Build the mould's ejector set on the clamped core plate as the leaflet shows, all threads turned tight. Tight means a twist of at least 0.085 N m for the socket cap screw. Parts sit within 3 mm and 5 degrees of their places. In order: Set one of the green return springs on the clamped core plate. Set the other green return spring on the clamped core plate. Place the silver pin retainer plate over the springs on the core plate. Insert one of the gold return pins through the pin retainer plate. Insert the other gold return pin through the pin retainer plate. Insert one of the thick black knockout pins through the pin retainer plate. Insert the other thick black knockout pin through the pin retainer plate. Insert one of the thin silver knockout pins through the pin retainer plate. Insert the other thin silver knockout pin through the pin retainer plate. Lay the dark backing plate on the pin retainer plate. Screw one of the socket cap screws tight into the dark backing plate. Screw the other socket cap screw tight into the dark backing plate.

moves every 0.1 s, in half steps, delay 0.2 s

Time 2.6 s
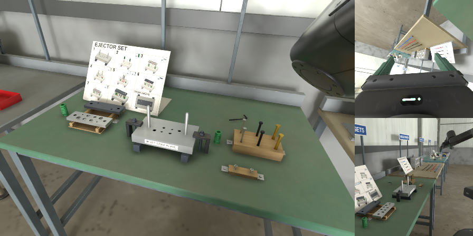C532 R596526293581559504474529592110e514457214

hold
B502502497
B507506488
B513512475
B520518462
R494498501 B527523451
B533528442
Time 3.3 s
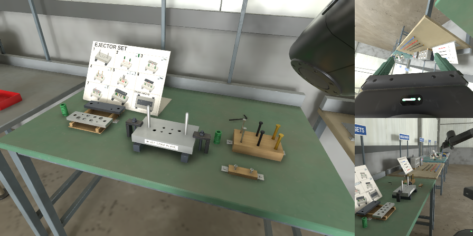C532 R596526290581559499480529594110e508457217

B537531434
B540533427
B543535423
B544536421
B544536422
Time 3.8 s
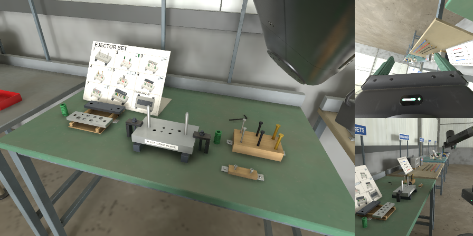C532 R592526283579559481501529596110e493457229

B543534424
B540533429
B536530435
B531526444
B525521454
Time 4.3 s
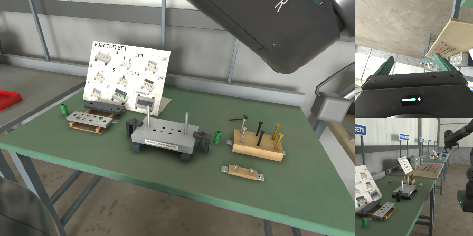C532 R584526274570559459529529591110e472457255

B519517465
B512511477
B505505490
hold
hold
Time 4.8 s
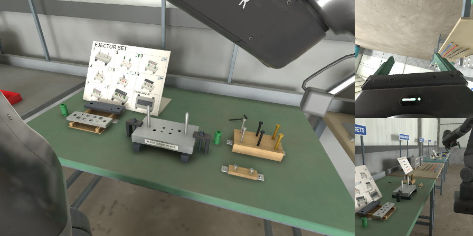C532 R581526272565559451539529587110e468457265

hold
hold
R494506513504506501460
R489516529511510502460
R485528550517518503460
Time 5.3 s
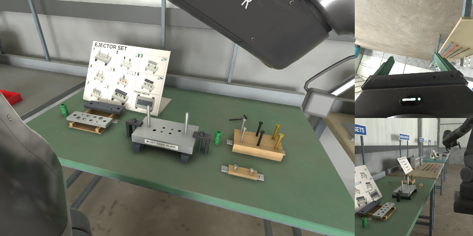C532 R581526272564559451540529587110e468457265

R480536563521524504460
R477540572523526504467
R475538572525526503500
R475540572527528505500
R475540572527528505500
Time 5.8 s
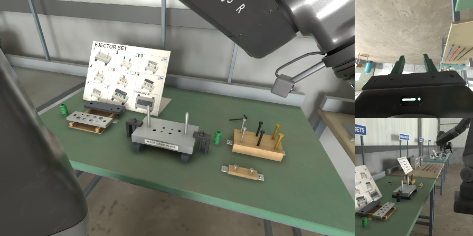C532 R576536289552570451557513581050e477457271

R476540574525526505500
R476540574525526505500
R476540574525526505500
R477538572525528503500
R477538572527528503500
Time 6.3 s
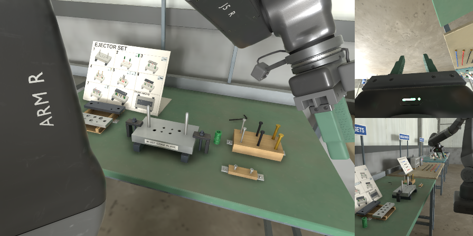C532 R570546308538583458576498565050e484458281

R476540574527526505500
R476538574527526505500
R476538574525526505500
R478538574525526505500
R478538576527526503500
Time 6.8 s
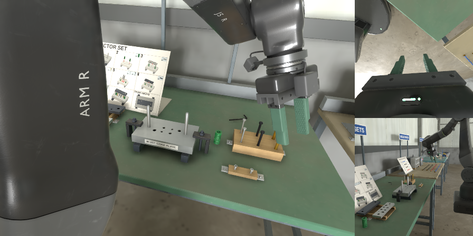C532 R564557328526592471590488542050e489461290

R478536576527528503500
R476536574527528505500
R478538574525526505500
R478536574525526505500
R478536576527526505500
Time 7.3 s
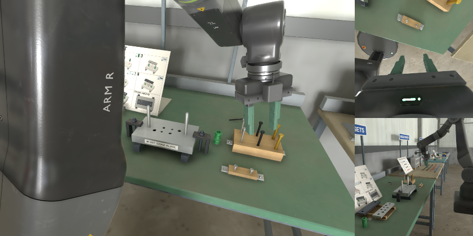C532 R559567349517598488598485515050e493464299

R478534576527526503500
R480534575527526503500
R480534575527526503500
R480534573527528505500
R480534573525528505500
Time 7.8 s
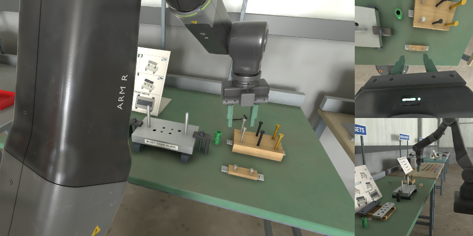C532 R554576367514599506599487490050e494466306

R480534575525526503500
R480536575527526503500
R483540569525524503500
R487546558521520502500
R493542538513512502500
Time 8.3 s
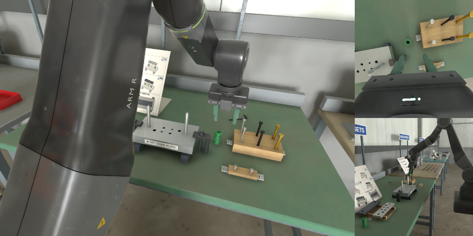C532 R549587389514595527592497461050e496472318

R499532516506504501500
R501516504
hold
hold
hold
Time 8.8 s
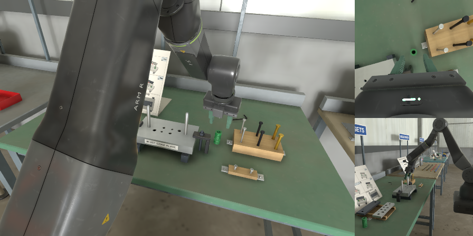C532 R548595395515594531590500456050e498476323

hold
hold
R497496496
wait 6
R501514504
R504532509
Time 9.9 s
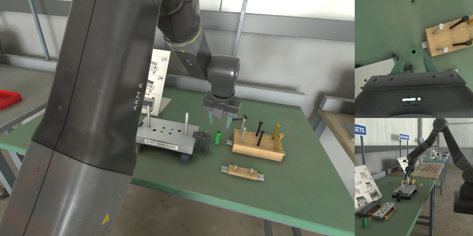C532 R548594394515594532590500457050e497476323

R505546515
R505552515
R504550511
R504544509
R501536506
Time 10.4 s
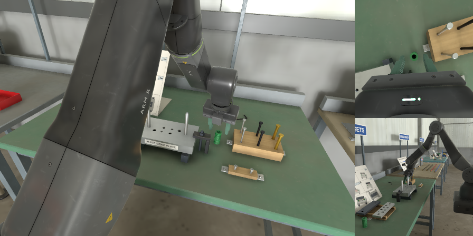C532 R550606398515594531590500457050e501483331

R501528504
R500514500
hold
hold
hold
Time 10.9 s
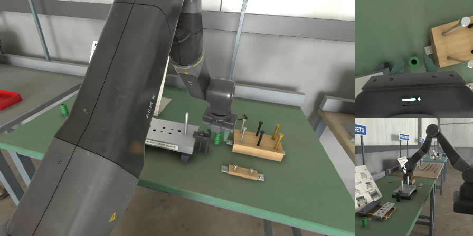C532 R550613399515594532590500457050e503486335

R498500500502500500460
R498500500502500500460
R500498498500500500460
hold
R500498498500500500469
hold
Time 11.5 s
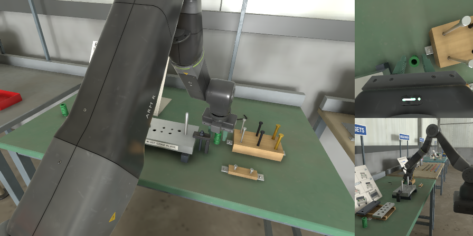C532 R550613399515594532590500457024e503486335

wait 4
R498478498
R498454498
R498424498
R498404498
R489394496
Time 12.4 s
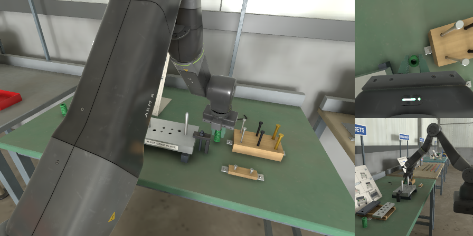C532 R550608399515593532590500456024e502484333

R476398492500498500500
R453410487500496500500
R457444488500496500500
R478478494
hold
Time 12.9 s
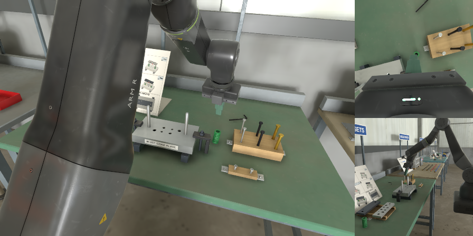C532 R545583398515593533591500458000e493472319

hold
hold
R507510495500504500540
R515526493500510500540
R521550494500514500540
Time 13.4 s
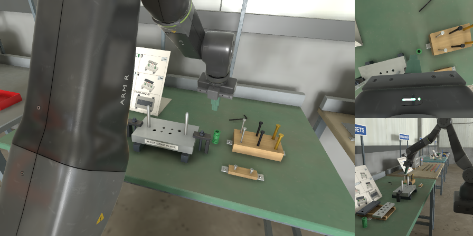C532 R542580397514593533591500459000e492471317

R522566498500512498540
R517570503500508498521
R507564507
R503548506
R500530502
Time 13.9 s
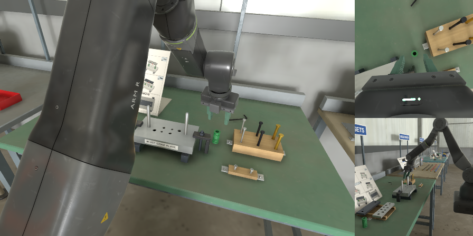C532 R547596397518594530587500450050e497478327

R500514500
hold
R500498498
hold
hold
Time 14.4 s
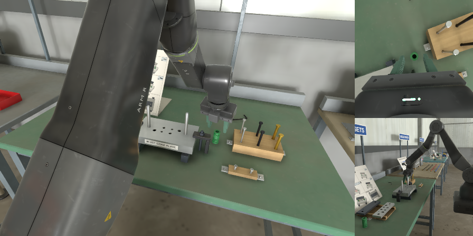C532 R548602398518593531587500450050e498480329

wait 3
R500512502
R503528504
R503538506
R503538506502500502500
R503532504
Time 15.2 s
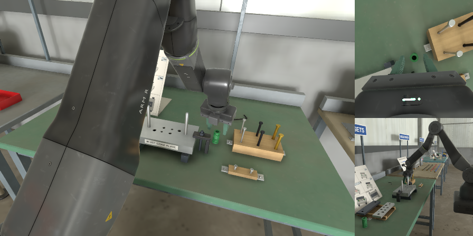C532 R548606399518594530587500450050e499482331

R502524502500500500500
R500512500
hold
hold
hold
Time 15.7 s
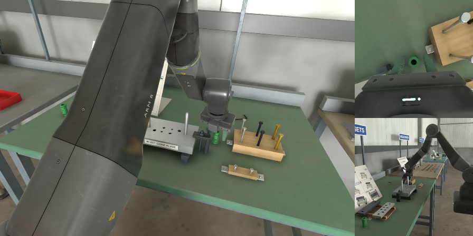C532 R549613400518593531587500450050e501486336

R500498500500500500460
R500500500500500500460
R500500498500500500460
hold
hold
R498498498500500500466
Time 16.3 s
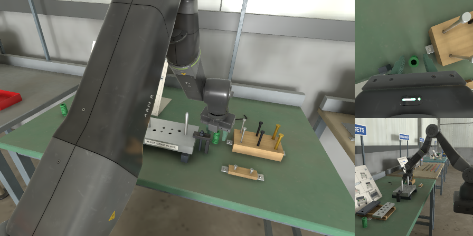C532 R549613400518593531587500450034e502487336

hold
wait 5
R500478498
R500454498
R500424498
R498406498
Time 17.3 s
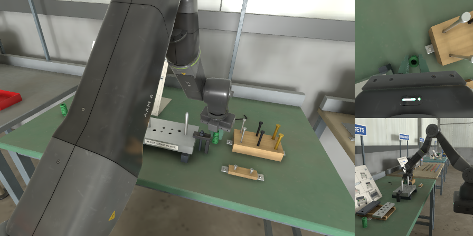C532 R549611400517594531587500450024e501486335

R489396496
R478398492500496500500
R457408486500492500500
R435422480500490500500
R415440474500488500500
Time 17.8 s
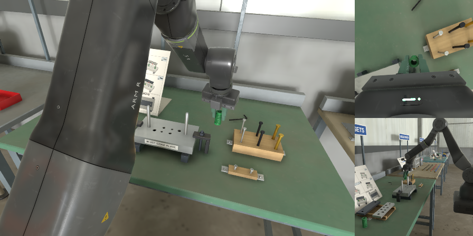C532 R547588399517593531587500451024e495475322

R409452471500486500500
R411460470500486500500
R420468475500486500500
R444488482
R469508490500496502500
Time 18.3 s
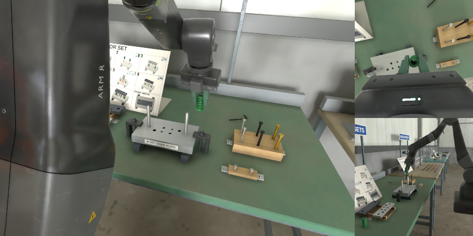C532 R524571392514593533593500462024e481463304

R487512494
R498504498500498500500
R500498498
hold
hold
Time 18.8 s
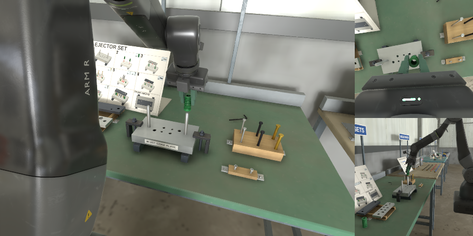C532 R518572391512593534594500465024e480463303

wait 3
R499506496498500500500
R499512494494500503500
R499516496
R499516496496500501500
R499520496
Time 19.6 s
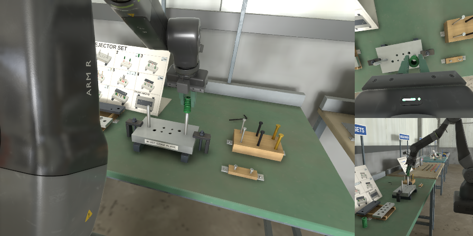C532 R518574390511594531594500466024e480464304

R500524498
R500546498
R500570498
R500588502
R500582498
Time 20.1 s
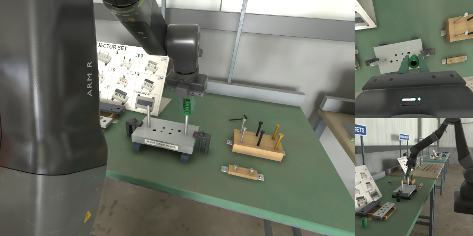C532 R518578390512594532594500466024e481464306

R497558493
R497544493
R497532493
R497522493
hold
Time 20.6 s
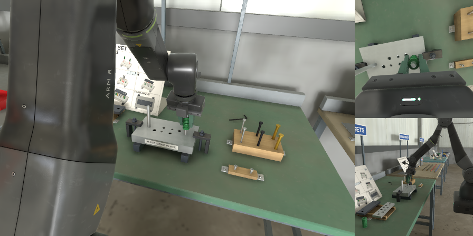C532 R518595391511595530594500466024e483470318

hold
hold
R497502493500500500512
hold
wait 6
R500498498502500500500
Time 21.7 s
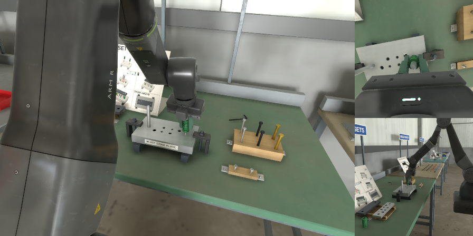C532 R518597391511595530594500466024e483471320

hold
hold
hold
R500478498
R500454498
R500426498
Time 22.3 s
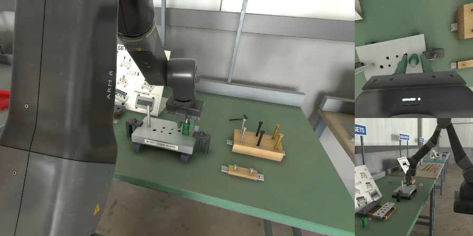C532 R518597390511595530594500466036e483471320

R498408498
R494396499
R484398503500498500514
R460412512500492500500
R435434521500488500500
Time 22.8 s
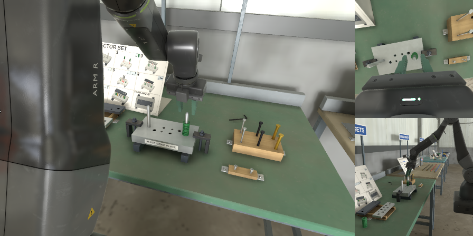C532 R517575390511595531594500466036e479463303

R414468527502484500500
R402498531502482500500
R399516534502482502500
R401522534502482502500
R400524532502482502500
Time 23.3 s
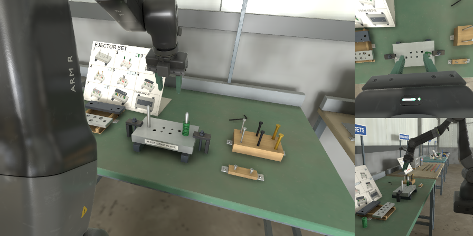C532 R499564396508594533597500476050e474462300

R400522532502482502500
R400524532502482502500
R400524532502480502500
R400524530502480502500
R400522530502482502500
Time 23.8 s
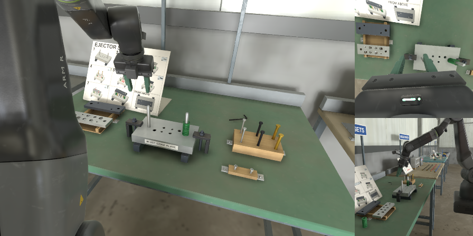C532 R473570405502594535600500493050e466465308

R400522530502482502500
R400522532502482502500
R402522531504482499500
R402522529504482499500
R400522530502482502500
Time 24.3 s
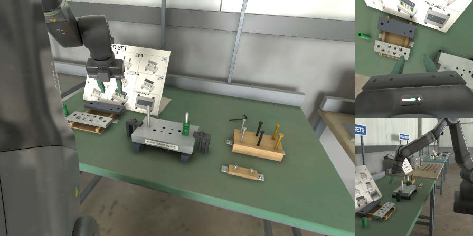C532 R443578415495593536599501511050e454472319

R400522532502482502500
R402522531502482502500
R402520529502480502500
R402520529502480502500
R402520529502482502500
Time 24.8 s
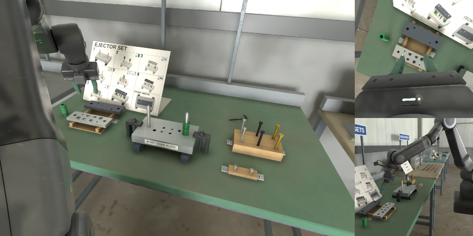C532 R419584424490593537597500526050e444479327

R404522529502482502500
R408526528502482502500
R422542527502486502500
R443554523502490502500
R469550516
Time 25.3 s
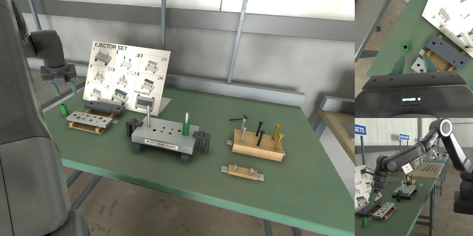C532 R391591433483592535590500543050e428495337

R489534508
R498516502
hold
hold
hold
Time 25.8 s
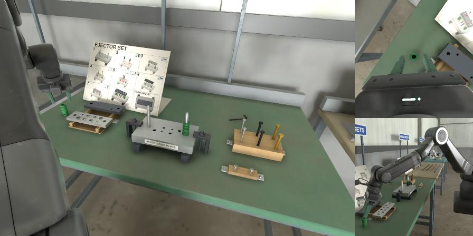C532 R384601437482592536589500546050e425501341

hold
hold
R504498497
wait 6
R500512500
R496526503
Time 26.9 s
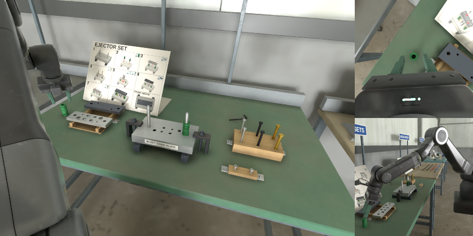C532 R385601436481592536589500546050e425501341

R497536505
R497534505
R498532502
R498524502
R500512500
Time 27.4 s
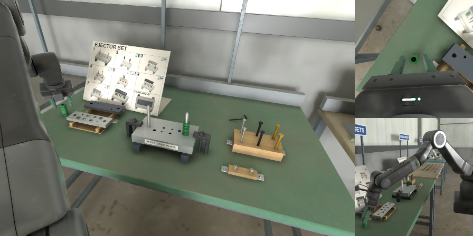C532 R384610438482592536589500546050e423506344

R500502500
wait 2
R502498498500500500460
R502498498500500500460
R502498498500500500460
hold
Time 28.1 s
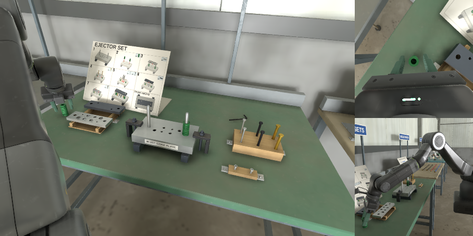C532 R384612438482592535589500546050e422508345

R502496498500500500462
hold
hold
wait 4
R502478498
R504456497
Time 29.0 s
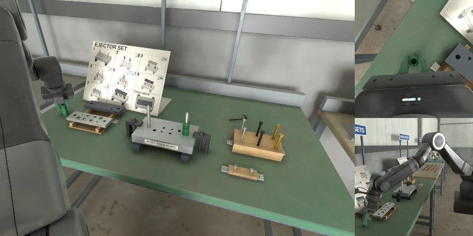C532 R384612438482592535589500546024e422508345

R522434490500502500500
R545428481500506500500
R572436472500512500500
R589456464500516500500
R599468463500516500500
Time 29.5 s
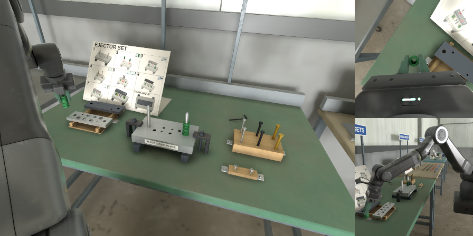C532 R392597435483592536591500542024e429496339

R601468462500516500500
R598466461500516498500
R598466461500516498500
R600468460500516500500
R600468460500516500500
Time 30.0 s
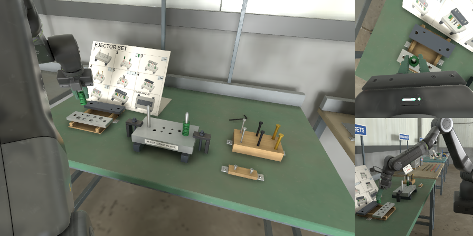C532 R415590426488592538596500530024e440484331

R599468463500516500500
R599468463500516498500
R600468460500516498500
R600466460500516500500
R600466460500518500500
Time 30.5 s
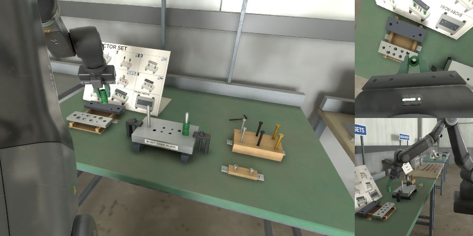C532 R444581415495592540599500514024e455471318

R598468461500518500500
R598468461500516500500
R599468463500516498500
R595468463500514498500
R583474468500514498500
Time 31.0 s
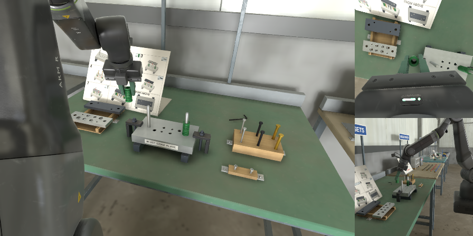C532 R471573405500591540600500499024e466464307

R559492476500510500500
R532510488500506500500
R511512496
R502504498
R500498498
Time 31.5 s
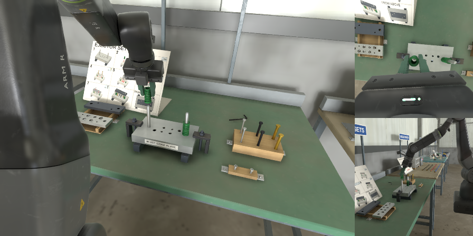C532 R484571400503591540600500491024e470463303

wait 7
R500500498
hold
hold
R500498498
hold
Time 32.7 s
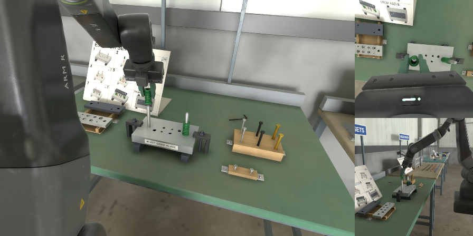C532 R484572400504591540600500491024e470463303

hold
R500504498
R500512498
R500516498
R500518498
R500520498
R500524498
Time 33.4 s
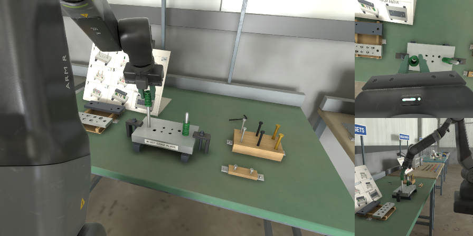C532 R484575400504591540600500491024e470464305

R500536498
R500550498
R500558498500500500500
R500558498
R502550498
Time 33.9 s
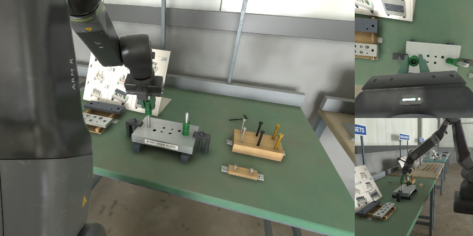C532 R484585400504592540600500491024e470466310

R502542498
R500530498
R500518498
R499508496
hold
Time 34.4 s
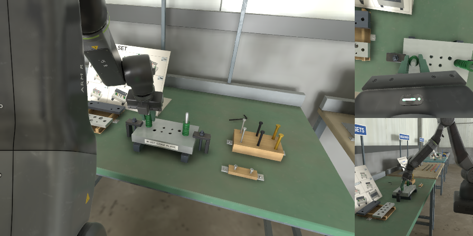C532 R484596400504592540600500491024e469470320

hold
R500498498500500500512
hold
hold
hold
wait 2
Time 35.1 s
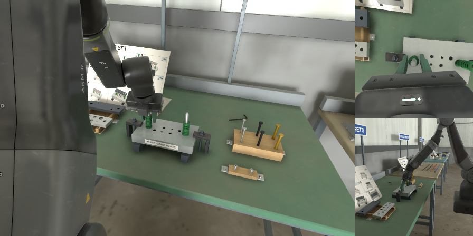C532 R484597400504592540600500491036e469471321

R502478498
R502454498
R502424498
R498402498
R492392500498496498500
R484398503498490498540
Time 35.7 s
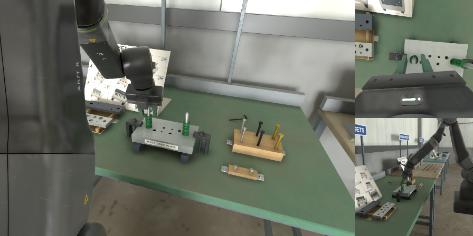C532 R484588400504591540600500491036e469467314

R467426510495480497540
R448458514491468494540
R438490518488464492540
R438512518491464494530
R440526516491464494500
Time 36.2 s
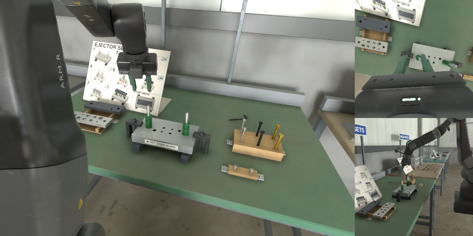C532 R477566402501593537600497506048e468463302

R440530516491462494500
R442534515491462494500
R442534515491464494500
R440534516491464494500
R440532514491464494500
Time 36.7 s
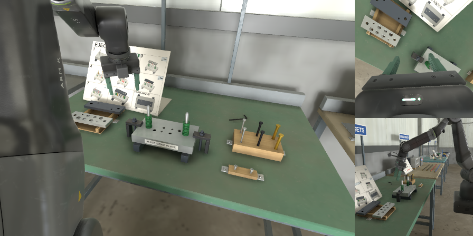C532 R459574407496596526590493542078e461468315

R441532513491464494500
R444532515491464494500
R442534515491464496500
R442534515491464496500
R443532513491464494500
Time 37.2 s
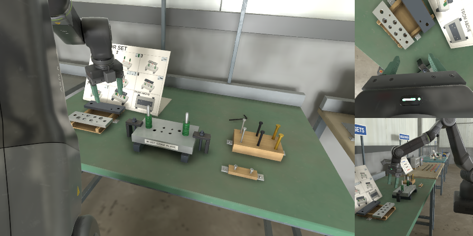C532 R445582411495599517573492568078e455474324

R443532513491464494500
R444532515491464494500
R444534515491464494500
R448540514493466493500
R455546511493470495500
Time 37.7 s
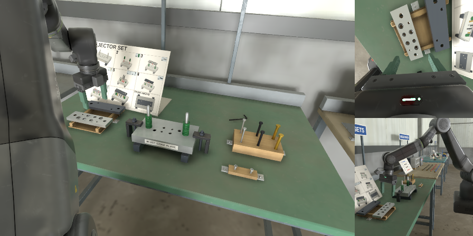C532 R427592417497600505543497590078e443487337

R473544507495482497500
R488534502498492500500
R498518498
hold
hold
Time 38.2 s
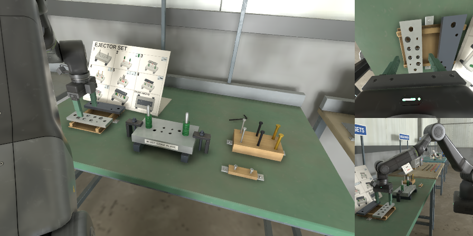C532 R419603419500600500526500597078e437495342

hold
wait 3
R502510498
R502524498
R502530498
R502528498
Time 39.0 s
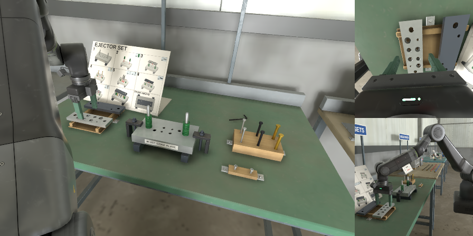C532 R419605419500600500526500597078e437496343

R502524498502500500500
R502520498
R502510498
hold
hold
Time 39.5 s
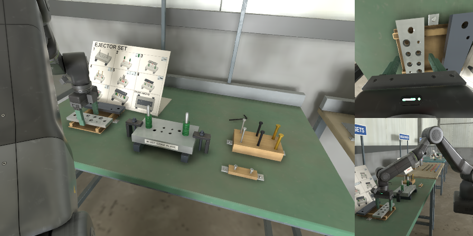C532 R419612419500600500526500597078e436499345

hold
hold
hold
R502496498
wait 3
R502498498500500500460
R502498498500500500460
R502498498500500500460
hold
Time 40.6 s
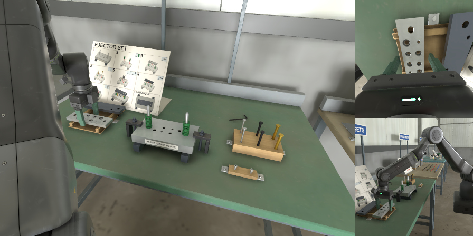C532 R419612419500600500526500597078e436499345

R502498498500500500460
R502498498500500500490
R502498498500500500490
R502498498500500500490
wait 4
R502484498
R502464498
R500430500
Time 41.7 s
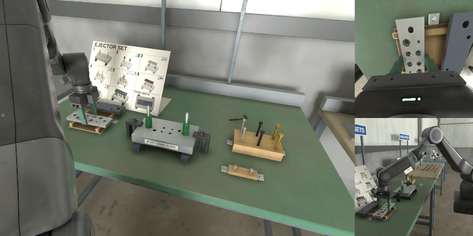C532 R419612419500600500526500597056e436499345

R502400498
R506386497
R517390493
R540404486
R565420479
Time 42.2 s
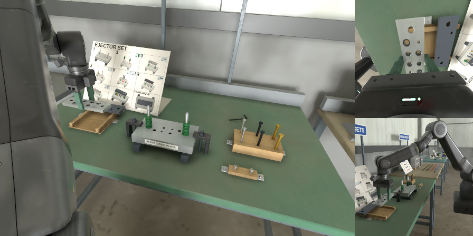C532 R420592419500600500526500597056e439491339

R586444473
R598464469
R602476468
R602476468
R601476466
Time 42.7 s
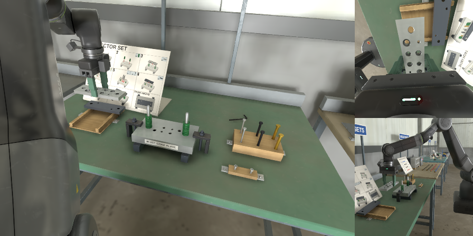C532 R443577412500600500526500597056e453478328

R603478466
R604478468
R602476468
R602476468
R602478468
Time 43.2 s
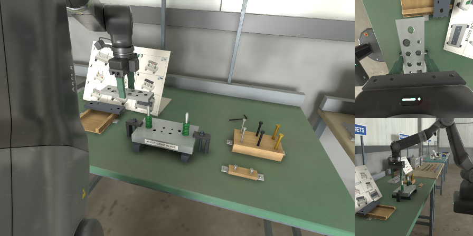C532 R467573404500600500525500597056e463472322

R602478468
R600482468
R586504471
R567528477
R538536486
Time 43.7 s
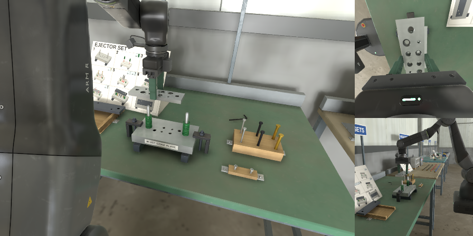C532 R496570395500600500525500597056e475468316

R513530493
R500514498
hold
hold
hold
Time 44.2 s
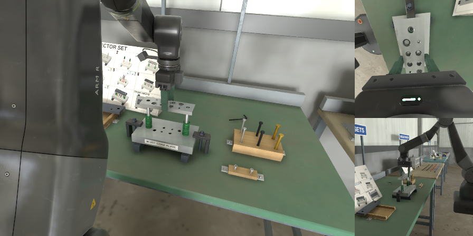C532 R501578394500600500526500597056e477470319

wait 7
R500500498
R500504498
R499508496
R499508496
R500508498
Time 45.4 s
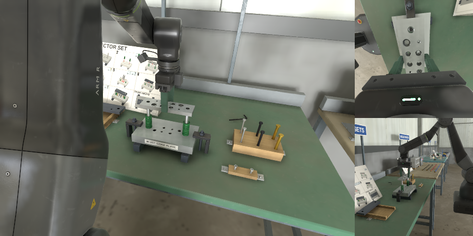C532 R501579394500600500526500597056e477470319

R500508500
R500512498
R500518498
R500520498
R500520498
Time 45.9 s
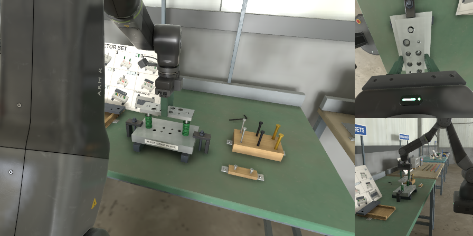C532 R501584394500600500526500597056e477471321

R500514498
R500508498
hold
R500496498
hold
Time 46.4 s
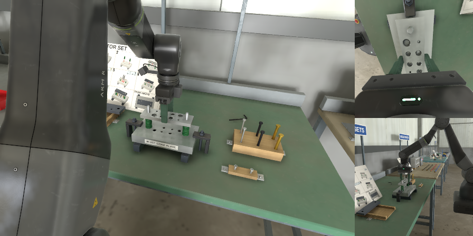C532 R501590394500600500526500597056e478473324

hold
R500498498500500500512
hold
hold
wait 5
R502478498
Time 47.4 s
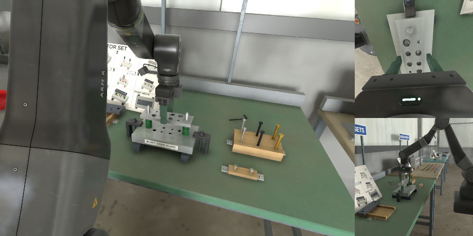C532 R501590394500600500526500597068e478473325

R506456497502504500500
R524438497504514501500
R542434498506526501462
R555452500507534503500
R559476501509536502500
R561494500509538502500
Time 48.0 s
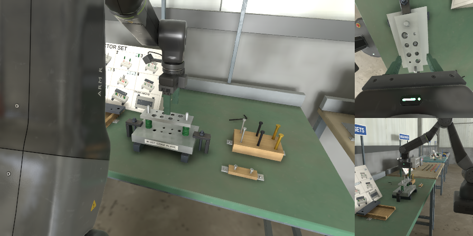C532 R507577394500600503538497592068e480469317

R563498498509538502500
R563500498509538502500
R561502500508538500500
R561502500508538500500
R561502498509538502500
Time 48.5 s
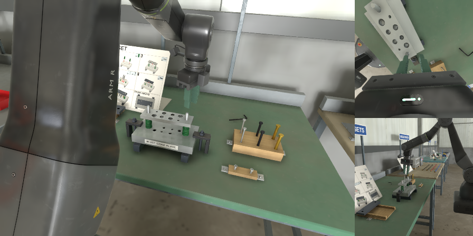C532 R522576394499599510565493576030e486470317

R561500498511538502500
R561500498511536502500
R561500498508536500500
R563502500508538500500
R563502500509538502500
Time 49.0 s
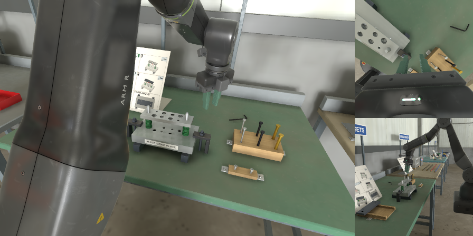C532 R540577394503598519589489545030e494471317

R561502498509538502500
R561500498509538502500
R561500498509538502500
R563502498509538502500
R563500498510538500500
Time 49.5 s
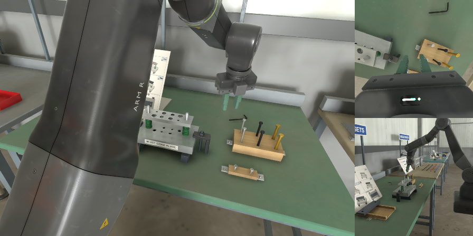C532 R555577394508597524598489514030e499474318

R561500498510538500500
R561500498508538500500
R563502498509538502500
R563502498509536502500
R563500498509536502500
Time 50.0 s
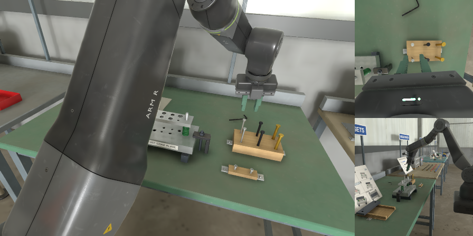C532 R572578394515595528597491478030e506477320

R561500498509538502500
R560502496508538500500
R561508498508538500500
R559524501508534500500
R554540504508528500500
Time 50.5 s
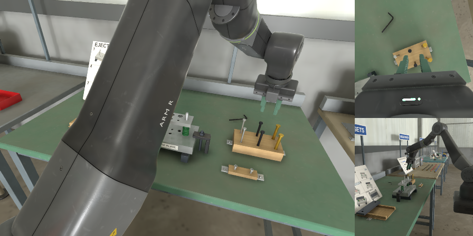C532 R591579394524593528582497443030e516483323

R534544506504518501500
R515534503502508500500
R502518500
hold
R498498498
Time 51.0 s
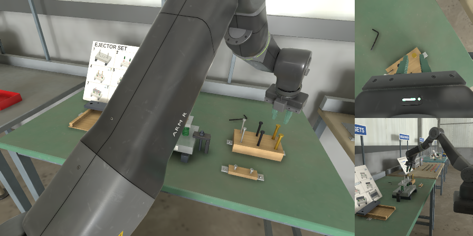C532 R601589395528592527570500429030e522490327

hold
hold
hold
R496498499
hold
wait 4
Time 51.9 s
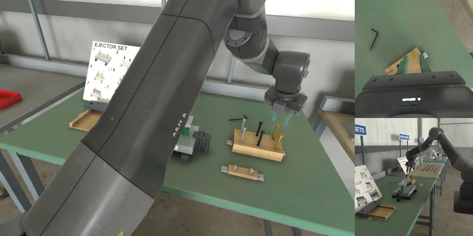C532 R601589395528592528570500429030e522490328

hold
R503510504
R505522507
R507526507
R505518505
R502508502
R498502500
hold
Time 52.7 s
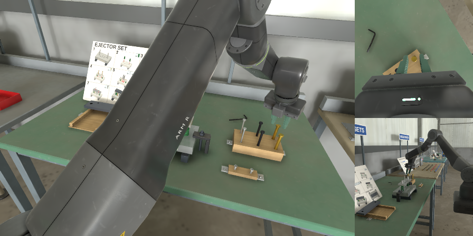C532 R603594396528592528570500429030e524494330

hold
R498498498500500500470
hold
hold
hold
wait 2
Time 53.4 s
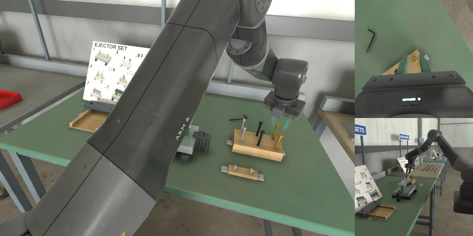C532 R603594396528592528570500429015e524494330

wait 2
R498478498
R498458498
R498436498
R496426499
R489410498500496500500
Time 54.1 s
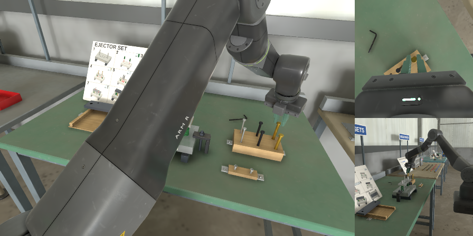C532 R603590396528592528570500429014e523492329

R475406499500492500500
R445424499500480500500
R416448498500470500500
R402466499500464500500
R400472497500462500500
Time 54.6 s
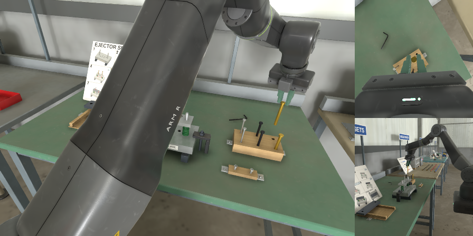C532 R595569396525592530577500437014e513480321

R400474497500462500500
R398472497500464500500
R398474497500464500500
R400474497500462502500
R400474497500462502500
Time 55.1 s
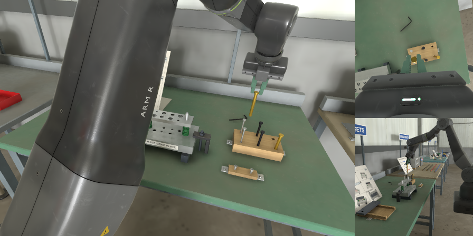C532 R568561396514592537594499466014e500470312

R398474497500462500500
R399474495500462500500
R399474495498464500500
R399474495498464502500
R399474495500462502500
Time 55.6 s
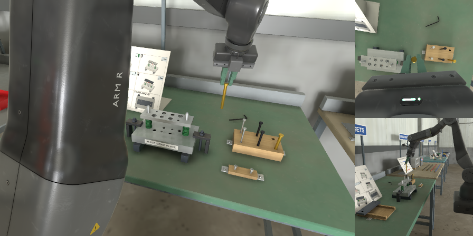C532 R542555396500592540600499500014e489464303

R401482495500462500500
R405498494500464500500
R424528496500472500500
R448554496500482502500
R475554497500490502500
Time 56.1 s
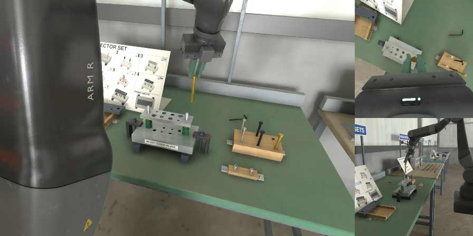C532 R518551395489592537595499530014e483462298

R491538498
R500518498
hold
hold
hold
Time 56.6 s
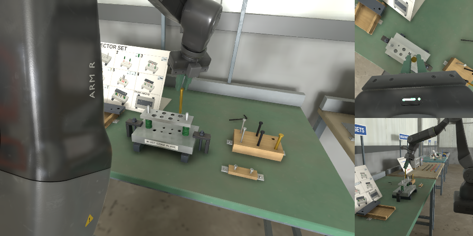C532 R511562395485592536592500539014e482463302

hold
hold
hold
R500500498
hold
hold
R500498498
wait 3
R500498498
hold
hold
R500504498
R500510498
R500514498
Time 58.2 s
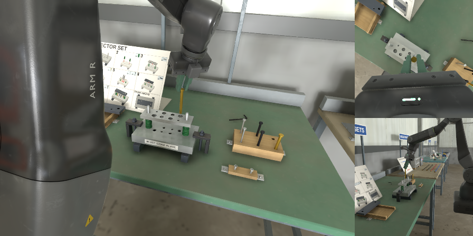C532 R512562395485592536592500539014e483463302

R500516498
R499516496
R500518498
R500530498
R500544498
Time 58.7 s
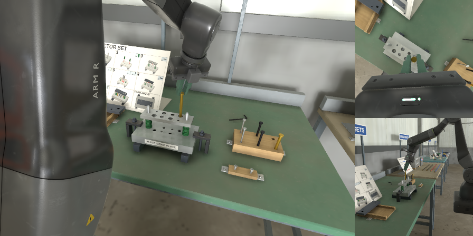C532 R512567395485592536592500539014e483464304

R500550498
R500546498
R500536498
R500526498
R500520498
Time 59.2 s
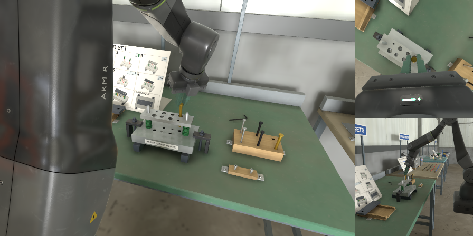C532 R512578395485592536592500539014e485466309

R500522498
R500524498
R500522498500500500500
R500512498
hold
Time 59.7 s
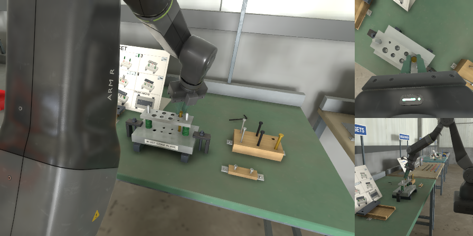C532 R512585395485592536592500539014e487469314

hold
R498498498500500500510
R498498498500500500506
hold
R499498496
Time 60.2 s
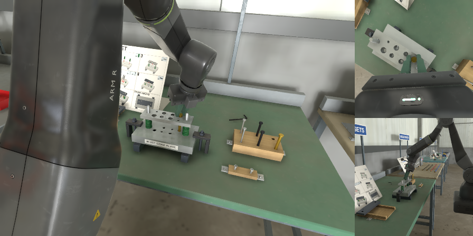C532 R512586395485592536592500539014e487469315

hold
hold
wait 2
R500478498
R502456498500502500509
R515434495500508500500
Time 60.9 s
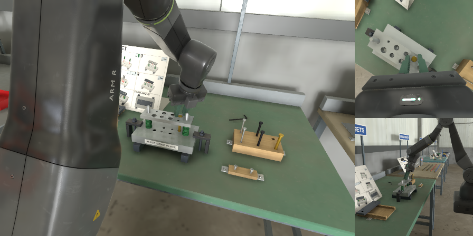C532 R512585395485592536592500539020e486468314

R533426494500514500500
R559448489500524500500
R580480484500534500500
R588498483500538500500
R588502483500538500500
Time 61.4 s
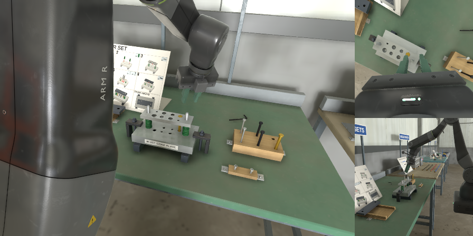C532 R521572393490592538597500526029e486465306

R588502483500538500500
R588502483498538498500
R588500483500538498500
R588500481500538498500
R588502479500538500500
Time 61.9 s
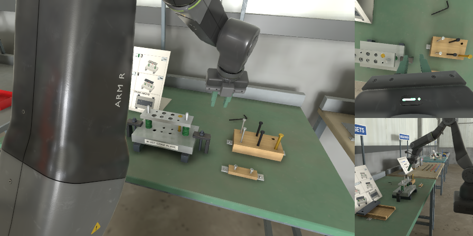C532 R545572389503592538600501491029e493466307

R588502481500538500500
R588502481500538498500
R588502481500538498500
R586500479500538498500
R586502479500538498500
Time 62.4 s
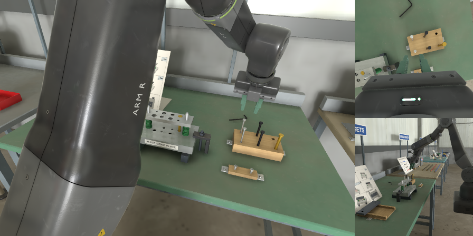C532 R569573384516592535590501457029e501470309

R586512483500536500500
R585528486500534500500
R569548491500528498500
R548562497500518498500
R525556501500508500500
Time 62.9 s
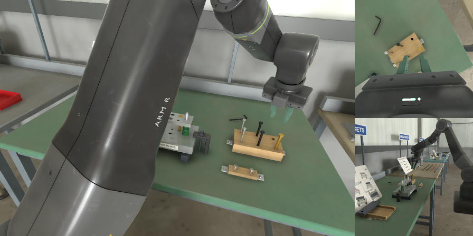C532 R594580380527593527570500429029e514478316

R511538502
R500516502500502498500
R498504500
hold
hold
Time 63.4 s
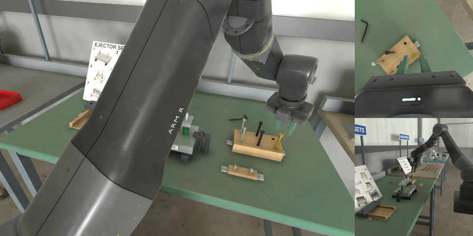C532 R597589380528593525567500425029e519483320

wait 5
R496498499
hold
hold
hold
R502510502
R505522505502498500500
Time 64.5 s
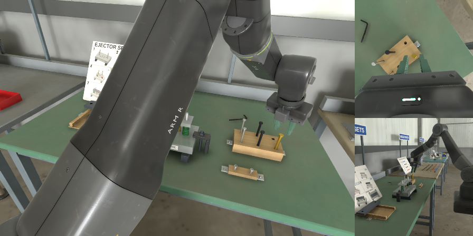C532 R597589380528593525567500425029e519483320

R505526505
R503518504
R500508502
hold
hold
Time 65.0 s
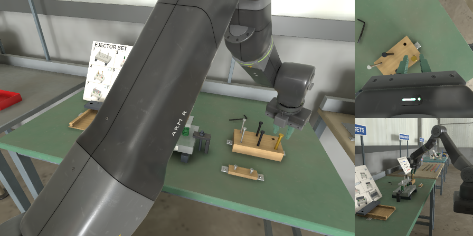C532 R599594382528592526567500426029e521485322

hold
R498498498500500500470
hold
hold
hold
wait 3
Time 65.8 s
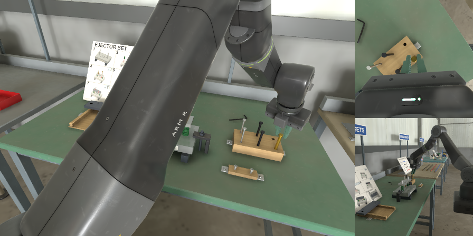C532 R599594382528593526567500426015e521486322

hold
R498478498
R498456498
R498432498
R498416498
R498402498
R494392499
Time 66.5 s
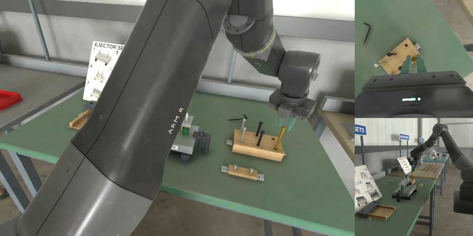C532 R599584382528592526567500426014e519483320

R476394503500494500500
R454404505500486500500
R424432507500478500500
R400462509500472500500
R388482512500468500500
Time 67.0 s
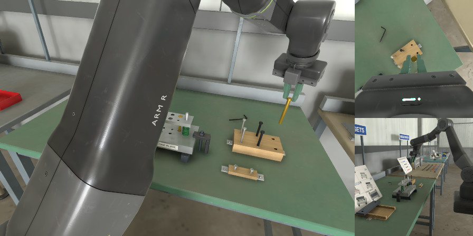C532 R592558383526592528572500431014e510474312

R384490512500466500500
R384494512500466500500
R384494510500466500500
R384494510500466500500
R386494510500466500500
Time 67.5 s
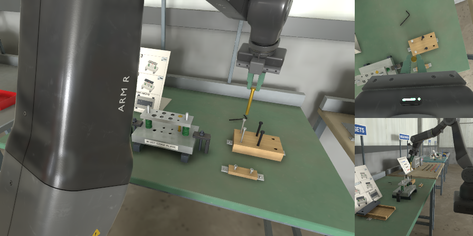C532 R560555387516592535591500458014e493465302

R386496510500466502500
R386494510500466502500
R386494510500464500500
R384494510500464500500
R384496510498466502500
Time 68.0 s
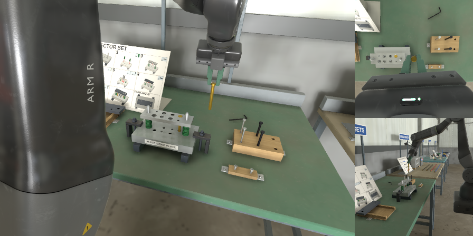C532 R533554390506592538599499485014e484462297

R386494510498466502500
R386494510500466500500
R388498510500466500500
R404518508500472502500
R426540506500478502500
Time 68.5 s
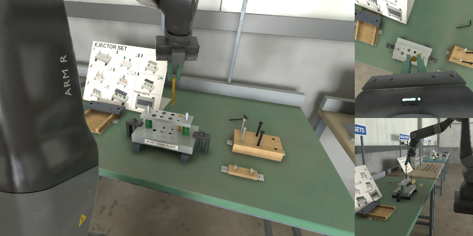C532 R499553393493593537598499520014e476460292

R456546502500486502500
R484538499
R498520498
hold
R502498498
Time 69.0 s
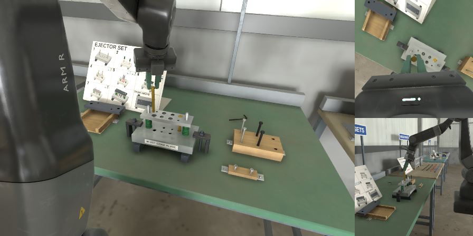C532 R488562394488593536595500530014e474461295

hold
hold
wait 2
R502500500
hold
hold
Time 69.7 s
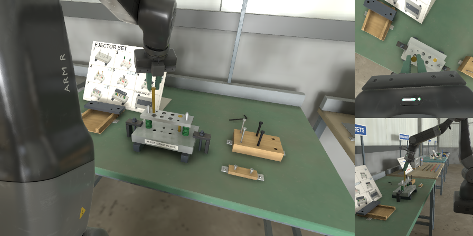C532 R489562394488593536595500530014e474461296

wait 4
R500504498
R500510498
R500514498
R500516498
R500518498
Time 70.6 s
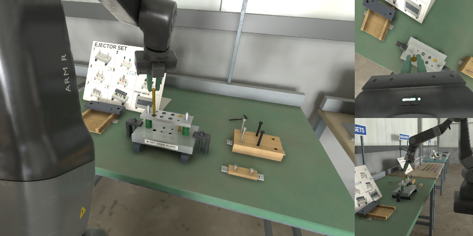C532 R489564394488593536595500530014e474461297

R500520498
R500532498
R500544498
R500548498
R500546498
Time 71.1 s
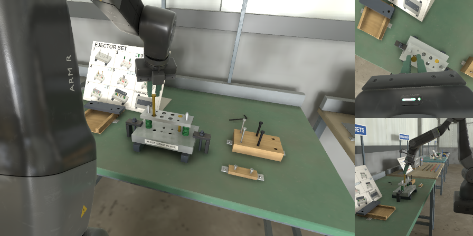C532 R489571394488593536595500530014e475462302

R502534498
R502524498
R500520498
R500524498
R500524498
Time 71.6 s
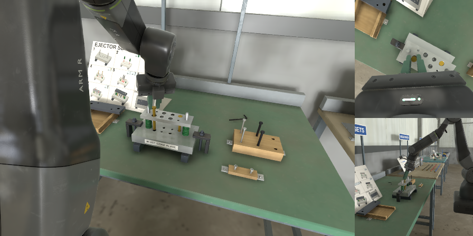C532 R489580394488593536595500530014e475464307

R500520498
R500512498
hold
hold
hold
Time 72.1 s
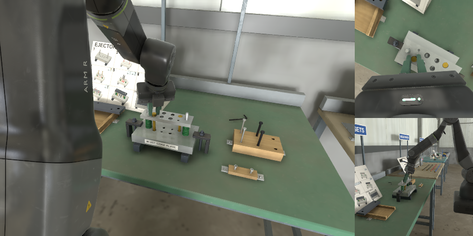C532 R489586394488593536595500530014e475466311

R500498498500500500510
R500498498500500500506
hold
hold
hold
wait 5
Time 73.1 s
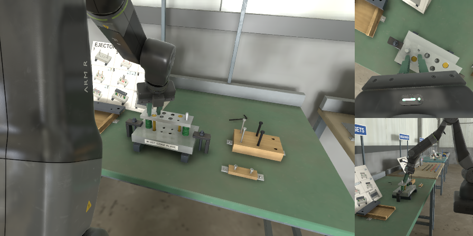C532 R489586394488593536595500530020e475466311

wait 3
R502480498
R509460496500502500507
R537450493500512500500
R569454491500524500500
R593470488500532500500
R603486486500534500500
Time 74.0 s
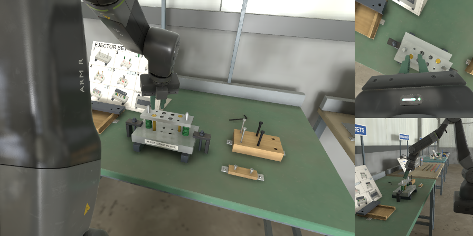C532 R494578394491593536597500525020e476464306

R608496487500536500500
R610496487500536500500
R609496485500536498500
R607496485500536498500
R607496485500536498500
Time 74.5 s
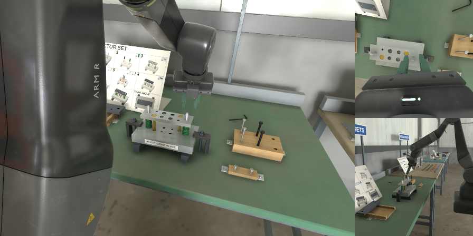C532 R522575390502593538600501493027e483464304

R607496485500536500500
R607496485500536500500
R607498483500536498500
R607496483500536498500
R605498484500536498500
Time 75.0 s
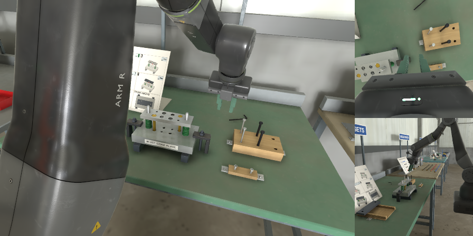C532 R551575386514593535592501461027e493467308

R601508486500534498500
R594522490500532498500
R573544496500524498500
R549560503500514500500
R525554503500506500500
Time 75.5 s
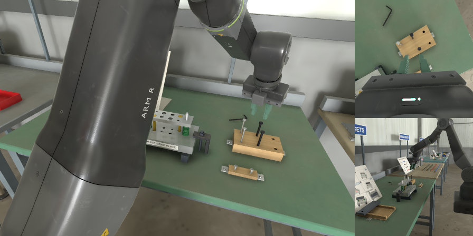C532 R578578383524593528576500435027e505473313

R509538502
R500516500
hold
hold
hold
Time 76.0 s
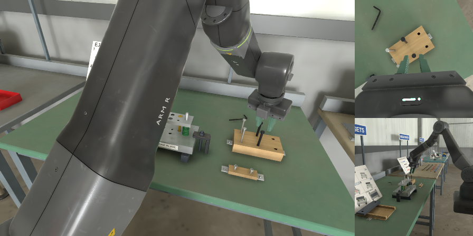C532 R583589384525593527573500431027e512479320

hold
R496500501
hold
R496498499
hold
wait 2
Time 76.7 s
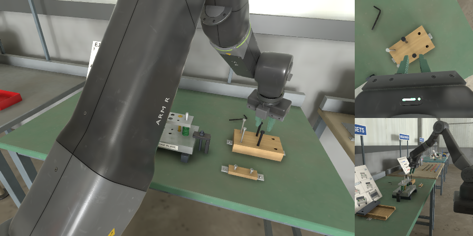C532 R583589384525593527573500432027e511479320

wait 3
R500506502
R503516504
R505520505
R505518505502502498500
R503514504
R500510502500500500500
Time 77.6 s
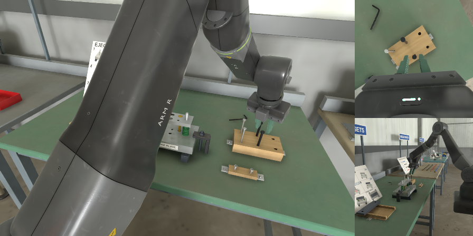C532 R584592385525593527573500431027e513481322

R500504500
hold
hold
R500498498500500500472
hold
hold
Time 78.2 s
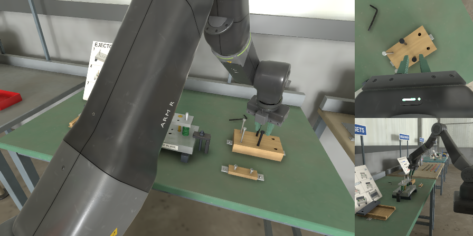C532 R584594386525593527572500431027e514482323

hold
hold
hold
R498478498
R498458498
R496440499
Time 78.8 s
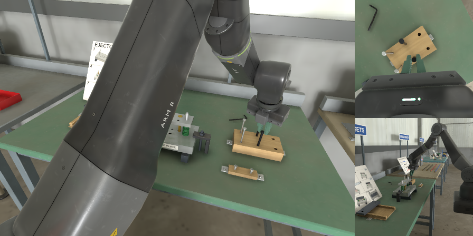C532 R585594386525593527572500431012e514482323

R496430499
R496412499
R492402500500498500500
R469408500500494500500
R441422501500490500500
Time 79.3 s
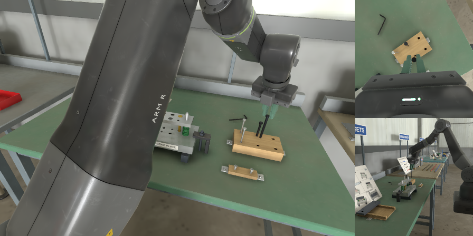C532 R584576386525593527573500431012e509476317

R417448504500486498500
R403470505500482500500
R395484504500482500500
R394484502500482500500
R394484502500480500500
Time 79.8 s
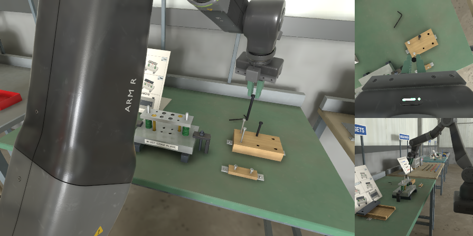C532 R565561387522593530580500440012e497468308

R395484504500480502500
R395484504500480502500
R395484504500480500500
R395484504500482500500
R395484504500482502500
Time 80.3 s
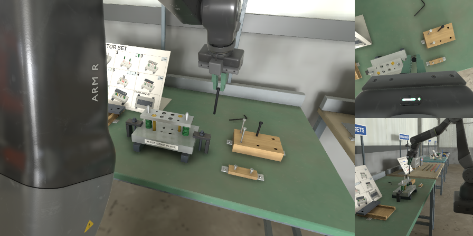C532 R538557389517593533590500455012e485462299

R395486504500480502500
R399490503500480500500
R413514503500484500500
R433534503500488502500
R464542501
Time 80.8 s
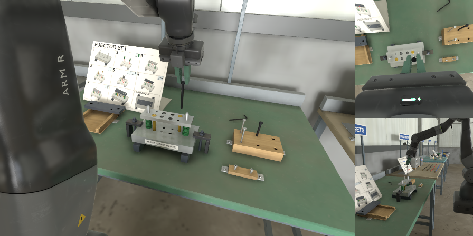C532 R510554390512593536596499471012e476460291

R488534500500498500500
R500518498
R500506498
hold
hold
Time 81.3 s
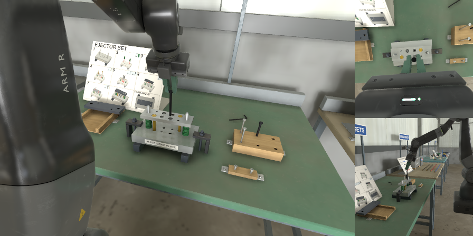C532 R503563391510593536597499475012e475460294

hold
R502498498
R504498497
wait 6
R500506500
R500512500
R500516500
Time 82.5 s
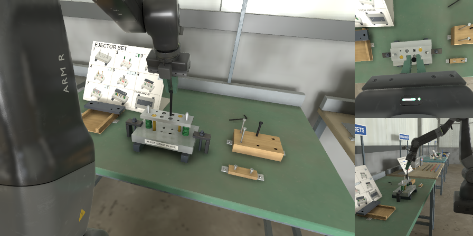C532 R504563391510593536597499475012e475460294

R500514498500500502500
R500516498
R502520498
R500532498
R500544498
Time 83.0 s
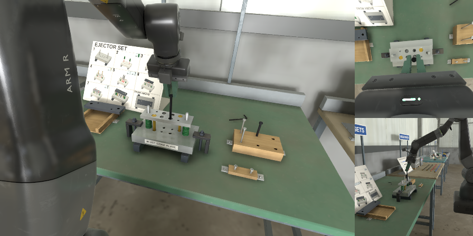C532 R504567391509593536597500475012e475461297

R500550498
R500546498
R500536498
R500524498
R500520498
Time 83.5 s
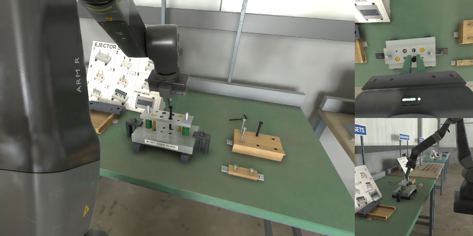C532 R504579391509593536597500475012e476464305

R500522498
R500524498
R500522498
R500512498
hold
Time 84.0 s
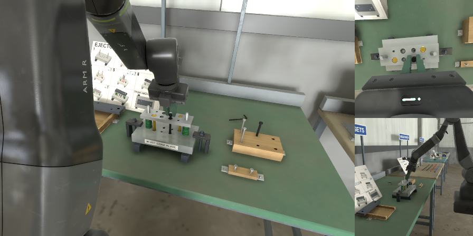C532 R504585391509593536597500475012e476465308

hold
R500500498500500500510
R500500498500500500506
hold
hold
hold
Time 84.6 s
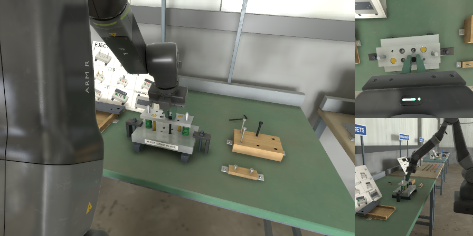C532 R504587391509593536597500475012e476466310

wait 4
R502478500
R506458499500502500509
R527440501500504500500
R551436502500508500500
R578456505500512500500
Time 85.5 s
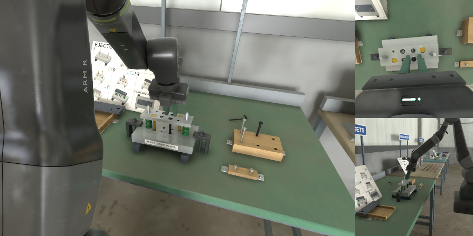C532 R505583391509593536597500475018e476464307

R595486508500516500500
R604508510500518500500
R604512510502518498500
R604512508502518498500
R603512506502516498500
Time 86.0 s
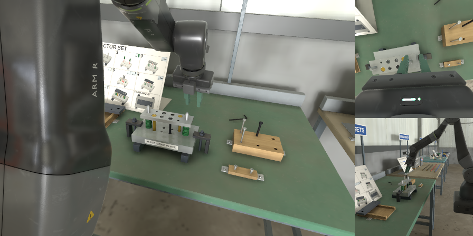C532 R525575393513593535593501464027e483465307

R605514506502516498500
R603514506500518500500
R604512508500518500500
R604512508502518498500
R603512506502518498500
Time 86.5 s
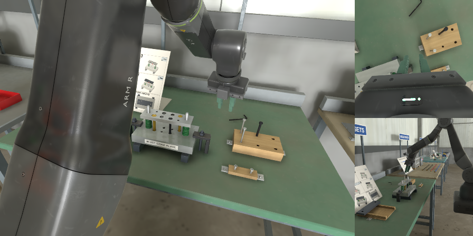C532 R556579395519593532585501448027e498473318

R601514507500516498500
R591522509500514498500
R575530508502512498500
R546530505502508500500
R519526504
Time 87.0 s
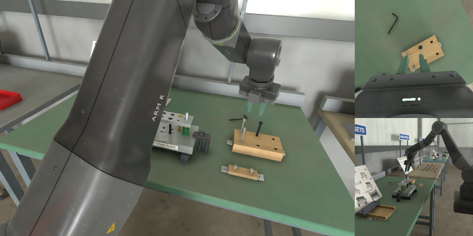C532 R582584398524593529577500436027e512483326

R503516504
hold
hold
hold
hold
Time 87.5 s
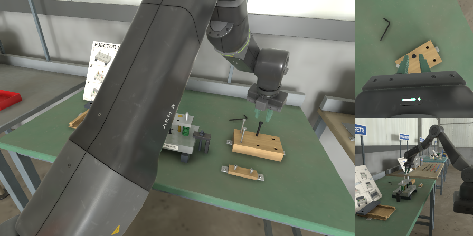C532 R587589399525592529576500434027e515486328

hold
R496498499
R496496499
R496496499
hold
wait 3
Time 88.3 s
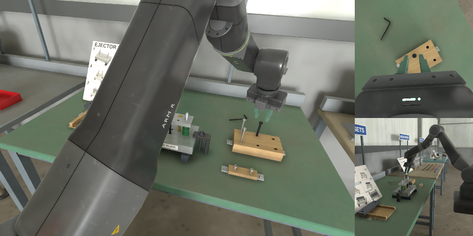C532 R587589399525592529576500435027e514486328

hold
hold
R502512502
R507524505
R507526507500500498500
R505518505
R500510502
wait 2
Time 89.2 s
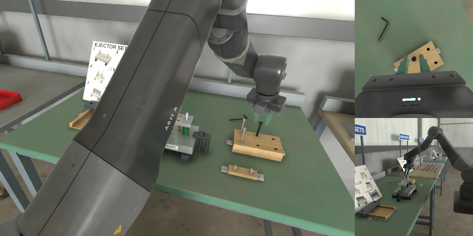C532 R588594400525592529576500435027e516489330

R498496498500500500472
hold
hold
hold
hold
hold
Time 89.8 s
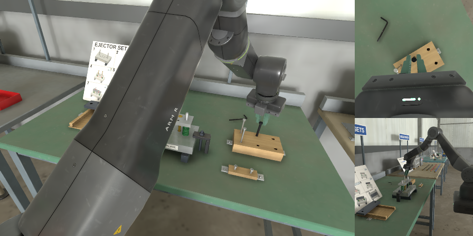C532 R588594400525592529576500435013e517489331

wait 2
R498480498
R498458498
R498436498
R496426499
R487412498
R473410499500496500500
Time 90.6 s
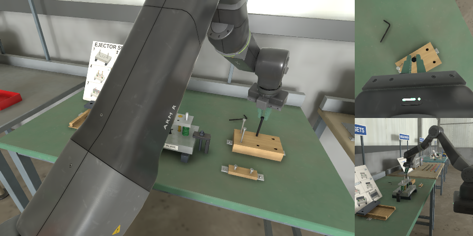C532 R588585400525592529576500435012e514485327

R443428499500490500500
R412456497500486500500
R396474498500484500500
R393482496500482500500
R393484496500482500500
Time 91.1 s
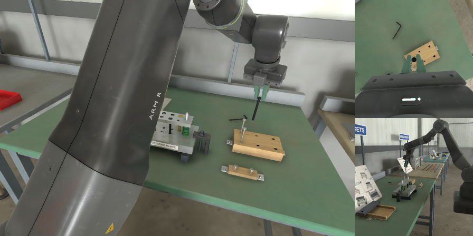C532 R577568400524592531579500439012e505477320

R393482496500482500500
R391482497500482502500
R393484496500482502500
R393484496500482500500
R393482496500482500500
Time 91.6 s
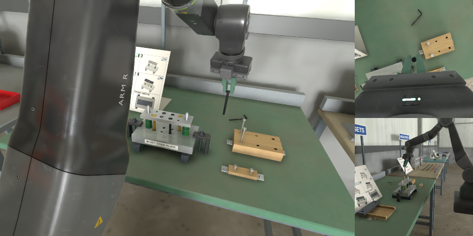C532 R549564400519592534588500453012e491468312

R393482496500482502500
R393482496500482502500
R393484494498482500500
R395484494500482500500
R404494496500484500500
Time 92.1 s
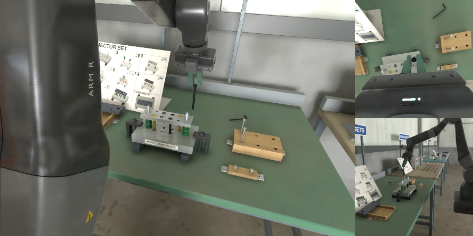C532 R521560400513592537595500468012e480463303

R418506498500486502500
R449520498500490502500
R479526498
R496518499
hold
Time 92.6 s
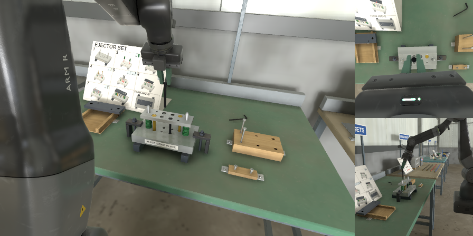C532 R498560399508592538598499481012e474461298

hold
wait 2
R502500498
R504500497
hold
hold
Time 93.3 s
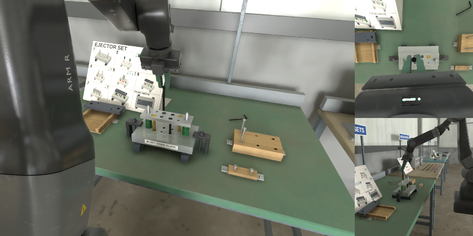C532 R497563399507592538598500481012e474462300

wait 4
R500504498
R500510498
R500514498
R502516498
R502516498
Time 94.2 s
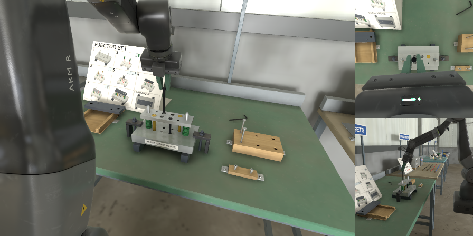C532 R498565399507592538598500481012e474462301

R500520498
R500532498
R500544498
R500550498
R500546498
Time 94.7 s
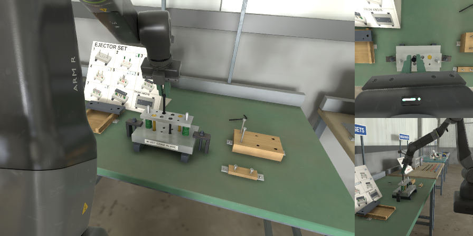C532 R498573399507592538598500481012e474464305

R500536498
R500524498
R500520498
R500522498
R500522498
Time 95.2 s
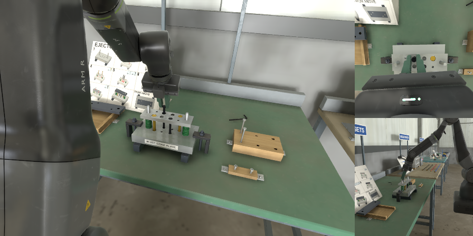C532 R498582399507592538598500481012e474466310

R500522498
hold
R502504498
hold
hold
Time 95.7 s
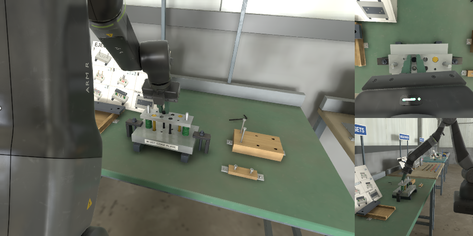C532 R498587399507592538598500481012e474468314

R500498498500500498510
R500498498500500498506
hold
hold
hold
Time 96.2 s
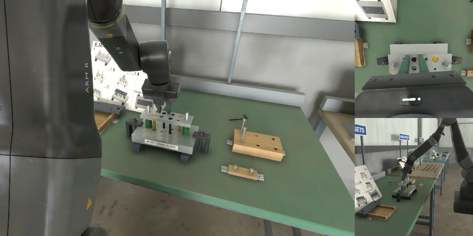C532 R498587399508592538598499481022e474468314

R500498498
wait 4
R504482497
R514466499500502500507
R545466499500508502500
R578480501500514500500
R598492503500518500500
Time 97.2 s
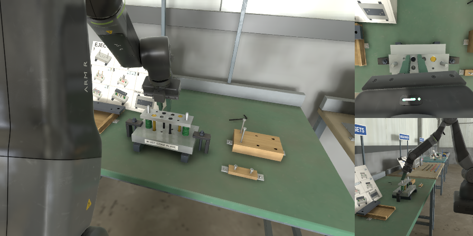C532 R500582399508592538598499480018e476466312

R602500503500518500500
R602502503500518500500
R602502503500518500500
R602502501500518500500
R602502501500518500500
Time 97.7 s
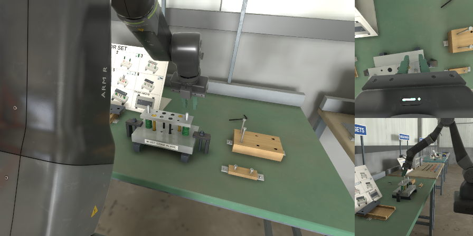C532 R523581400513592536594500467025e484468315

R602502501500518498500
R602502503500518498500
R600500503500518500500
R598502501500518500500
R590512503500516498500
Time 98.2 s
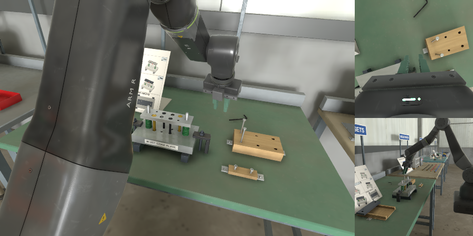C532 R551582401518593533587500452025e496474321

R574524504500514498500
R544528506
R517526503502504500500
R502514500
R500504498
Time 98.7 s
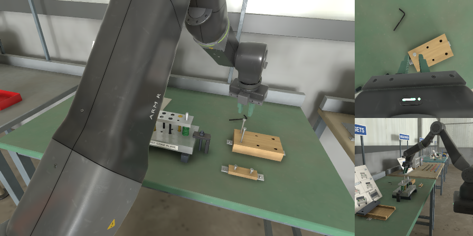C532 R572587402522593530581500441025e507482327

hold
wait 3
R496498499
hold
hold
hold
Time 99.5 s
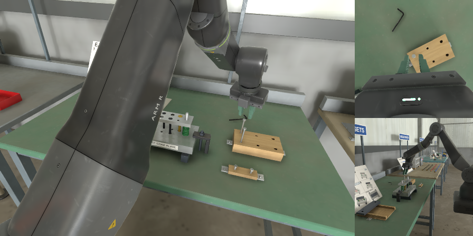C532 R573589402523593530580500440025e507483328

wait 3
R501510504
R503522507
R505526507
R505520505
R502510502
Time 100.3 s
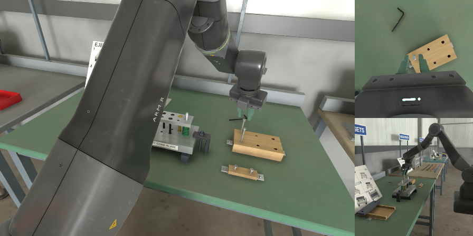C532 R573592404523593530580500440025e508484329

hold
R498498498
hold
R498498498500500500474
hold
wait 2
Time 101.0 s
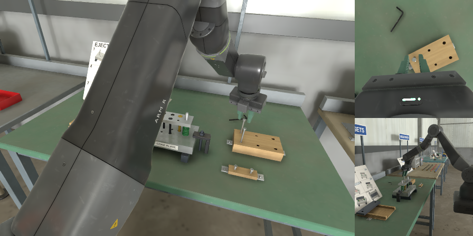C532 R574594404522593530580500440025e509486331

hold
hold
R498480498
R498458498
R498438498
R496428499
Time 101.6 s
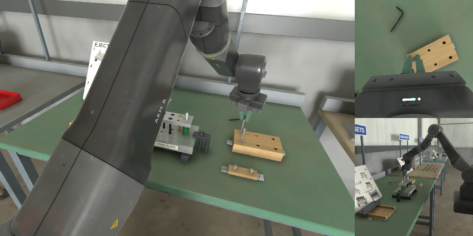C532 R574593404522593530580500440010e509485331

R477424496498496500500
R454424495500492500500
R427442492500488500500
R408460489500484500500
R400470489500484500500
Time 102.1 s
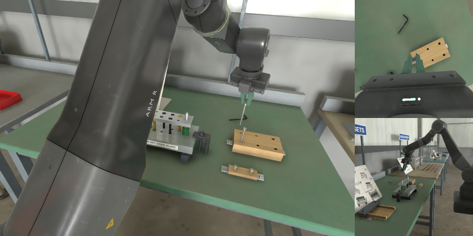C532 R569575404522593531582500442010e503478323

R398470487500484500500
R397472485500484500500
R397472485500482500500
R400472487498482500500
R400472487498484502500
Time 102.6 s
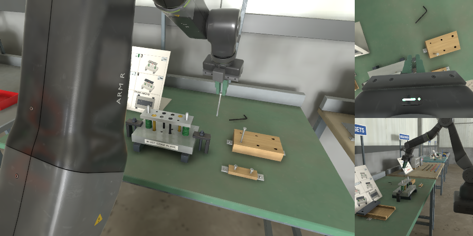C532 R543566401518592534589500455010e489468312

R400472487500484502500
R400472487500484502500
R406482488500484500500
R420498489500486500500
R452514493
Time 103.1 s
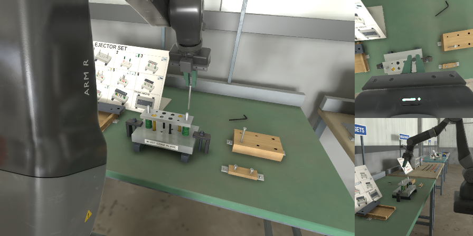C532 R517559398512593536595500469010e479462301

R481522498500496502500
R496518499
R500506498
hold
hold
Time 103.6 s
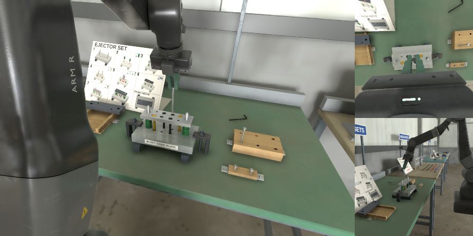C532 R505562397509593536597500476010e476462299

hold
hold
hold
R502500498
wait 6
R500504500
R500510500
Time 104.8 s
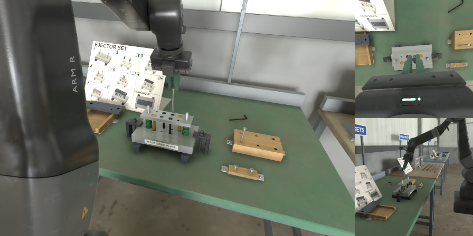C532 R505563397509593536597500476010e476462299

R502514500
R502516498
R500518498
R500520498
R500530498
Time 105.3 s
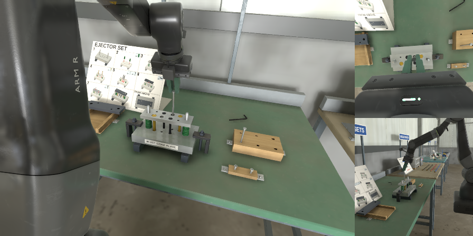C532 R506566397509593536597500476010e476462301

R500542498
R500550498
R500548498
R500536498
R500524498
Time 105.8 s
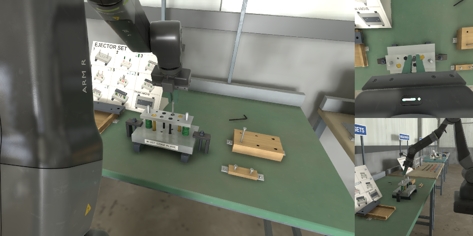C532 R506577397509593536597500476010e477464307

R500520498
R500524498
R500524498
R500522498
R500512498
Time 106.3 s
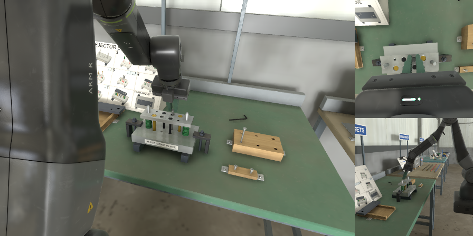C532 R506584397509593536597500476010e477467312

R500504498
hold
hold
R500498498500500500510
R500498498500500500507
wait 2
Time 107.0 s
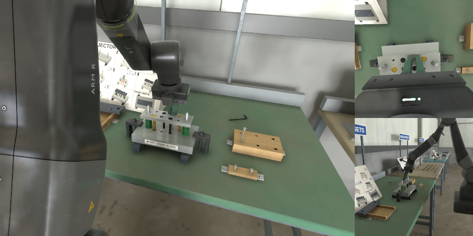C532 R506587397509593536597500476010e477468314

hold
hold
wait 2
R502478498
R507456497500502500509
R529438492500506500500
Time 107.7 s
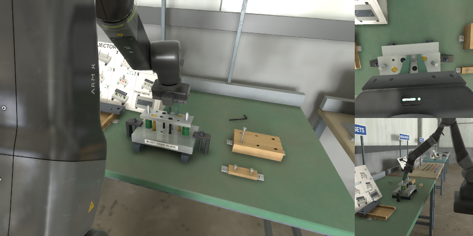C532 R506586397509593536597500476017e477468314

R557438489500512500500
R585462486500516500500
R601494484500520500500
R607514483498522500500
R607518483500522500500
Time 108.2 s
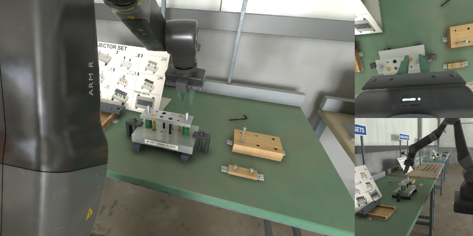C532 R522575394513593535594500465026e482465307

R606518481500520498500
R606516481500520498500
R606518481500522500500
R604520482500522500500
R595526484500520498500
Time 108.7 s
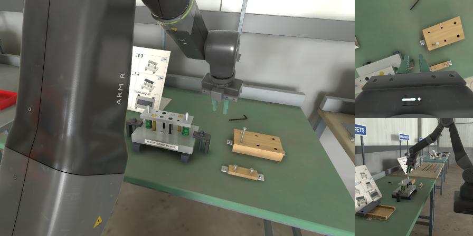C532 R548579391518593532586500449026e491468312

R579532489500516498500
R550534494500510498500
R522530500
R504516499
R500504498500500500500
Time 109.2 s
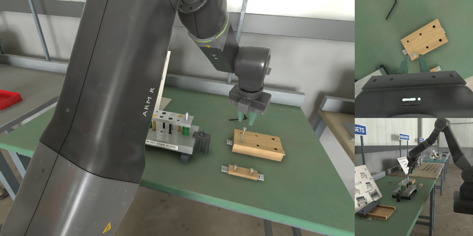C532 R569588388523593528578500438026e504476320

R498498498
hold
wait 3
R496498499
hold
hold
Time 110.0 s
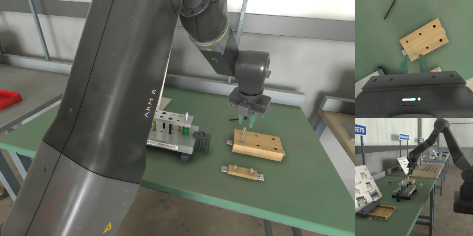C532 R569589388523593528578500438026e505476320

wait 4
R502510502
R505522505
R505526507
R503522506
R500510502
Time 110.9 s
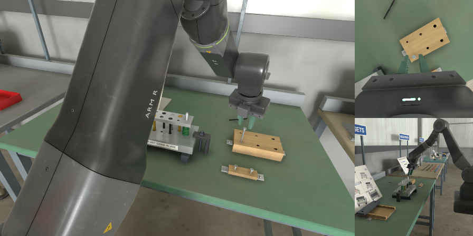C532 R569591389523593528578500438026e506477322

R500502500
hold
hold
R498498498500500500474
hold
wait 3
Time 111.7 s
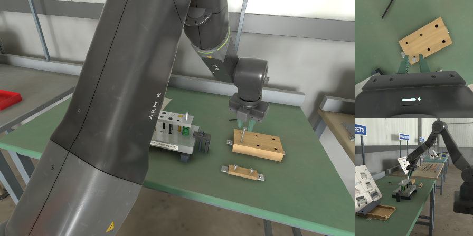C532 R570594390523593528578500438026e507479323

hold
hold
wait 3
R498480498
R498460498
R498440498
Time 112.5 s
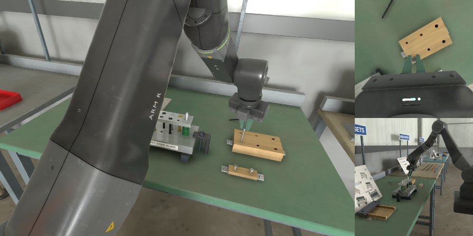C532 R570593390523593528578500438010e506479323

R500430498
R500414498
R496402499
R487398498500498500500
R474404501500496500500
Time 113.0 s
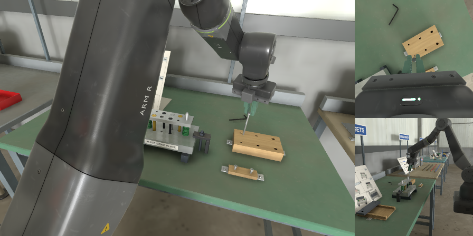C532 R570576390523593528578500438010e503474317

R447422502500490500500
R421444501500486500500
R405468502500482500500
R396486502500480500500
R394494502500480500500
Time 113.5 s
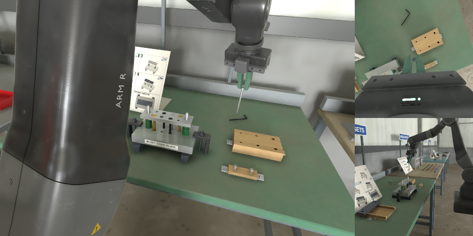C532 R557556390521593530583500444010e493466306

R394494502500480500500
R394494502498480502500
R394494502498480502500
R396494502500480502500
R396492502500480500500
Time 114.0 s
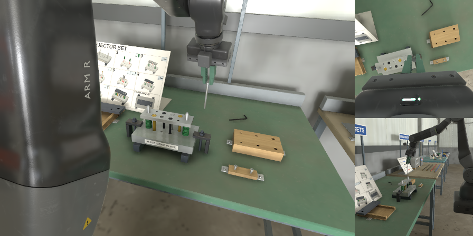C532 R526554392514593533592499462010e480461297

R396494502500480500500
R398500501500480502500
R416522500500484502500
R437540500500488500500
R465544501
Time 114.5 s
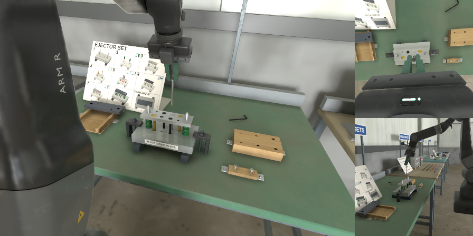C532 R500555393508593535598499478010e474460292

R488534500500496502500
R500518498
R502506498
hold
hold
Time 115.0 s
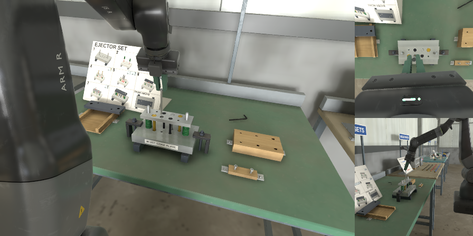C532 R496562393506593535598500482010e473460295

hold
hold
R502498498
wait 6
R502506500
R502512500
R500516500
R500514498
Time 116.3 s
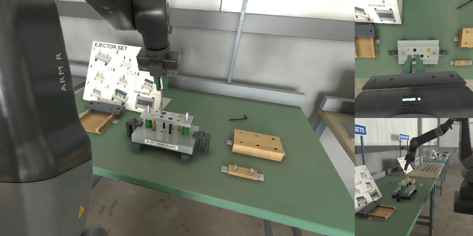C532 R496563393506593535598500482010e473460295

R500516498
R500520498
R500534498
R500544498
R502550500
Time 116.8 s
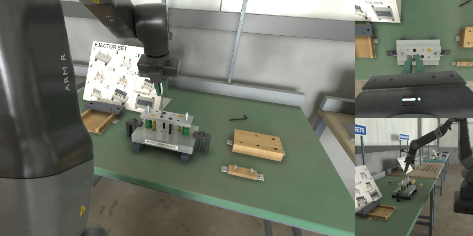C532 R496568393506593535598500482010e473461298

R502548498
R500536498
R500524498
R500520498
R500524498
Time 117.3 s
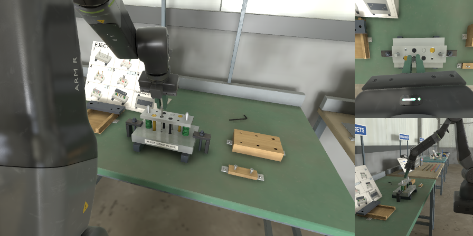C532 R496580393506593535598500482010e474464306

R500524498
R500522498
R500512498
hold
hold
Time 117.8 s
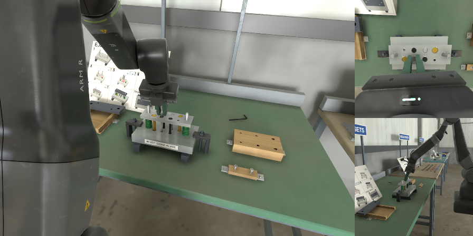C532 R496586393506593535598500482010e474466310

R502500498500500500510
R502500498500500500507
hold
hold
hold
hold
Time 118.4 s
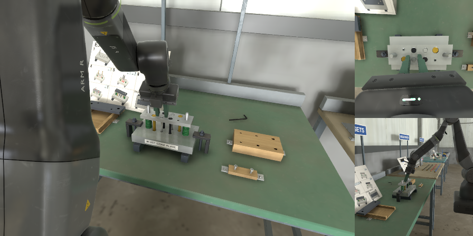C532 R496587393506593535598500482020e474466310

hold
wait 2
R498478500
R494456503500498498500
R478442512497488496500
R459444528495476497500
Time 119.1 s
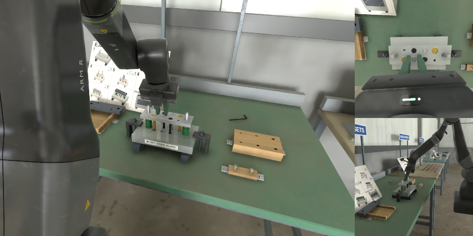C532 R496584393506593535598500482017e474465309

R444468539493468495500
R439498544491464496540
R437516545491462496540
R439520544491462496540
R439520542493462495540
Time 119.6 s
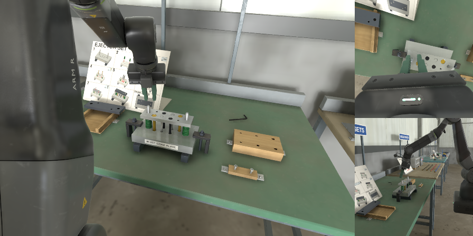C532 R482577404501595530599495511017e470467312

R437522545493464495540
R437522545493464495527
R439520544491464496500
R441520542491464496500
R439520542493462495500
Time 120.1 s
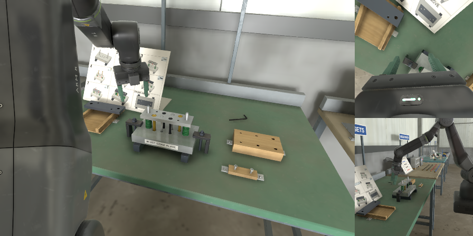C532 R466583416497598522589493544078e463475326

R439520542493462495500
R439520542493464495500
R441522544493464495500
R441522544493462495500
R441520542491462496500
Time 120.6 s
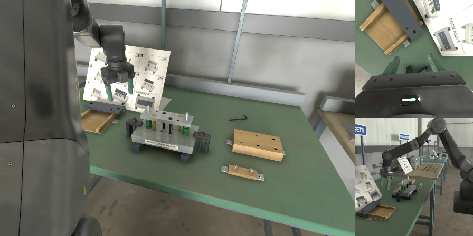C532 R451588427496599514571493570078e456483337

R441520542491464494500
R441520544493464493500
R443522544493464495500
R446528539493466497500
R454536533495470497500
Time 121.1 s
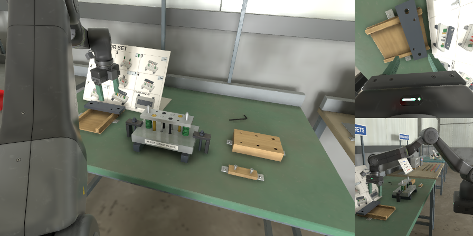C532 R435594440499600504543497590078e447500350

R472538522498482498500
R489532508498492500500
R500516500500498500500
R502506498
R500498498
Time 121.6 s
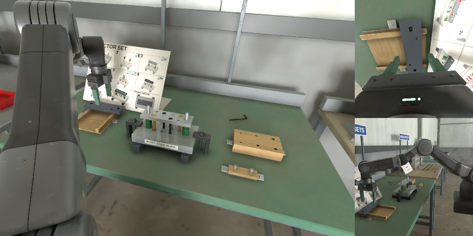C532 R427603446500600500526500597078e440516358

hold
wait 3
R504496497
hold
hold
hold
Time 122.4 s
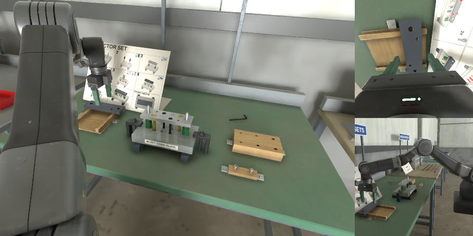C532 R427603446500600500526500597078e440516359

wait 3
R499512496
R499524496
R499530496
R501528496
R502526498
R502520498
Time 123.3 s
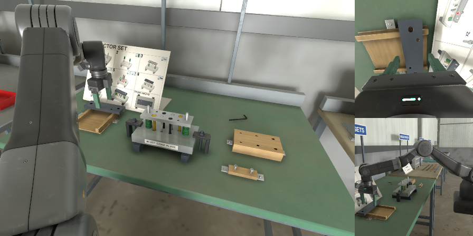C532 R426609446500600500526500597078e440518359

R502510498
hold
hold
R502496498500500500460
R502498498500500500460
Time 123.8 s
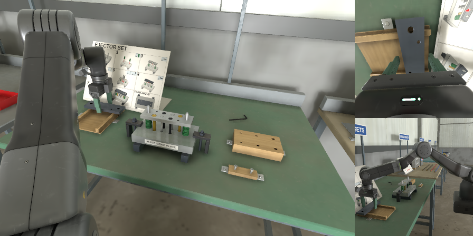C532 R426612446500600500526500597078e439520360

R502498498500500502460
hold
R502496498500500500460
R502496498500500500490
R500496498500500500490
R500496498500500500490
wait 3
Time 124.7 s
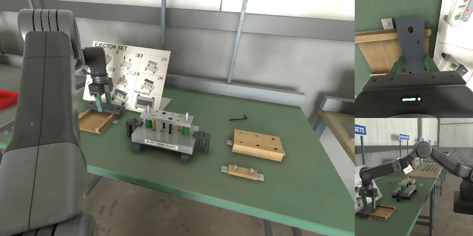C532 R426613446500600500526500597056e440520360

hold
R502480500
R502462498
R502428498
R503398495
R507382495
R518386488
R539406472
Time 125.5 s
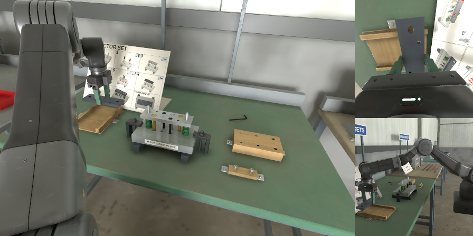C532 R426601446500600500526500597056e440514358

R563426455
R581450444
R588468438
R589480436
R589482436
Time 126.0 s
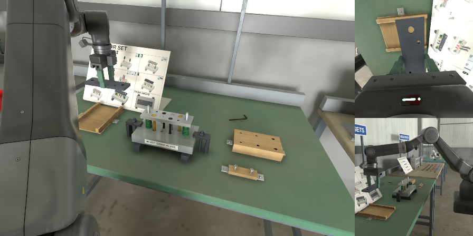C532 R441579436500600500526500597056e451493345

R592480437
R590480438
R589480436
R589482436
R591482435
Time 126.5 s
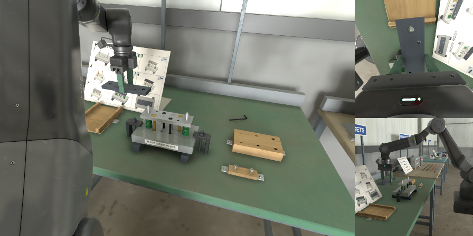C532 R464576419500600500526500597056e463479333

R590482438
R589482436
R590482438
R584492441
R572504449
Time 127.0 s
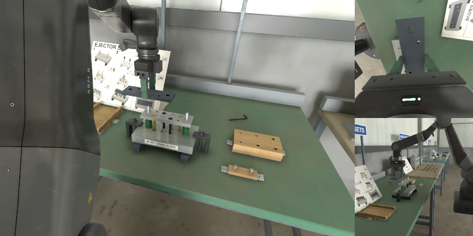C532 R488574402500600500526500597056e473471321

R543516469
R518522486
R504514497
hold
hold
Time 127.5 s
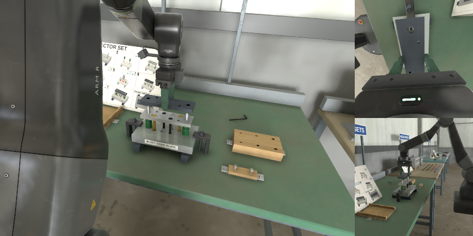C532 R501578394500600500526500597056e477470319

hold
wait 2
R498494498
hold
R497494496
hold
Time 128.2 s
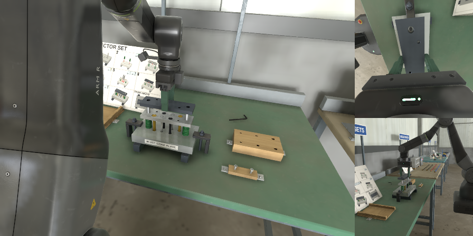C532 R501578394500600500526500597056e477470319

hold
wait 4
R500498498
R502504498
R502508498
R502508498
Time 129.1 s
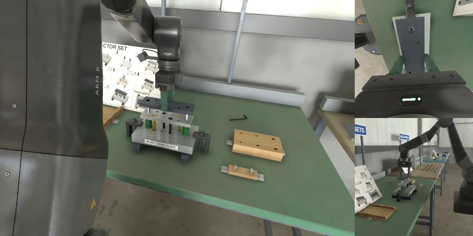C532 R501579394500600500526500597056e477470319

R500508498
R500508498
R500512498
R500516498
R500516498
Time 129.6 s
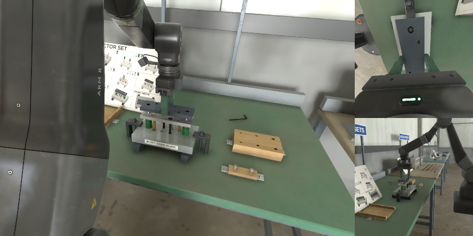C532 R501583394500600500526500597056e477471321

R500510498
R500502498
hold
hold
R500500498500500500512
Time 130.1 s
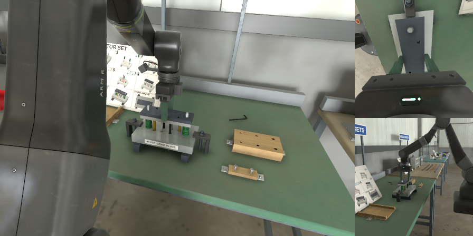C532 R501587394500600500526500597056e478473323

hold
hold
hold
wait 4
R502480498
R505460495500502500500
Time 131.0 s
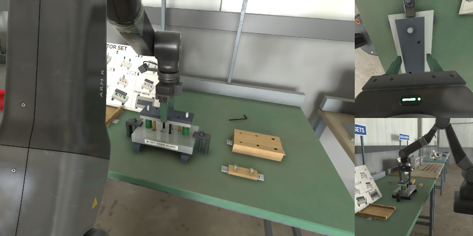C532 R501588394500600500526500597068e478473324

R522440486502506500500
R544438473500512500460
R566462461500520500460
R580496452500526500460
R588516448500526500500
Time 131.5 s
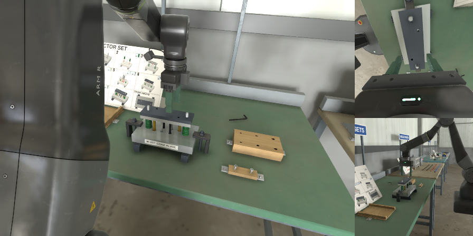C532 R509575389500600500534500594068e480468315

R588522448500526500475
R586522449500526500500
R586522449500526498500
R586522449500526498500
R584524449500524498500
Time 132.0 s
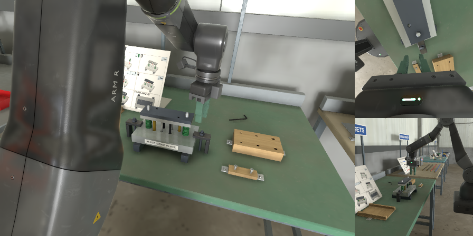C532 R530580377499600501554500584028e488468313

R580532450500524500500
R575542455500522500500
R562556463500520498500
R550568472500514498500
R531576480500510498500
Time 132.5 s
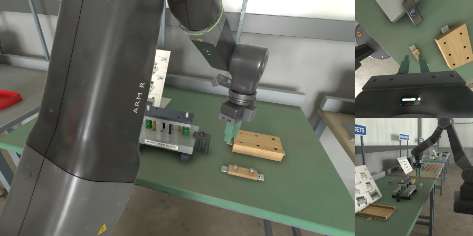C532 R552590364499600501571500571024e500471313

R516574489
R505558495
R499538496500500500500
R498516498
R498504498
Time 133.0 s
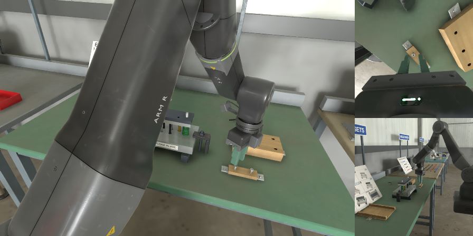C532 R558608361500600500575500566024e510479321

hold
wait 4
R498496500
hold
hold
hold
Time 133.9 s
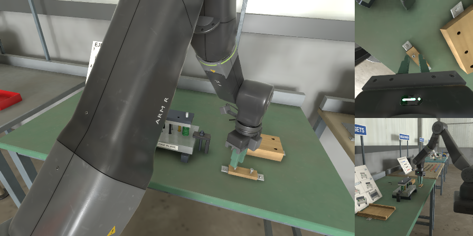C532 R558609361500600500575500566024e511480322

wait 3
R498508498
R497518496500502500500
R497520496
R499516496
R500508498
hold
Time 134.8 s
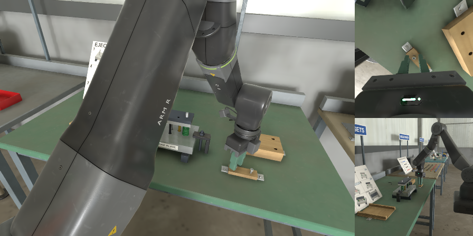C532 R558613361500600500576500565024e512482324

R498498498
hold
R498498498500500498476
hold
R498498498500500500500
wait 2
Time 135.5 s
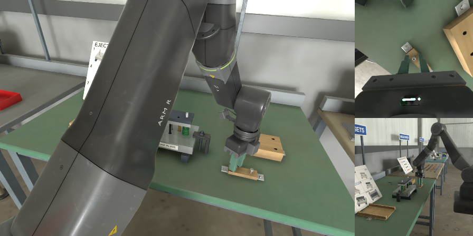C532 R558613361500600500576500565016e512482325

hold
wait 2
R498486500
R498468500
R498444498
R498426498
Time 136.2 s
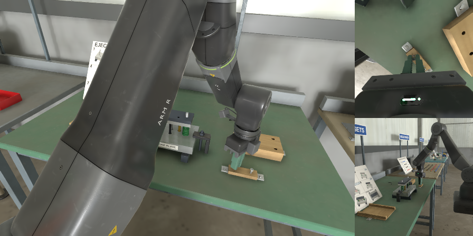C532 R558612361500600500576500565009e512482324

R498410500
R493404503500498500500
R474406511500494500500
R454416523500490500500
R434440535500486500500
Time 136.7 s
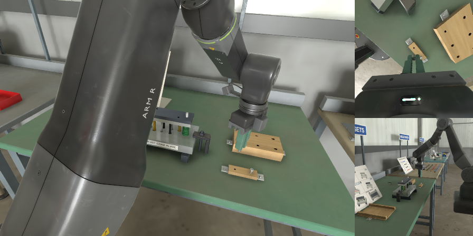C532 R556588362500600500574499567009e502471312

R421462544500482500500
R414476549500480500500
R412480550500480502500
R412482550500480502500
R412482550500480502500
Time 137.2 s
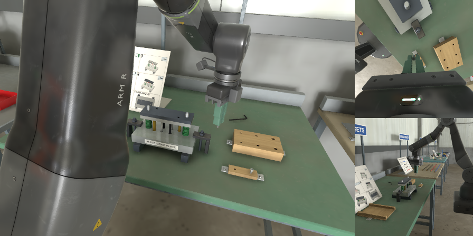C532 R535577374501600500563500578009e490468311

R412482550500482500500
R412482550500482500500
R412482550500480502500
R411484548500480502500
R412484550502480500500
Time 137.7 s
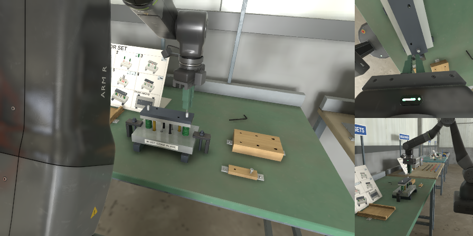C532 R512573388500600500548500588009e481468314

R415488547500480500500
R428510538500484502500
R446534529500488502500
R470540516
R489532506
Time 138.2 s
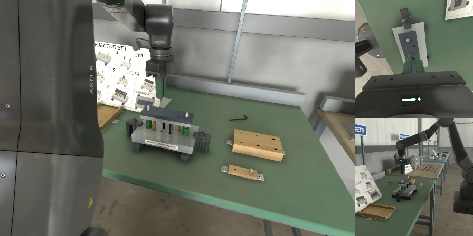C532 R492574399500600499534500594009e474471321

R500518498
hold
hold
hold
hold
hold
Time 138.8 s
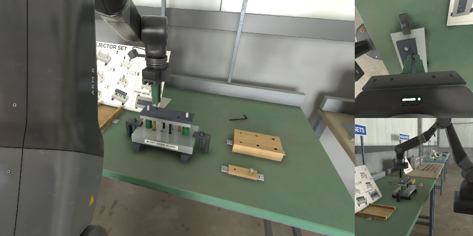C532 R491579400500600500533500594009e473472323

R501498496
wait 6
R500504498
R502508498
R502510498502498500500
R500510498
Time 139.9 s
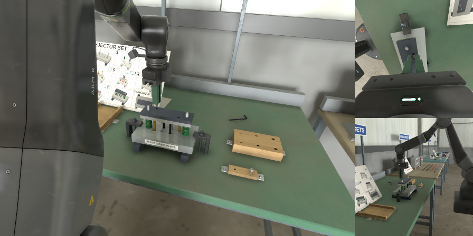C532 R491579400500600500533500594009e473472323

R500510498
R500512500
R500512500
R500510498
hold
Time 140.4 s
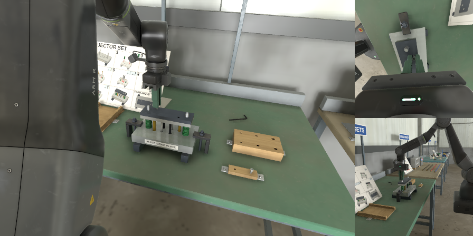C532 R491583400500600500532500595009e473473325

hold
R502500498500544500500
R502500498500586500500
R502500498500602500500
R502500498500602500500
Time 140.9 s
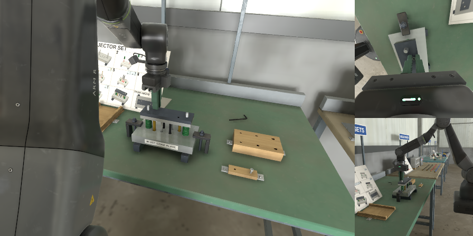C532 R491584400500600500543500590009e473473325

R500500498500602500500
R500500498502604500500
R500500498502604500500
R500500498500602502500
R500500498500602502500
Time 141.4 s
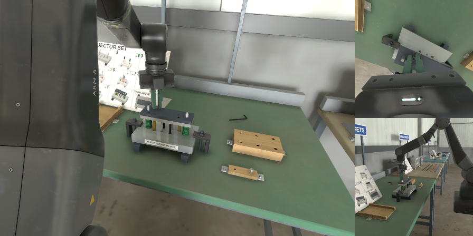C532 R491584400501600501600499508009e473473325

R500500498500604500500
R500500498500604500500
R500500498502604502500
R500500498502604502500
R500500498500604500500
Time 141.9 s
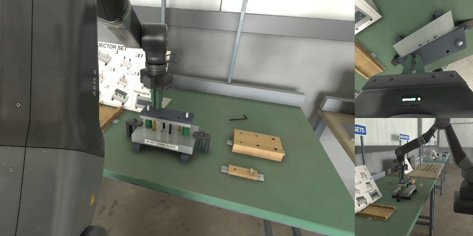C532 R491584400500600500564500424009e473473325

R500500498500602500500
R500500498500602502500
R500500498502604502500
R500500498502604500500
R500500498500604500500
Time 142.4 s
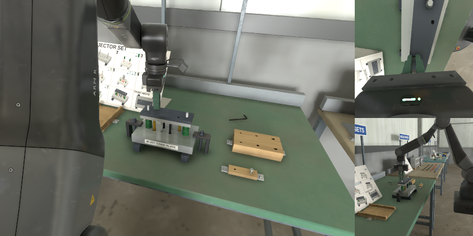C532 R491584400500600500475500403009e473473325

R500500498500604500500
R500500498500602500500
R500500498500596500500
R500500498502562500500
hold
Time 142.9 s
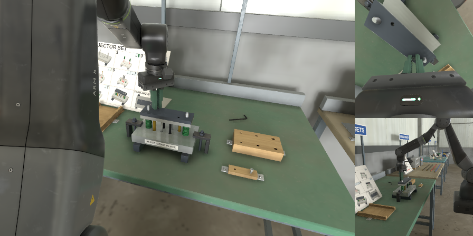C532 R491584400500600500410500455009e473474325

hold
hold
R500500498500500500510
R500500498500500500507
hold
hold
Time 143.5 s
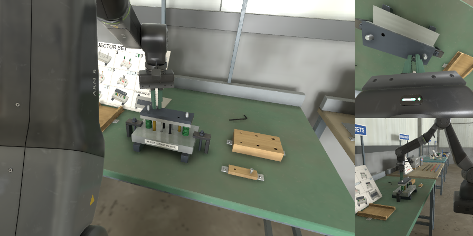C532 R491584400500600501402501481009e473473325

R500498498500474500500
R500498498500430500500
R500498498500398500500
R500498498500388500500
R502498498500386500500
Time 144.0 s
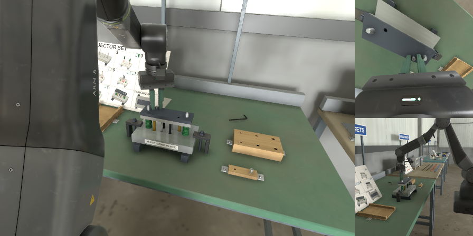C532 R491584400500600500409501459016e473473325

R502498498500386500500
R500498498500386500500
R500498498500386500500
R500498498500386500500
R502498498500388500500
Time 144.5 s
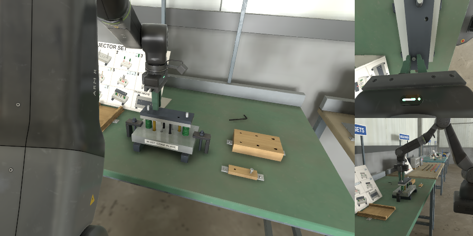C532 R491584400500600501489501401016e473473325

R502498498500388498500
R500500498500386498500
R500500498500386500500
R500498498500386500500
R502498498500386500500
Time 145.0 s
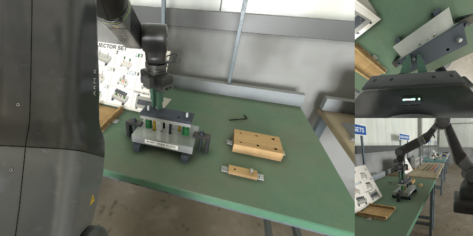C532 R491584400500600500580500441016e473473325

R500498498500386500500
R500500498500386500500
R500498498500386498500
R500498498500386498500
R500498498500386500500
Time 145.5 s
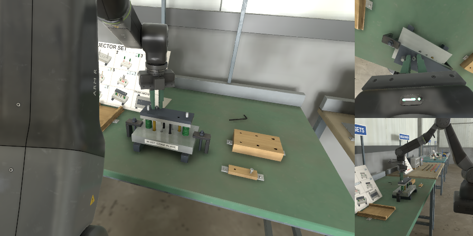C532 R491584400500600500587500550016e473473325

R502500498500388500500
R502498498500388500500
R500498498500386500500
R500498500502386500500
R500500498502386500500
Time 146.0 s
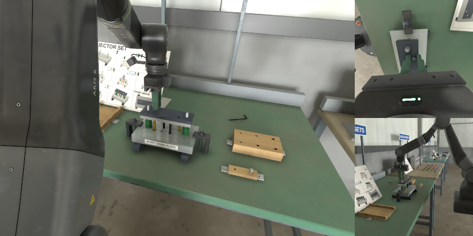C532 R491584400500600500501500600016e473473325

R502498498500386500500
R500498498500386500500
R500498498500386500500
R500498498500412500500
R502498498500456500500
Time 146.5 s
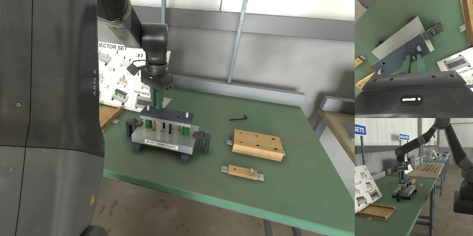C532 R491584400500600500414500550016e473473325

hold
hold
R500498498502502500484
hold
R500498498500500500500
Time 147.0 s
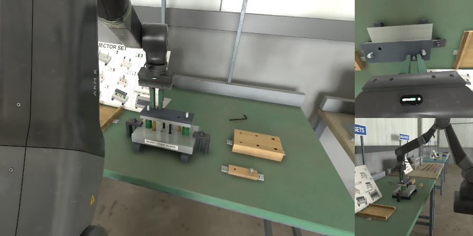C532 R491584400500600500403500523016e473473325

hold
hold
hold
R500500498500524500500
R500500498500570500500
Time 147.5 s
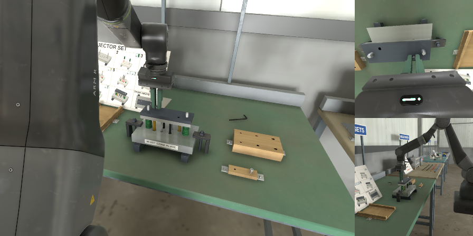C532 R491584400500600500403500523008e473473325

R500500498500602500500
R500500498500612500500
R500500498500614500500
R500500498500614500500
R500500498500614500500
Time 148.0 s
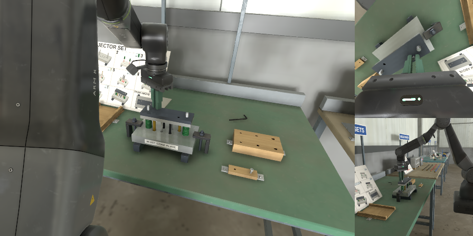C532 R491584400500600500436500577008e473473325

R500500498500612502500
R500500498500612502500
R500500498500614500500
R500500498500614500500
R500500498500614500500
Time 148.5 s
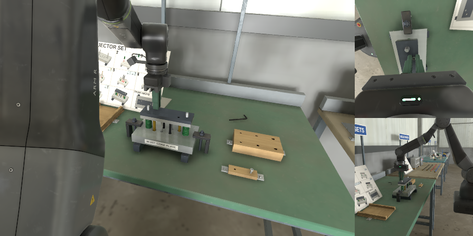C532 R491584400500600500534500594008e473473325

R500500498500614500500
R500500498500614500500
R500500498502614500500
R500500498502614500500
R500500498500614502500
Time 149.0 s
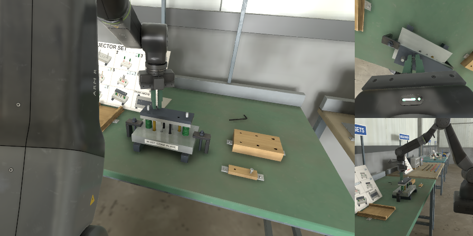C532 R491584400500600500598500517008e473474325

R500500498500614502500
R500500498500614500500
R500500498500612500500
R500500498502612500500
R500500498502614500500
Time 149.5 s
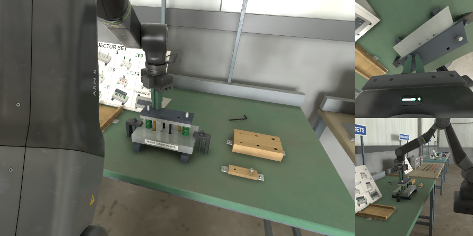C532 R491584400500600500564500423008e473474325

R500500498502614502500
R500500498500614502500
R500500498500614502500
R500500498500614500500
R500500498500614500500
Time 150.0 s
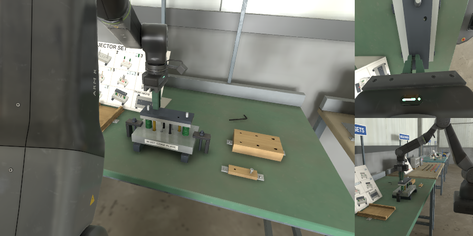C532 R491584400500600500456500410008e473474325

R500500498500614500500
R500500498502588500500
R500500498502544500500
hold
hold
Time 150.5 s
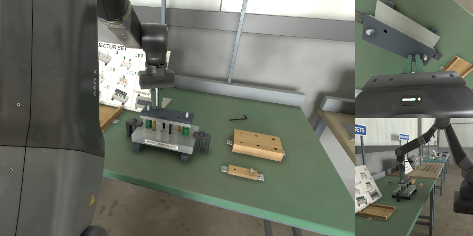C532 R491584400500600501402500480008e473473325

R500500498500500500510
R500500498500500500508
hold
hold
hold
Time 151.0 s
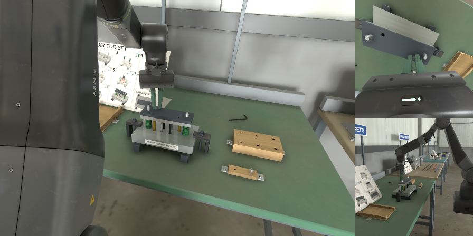C532 R491584400500600500402500482018e473474325

hold
R502498498500492500500
R502498498500452500500
R500498498500410500500
R500498498500390500500
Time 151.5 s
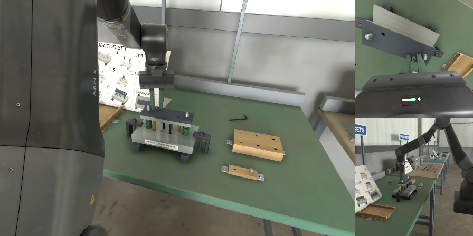C532 R491584400500600500405500468016e473474325

R500498498500388500500
R500498498500388500500
R500498498500386500500
R502500498500386500500
R502500498500386500500
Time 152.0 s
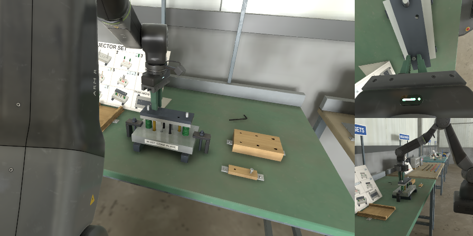C532 R491584400500600500478500402016e473473325

R500500498500386500500
R500498498500386500500
R500498498500386500500
R500498498500386500500
R500498498500386498500
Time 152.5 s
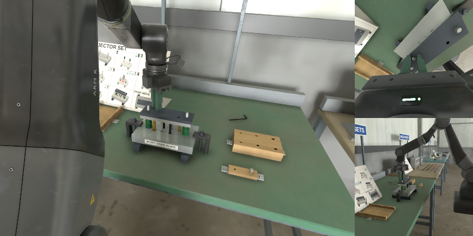C532 R491584400500600500567500425016e473474325

R502498498502388498500
R502500498500388500500
R500498498500386500500
R500498498500386500500
R500498498500386500500
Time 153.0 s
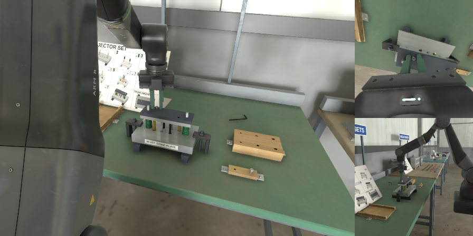C532 R491584400500600500598500520016e473473325

R502500498500386500500
R500500498500386498500
R500498498500386498500
R500498498500386500500
R502498498500386500500
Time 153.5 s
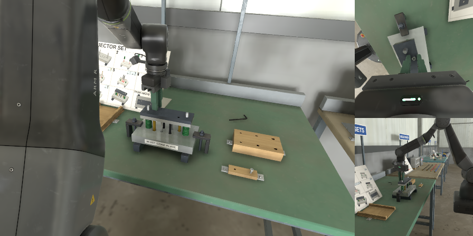C532 R491584400500600500531500595016e473474325

R502498498500388500500
R500498498500388500500
R500500498500386500500
R500500498502386500500
R500498498502394500500
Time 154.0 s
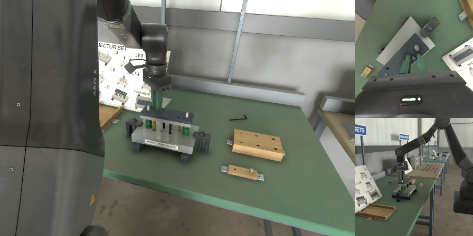C532 R491584400500600500426500568016e473474325

R500498498500432500500
hold
hold
R502498498500500500484
hold
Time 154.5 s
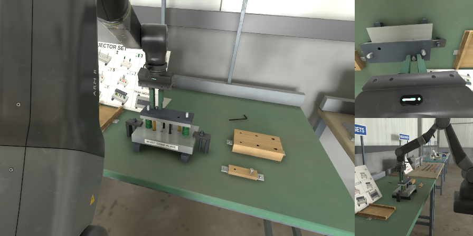C532 R491584400500600500403500523016e473474325

hold
R500498498
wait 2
R500498498500508500500
R500498498500546500500
R500498498500588500500
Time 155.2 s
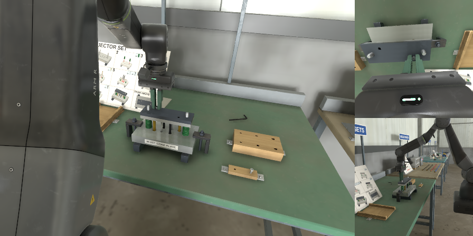C532 R491584400500600500403500523009e473474325

R500498498502610500500
R500498498502614500500
R500498498500614502500
R500498498500614502500
R500498498500614500500
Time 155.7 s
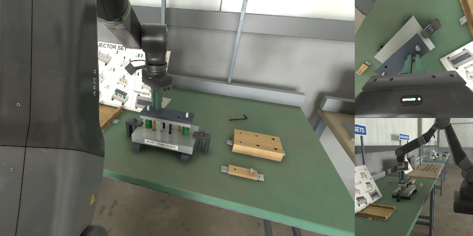C532 R491584400501600501453500588009e473474325

R500498498500612500500
R500498498500612500500
R500498498500614502500
R500498498502614502500
R500498498500614500500
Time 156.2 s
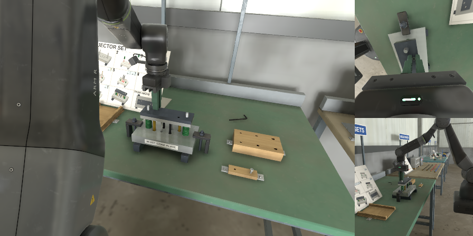C532 R491584400500600500544500590009e473474325

R500498498500614500500
R500498498500614500500
R500498498500614500500
R500498498500614502500
R500498498502614502500
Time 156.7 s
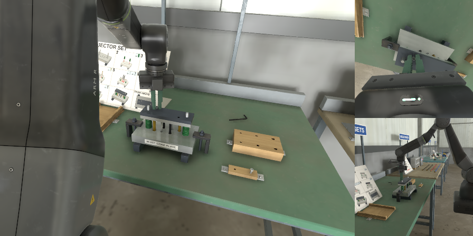C532 R491584400500600500600500507009e473474325

R500498498500614500500
R500498498500612500500
R500498498500612500500
R500498498500614500500
R500498498502614502500
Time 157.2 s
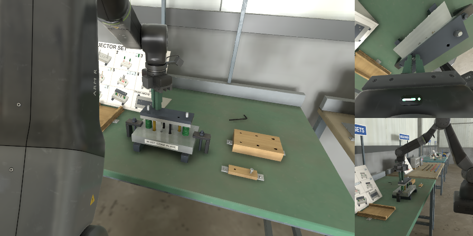C532 R491584400500600500556500417009e473474325

R500498498502614500500
R500498498500614500500
R500498498500614502500
R500498498500614502500
R500498498500614500500
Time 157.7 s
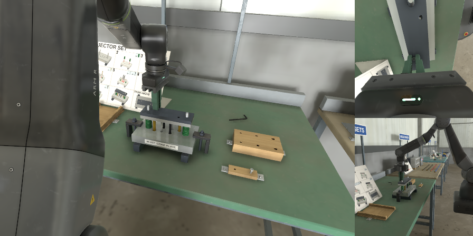C532 R491584400500600500447500415009e473474325

R500498498500606500500
R500498498500566500500
R500498498500524500500
hold
hold
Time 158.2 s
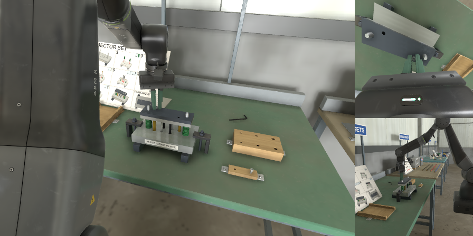C532 R491584400500600500402500479009e473474325

R500498498500500500510
R500498498500500500507
hold
hold
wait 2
R502500498502492500500
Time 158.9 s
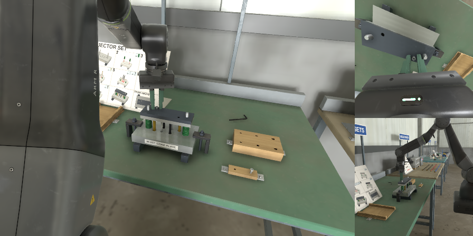C532 R491584400500600500402500481016e473474325

R502500498502454500500
R500498498500412500500
R500498498500392500500
R500498498500388500500
R502498498500386500500
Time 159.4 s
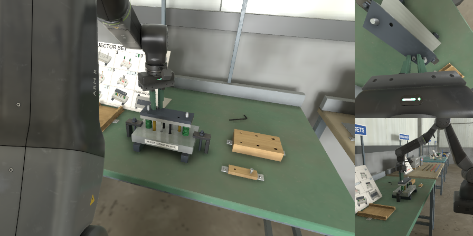C532 R491584400500600501419500442016e473474325

R500498498500386498500
R500500498500386498500
R500498498500386500500
R502498498500386500500
R502498498500386500500
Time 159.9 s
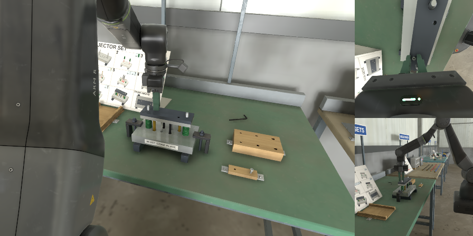C532 R491584400500600501510501400016e473474325

R500500498500386500500
R500500498500386500500
R500498498500386498500
R500498498500388498500
R500498498500388500500
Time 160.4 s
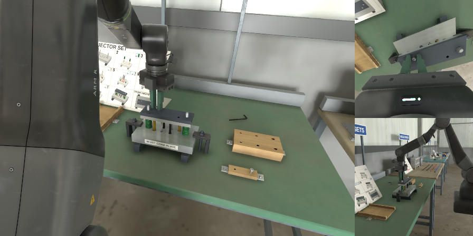C532 R491584400500600501595500469016e473474325

R502498498500386500500
R502498498500386500500
R500498498500386498500
R500500498500386498500
R500500498500386500500
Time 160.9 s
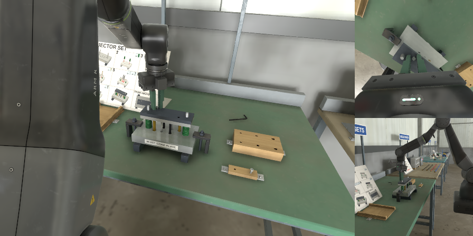C532 R491584400500600500581500558016e473474325

R500498498500386500500
R500498498500386500500
R500498498500386500500
R502498498500388500500
R502498498502388500500
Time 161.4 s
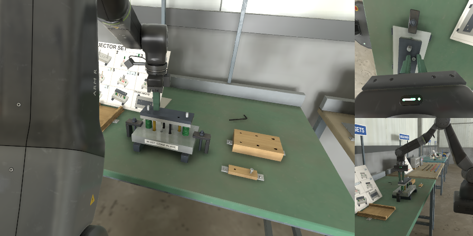C532 R491584400500600500490500599016e473474325

R500500498502386500500
R500500498500386500500
R500498498500394500500
R502498498500432500500
hold
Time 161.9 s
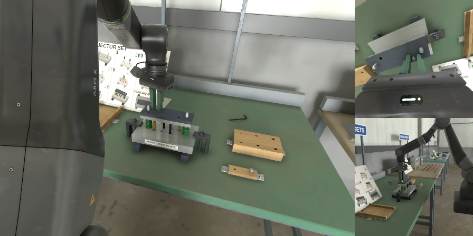C532 R491584400500600500406500534016e473474325

hold
R500498498500500500484
hold
hold
hold
hold
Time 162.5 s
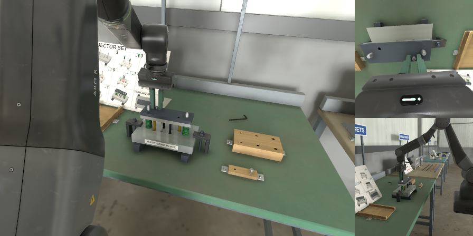C532 R491584400500600500403500523016e473474325

hold
R500498498500508500500
R500500498500546500500
R500500498500588500500
R500500498500610500500
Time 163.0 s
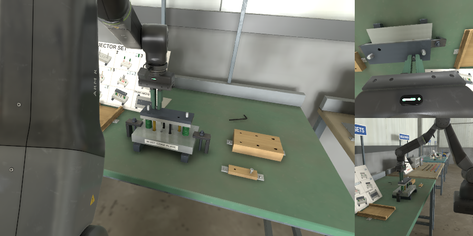C532 R491584400500600500404500529008e473474325

R500500498500614500500
R500500498500614500500
R500500498500614500500
R500500498500614500500
R500500498500612500500
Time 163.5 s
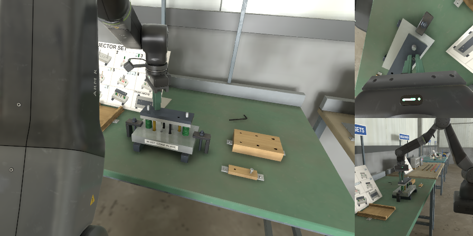C532 R491584400500600500473500596008e473474325

R500500498500612500500
R500500498500614500500
R500500498500614500500
R500500498502614500500
R500500498502614500500
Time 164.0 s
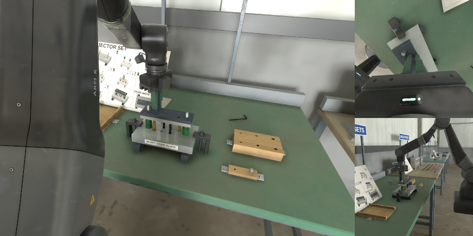C532 R491584400500600500569500572008e473474325

R500500498500614502500
R500500498500614502500
R500498498500614502500
R500498498500614500500
R500500498500614500500
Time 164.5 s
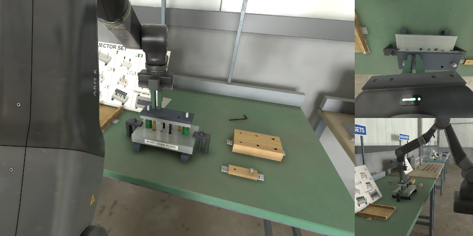C532 R491584400500600500594500466008e473474325

R500500498500612500500
R500500498502612502500
R500500498502614502500
R500498498500614500500
R500498498500614500500
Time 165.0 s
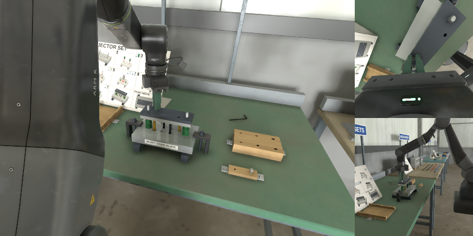C532 R491584400500600501517501402008e473474325

R500498498500614500500
R500500498500614502500
R500500498502614502500
R500498498500614500500
R500498498500606500500
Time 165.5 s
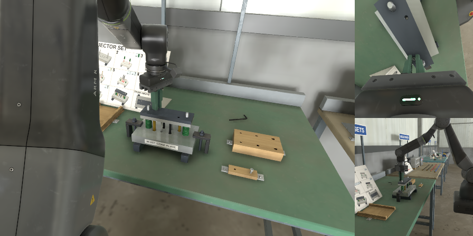C532 R491584400500600500430500428008e473474325

R500498498500566500500
R500498498500524500500
R500498498500504500500
hold
R500498498500500500510
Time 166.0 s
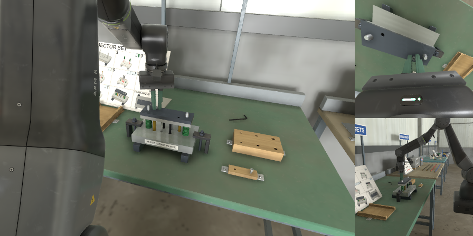C532 R491584400500600500402500481008e473474325

R500498498500500500507
hold
hold
R502500498502492500500
R502500498502454500500
R500498498500412500500
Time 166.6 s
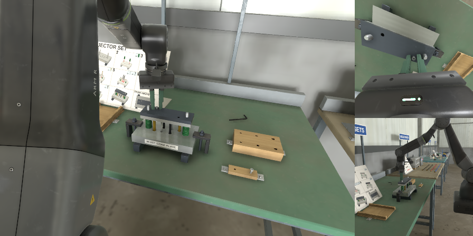C532 R491584400500600500402500481015e473474325

R500498498500390500500
R500498498500386500500
R502498498500386498500
R500498498500386498500
R500500498500386500500
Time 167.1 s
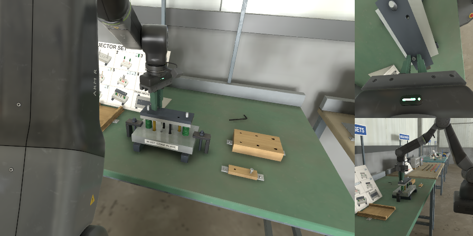C532 R491584400500600501450500414015e473474325

R500500498500388500500
R502498498500388500500
R500498498500386500500
R500498498500386500500
R500500498500386498500
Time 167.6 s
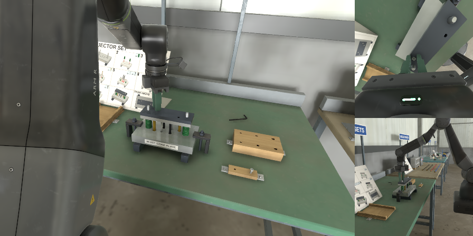C532 R491584400500600501549501413015e473474325

R502498498500386498500
R502498498500386500500
R500498498500386500500
R500498498500386500500
R500498498500386498500
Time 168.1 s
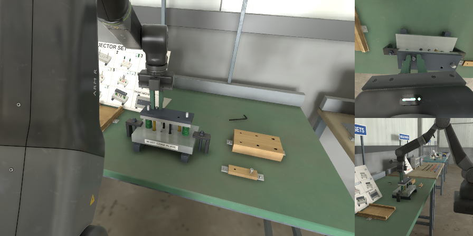C532 R491584400500600501600500510015e473474325

R502500498500388498500
R500500498500388500500
R500498498500386500500
R500498498500386500500
R500498498500386500500
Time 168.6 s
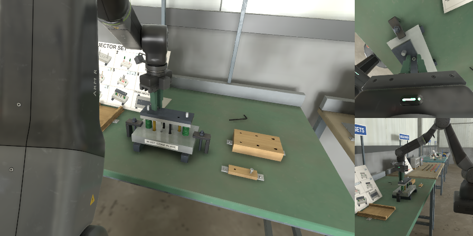C532 R491584400500600500541500591015e473474325

R502498498500386500500
R502498498500386500500
R500498498502386500500
R500500498502386500500
R500500498500386500500
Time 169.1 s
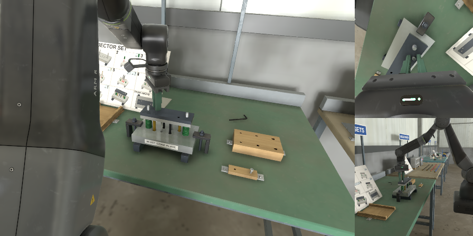C532 R491584400500600500451500587015e473474325

R500498498500394498500
R500498498500434500500
R500498498500476500500
hold
R502498498500500500484
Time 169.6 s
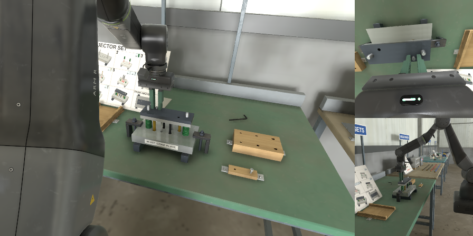C532 R491584400500600500403500523015e473474325

hold
hold
R500500498
hold
hold
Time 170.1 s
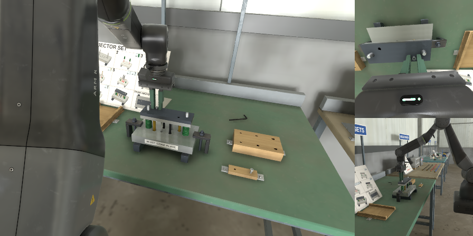C532 R491584400500600500403500523011e473474325

R500500498502508500500
R500500498502546500500
R500500498500588500500
R500500498500610502500
R500500498500614502500
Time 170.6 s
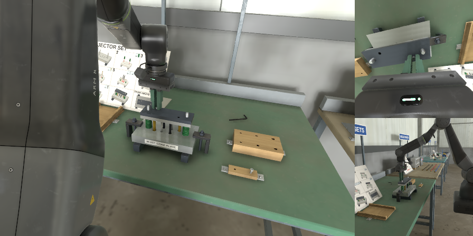C532 R491584400501600501410500544008e473474325

R500500498500614500500
R500500498500612500500
R500500498500612500500
R500500498500614502500
R500500498500614502500
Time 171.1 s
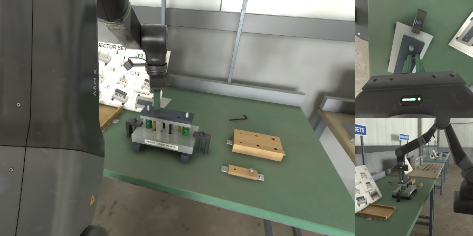C532 R491584400500600500493500600008e473474325

R500500498500614500500
R500500498500614500500
R500500498500614500500
R500500498500614502500
R500500498500614502500
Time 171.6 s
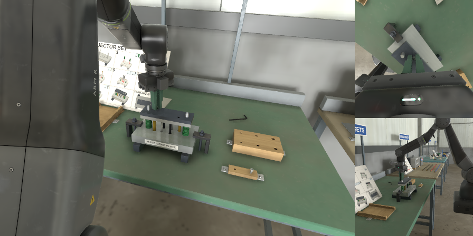C532 R491584400500600500583500556008e473474325

R500500498500614500500
R500500498500614500500
R500500498500614500500
R500500498502612500500
R500500498502612502500
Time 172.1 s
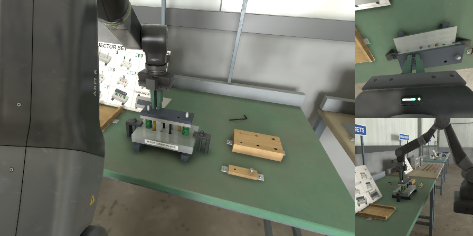C532 R491584400500600500590500456008e473474325

R500500498500614502500
R500500498500614502500
R500500498500614500500
R500500498500614500500
R500500498500614500500
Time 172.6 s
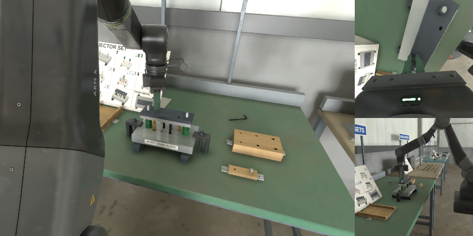C532 R491585400500600500507500400008e473474325

R500500498500614500500
R500500498502614500500
R500500498502614500500
R500500498500606502500
R500500498500566502500
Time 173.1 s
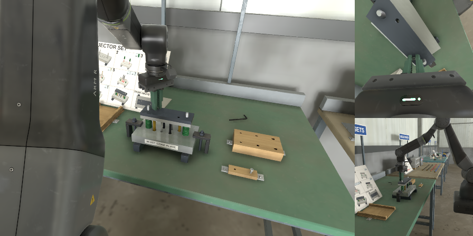C532 R491585400500600500417501444008e473474325

R500500498500524500500
hold
hold
R500500498500500500510
R500500498500500500507
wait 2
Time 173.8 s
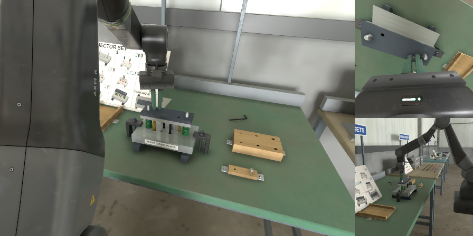C532 R491585400500600500402500481008e473474326

hold
hold
R502498498500492500500
R502498498500454500500
R500498498502412500500
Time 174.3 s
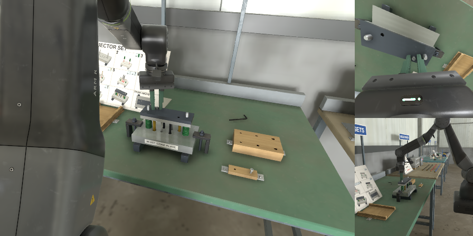C532 R491585400500600500402500481015e473474326

R500498498502390500500
R500498498500386500500
R500498498500386500500
R500498498500388500500
R502498498500388500500
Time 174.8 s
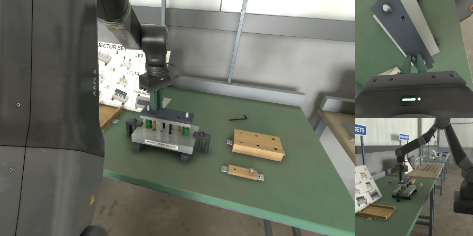C532 R491585400500600501450500414015e473474325

R502498498500386498500
R500500498500386498500
R500500498500386500500
R500498498500386500500
R502498498500386500500
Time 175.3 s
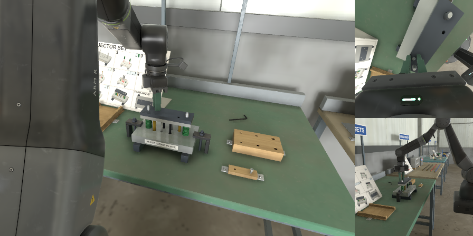C532 R491585400500600501540500408015e473474325

R500498498500386500500
R500498500500386500500
R500498498500386498500
R502500498500386498500
R500500498500388500500
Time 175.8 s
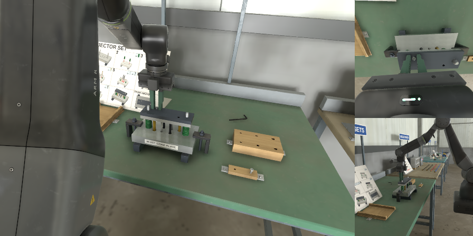C532 R491584400500600501599500489015e473474325

R500498498500388500500
R500498498500386500500
R502498498500386500500
R502498498500386500500
R500498498502386500500
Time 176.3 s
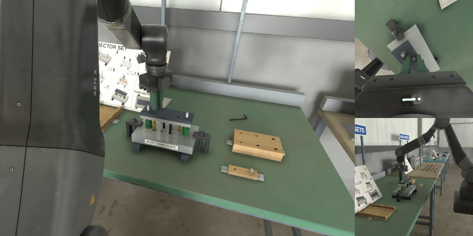C532 R491585400500600500559500580015e473474325

R500498498502386500500
R500498498500386498500
R500498498500386498500
R500500498500386500500
R502500498500388500500
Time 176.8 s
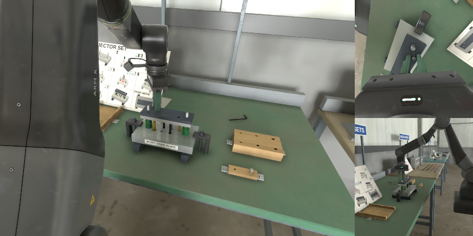C532 R491584400500600500450500587015e473474325

R502498498500394500500
R500498498500432500500
hold
hold
R500498498500500500484
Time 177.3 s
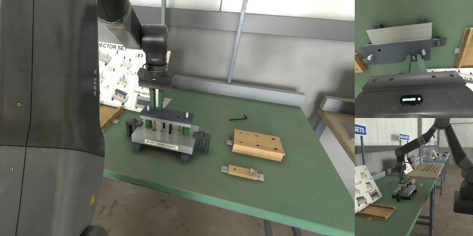C532 R491584400500600500403500523015e473474326

hold
hold
hold
R500500498502508500500
R500500498502546500500
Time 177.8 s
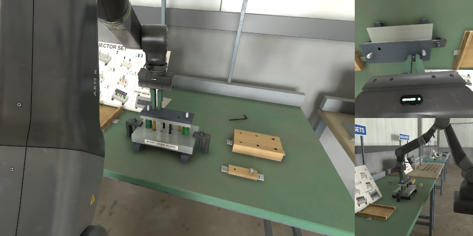C532 R491584400500600500403500523009e473474326

R502500498500586502500
R502500498500608502500
R500500498500612500500
R500500498500612500500
R500500498500610500500
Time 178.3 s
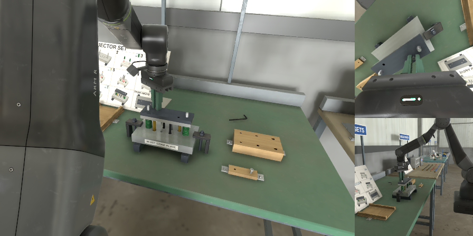C532 R491584400500600501435499576009e473474325

R500500498500610500500
R500500498500612500500
R500500498500612502500
R500500498500612502500
R500500498500612500500
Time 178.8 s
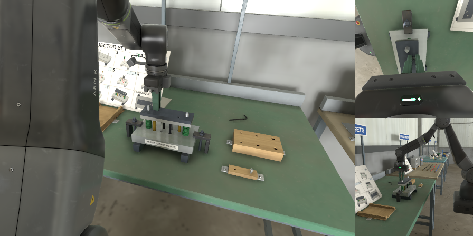C532 R491584400500600500531500595009e473474325

R500498498500612500500
R500498498500610500500
R500500498500610502500
R500498498502612502500
R500498498500612500500
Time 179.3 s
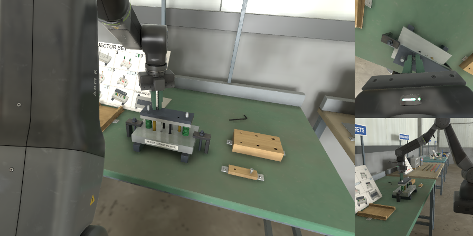C532 R491585400500600500597500523009e473474325

R502498498500612500500
R502498498500612500500
R502498498502612500500
R500498498500610500500
R500498498500610502500
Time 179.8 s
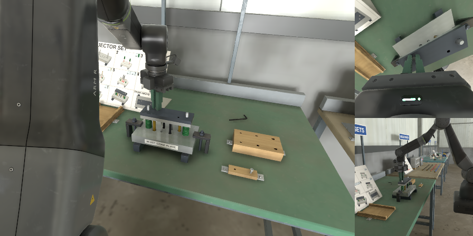C532 R491585400500600500562500421009e473474325

R502498498500612502500
R502498498502612500500
R500500498500612500500
R500500498500612500500
R500500498500606500500
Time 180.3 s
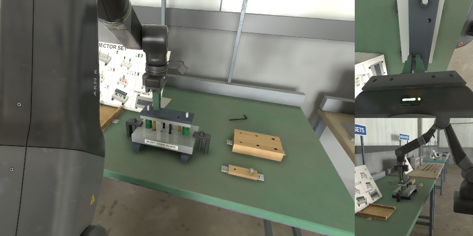C532 R491585400500600501475501403009e473474325

R500500498500568500500
hold
hold
hold
R502498498500530500500
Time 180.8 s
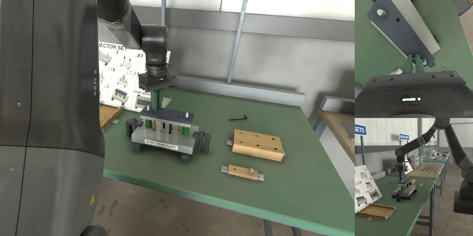C532 R491585400500600500424500435008e473474326

R502498498500558500500
R500498498502570500500
R500498498502566500500
R500498498500542500500
R500498498500516500500
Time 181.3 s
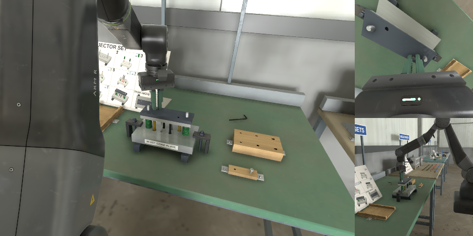C532 R491585400500600501403500474009e473474325

hold
hold
R500498498500500500510
R500498498500500500508
hold
hold
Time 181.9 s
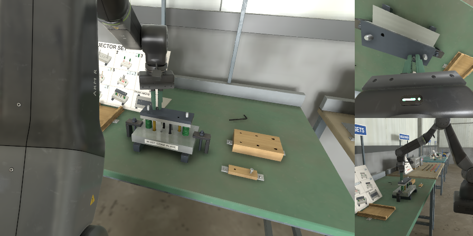C532 R491585400500600500402500481008e473474325

hold
hold
R504480497
R509462494500496500500
R529454482500486500500
R552458472500474500507
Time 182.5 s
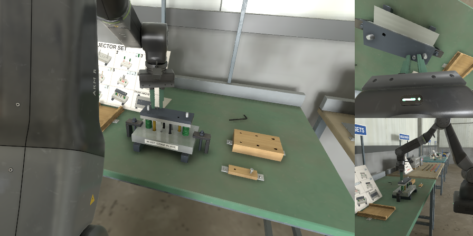C532 R492581400500600500402500480016e473472323

R566474465500468500500
R570492460500464500500
R572502460500464500500
R572502462500464500500
R572504460500464500500
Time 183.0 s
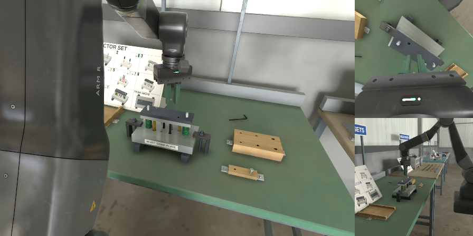C532 R508576391500600501412500453024e480469317

R570504460500464500500
R570502460500464498500
R572502460500462498500
R572502460500462498500
R570504462500464500500
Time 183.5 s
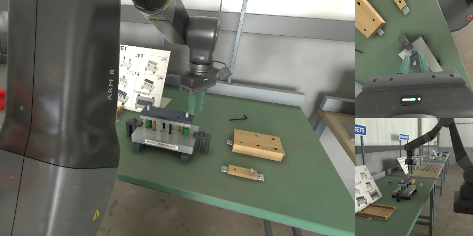C532 R525577382500600501430500429023e486468314

R570504462500464500500
R572502460500464498500
R570502460500464498500
R570506460500464500500
R570514462500464500500
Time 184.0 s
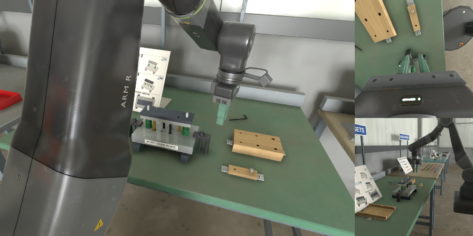C532 R544578372500600501458501409023e494469311

R570524462500464498500
R566540463500464498500
R561554466500468498500
R550568472500474500500
R535578479500480500500
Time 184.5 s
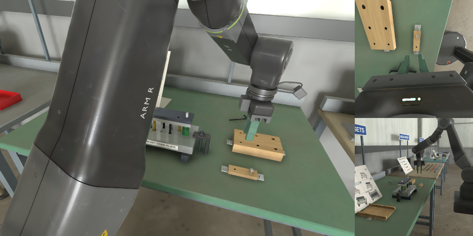C532 R564587361500600501492500400023e507473313

R520582486500488498500
R511576492500494498500
R503558495
R500538498
R496518499
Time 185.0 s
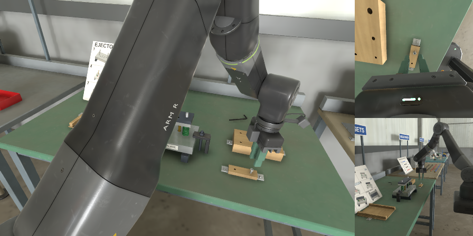C532 R571607358500600500503500400023e517482320

hold
hold
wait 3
R496498501
hold
hold
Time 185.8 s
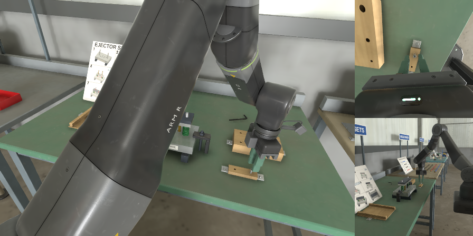C532 R570609358500600500503500400023e518483321

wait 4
R499508496
R499516494
R497518494
R497514496
hold
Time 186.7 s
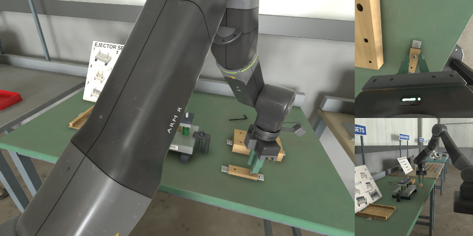C532 R570611358500600500503500400023e519484322

hold
R498498498
hold
R498498498500502500476
hold
hold
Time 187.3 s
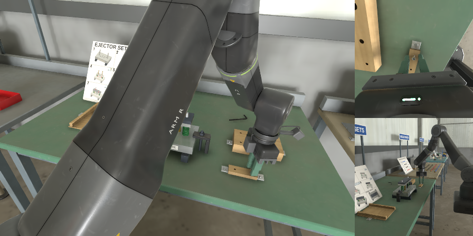C532 R570613357500600500503500400023e519485323

hold
hold
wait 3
R498484498
R498468500500498498500
R492452502500490498500
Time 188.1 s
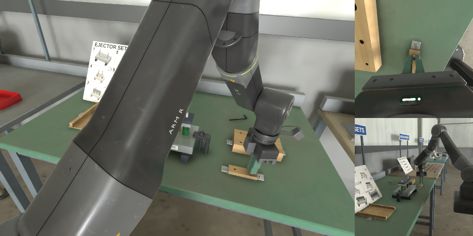C532 R570613357500600500502500400008e519485323

R483446505500482500500
R475456509500472500500
R470472514500466500500
R468480514500462500500
R468480514500462500500
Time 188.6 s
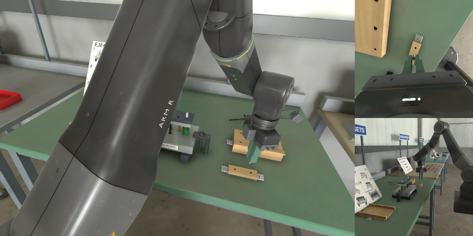C532 R566601359501600500521500402008e512479319

R468480512500462500500
R468480512500462500500
R468480512500462502500
R468480514500462502500
R468482514500462500500
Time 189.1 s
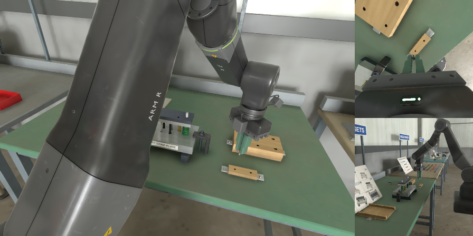C532 R558597363500600500554500416008e506475318

R468482512500462500500
R468480512500462500500
R468480512500462500500
R468482514500462500500
R468482514500462500500
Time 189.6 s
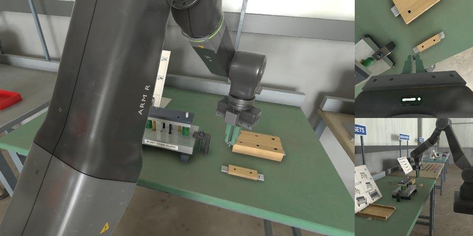C532 R550592367500600500578500437008e502473317

R468480514500462500500
R468480512500462500500
R468480512502462500500
R468480512502462500500
R468480512500462500500
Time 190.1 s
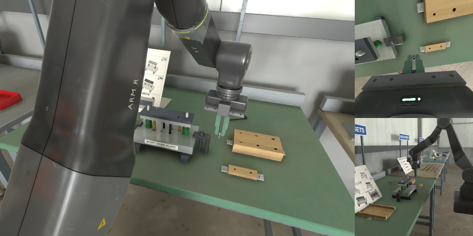C532 R542588371500600500595500468008e496471316

R468482514500462500500
R470482514500462500500
R470480512500462500500
R468480512500462500500
R468480512500462500500
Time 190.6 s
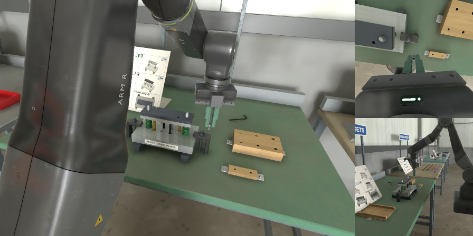C532 R534583375500600500600500503008e492469314

R470482512500462500500
R470482514500462500500
R468480514500464500500
R468480512500462500500
R468480512500462500500
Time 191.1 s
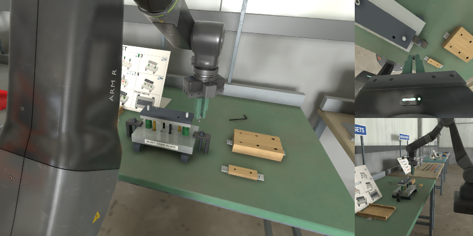C532 R526578379500600500592499538008e487468313

R468480514500462502500
R470482512500462502500
R470482512500462500500
R470486512500462500500
R470492514500462500500
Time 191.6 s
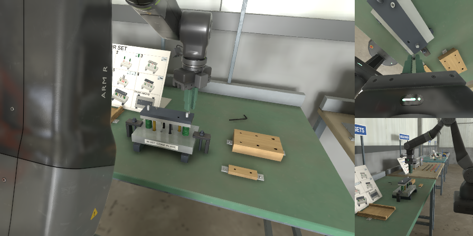C532 R518573383500600500574500568008e484467312

R470508512500464500500
R474522511500470500500
R483532505502480500500
R494530501
R498518498
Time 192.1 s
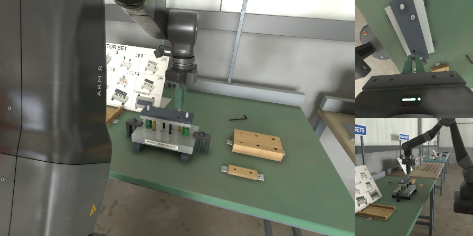C532 R510575387500600500549500587008e481468314

R500506498500500500500
hold
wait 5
R502500498
hold
hold
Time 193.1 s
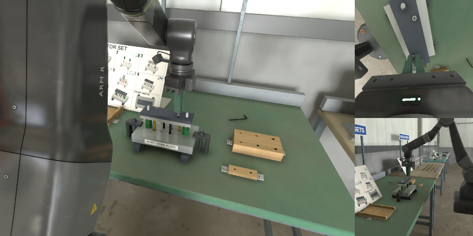C532 R510579387500600500547500588008e481469316

hold
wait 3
R500502498
R500506498
R500510498
R500510498
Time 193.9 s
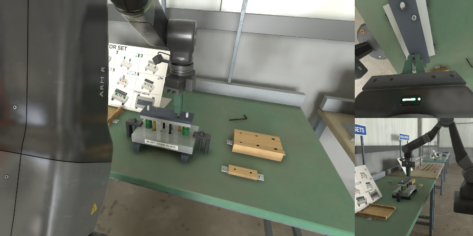C532 R510580387500600500547500588008e481469316

R500510498
R497510496
R497510496
R500508498
R500504498
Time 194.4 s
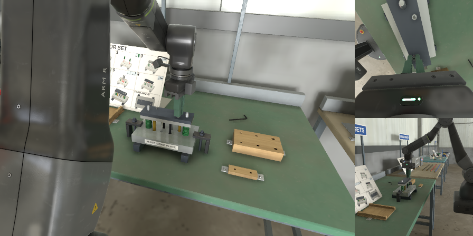C532 R510583387500600501547499588008e481470318

hold
hold
R500500498498546502500
R500500498498592502500
R500500498500612500500
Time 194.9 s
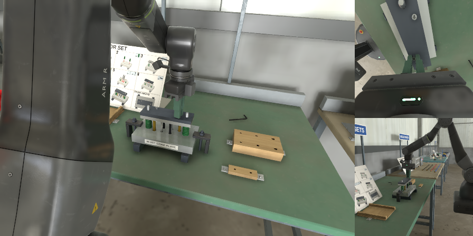C532 R510583387500600501550499587008e481470318

R500500498500612500500
R500500498500614500500
R500500498500614500500
R500500498500614500500
R500500498500614500500
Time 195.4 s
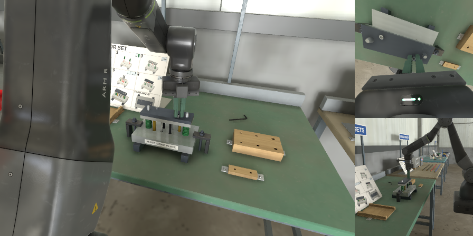C532 R510584387500600500600500502008e481470318

R498500498500612500500
R498500498500612500500
R500500498500614500500
R500500498500614500500
R500500498500614500500
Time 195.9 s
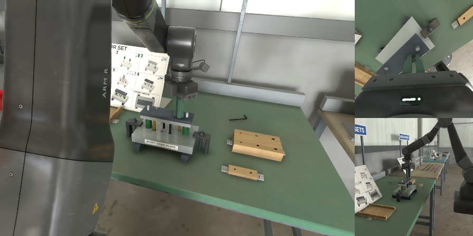C532 R510584387500600500543500410008e481470318

R498500498502614500500
R498500498502614500500
R498500498500614500500
R498500498500612500500
R500500498500612500500
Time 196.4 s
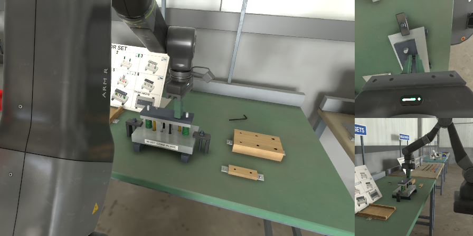C532 R510584387500600500452500412008e481470318

R498500498502614500500
R498500498502606500500
R498500498500568500500
hold
hold
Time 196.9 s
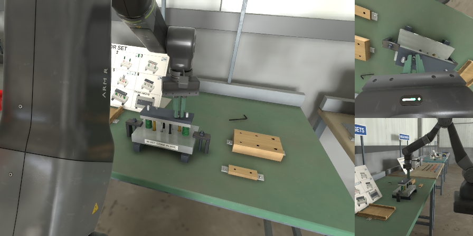C532 R510584387500600500400500491008e481470318

hold
R500500498500500502510
R500500498500500502507
hold
hold
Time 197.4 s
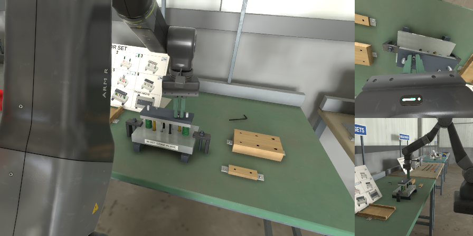C532 R510584387500600500400500497016e481470319

R500498498502474500500
R500498498502430500500
R499496496500398500500
R500498498500388500500
R500498498500386500500
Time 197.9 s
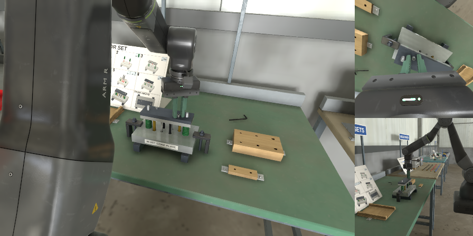C532 R510584387500600500407500464015e481470318

R500498498500386500500
R500498498500386500500
R500498498500386500500
R500500498500386500500
R500500498500386500500
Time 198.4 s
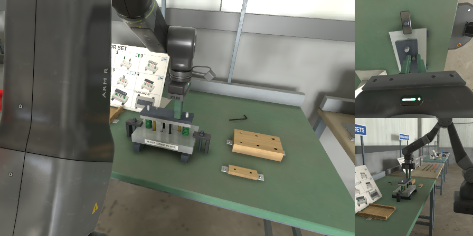C532 R510584387500600500495500400015e481470318

R500498498500386500500
R500498498500386500500
R500498498500386500500
R500498498500388500500
R500498498500388500500
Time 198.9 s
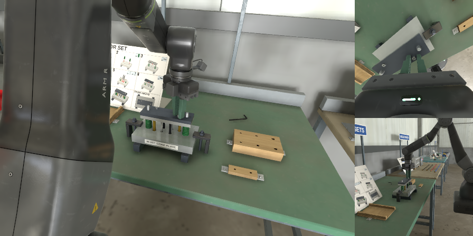C532 R510584387500600500584500446015e481470318

R500498498500386500500
R500498498500386500500
R500500498500386500500
R500500498500386500500
R500498498500386500500
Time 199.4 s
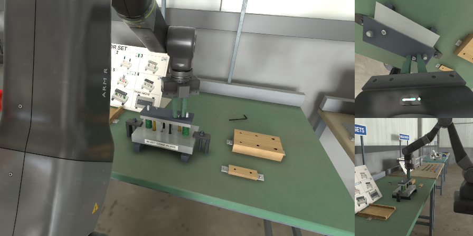C532 R510583387500600500593500536015e481470318

R500498498500386500500
R500498498500386500500
R500498498500386500500
R500498498500388500500
R500498498500388500500
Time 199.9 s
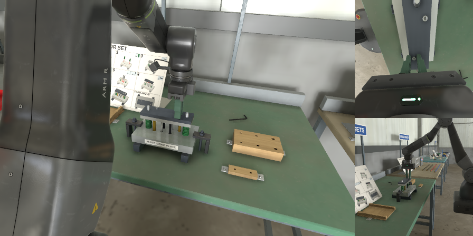C532 R510584387500600500515500599015e481470318

R500498498500386500500
R500498498500386500500
R500498498500386502500
R500500498500412502500
R500500498502456500500
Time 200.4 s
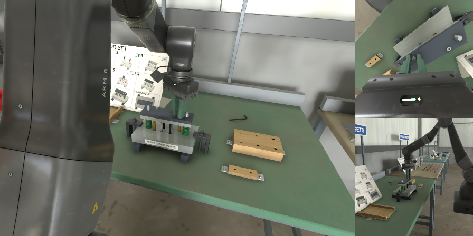C532 R510583387500600500422500563015e481470318

hold
hold
R500498498500500500484
hold
hold
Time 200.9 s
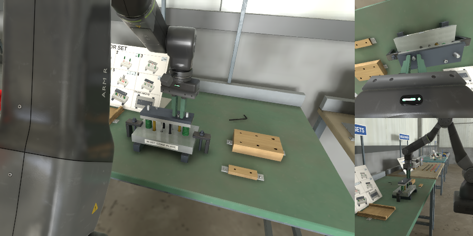C532 R510583387500600500407500537015e481470318

hold
hold
hold
R500498498500526500500
R500498498500570500500
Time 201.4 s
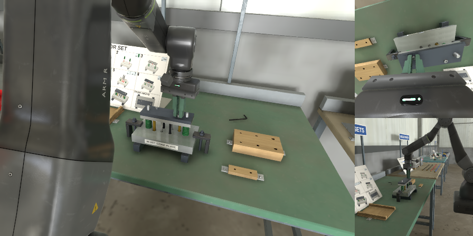C532 R510583387500600500407500537008e481470318

R500498498500602500500
R500500498500612500500
R500500498500612500500
R500498498500614500500
R500498498500614500500
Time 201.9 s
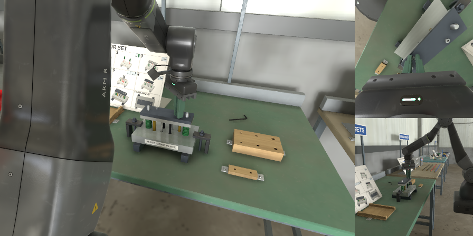C532 R510583387500600500457500590008e481470318

R500498498500614500500
R500498498500614500500
R500500498500614500500
R499500496500614500500
R499498496500614500500
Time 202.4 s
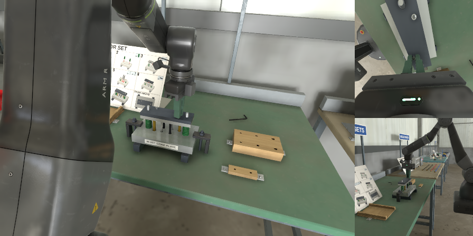C532 R510583387500600500565500576008e481470318

R499498496500612500500
R499498496500612500500
R499498496500614500500
R499500496500614500500
R499500496500614500500
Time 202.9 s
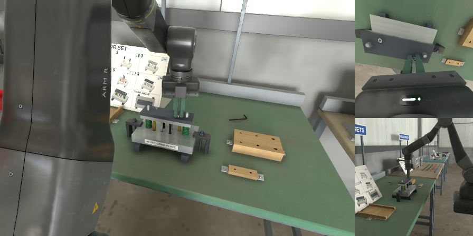C532 R510584387500600500600500492008e481470318

R499498496500614500500
R499498496500614500500
R499498496500614502500
R499500496500614502500
R499500496500614500500
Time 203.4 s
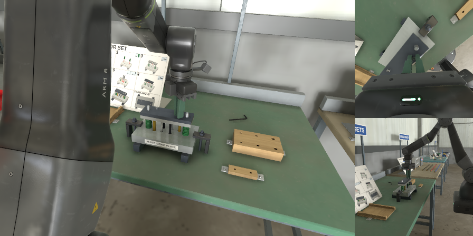C532 R510584387500600500543500410008e481470318

R499498496500614500500
R500498498500612500500
R500498498500612500500
R500498498500614500500
R500500498500614500500
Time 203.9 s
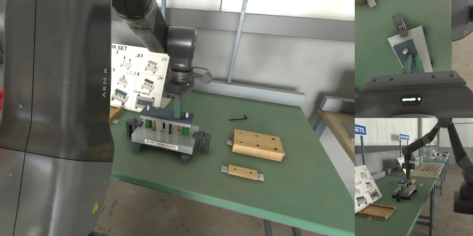C532 R510584387500600500435500424008e481470318

R500500498500614500500
R500500498500588500500
R500498498500544500500
hold
hold
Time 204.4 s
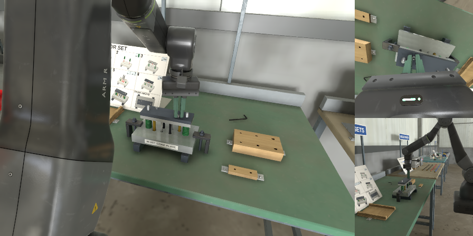C532 R510584387500600500400500494008e481470318

R500498498500500500510
R500498498500500500507
hold
hold
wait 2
R499500496500492500500
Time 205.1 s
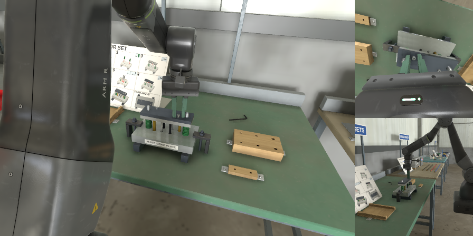C532 R510584387500600500400500496015e481470318

R500500498500454500500
R500498498500412500500
R500498498500390502500
R500498498500386502500
R500498498500386500500
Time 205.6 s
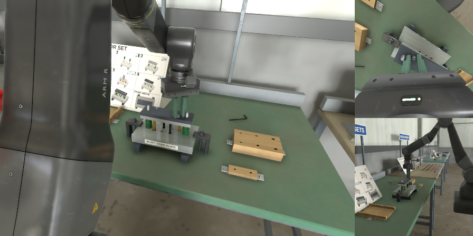C532 R510584387500600500416500445015e481470318

R500500498500388500500
R500500498500388500500
R500498498500386500500
R498498498500386500500
R500498498500386500500
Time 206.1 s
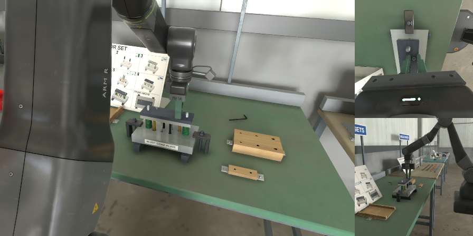C532 R510584387500600500505500400015e481470318

R500500498500386500500
R500498498500386500500
R500498498500386500500
R500498498500386500500
R500500498500386500500
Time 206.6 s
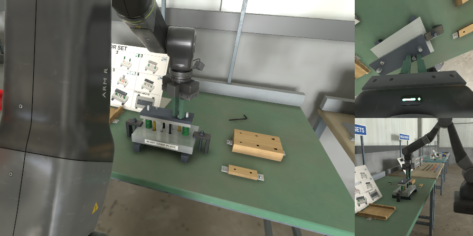C532 R510584387500600500589500455015e481470318

R500500498500386500500
R499498496500388500500
R499498496500388500500
R500498498500386500500
R500498500500386500500
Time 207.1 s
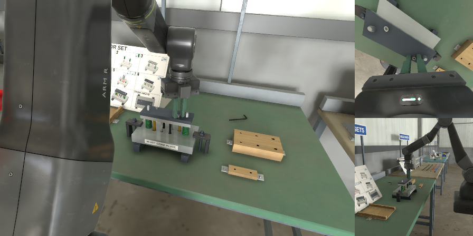C532 R510584387500600500589500545015e481470318

R500498498500386500500
R500498498500386500500
R500498498500386500500
R500500498500386500500
R500500498502386500500
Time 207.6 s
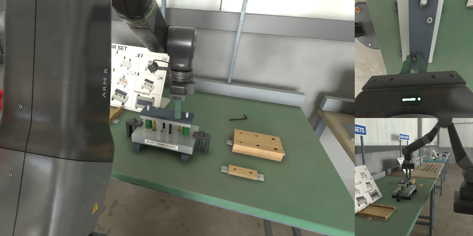C532 R510584387500600500505500600015e481470318

R500498498502386500500
R500498498500388500500
R500498498500394500500
R500500498500432500500
hold
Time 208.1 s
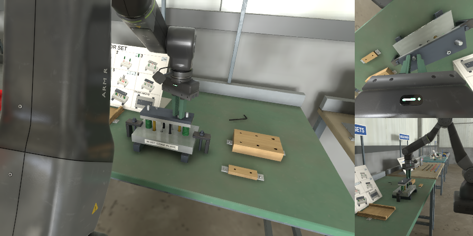C532 R510584387500600500412500547015e481470318

R500498498
R500498498500500500484
hold
hold
hold
hold
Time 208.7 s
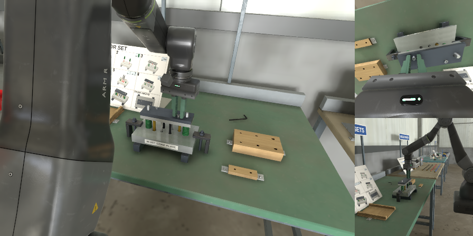C532 R510584387500600500407500537009e481470318

hold
R500498498500508500500
R500498498500546500500
R500498498500588500500
R500498498500610500500
R500498498500614500500
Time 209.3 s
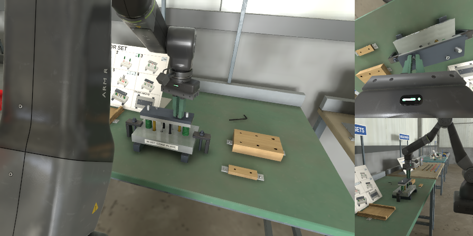C532 R510584387500600500418500557009e481470318

R500498498500614500500
R500498498500614500500
R500498498500614500500
R500498498500614500500
R499498496500612500500
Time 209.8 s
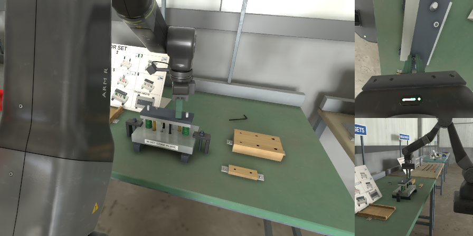C532 R510584387500600500508500600009e481470318

R499498496500612500500
R499498496500614500500
R499498496500614500500
R499498496500614500500
R499498496500614500500
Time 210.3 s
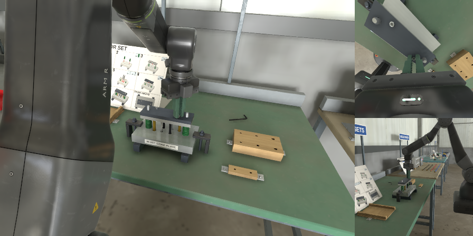C532 R510584387500600500590500543009e481470318

R499498496500614500500
R499498496500614500500
R499498496500614500500
R499498496500614502500
R497498496500612502500
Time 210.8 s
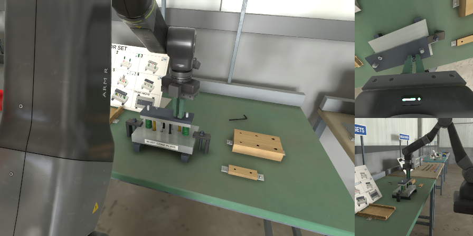C532 R510584387500600500576500435009e481470318

R497498496498612500500
R497498496498614500500
R497498496500614500500
R497498496500614500500
R497498496500614502500
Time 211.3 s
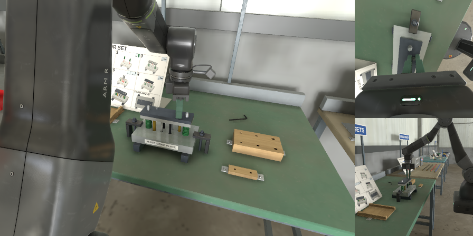C532 R510584387500600500482500402009e481470318

R497498496500614502500
R498498498500614500500
R498498498500614500500
R498498498500606500500
R500498498500566500500
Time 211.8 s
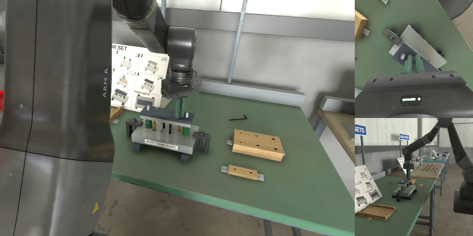C532 R510584387500600500410500457009e481470318

R500498498500524500500
hold
hold
R500498498500500500510
R500498498500500500507
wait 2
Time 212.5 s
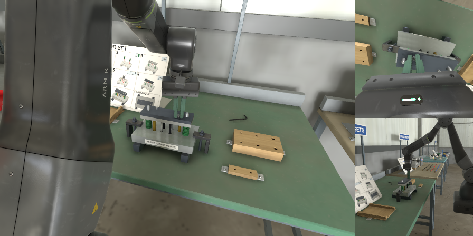C532 R510584387500600500400500496009e481470318

hold
hold
R500500498500492500500
R500500498500454500500
R500498498500412500500
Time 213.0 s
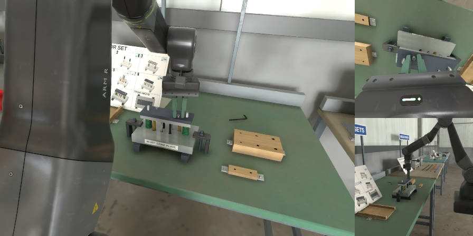C532 R510584387500600500400500495016e481470318

R498498498500390500500
R498498498502386500500
R500500498500386500500
R500498498500388500500
R500498498500388500500
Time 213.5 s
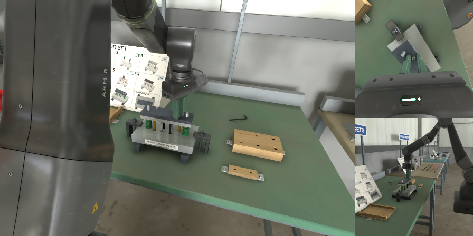C532 R510584387500600500446500416016e481470318

R500498498500386500500
R500500498500386500500
R500500498500386500500
R500498498500386500500
R500498498500386500500
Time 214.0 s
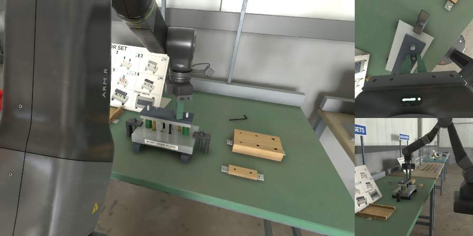C532 R510584387500600500536500407016e481470318

R500498498500386500500
R500498498500386500500
R500498498500386500500
R500498498500386500500
R500500498500388500500
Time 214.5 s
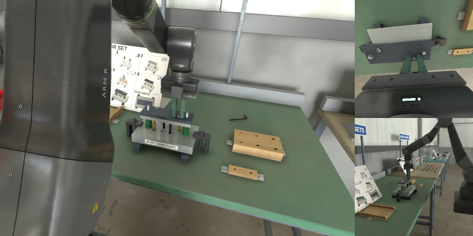C532 R510584387500600500599500485016e481470318

R500500498500388500500
R500498498500386500500
R500498498500386500500
R500498498500386500500
R500498498502386500500
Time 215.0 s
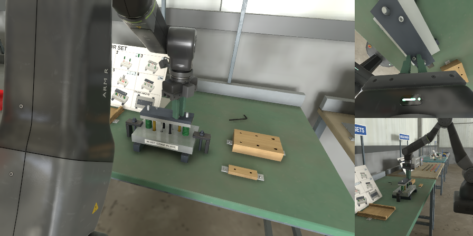C532 R510584387500600500563500578016e481470319

R500498498502386500500
R499498496500386500500
R500500498500386500500
R500500498500386500500
R500498498500388500500
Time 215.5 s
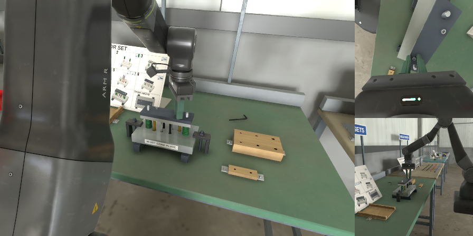C532 R510584387500600500454500589016e481470319

R500498498500394500500
R500498498502432500500
hold
hold
R500500498500500500484
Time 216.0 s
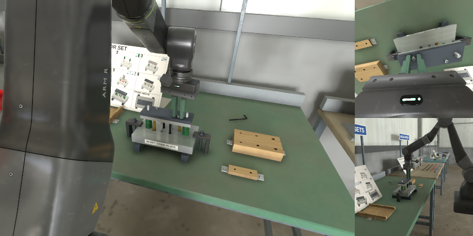C532 R510584387500600500407500537016e481470318

hold
R500498498
hold
R500498498500508500500
R500498498500546500500
R500498498500588500500
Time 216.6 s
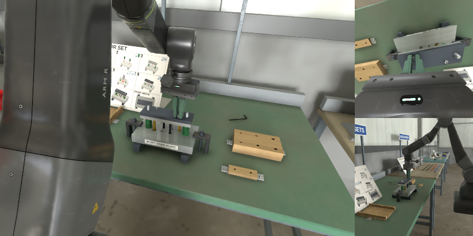C532 R510584387500600500407500537008e481470318

R500498498500610500500
R500498498500614500500
R500498498500614500500
R500498498500614500500
R500498498500614500500
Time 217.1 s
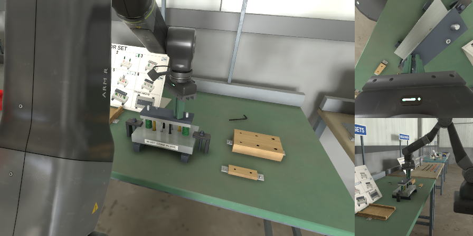C532 R510584387500600500467500594008e481470318

R502498498500614500500
R502498498500614500500
R501498496500614500500
R499498496500612500500
R499498496500612500500
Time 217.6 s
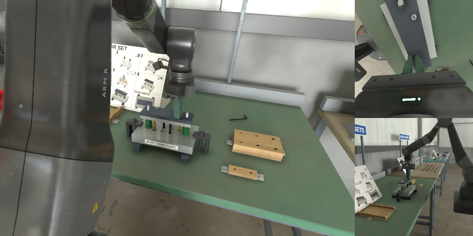C532 R510584387500600500557500582008e481470319

R499498496500614500500
R499498496498614500500
R499498496498614500500
R499498496500614500500
R499498496500614500500
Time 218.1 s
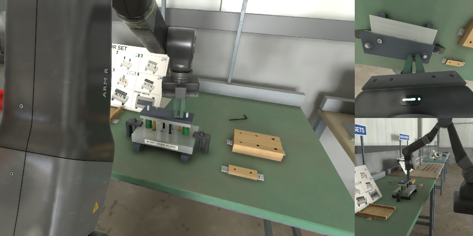C532 R510584387500600500598500482008e481470319

R499498496500614500500
R497498496500614502500
R497498496500614502500
R497498496500614500500
R497498496500612500500
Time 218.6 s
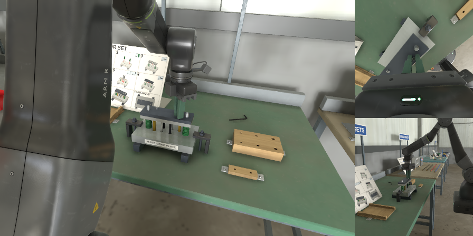C532 R510584387500600500533500406008e481470319

R497498496500612500500
R497498496500614502500
R498498498500614502500
R498498498500614500500
R498498498500614500500
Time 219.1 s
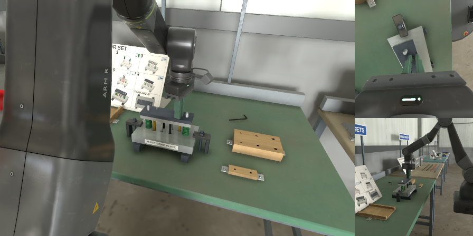C532 R510584387500600500435500424008e481470319

R498498498500606500500
R498498498500568500500
hold
hold
hold
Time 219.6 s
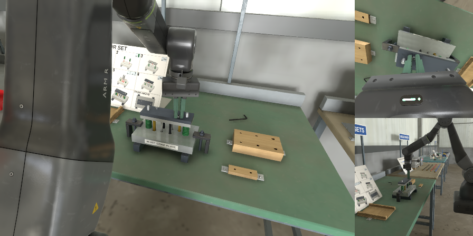C532 R510584387500600500400500494008e481470319

R500498498500500500510
R500498498500500500508
hold
hold
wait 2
R500498498502474500500
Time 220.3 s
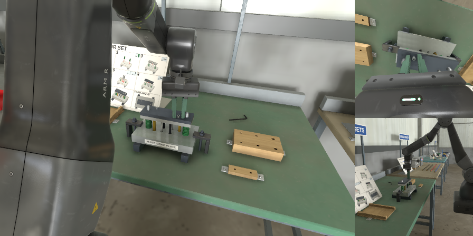C532 R510584387500600500400500496016e481470319

R500498498502430500500
R500498498500400500500
R500500498500388500500
R500500498500386500500
R500498498500386500500
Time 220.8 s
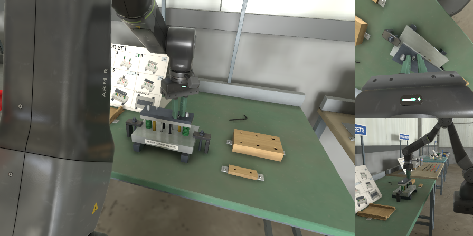C532 R510584387500600500416500446016e481470318

R500498498500386500500
R500498498500386500500
R500498498500386500500
R500498498500386500500
R500500498500388500500
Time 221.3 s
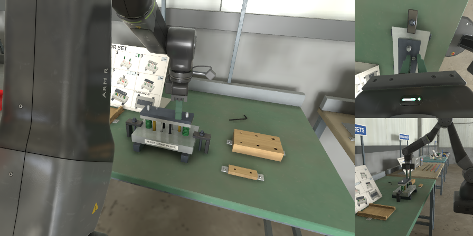C532 R510584387500600500516500401016e481470318

R500500498500388500500
R500498498500386500500
R500498498500386500500
R500498498500386500500
R500498498500386500500
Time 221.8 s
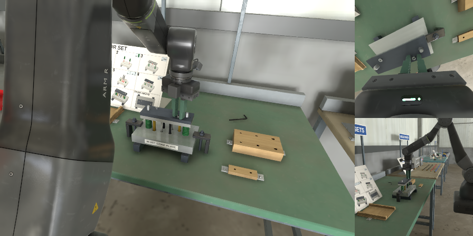C532 R510584387500600500589500455016e481470318

R500498498500386500500
R500498498500386500500
R500498498500386500500
R500500498502386500500
R500500498502386500500
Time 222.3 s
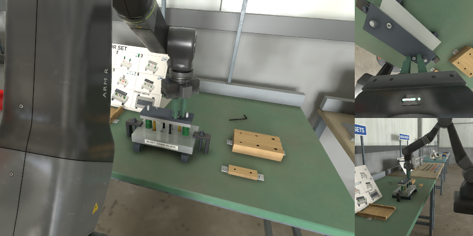C532 R510584387500600500577501563016e481470319

R500498498500388500500
R500498498500388500500
R500498498500386500500
R500498498502386500500
R500498498502386500500
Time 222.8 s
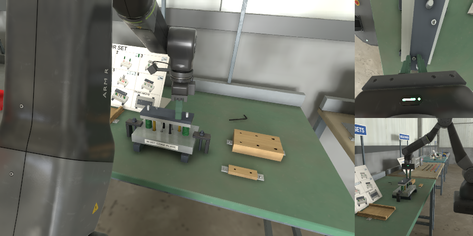C532 R510584387500600500484500599016e481470319

R500500498500386500500
R500500498500386500500
R500498498500412500500
R500498498500456500500
R500498498
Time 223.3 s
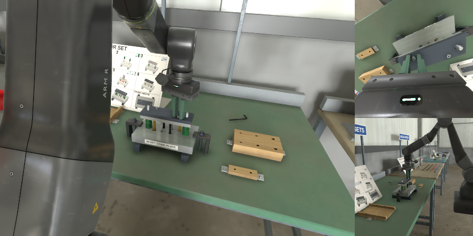C532 R510584387500600500412500547016e481470319

hold
R500498498502500500484
hold
hold
hold
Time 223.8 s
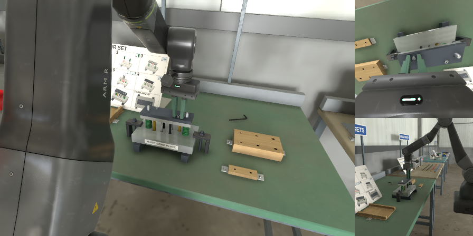C532 R510584387500600500407500537011e481470318

hold
hold
R500500498500526500500
R500500498500570500500
R500500498500602500500
R500500498500612500500
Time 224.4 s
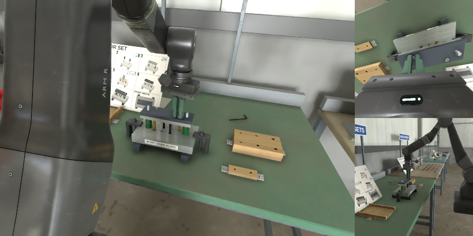C532 R510584387500600500413500549009e481470318

R500500498500614500500
R500500498500614500500
R500500498500614500500
R500500498500614500500
R499500496500612500500
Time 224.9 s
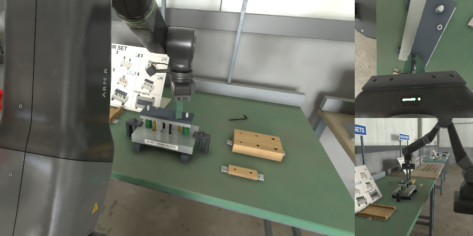C532 R510584387500600500498500600009e481470319

R499500496500612500500
R499500496500614500500
R499500496500614500500
R499500496500614500500
R499500496500614500500
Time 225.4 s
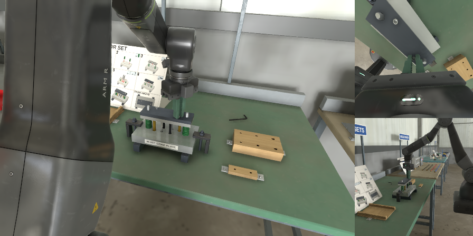C532 R510584387500600500590500543009e481470319

R499500496500614502500
R499500496500614502500
R499500496500614500500
R499500496498614500500
R499500496500614502500
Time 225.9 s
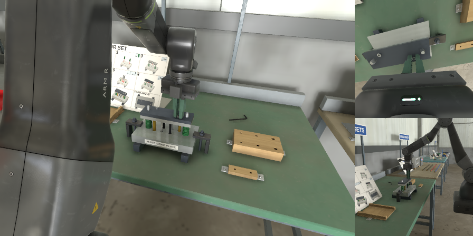C532 R510584387500600501588500452009e481470318

R497500496500614502500
R497500496500612500500
R497500496500612500500
R497500496500614500500
R497500496500614502500
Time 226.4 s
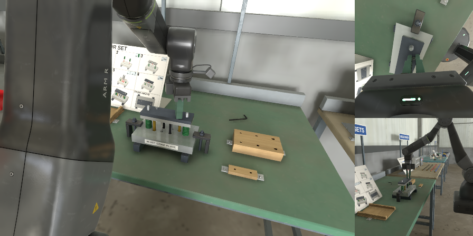C532 R510584387500600500492500400009e481470318

R497500496500614502500
R498500498500614500500
R498500498500614500500
R498500498500614500500
R498500498500588502500
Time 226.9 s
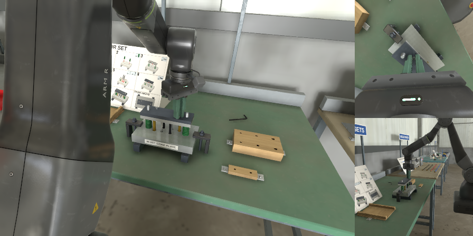C532 R510584387500600500415500448009e481470319

R500500498500544502500
R500500498500512500500
hold
hold
R500498498500500500510
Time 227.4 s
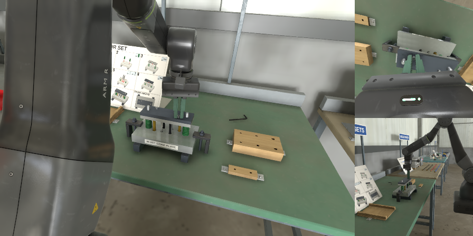C532 R510584387500600500400500496009e481470319

R500498498500500500507
hold
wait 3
R500500498500474500500
R500500498500430500500
R498498498500398500500
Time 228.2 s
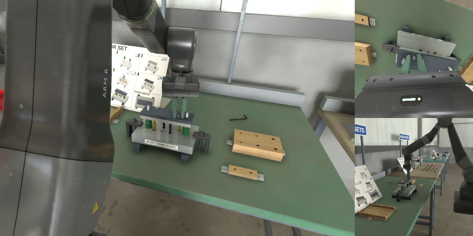C532 R510584387500600500400500496016e481470319

R498498498500388500500
R500498498500386500500
R500500498500386500500
R500498498500386500500
R500498498500386502500
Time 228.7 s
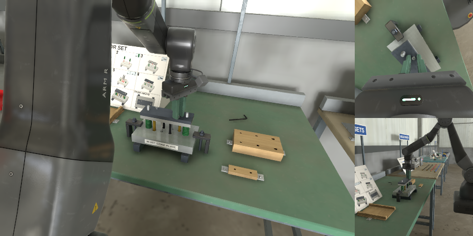C532 R510584387500600500446500416016e481470319

R500498498500388502500
R500500498500388500500
R500498498500386500500
R500498498500386500500
R500498498500386500500
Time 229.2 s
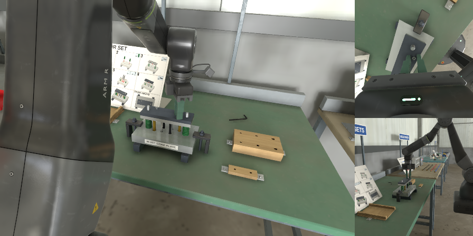C532 R510584387500600500545500411016e481470319

R500498498500386500500
R500498498500386500500
R500500498500386500500
R500500498500386500500
R500498498500386500500
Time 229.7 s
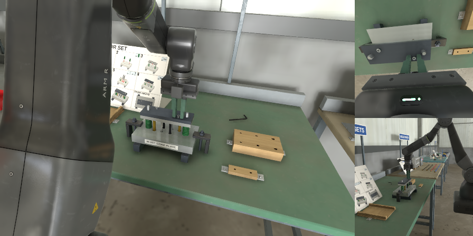C532 R510584387500600500600500495016e481470319

R500498498502388500500
R499498496502388500500
R500498498500386500500
R500498498500386500500
R500500498500386500500
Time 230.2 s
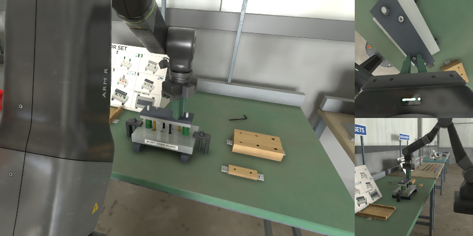C532 R510584387500600500563500578016e481470318

R500498498500386500500
R500498498500386500500
R500498498500386500500
R500500498500386500500
R500498498502386500500
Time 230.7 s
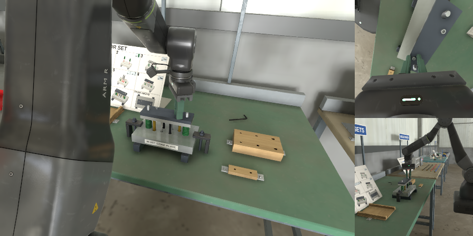C532 R510584387500600500464500593016e481470319

R500498498502412500500
R500498498500456500500
hold
hold
R500498498500502500484
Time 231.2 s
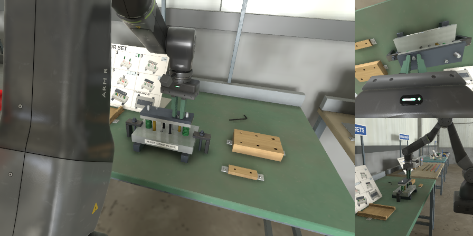C532 R510584387500600500407500537016e481470319

hold
hold
hold
hold
hold
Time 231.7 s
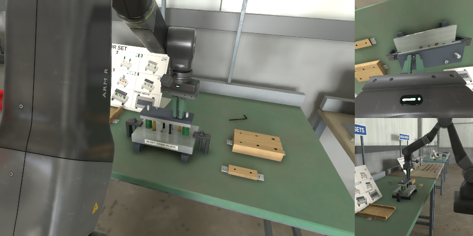C532 R510584387500600500407500537009e481470319

R500500498500524500500
R500500498500568500500
R500500498502598500500
R500500498502610500500
R500500498500612500500
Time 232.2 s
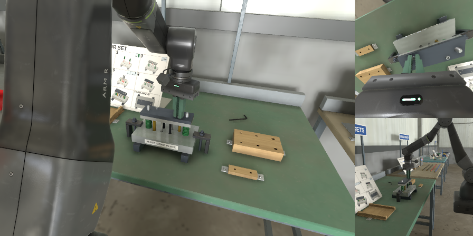C532 R510584387500600500418500557008e481470319

R500500498500612500500
R499500496500610500500
R499500496500610500500
R499500496500612500500
R499500496500612500500
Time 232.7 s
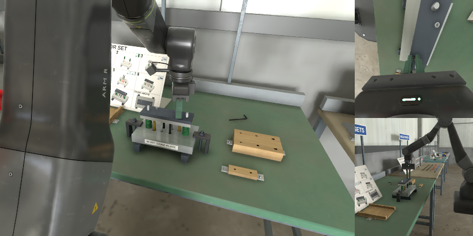C532 R510584387500600500515500599007e481470318

R499500496500612502500
R499500496500612502500
R499500496498612500500
R499500496498612500500
R499500496500610500500
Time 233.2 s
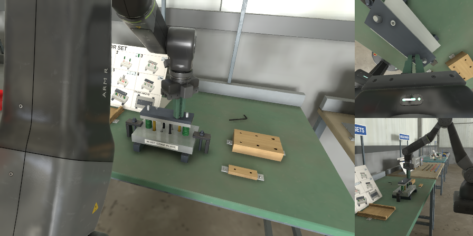C532 R510584387500600501593500538007e481470318

R499500496500610500500
R499500496500612502500
R499500496500612502500
R499500496500612500500
R499500496498612500500
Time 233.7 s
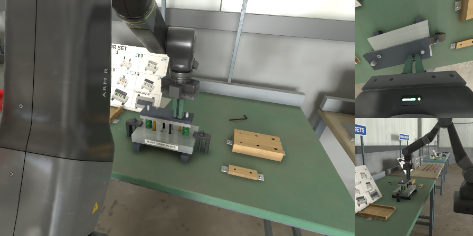C532 R510584387500600501580500440007e481470318

R499500496498612500500
R499500496500610500500
R499500496500610500500
R499500496500612500500
R499500496500614500500
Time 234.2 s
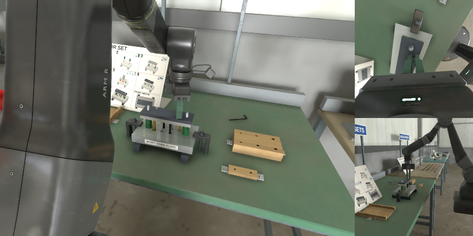C532 R510584387500600500491500400008e481470319

R499500496500614500500
R499500496500588500500
R499500496500544500500
hold
hold
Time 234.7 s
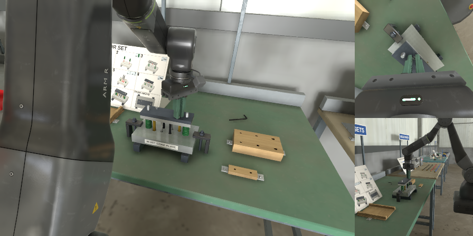C532 R510584387500600500418500442008e481470319

R498500498500528500500
R498500498500558500500
R500500498500570500500
R500500498500566500500
R500500498500542500500
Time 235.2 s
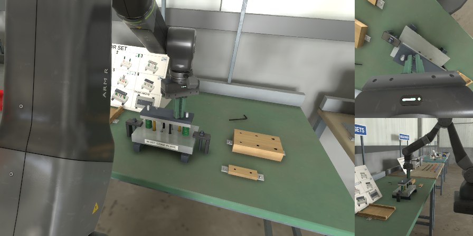C532 R510584387500600500406500465008e481470319

R500500498500516500500
hold
hold
R500500498500500500510
R500500498500500500508
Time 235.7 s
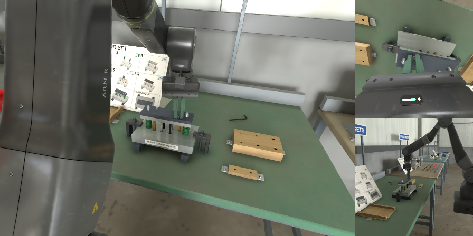C532 R510584387500600500400500496008e481470319

hold
hold
hold
hold
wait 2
R500480498
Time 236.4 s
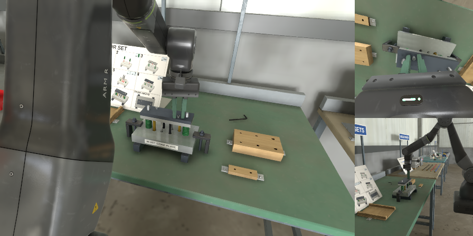C532 R510584387500600500400500496016e481470319

R500456498502500500540
R497428496508500498540
R497410494514500497540
R498406492523500493540
R498412490529500490540
R498422490531500490534
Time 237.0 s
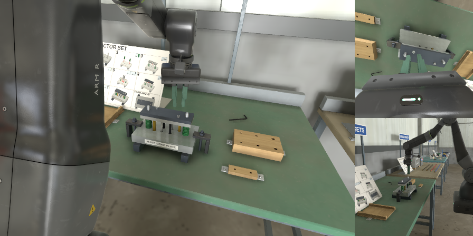C532 R510571387501600505400501496024e480466309

R497434493529500490500
R497452494523500493500
R499468494515500495500
hold
R500496500502500500500
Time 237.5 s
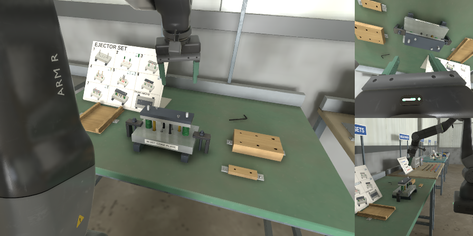C532 R509552385509595530401510497080e475459288

hold
hold
hold
hold
hold
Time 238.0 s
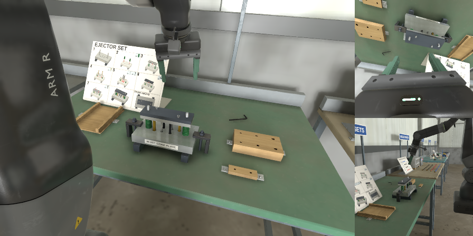C532 R509550385510594533401512498080e475458286

hold
hold
hold
hold
hold
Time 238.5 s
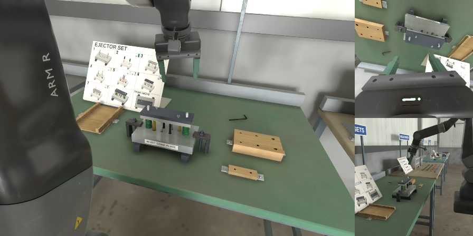C532 R509550385510594533401512498080e475458286

done
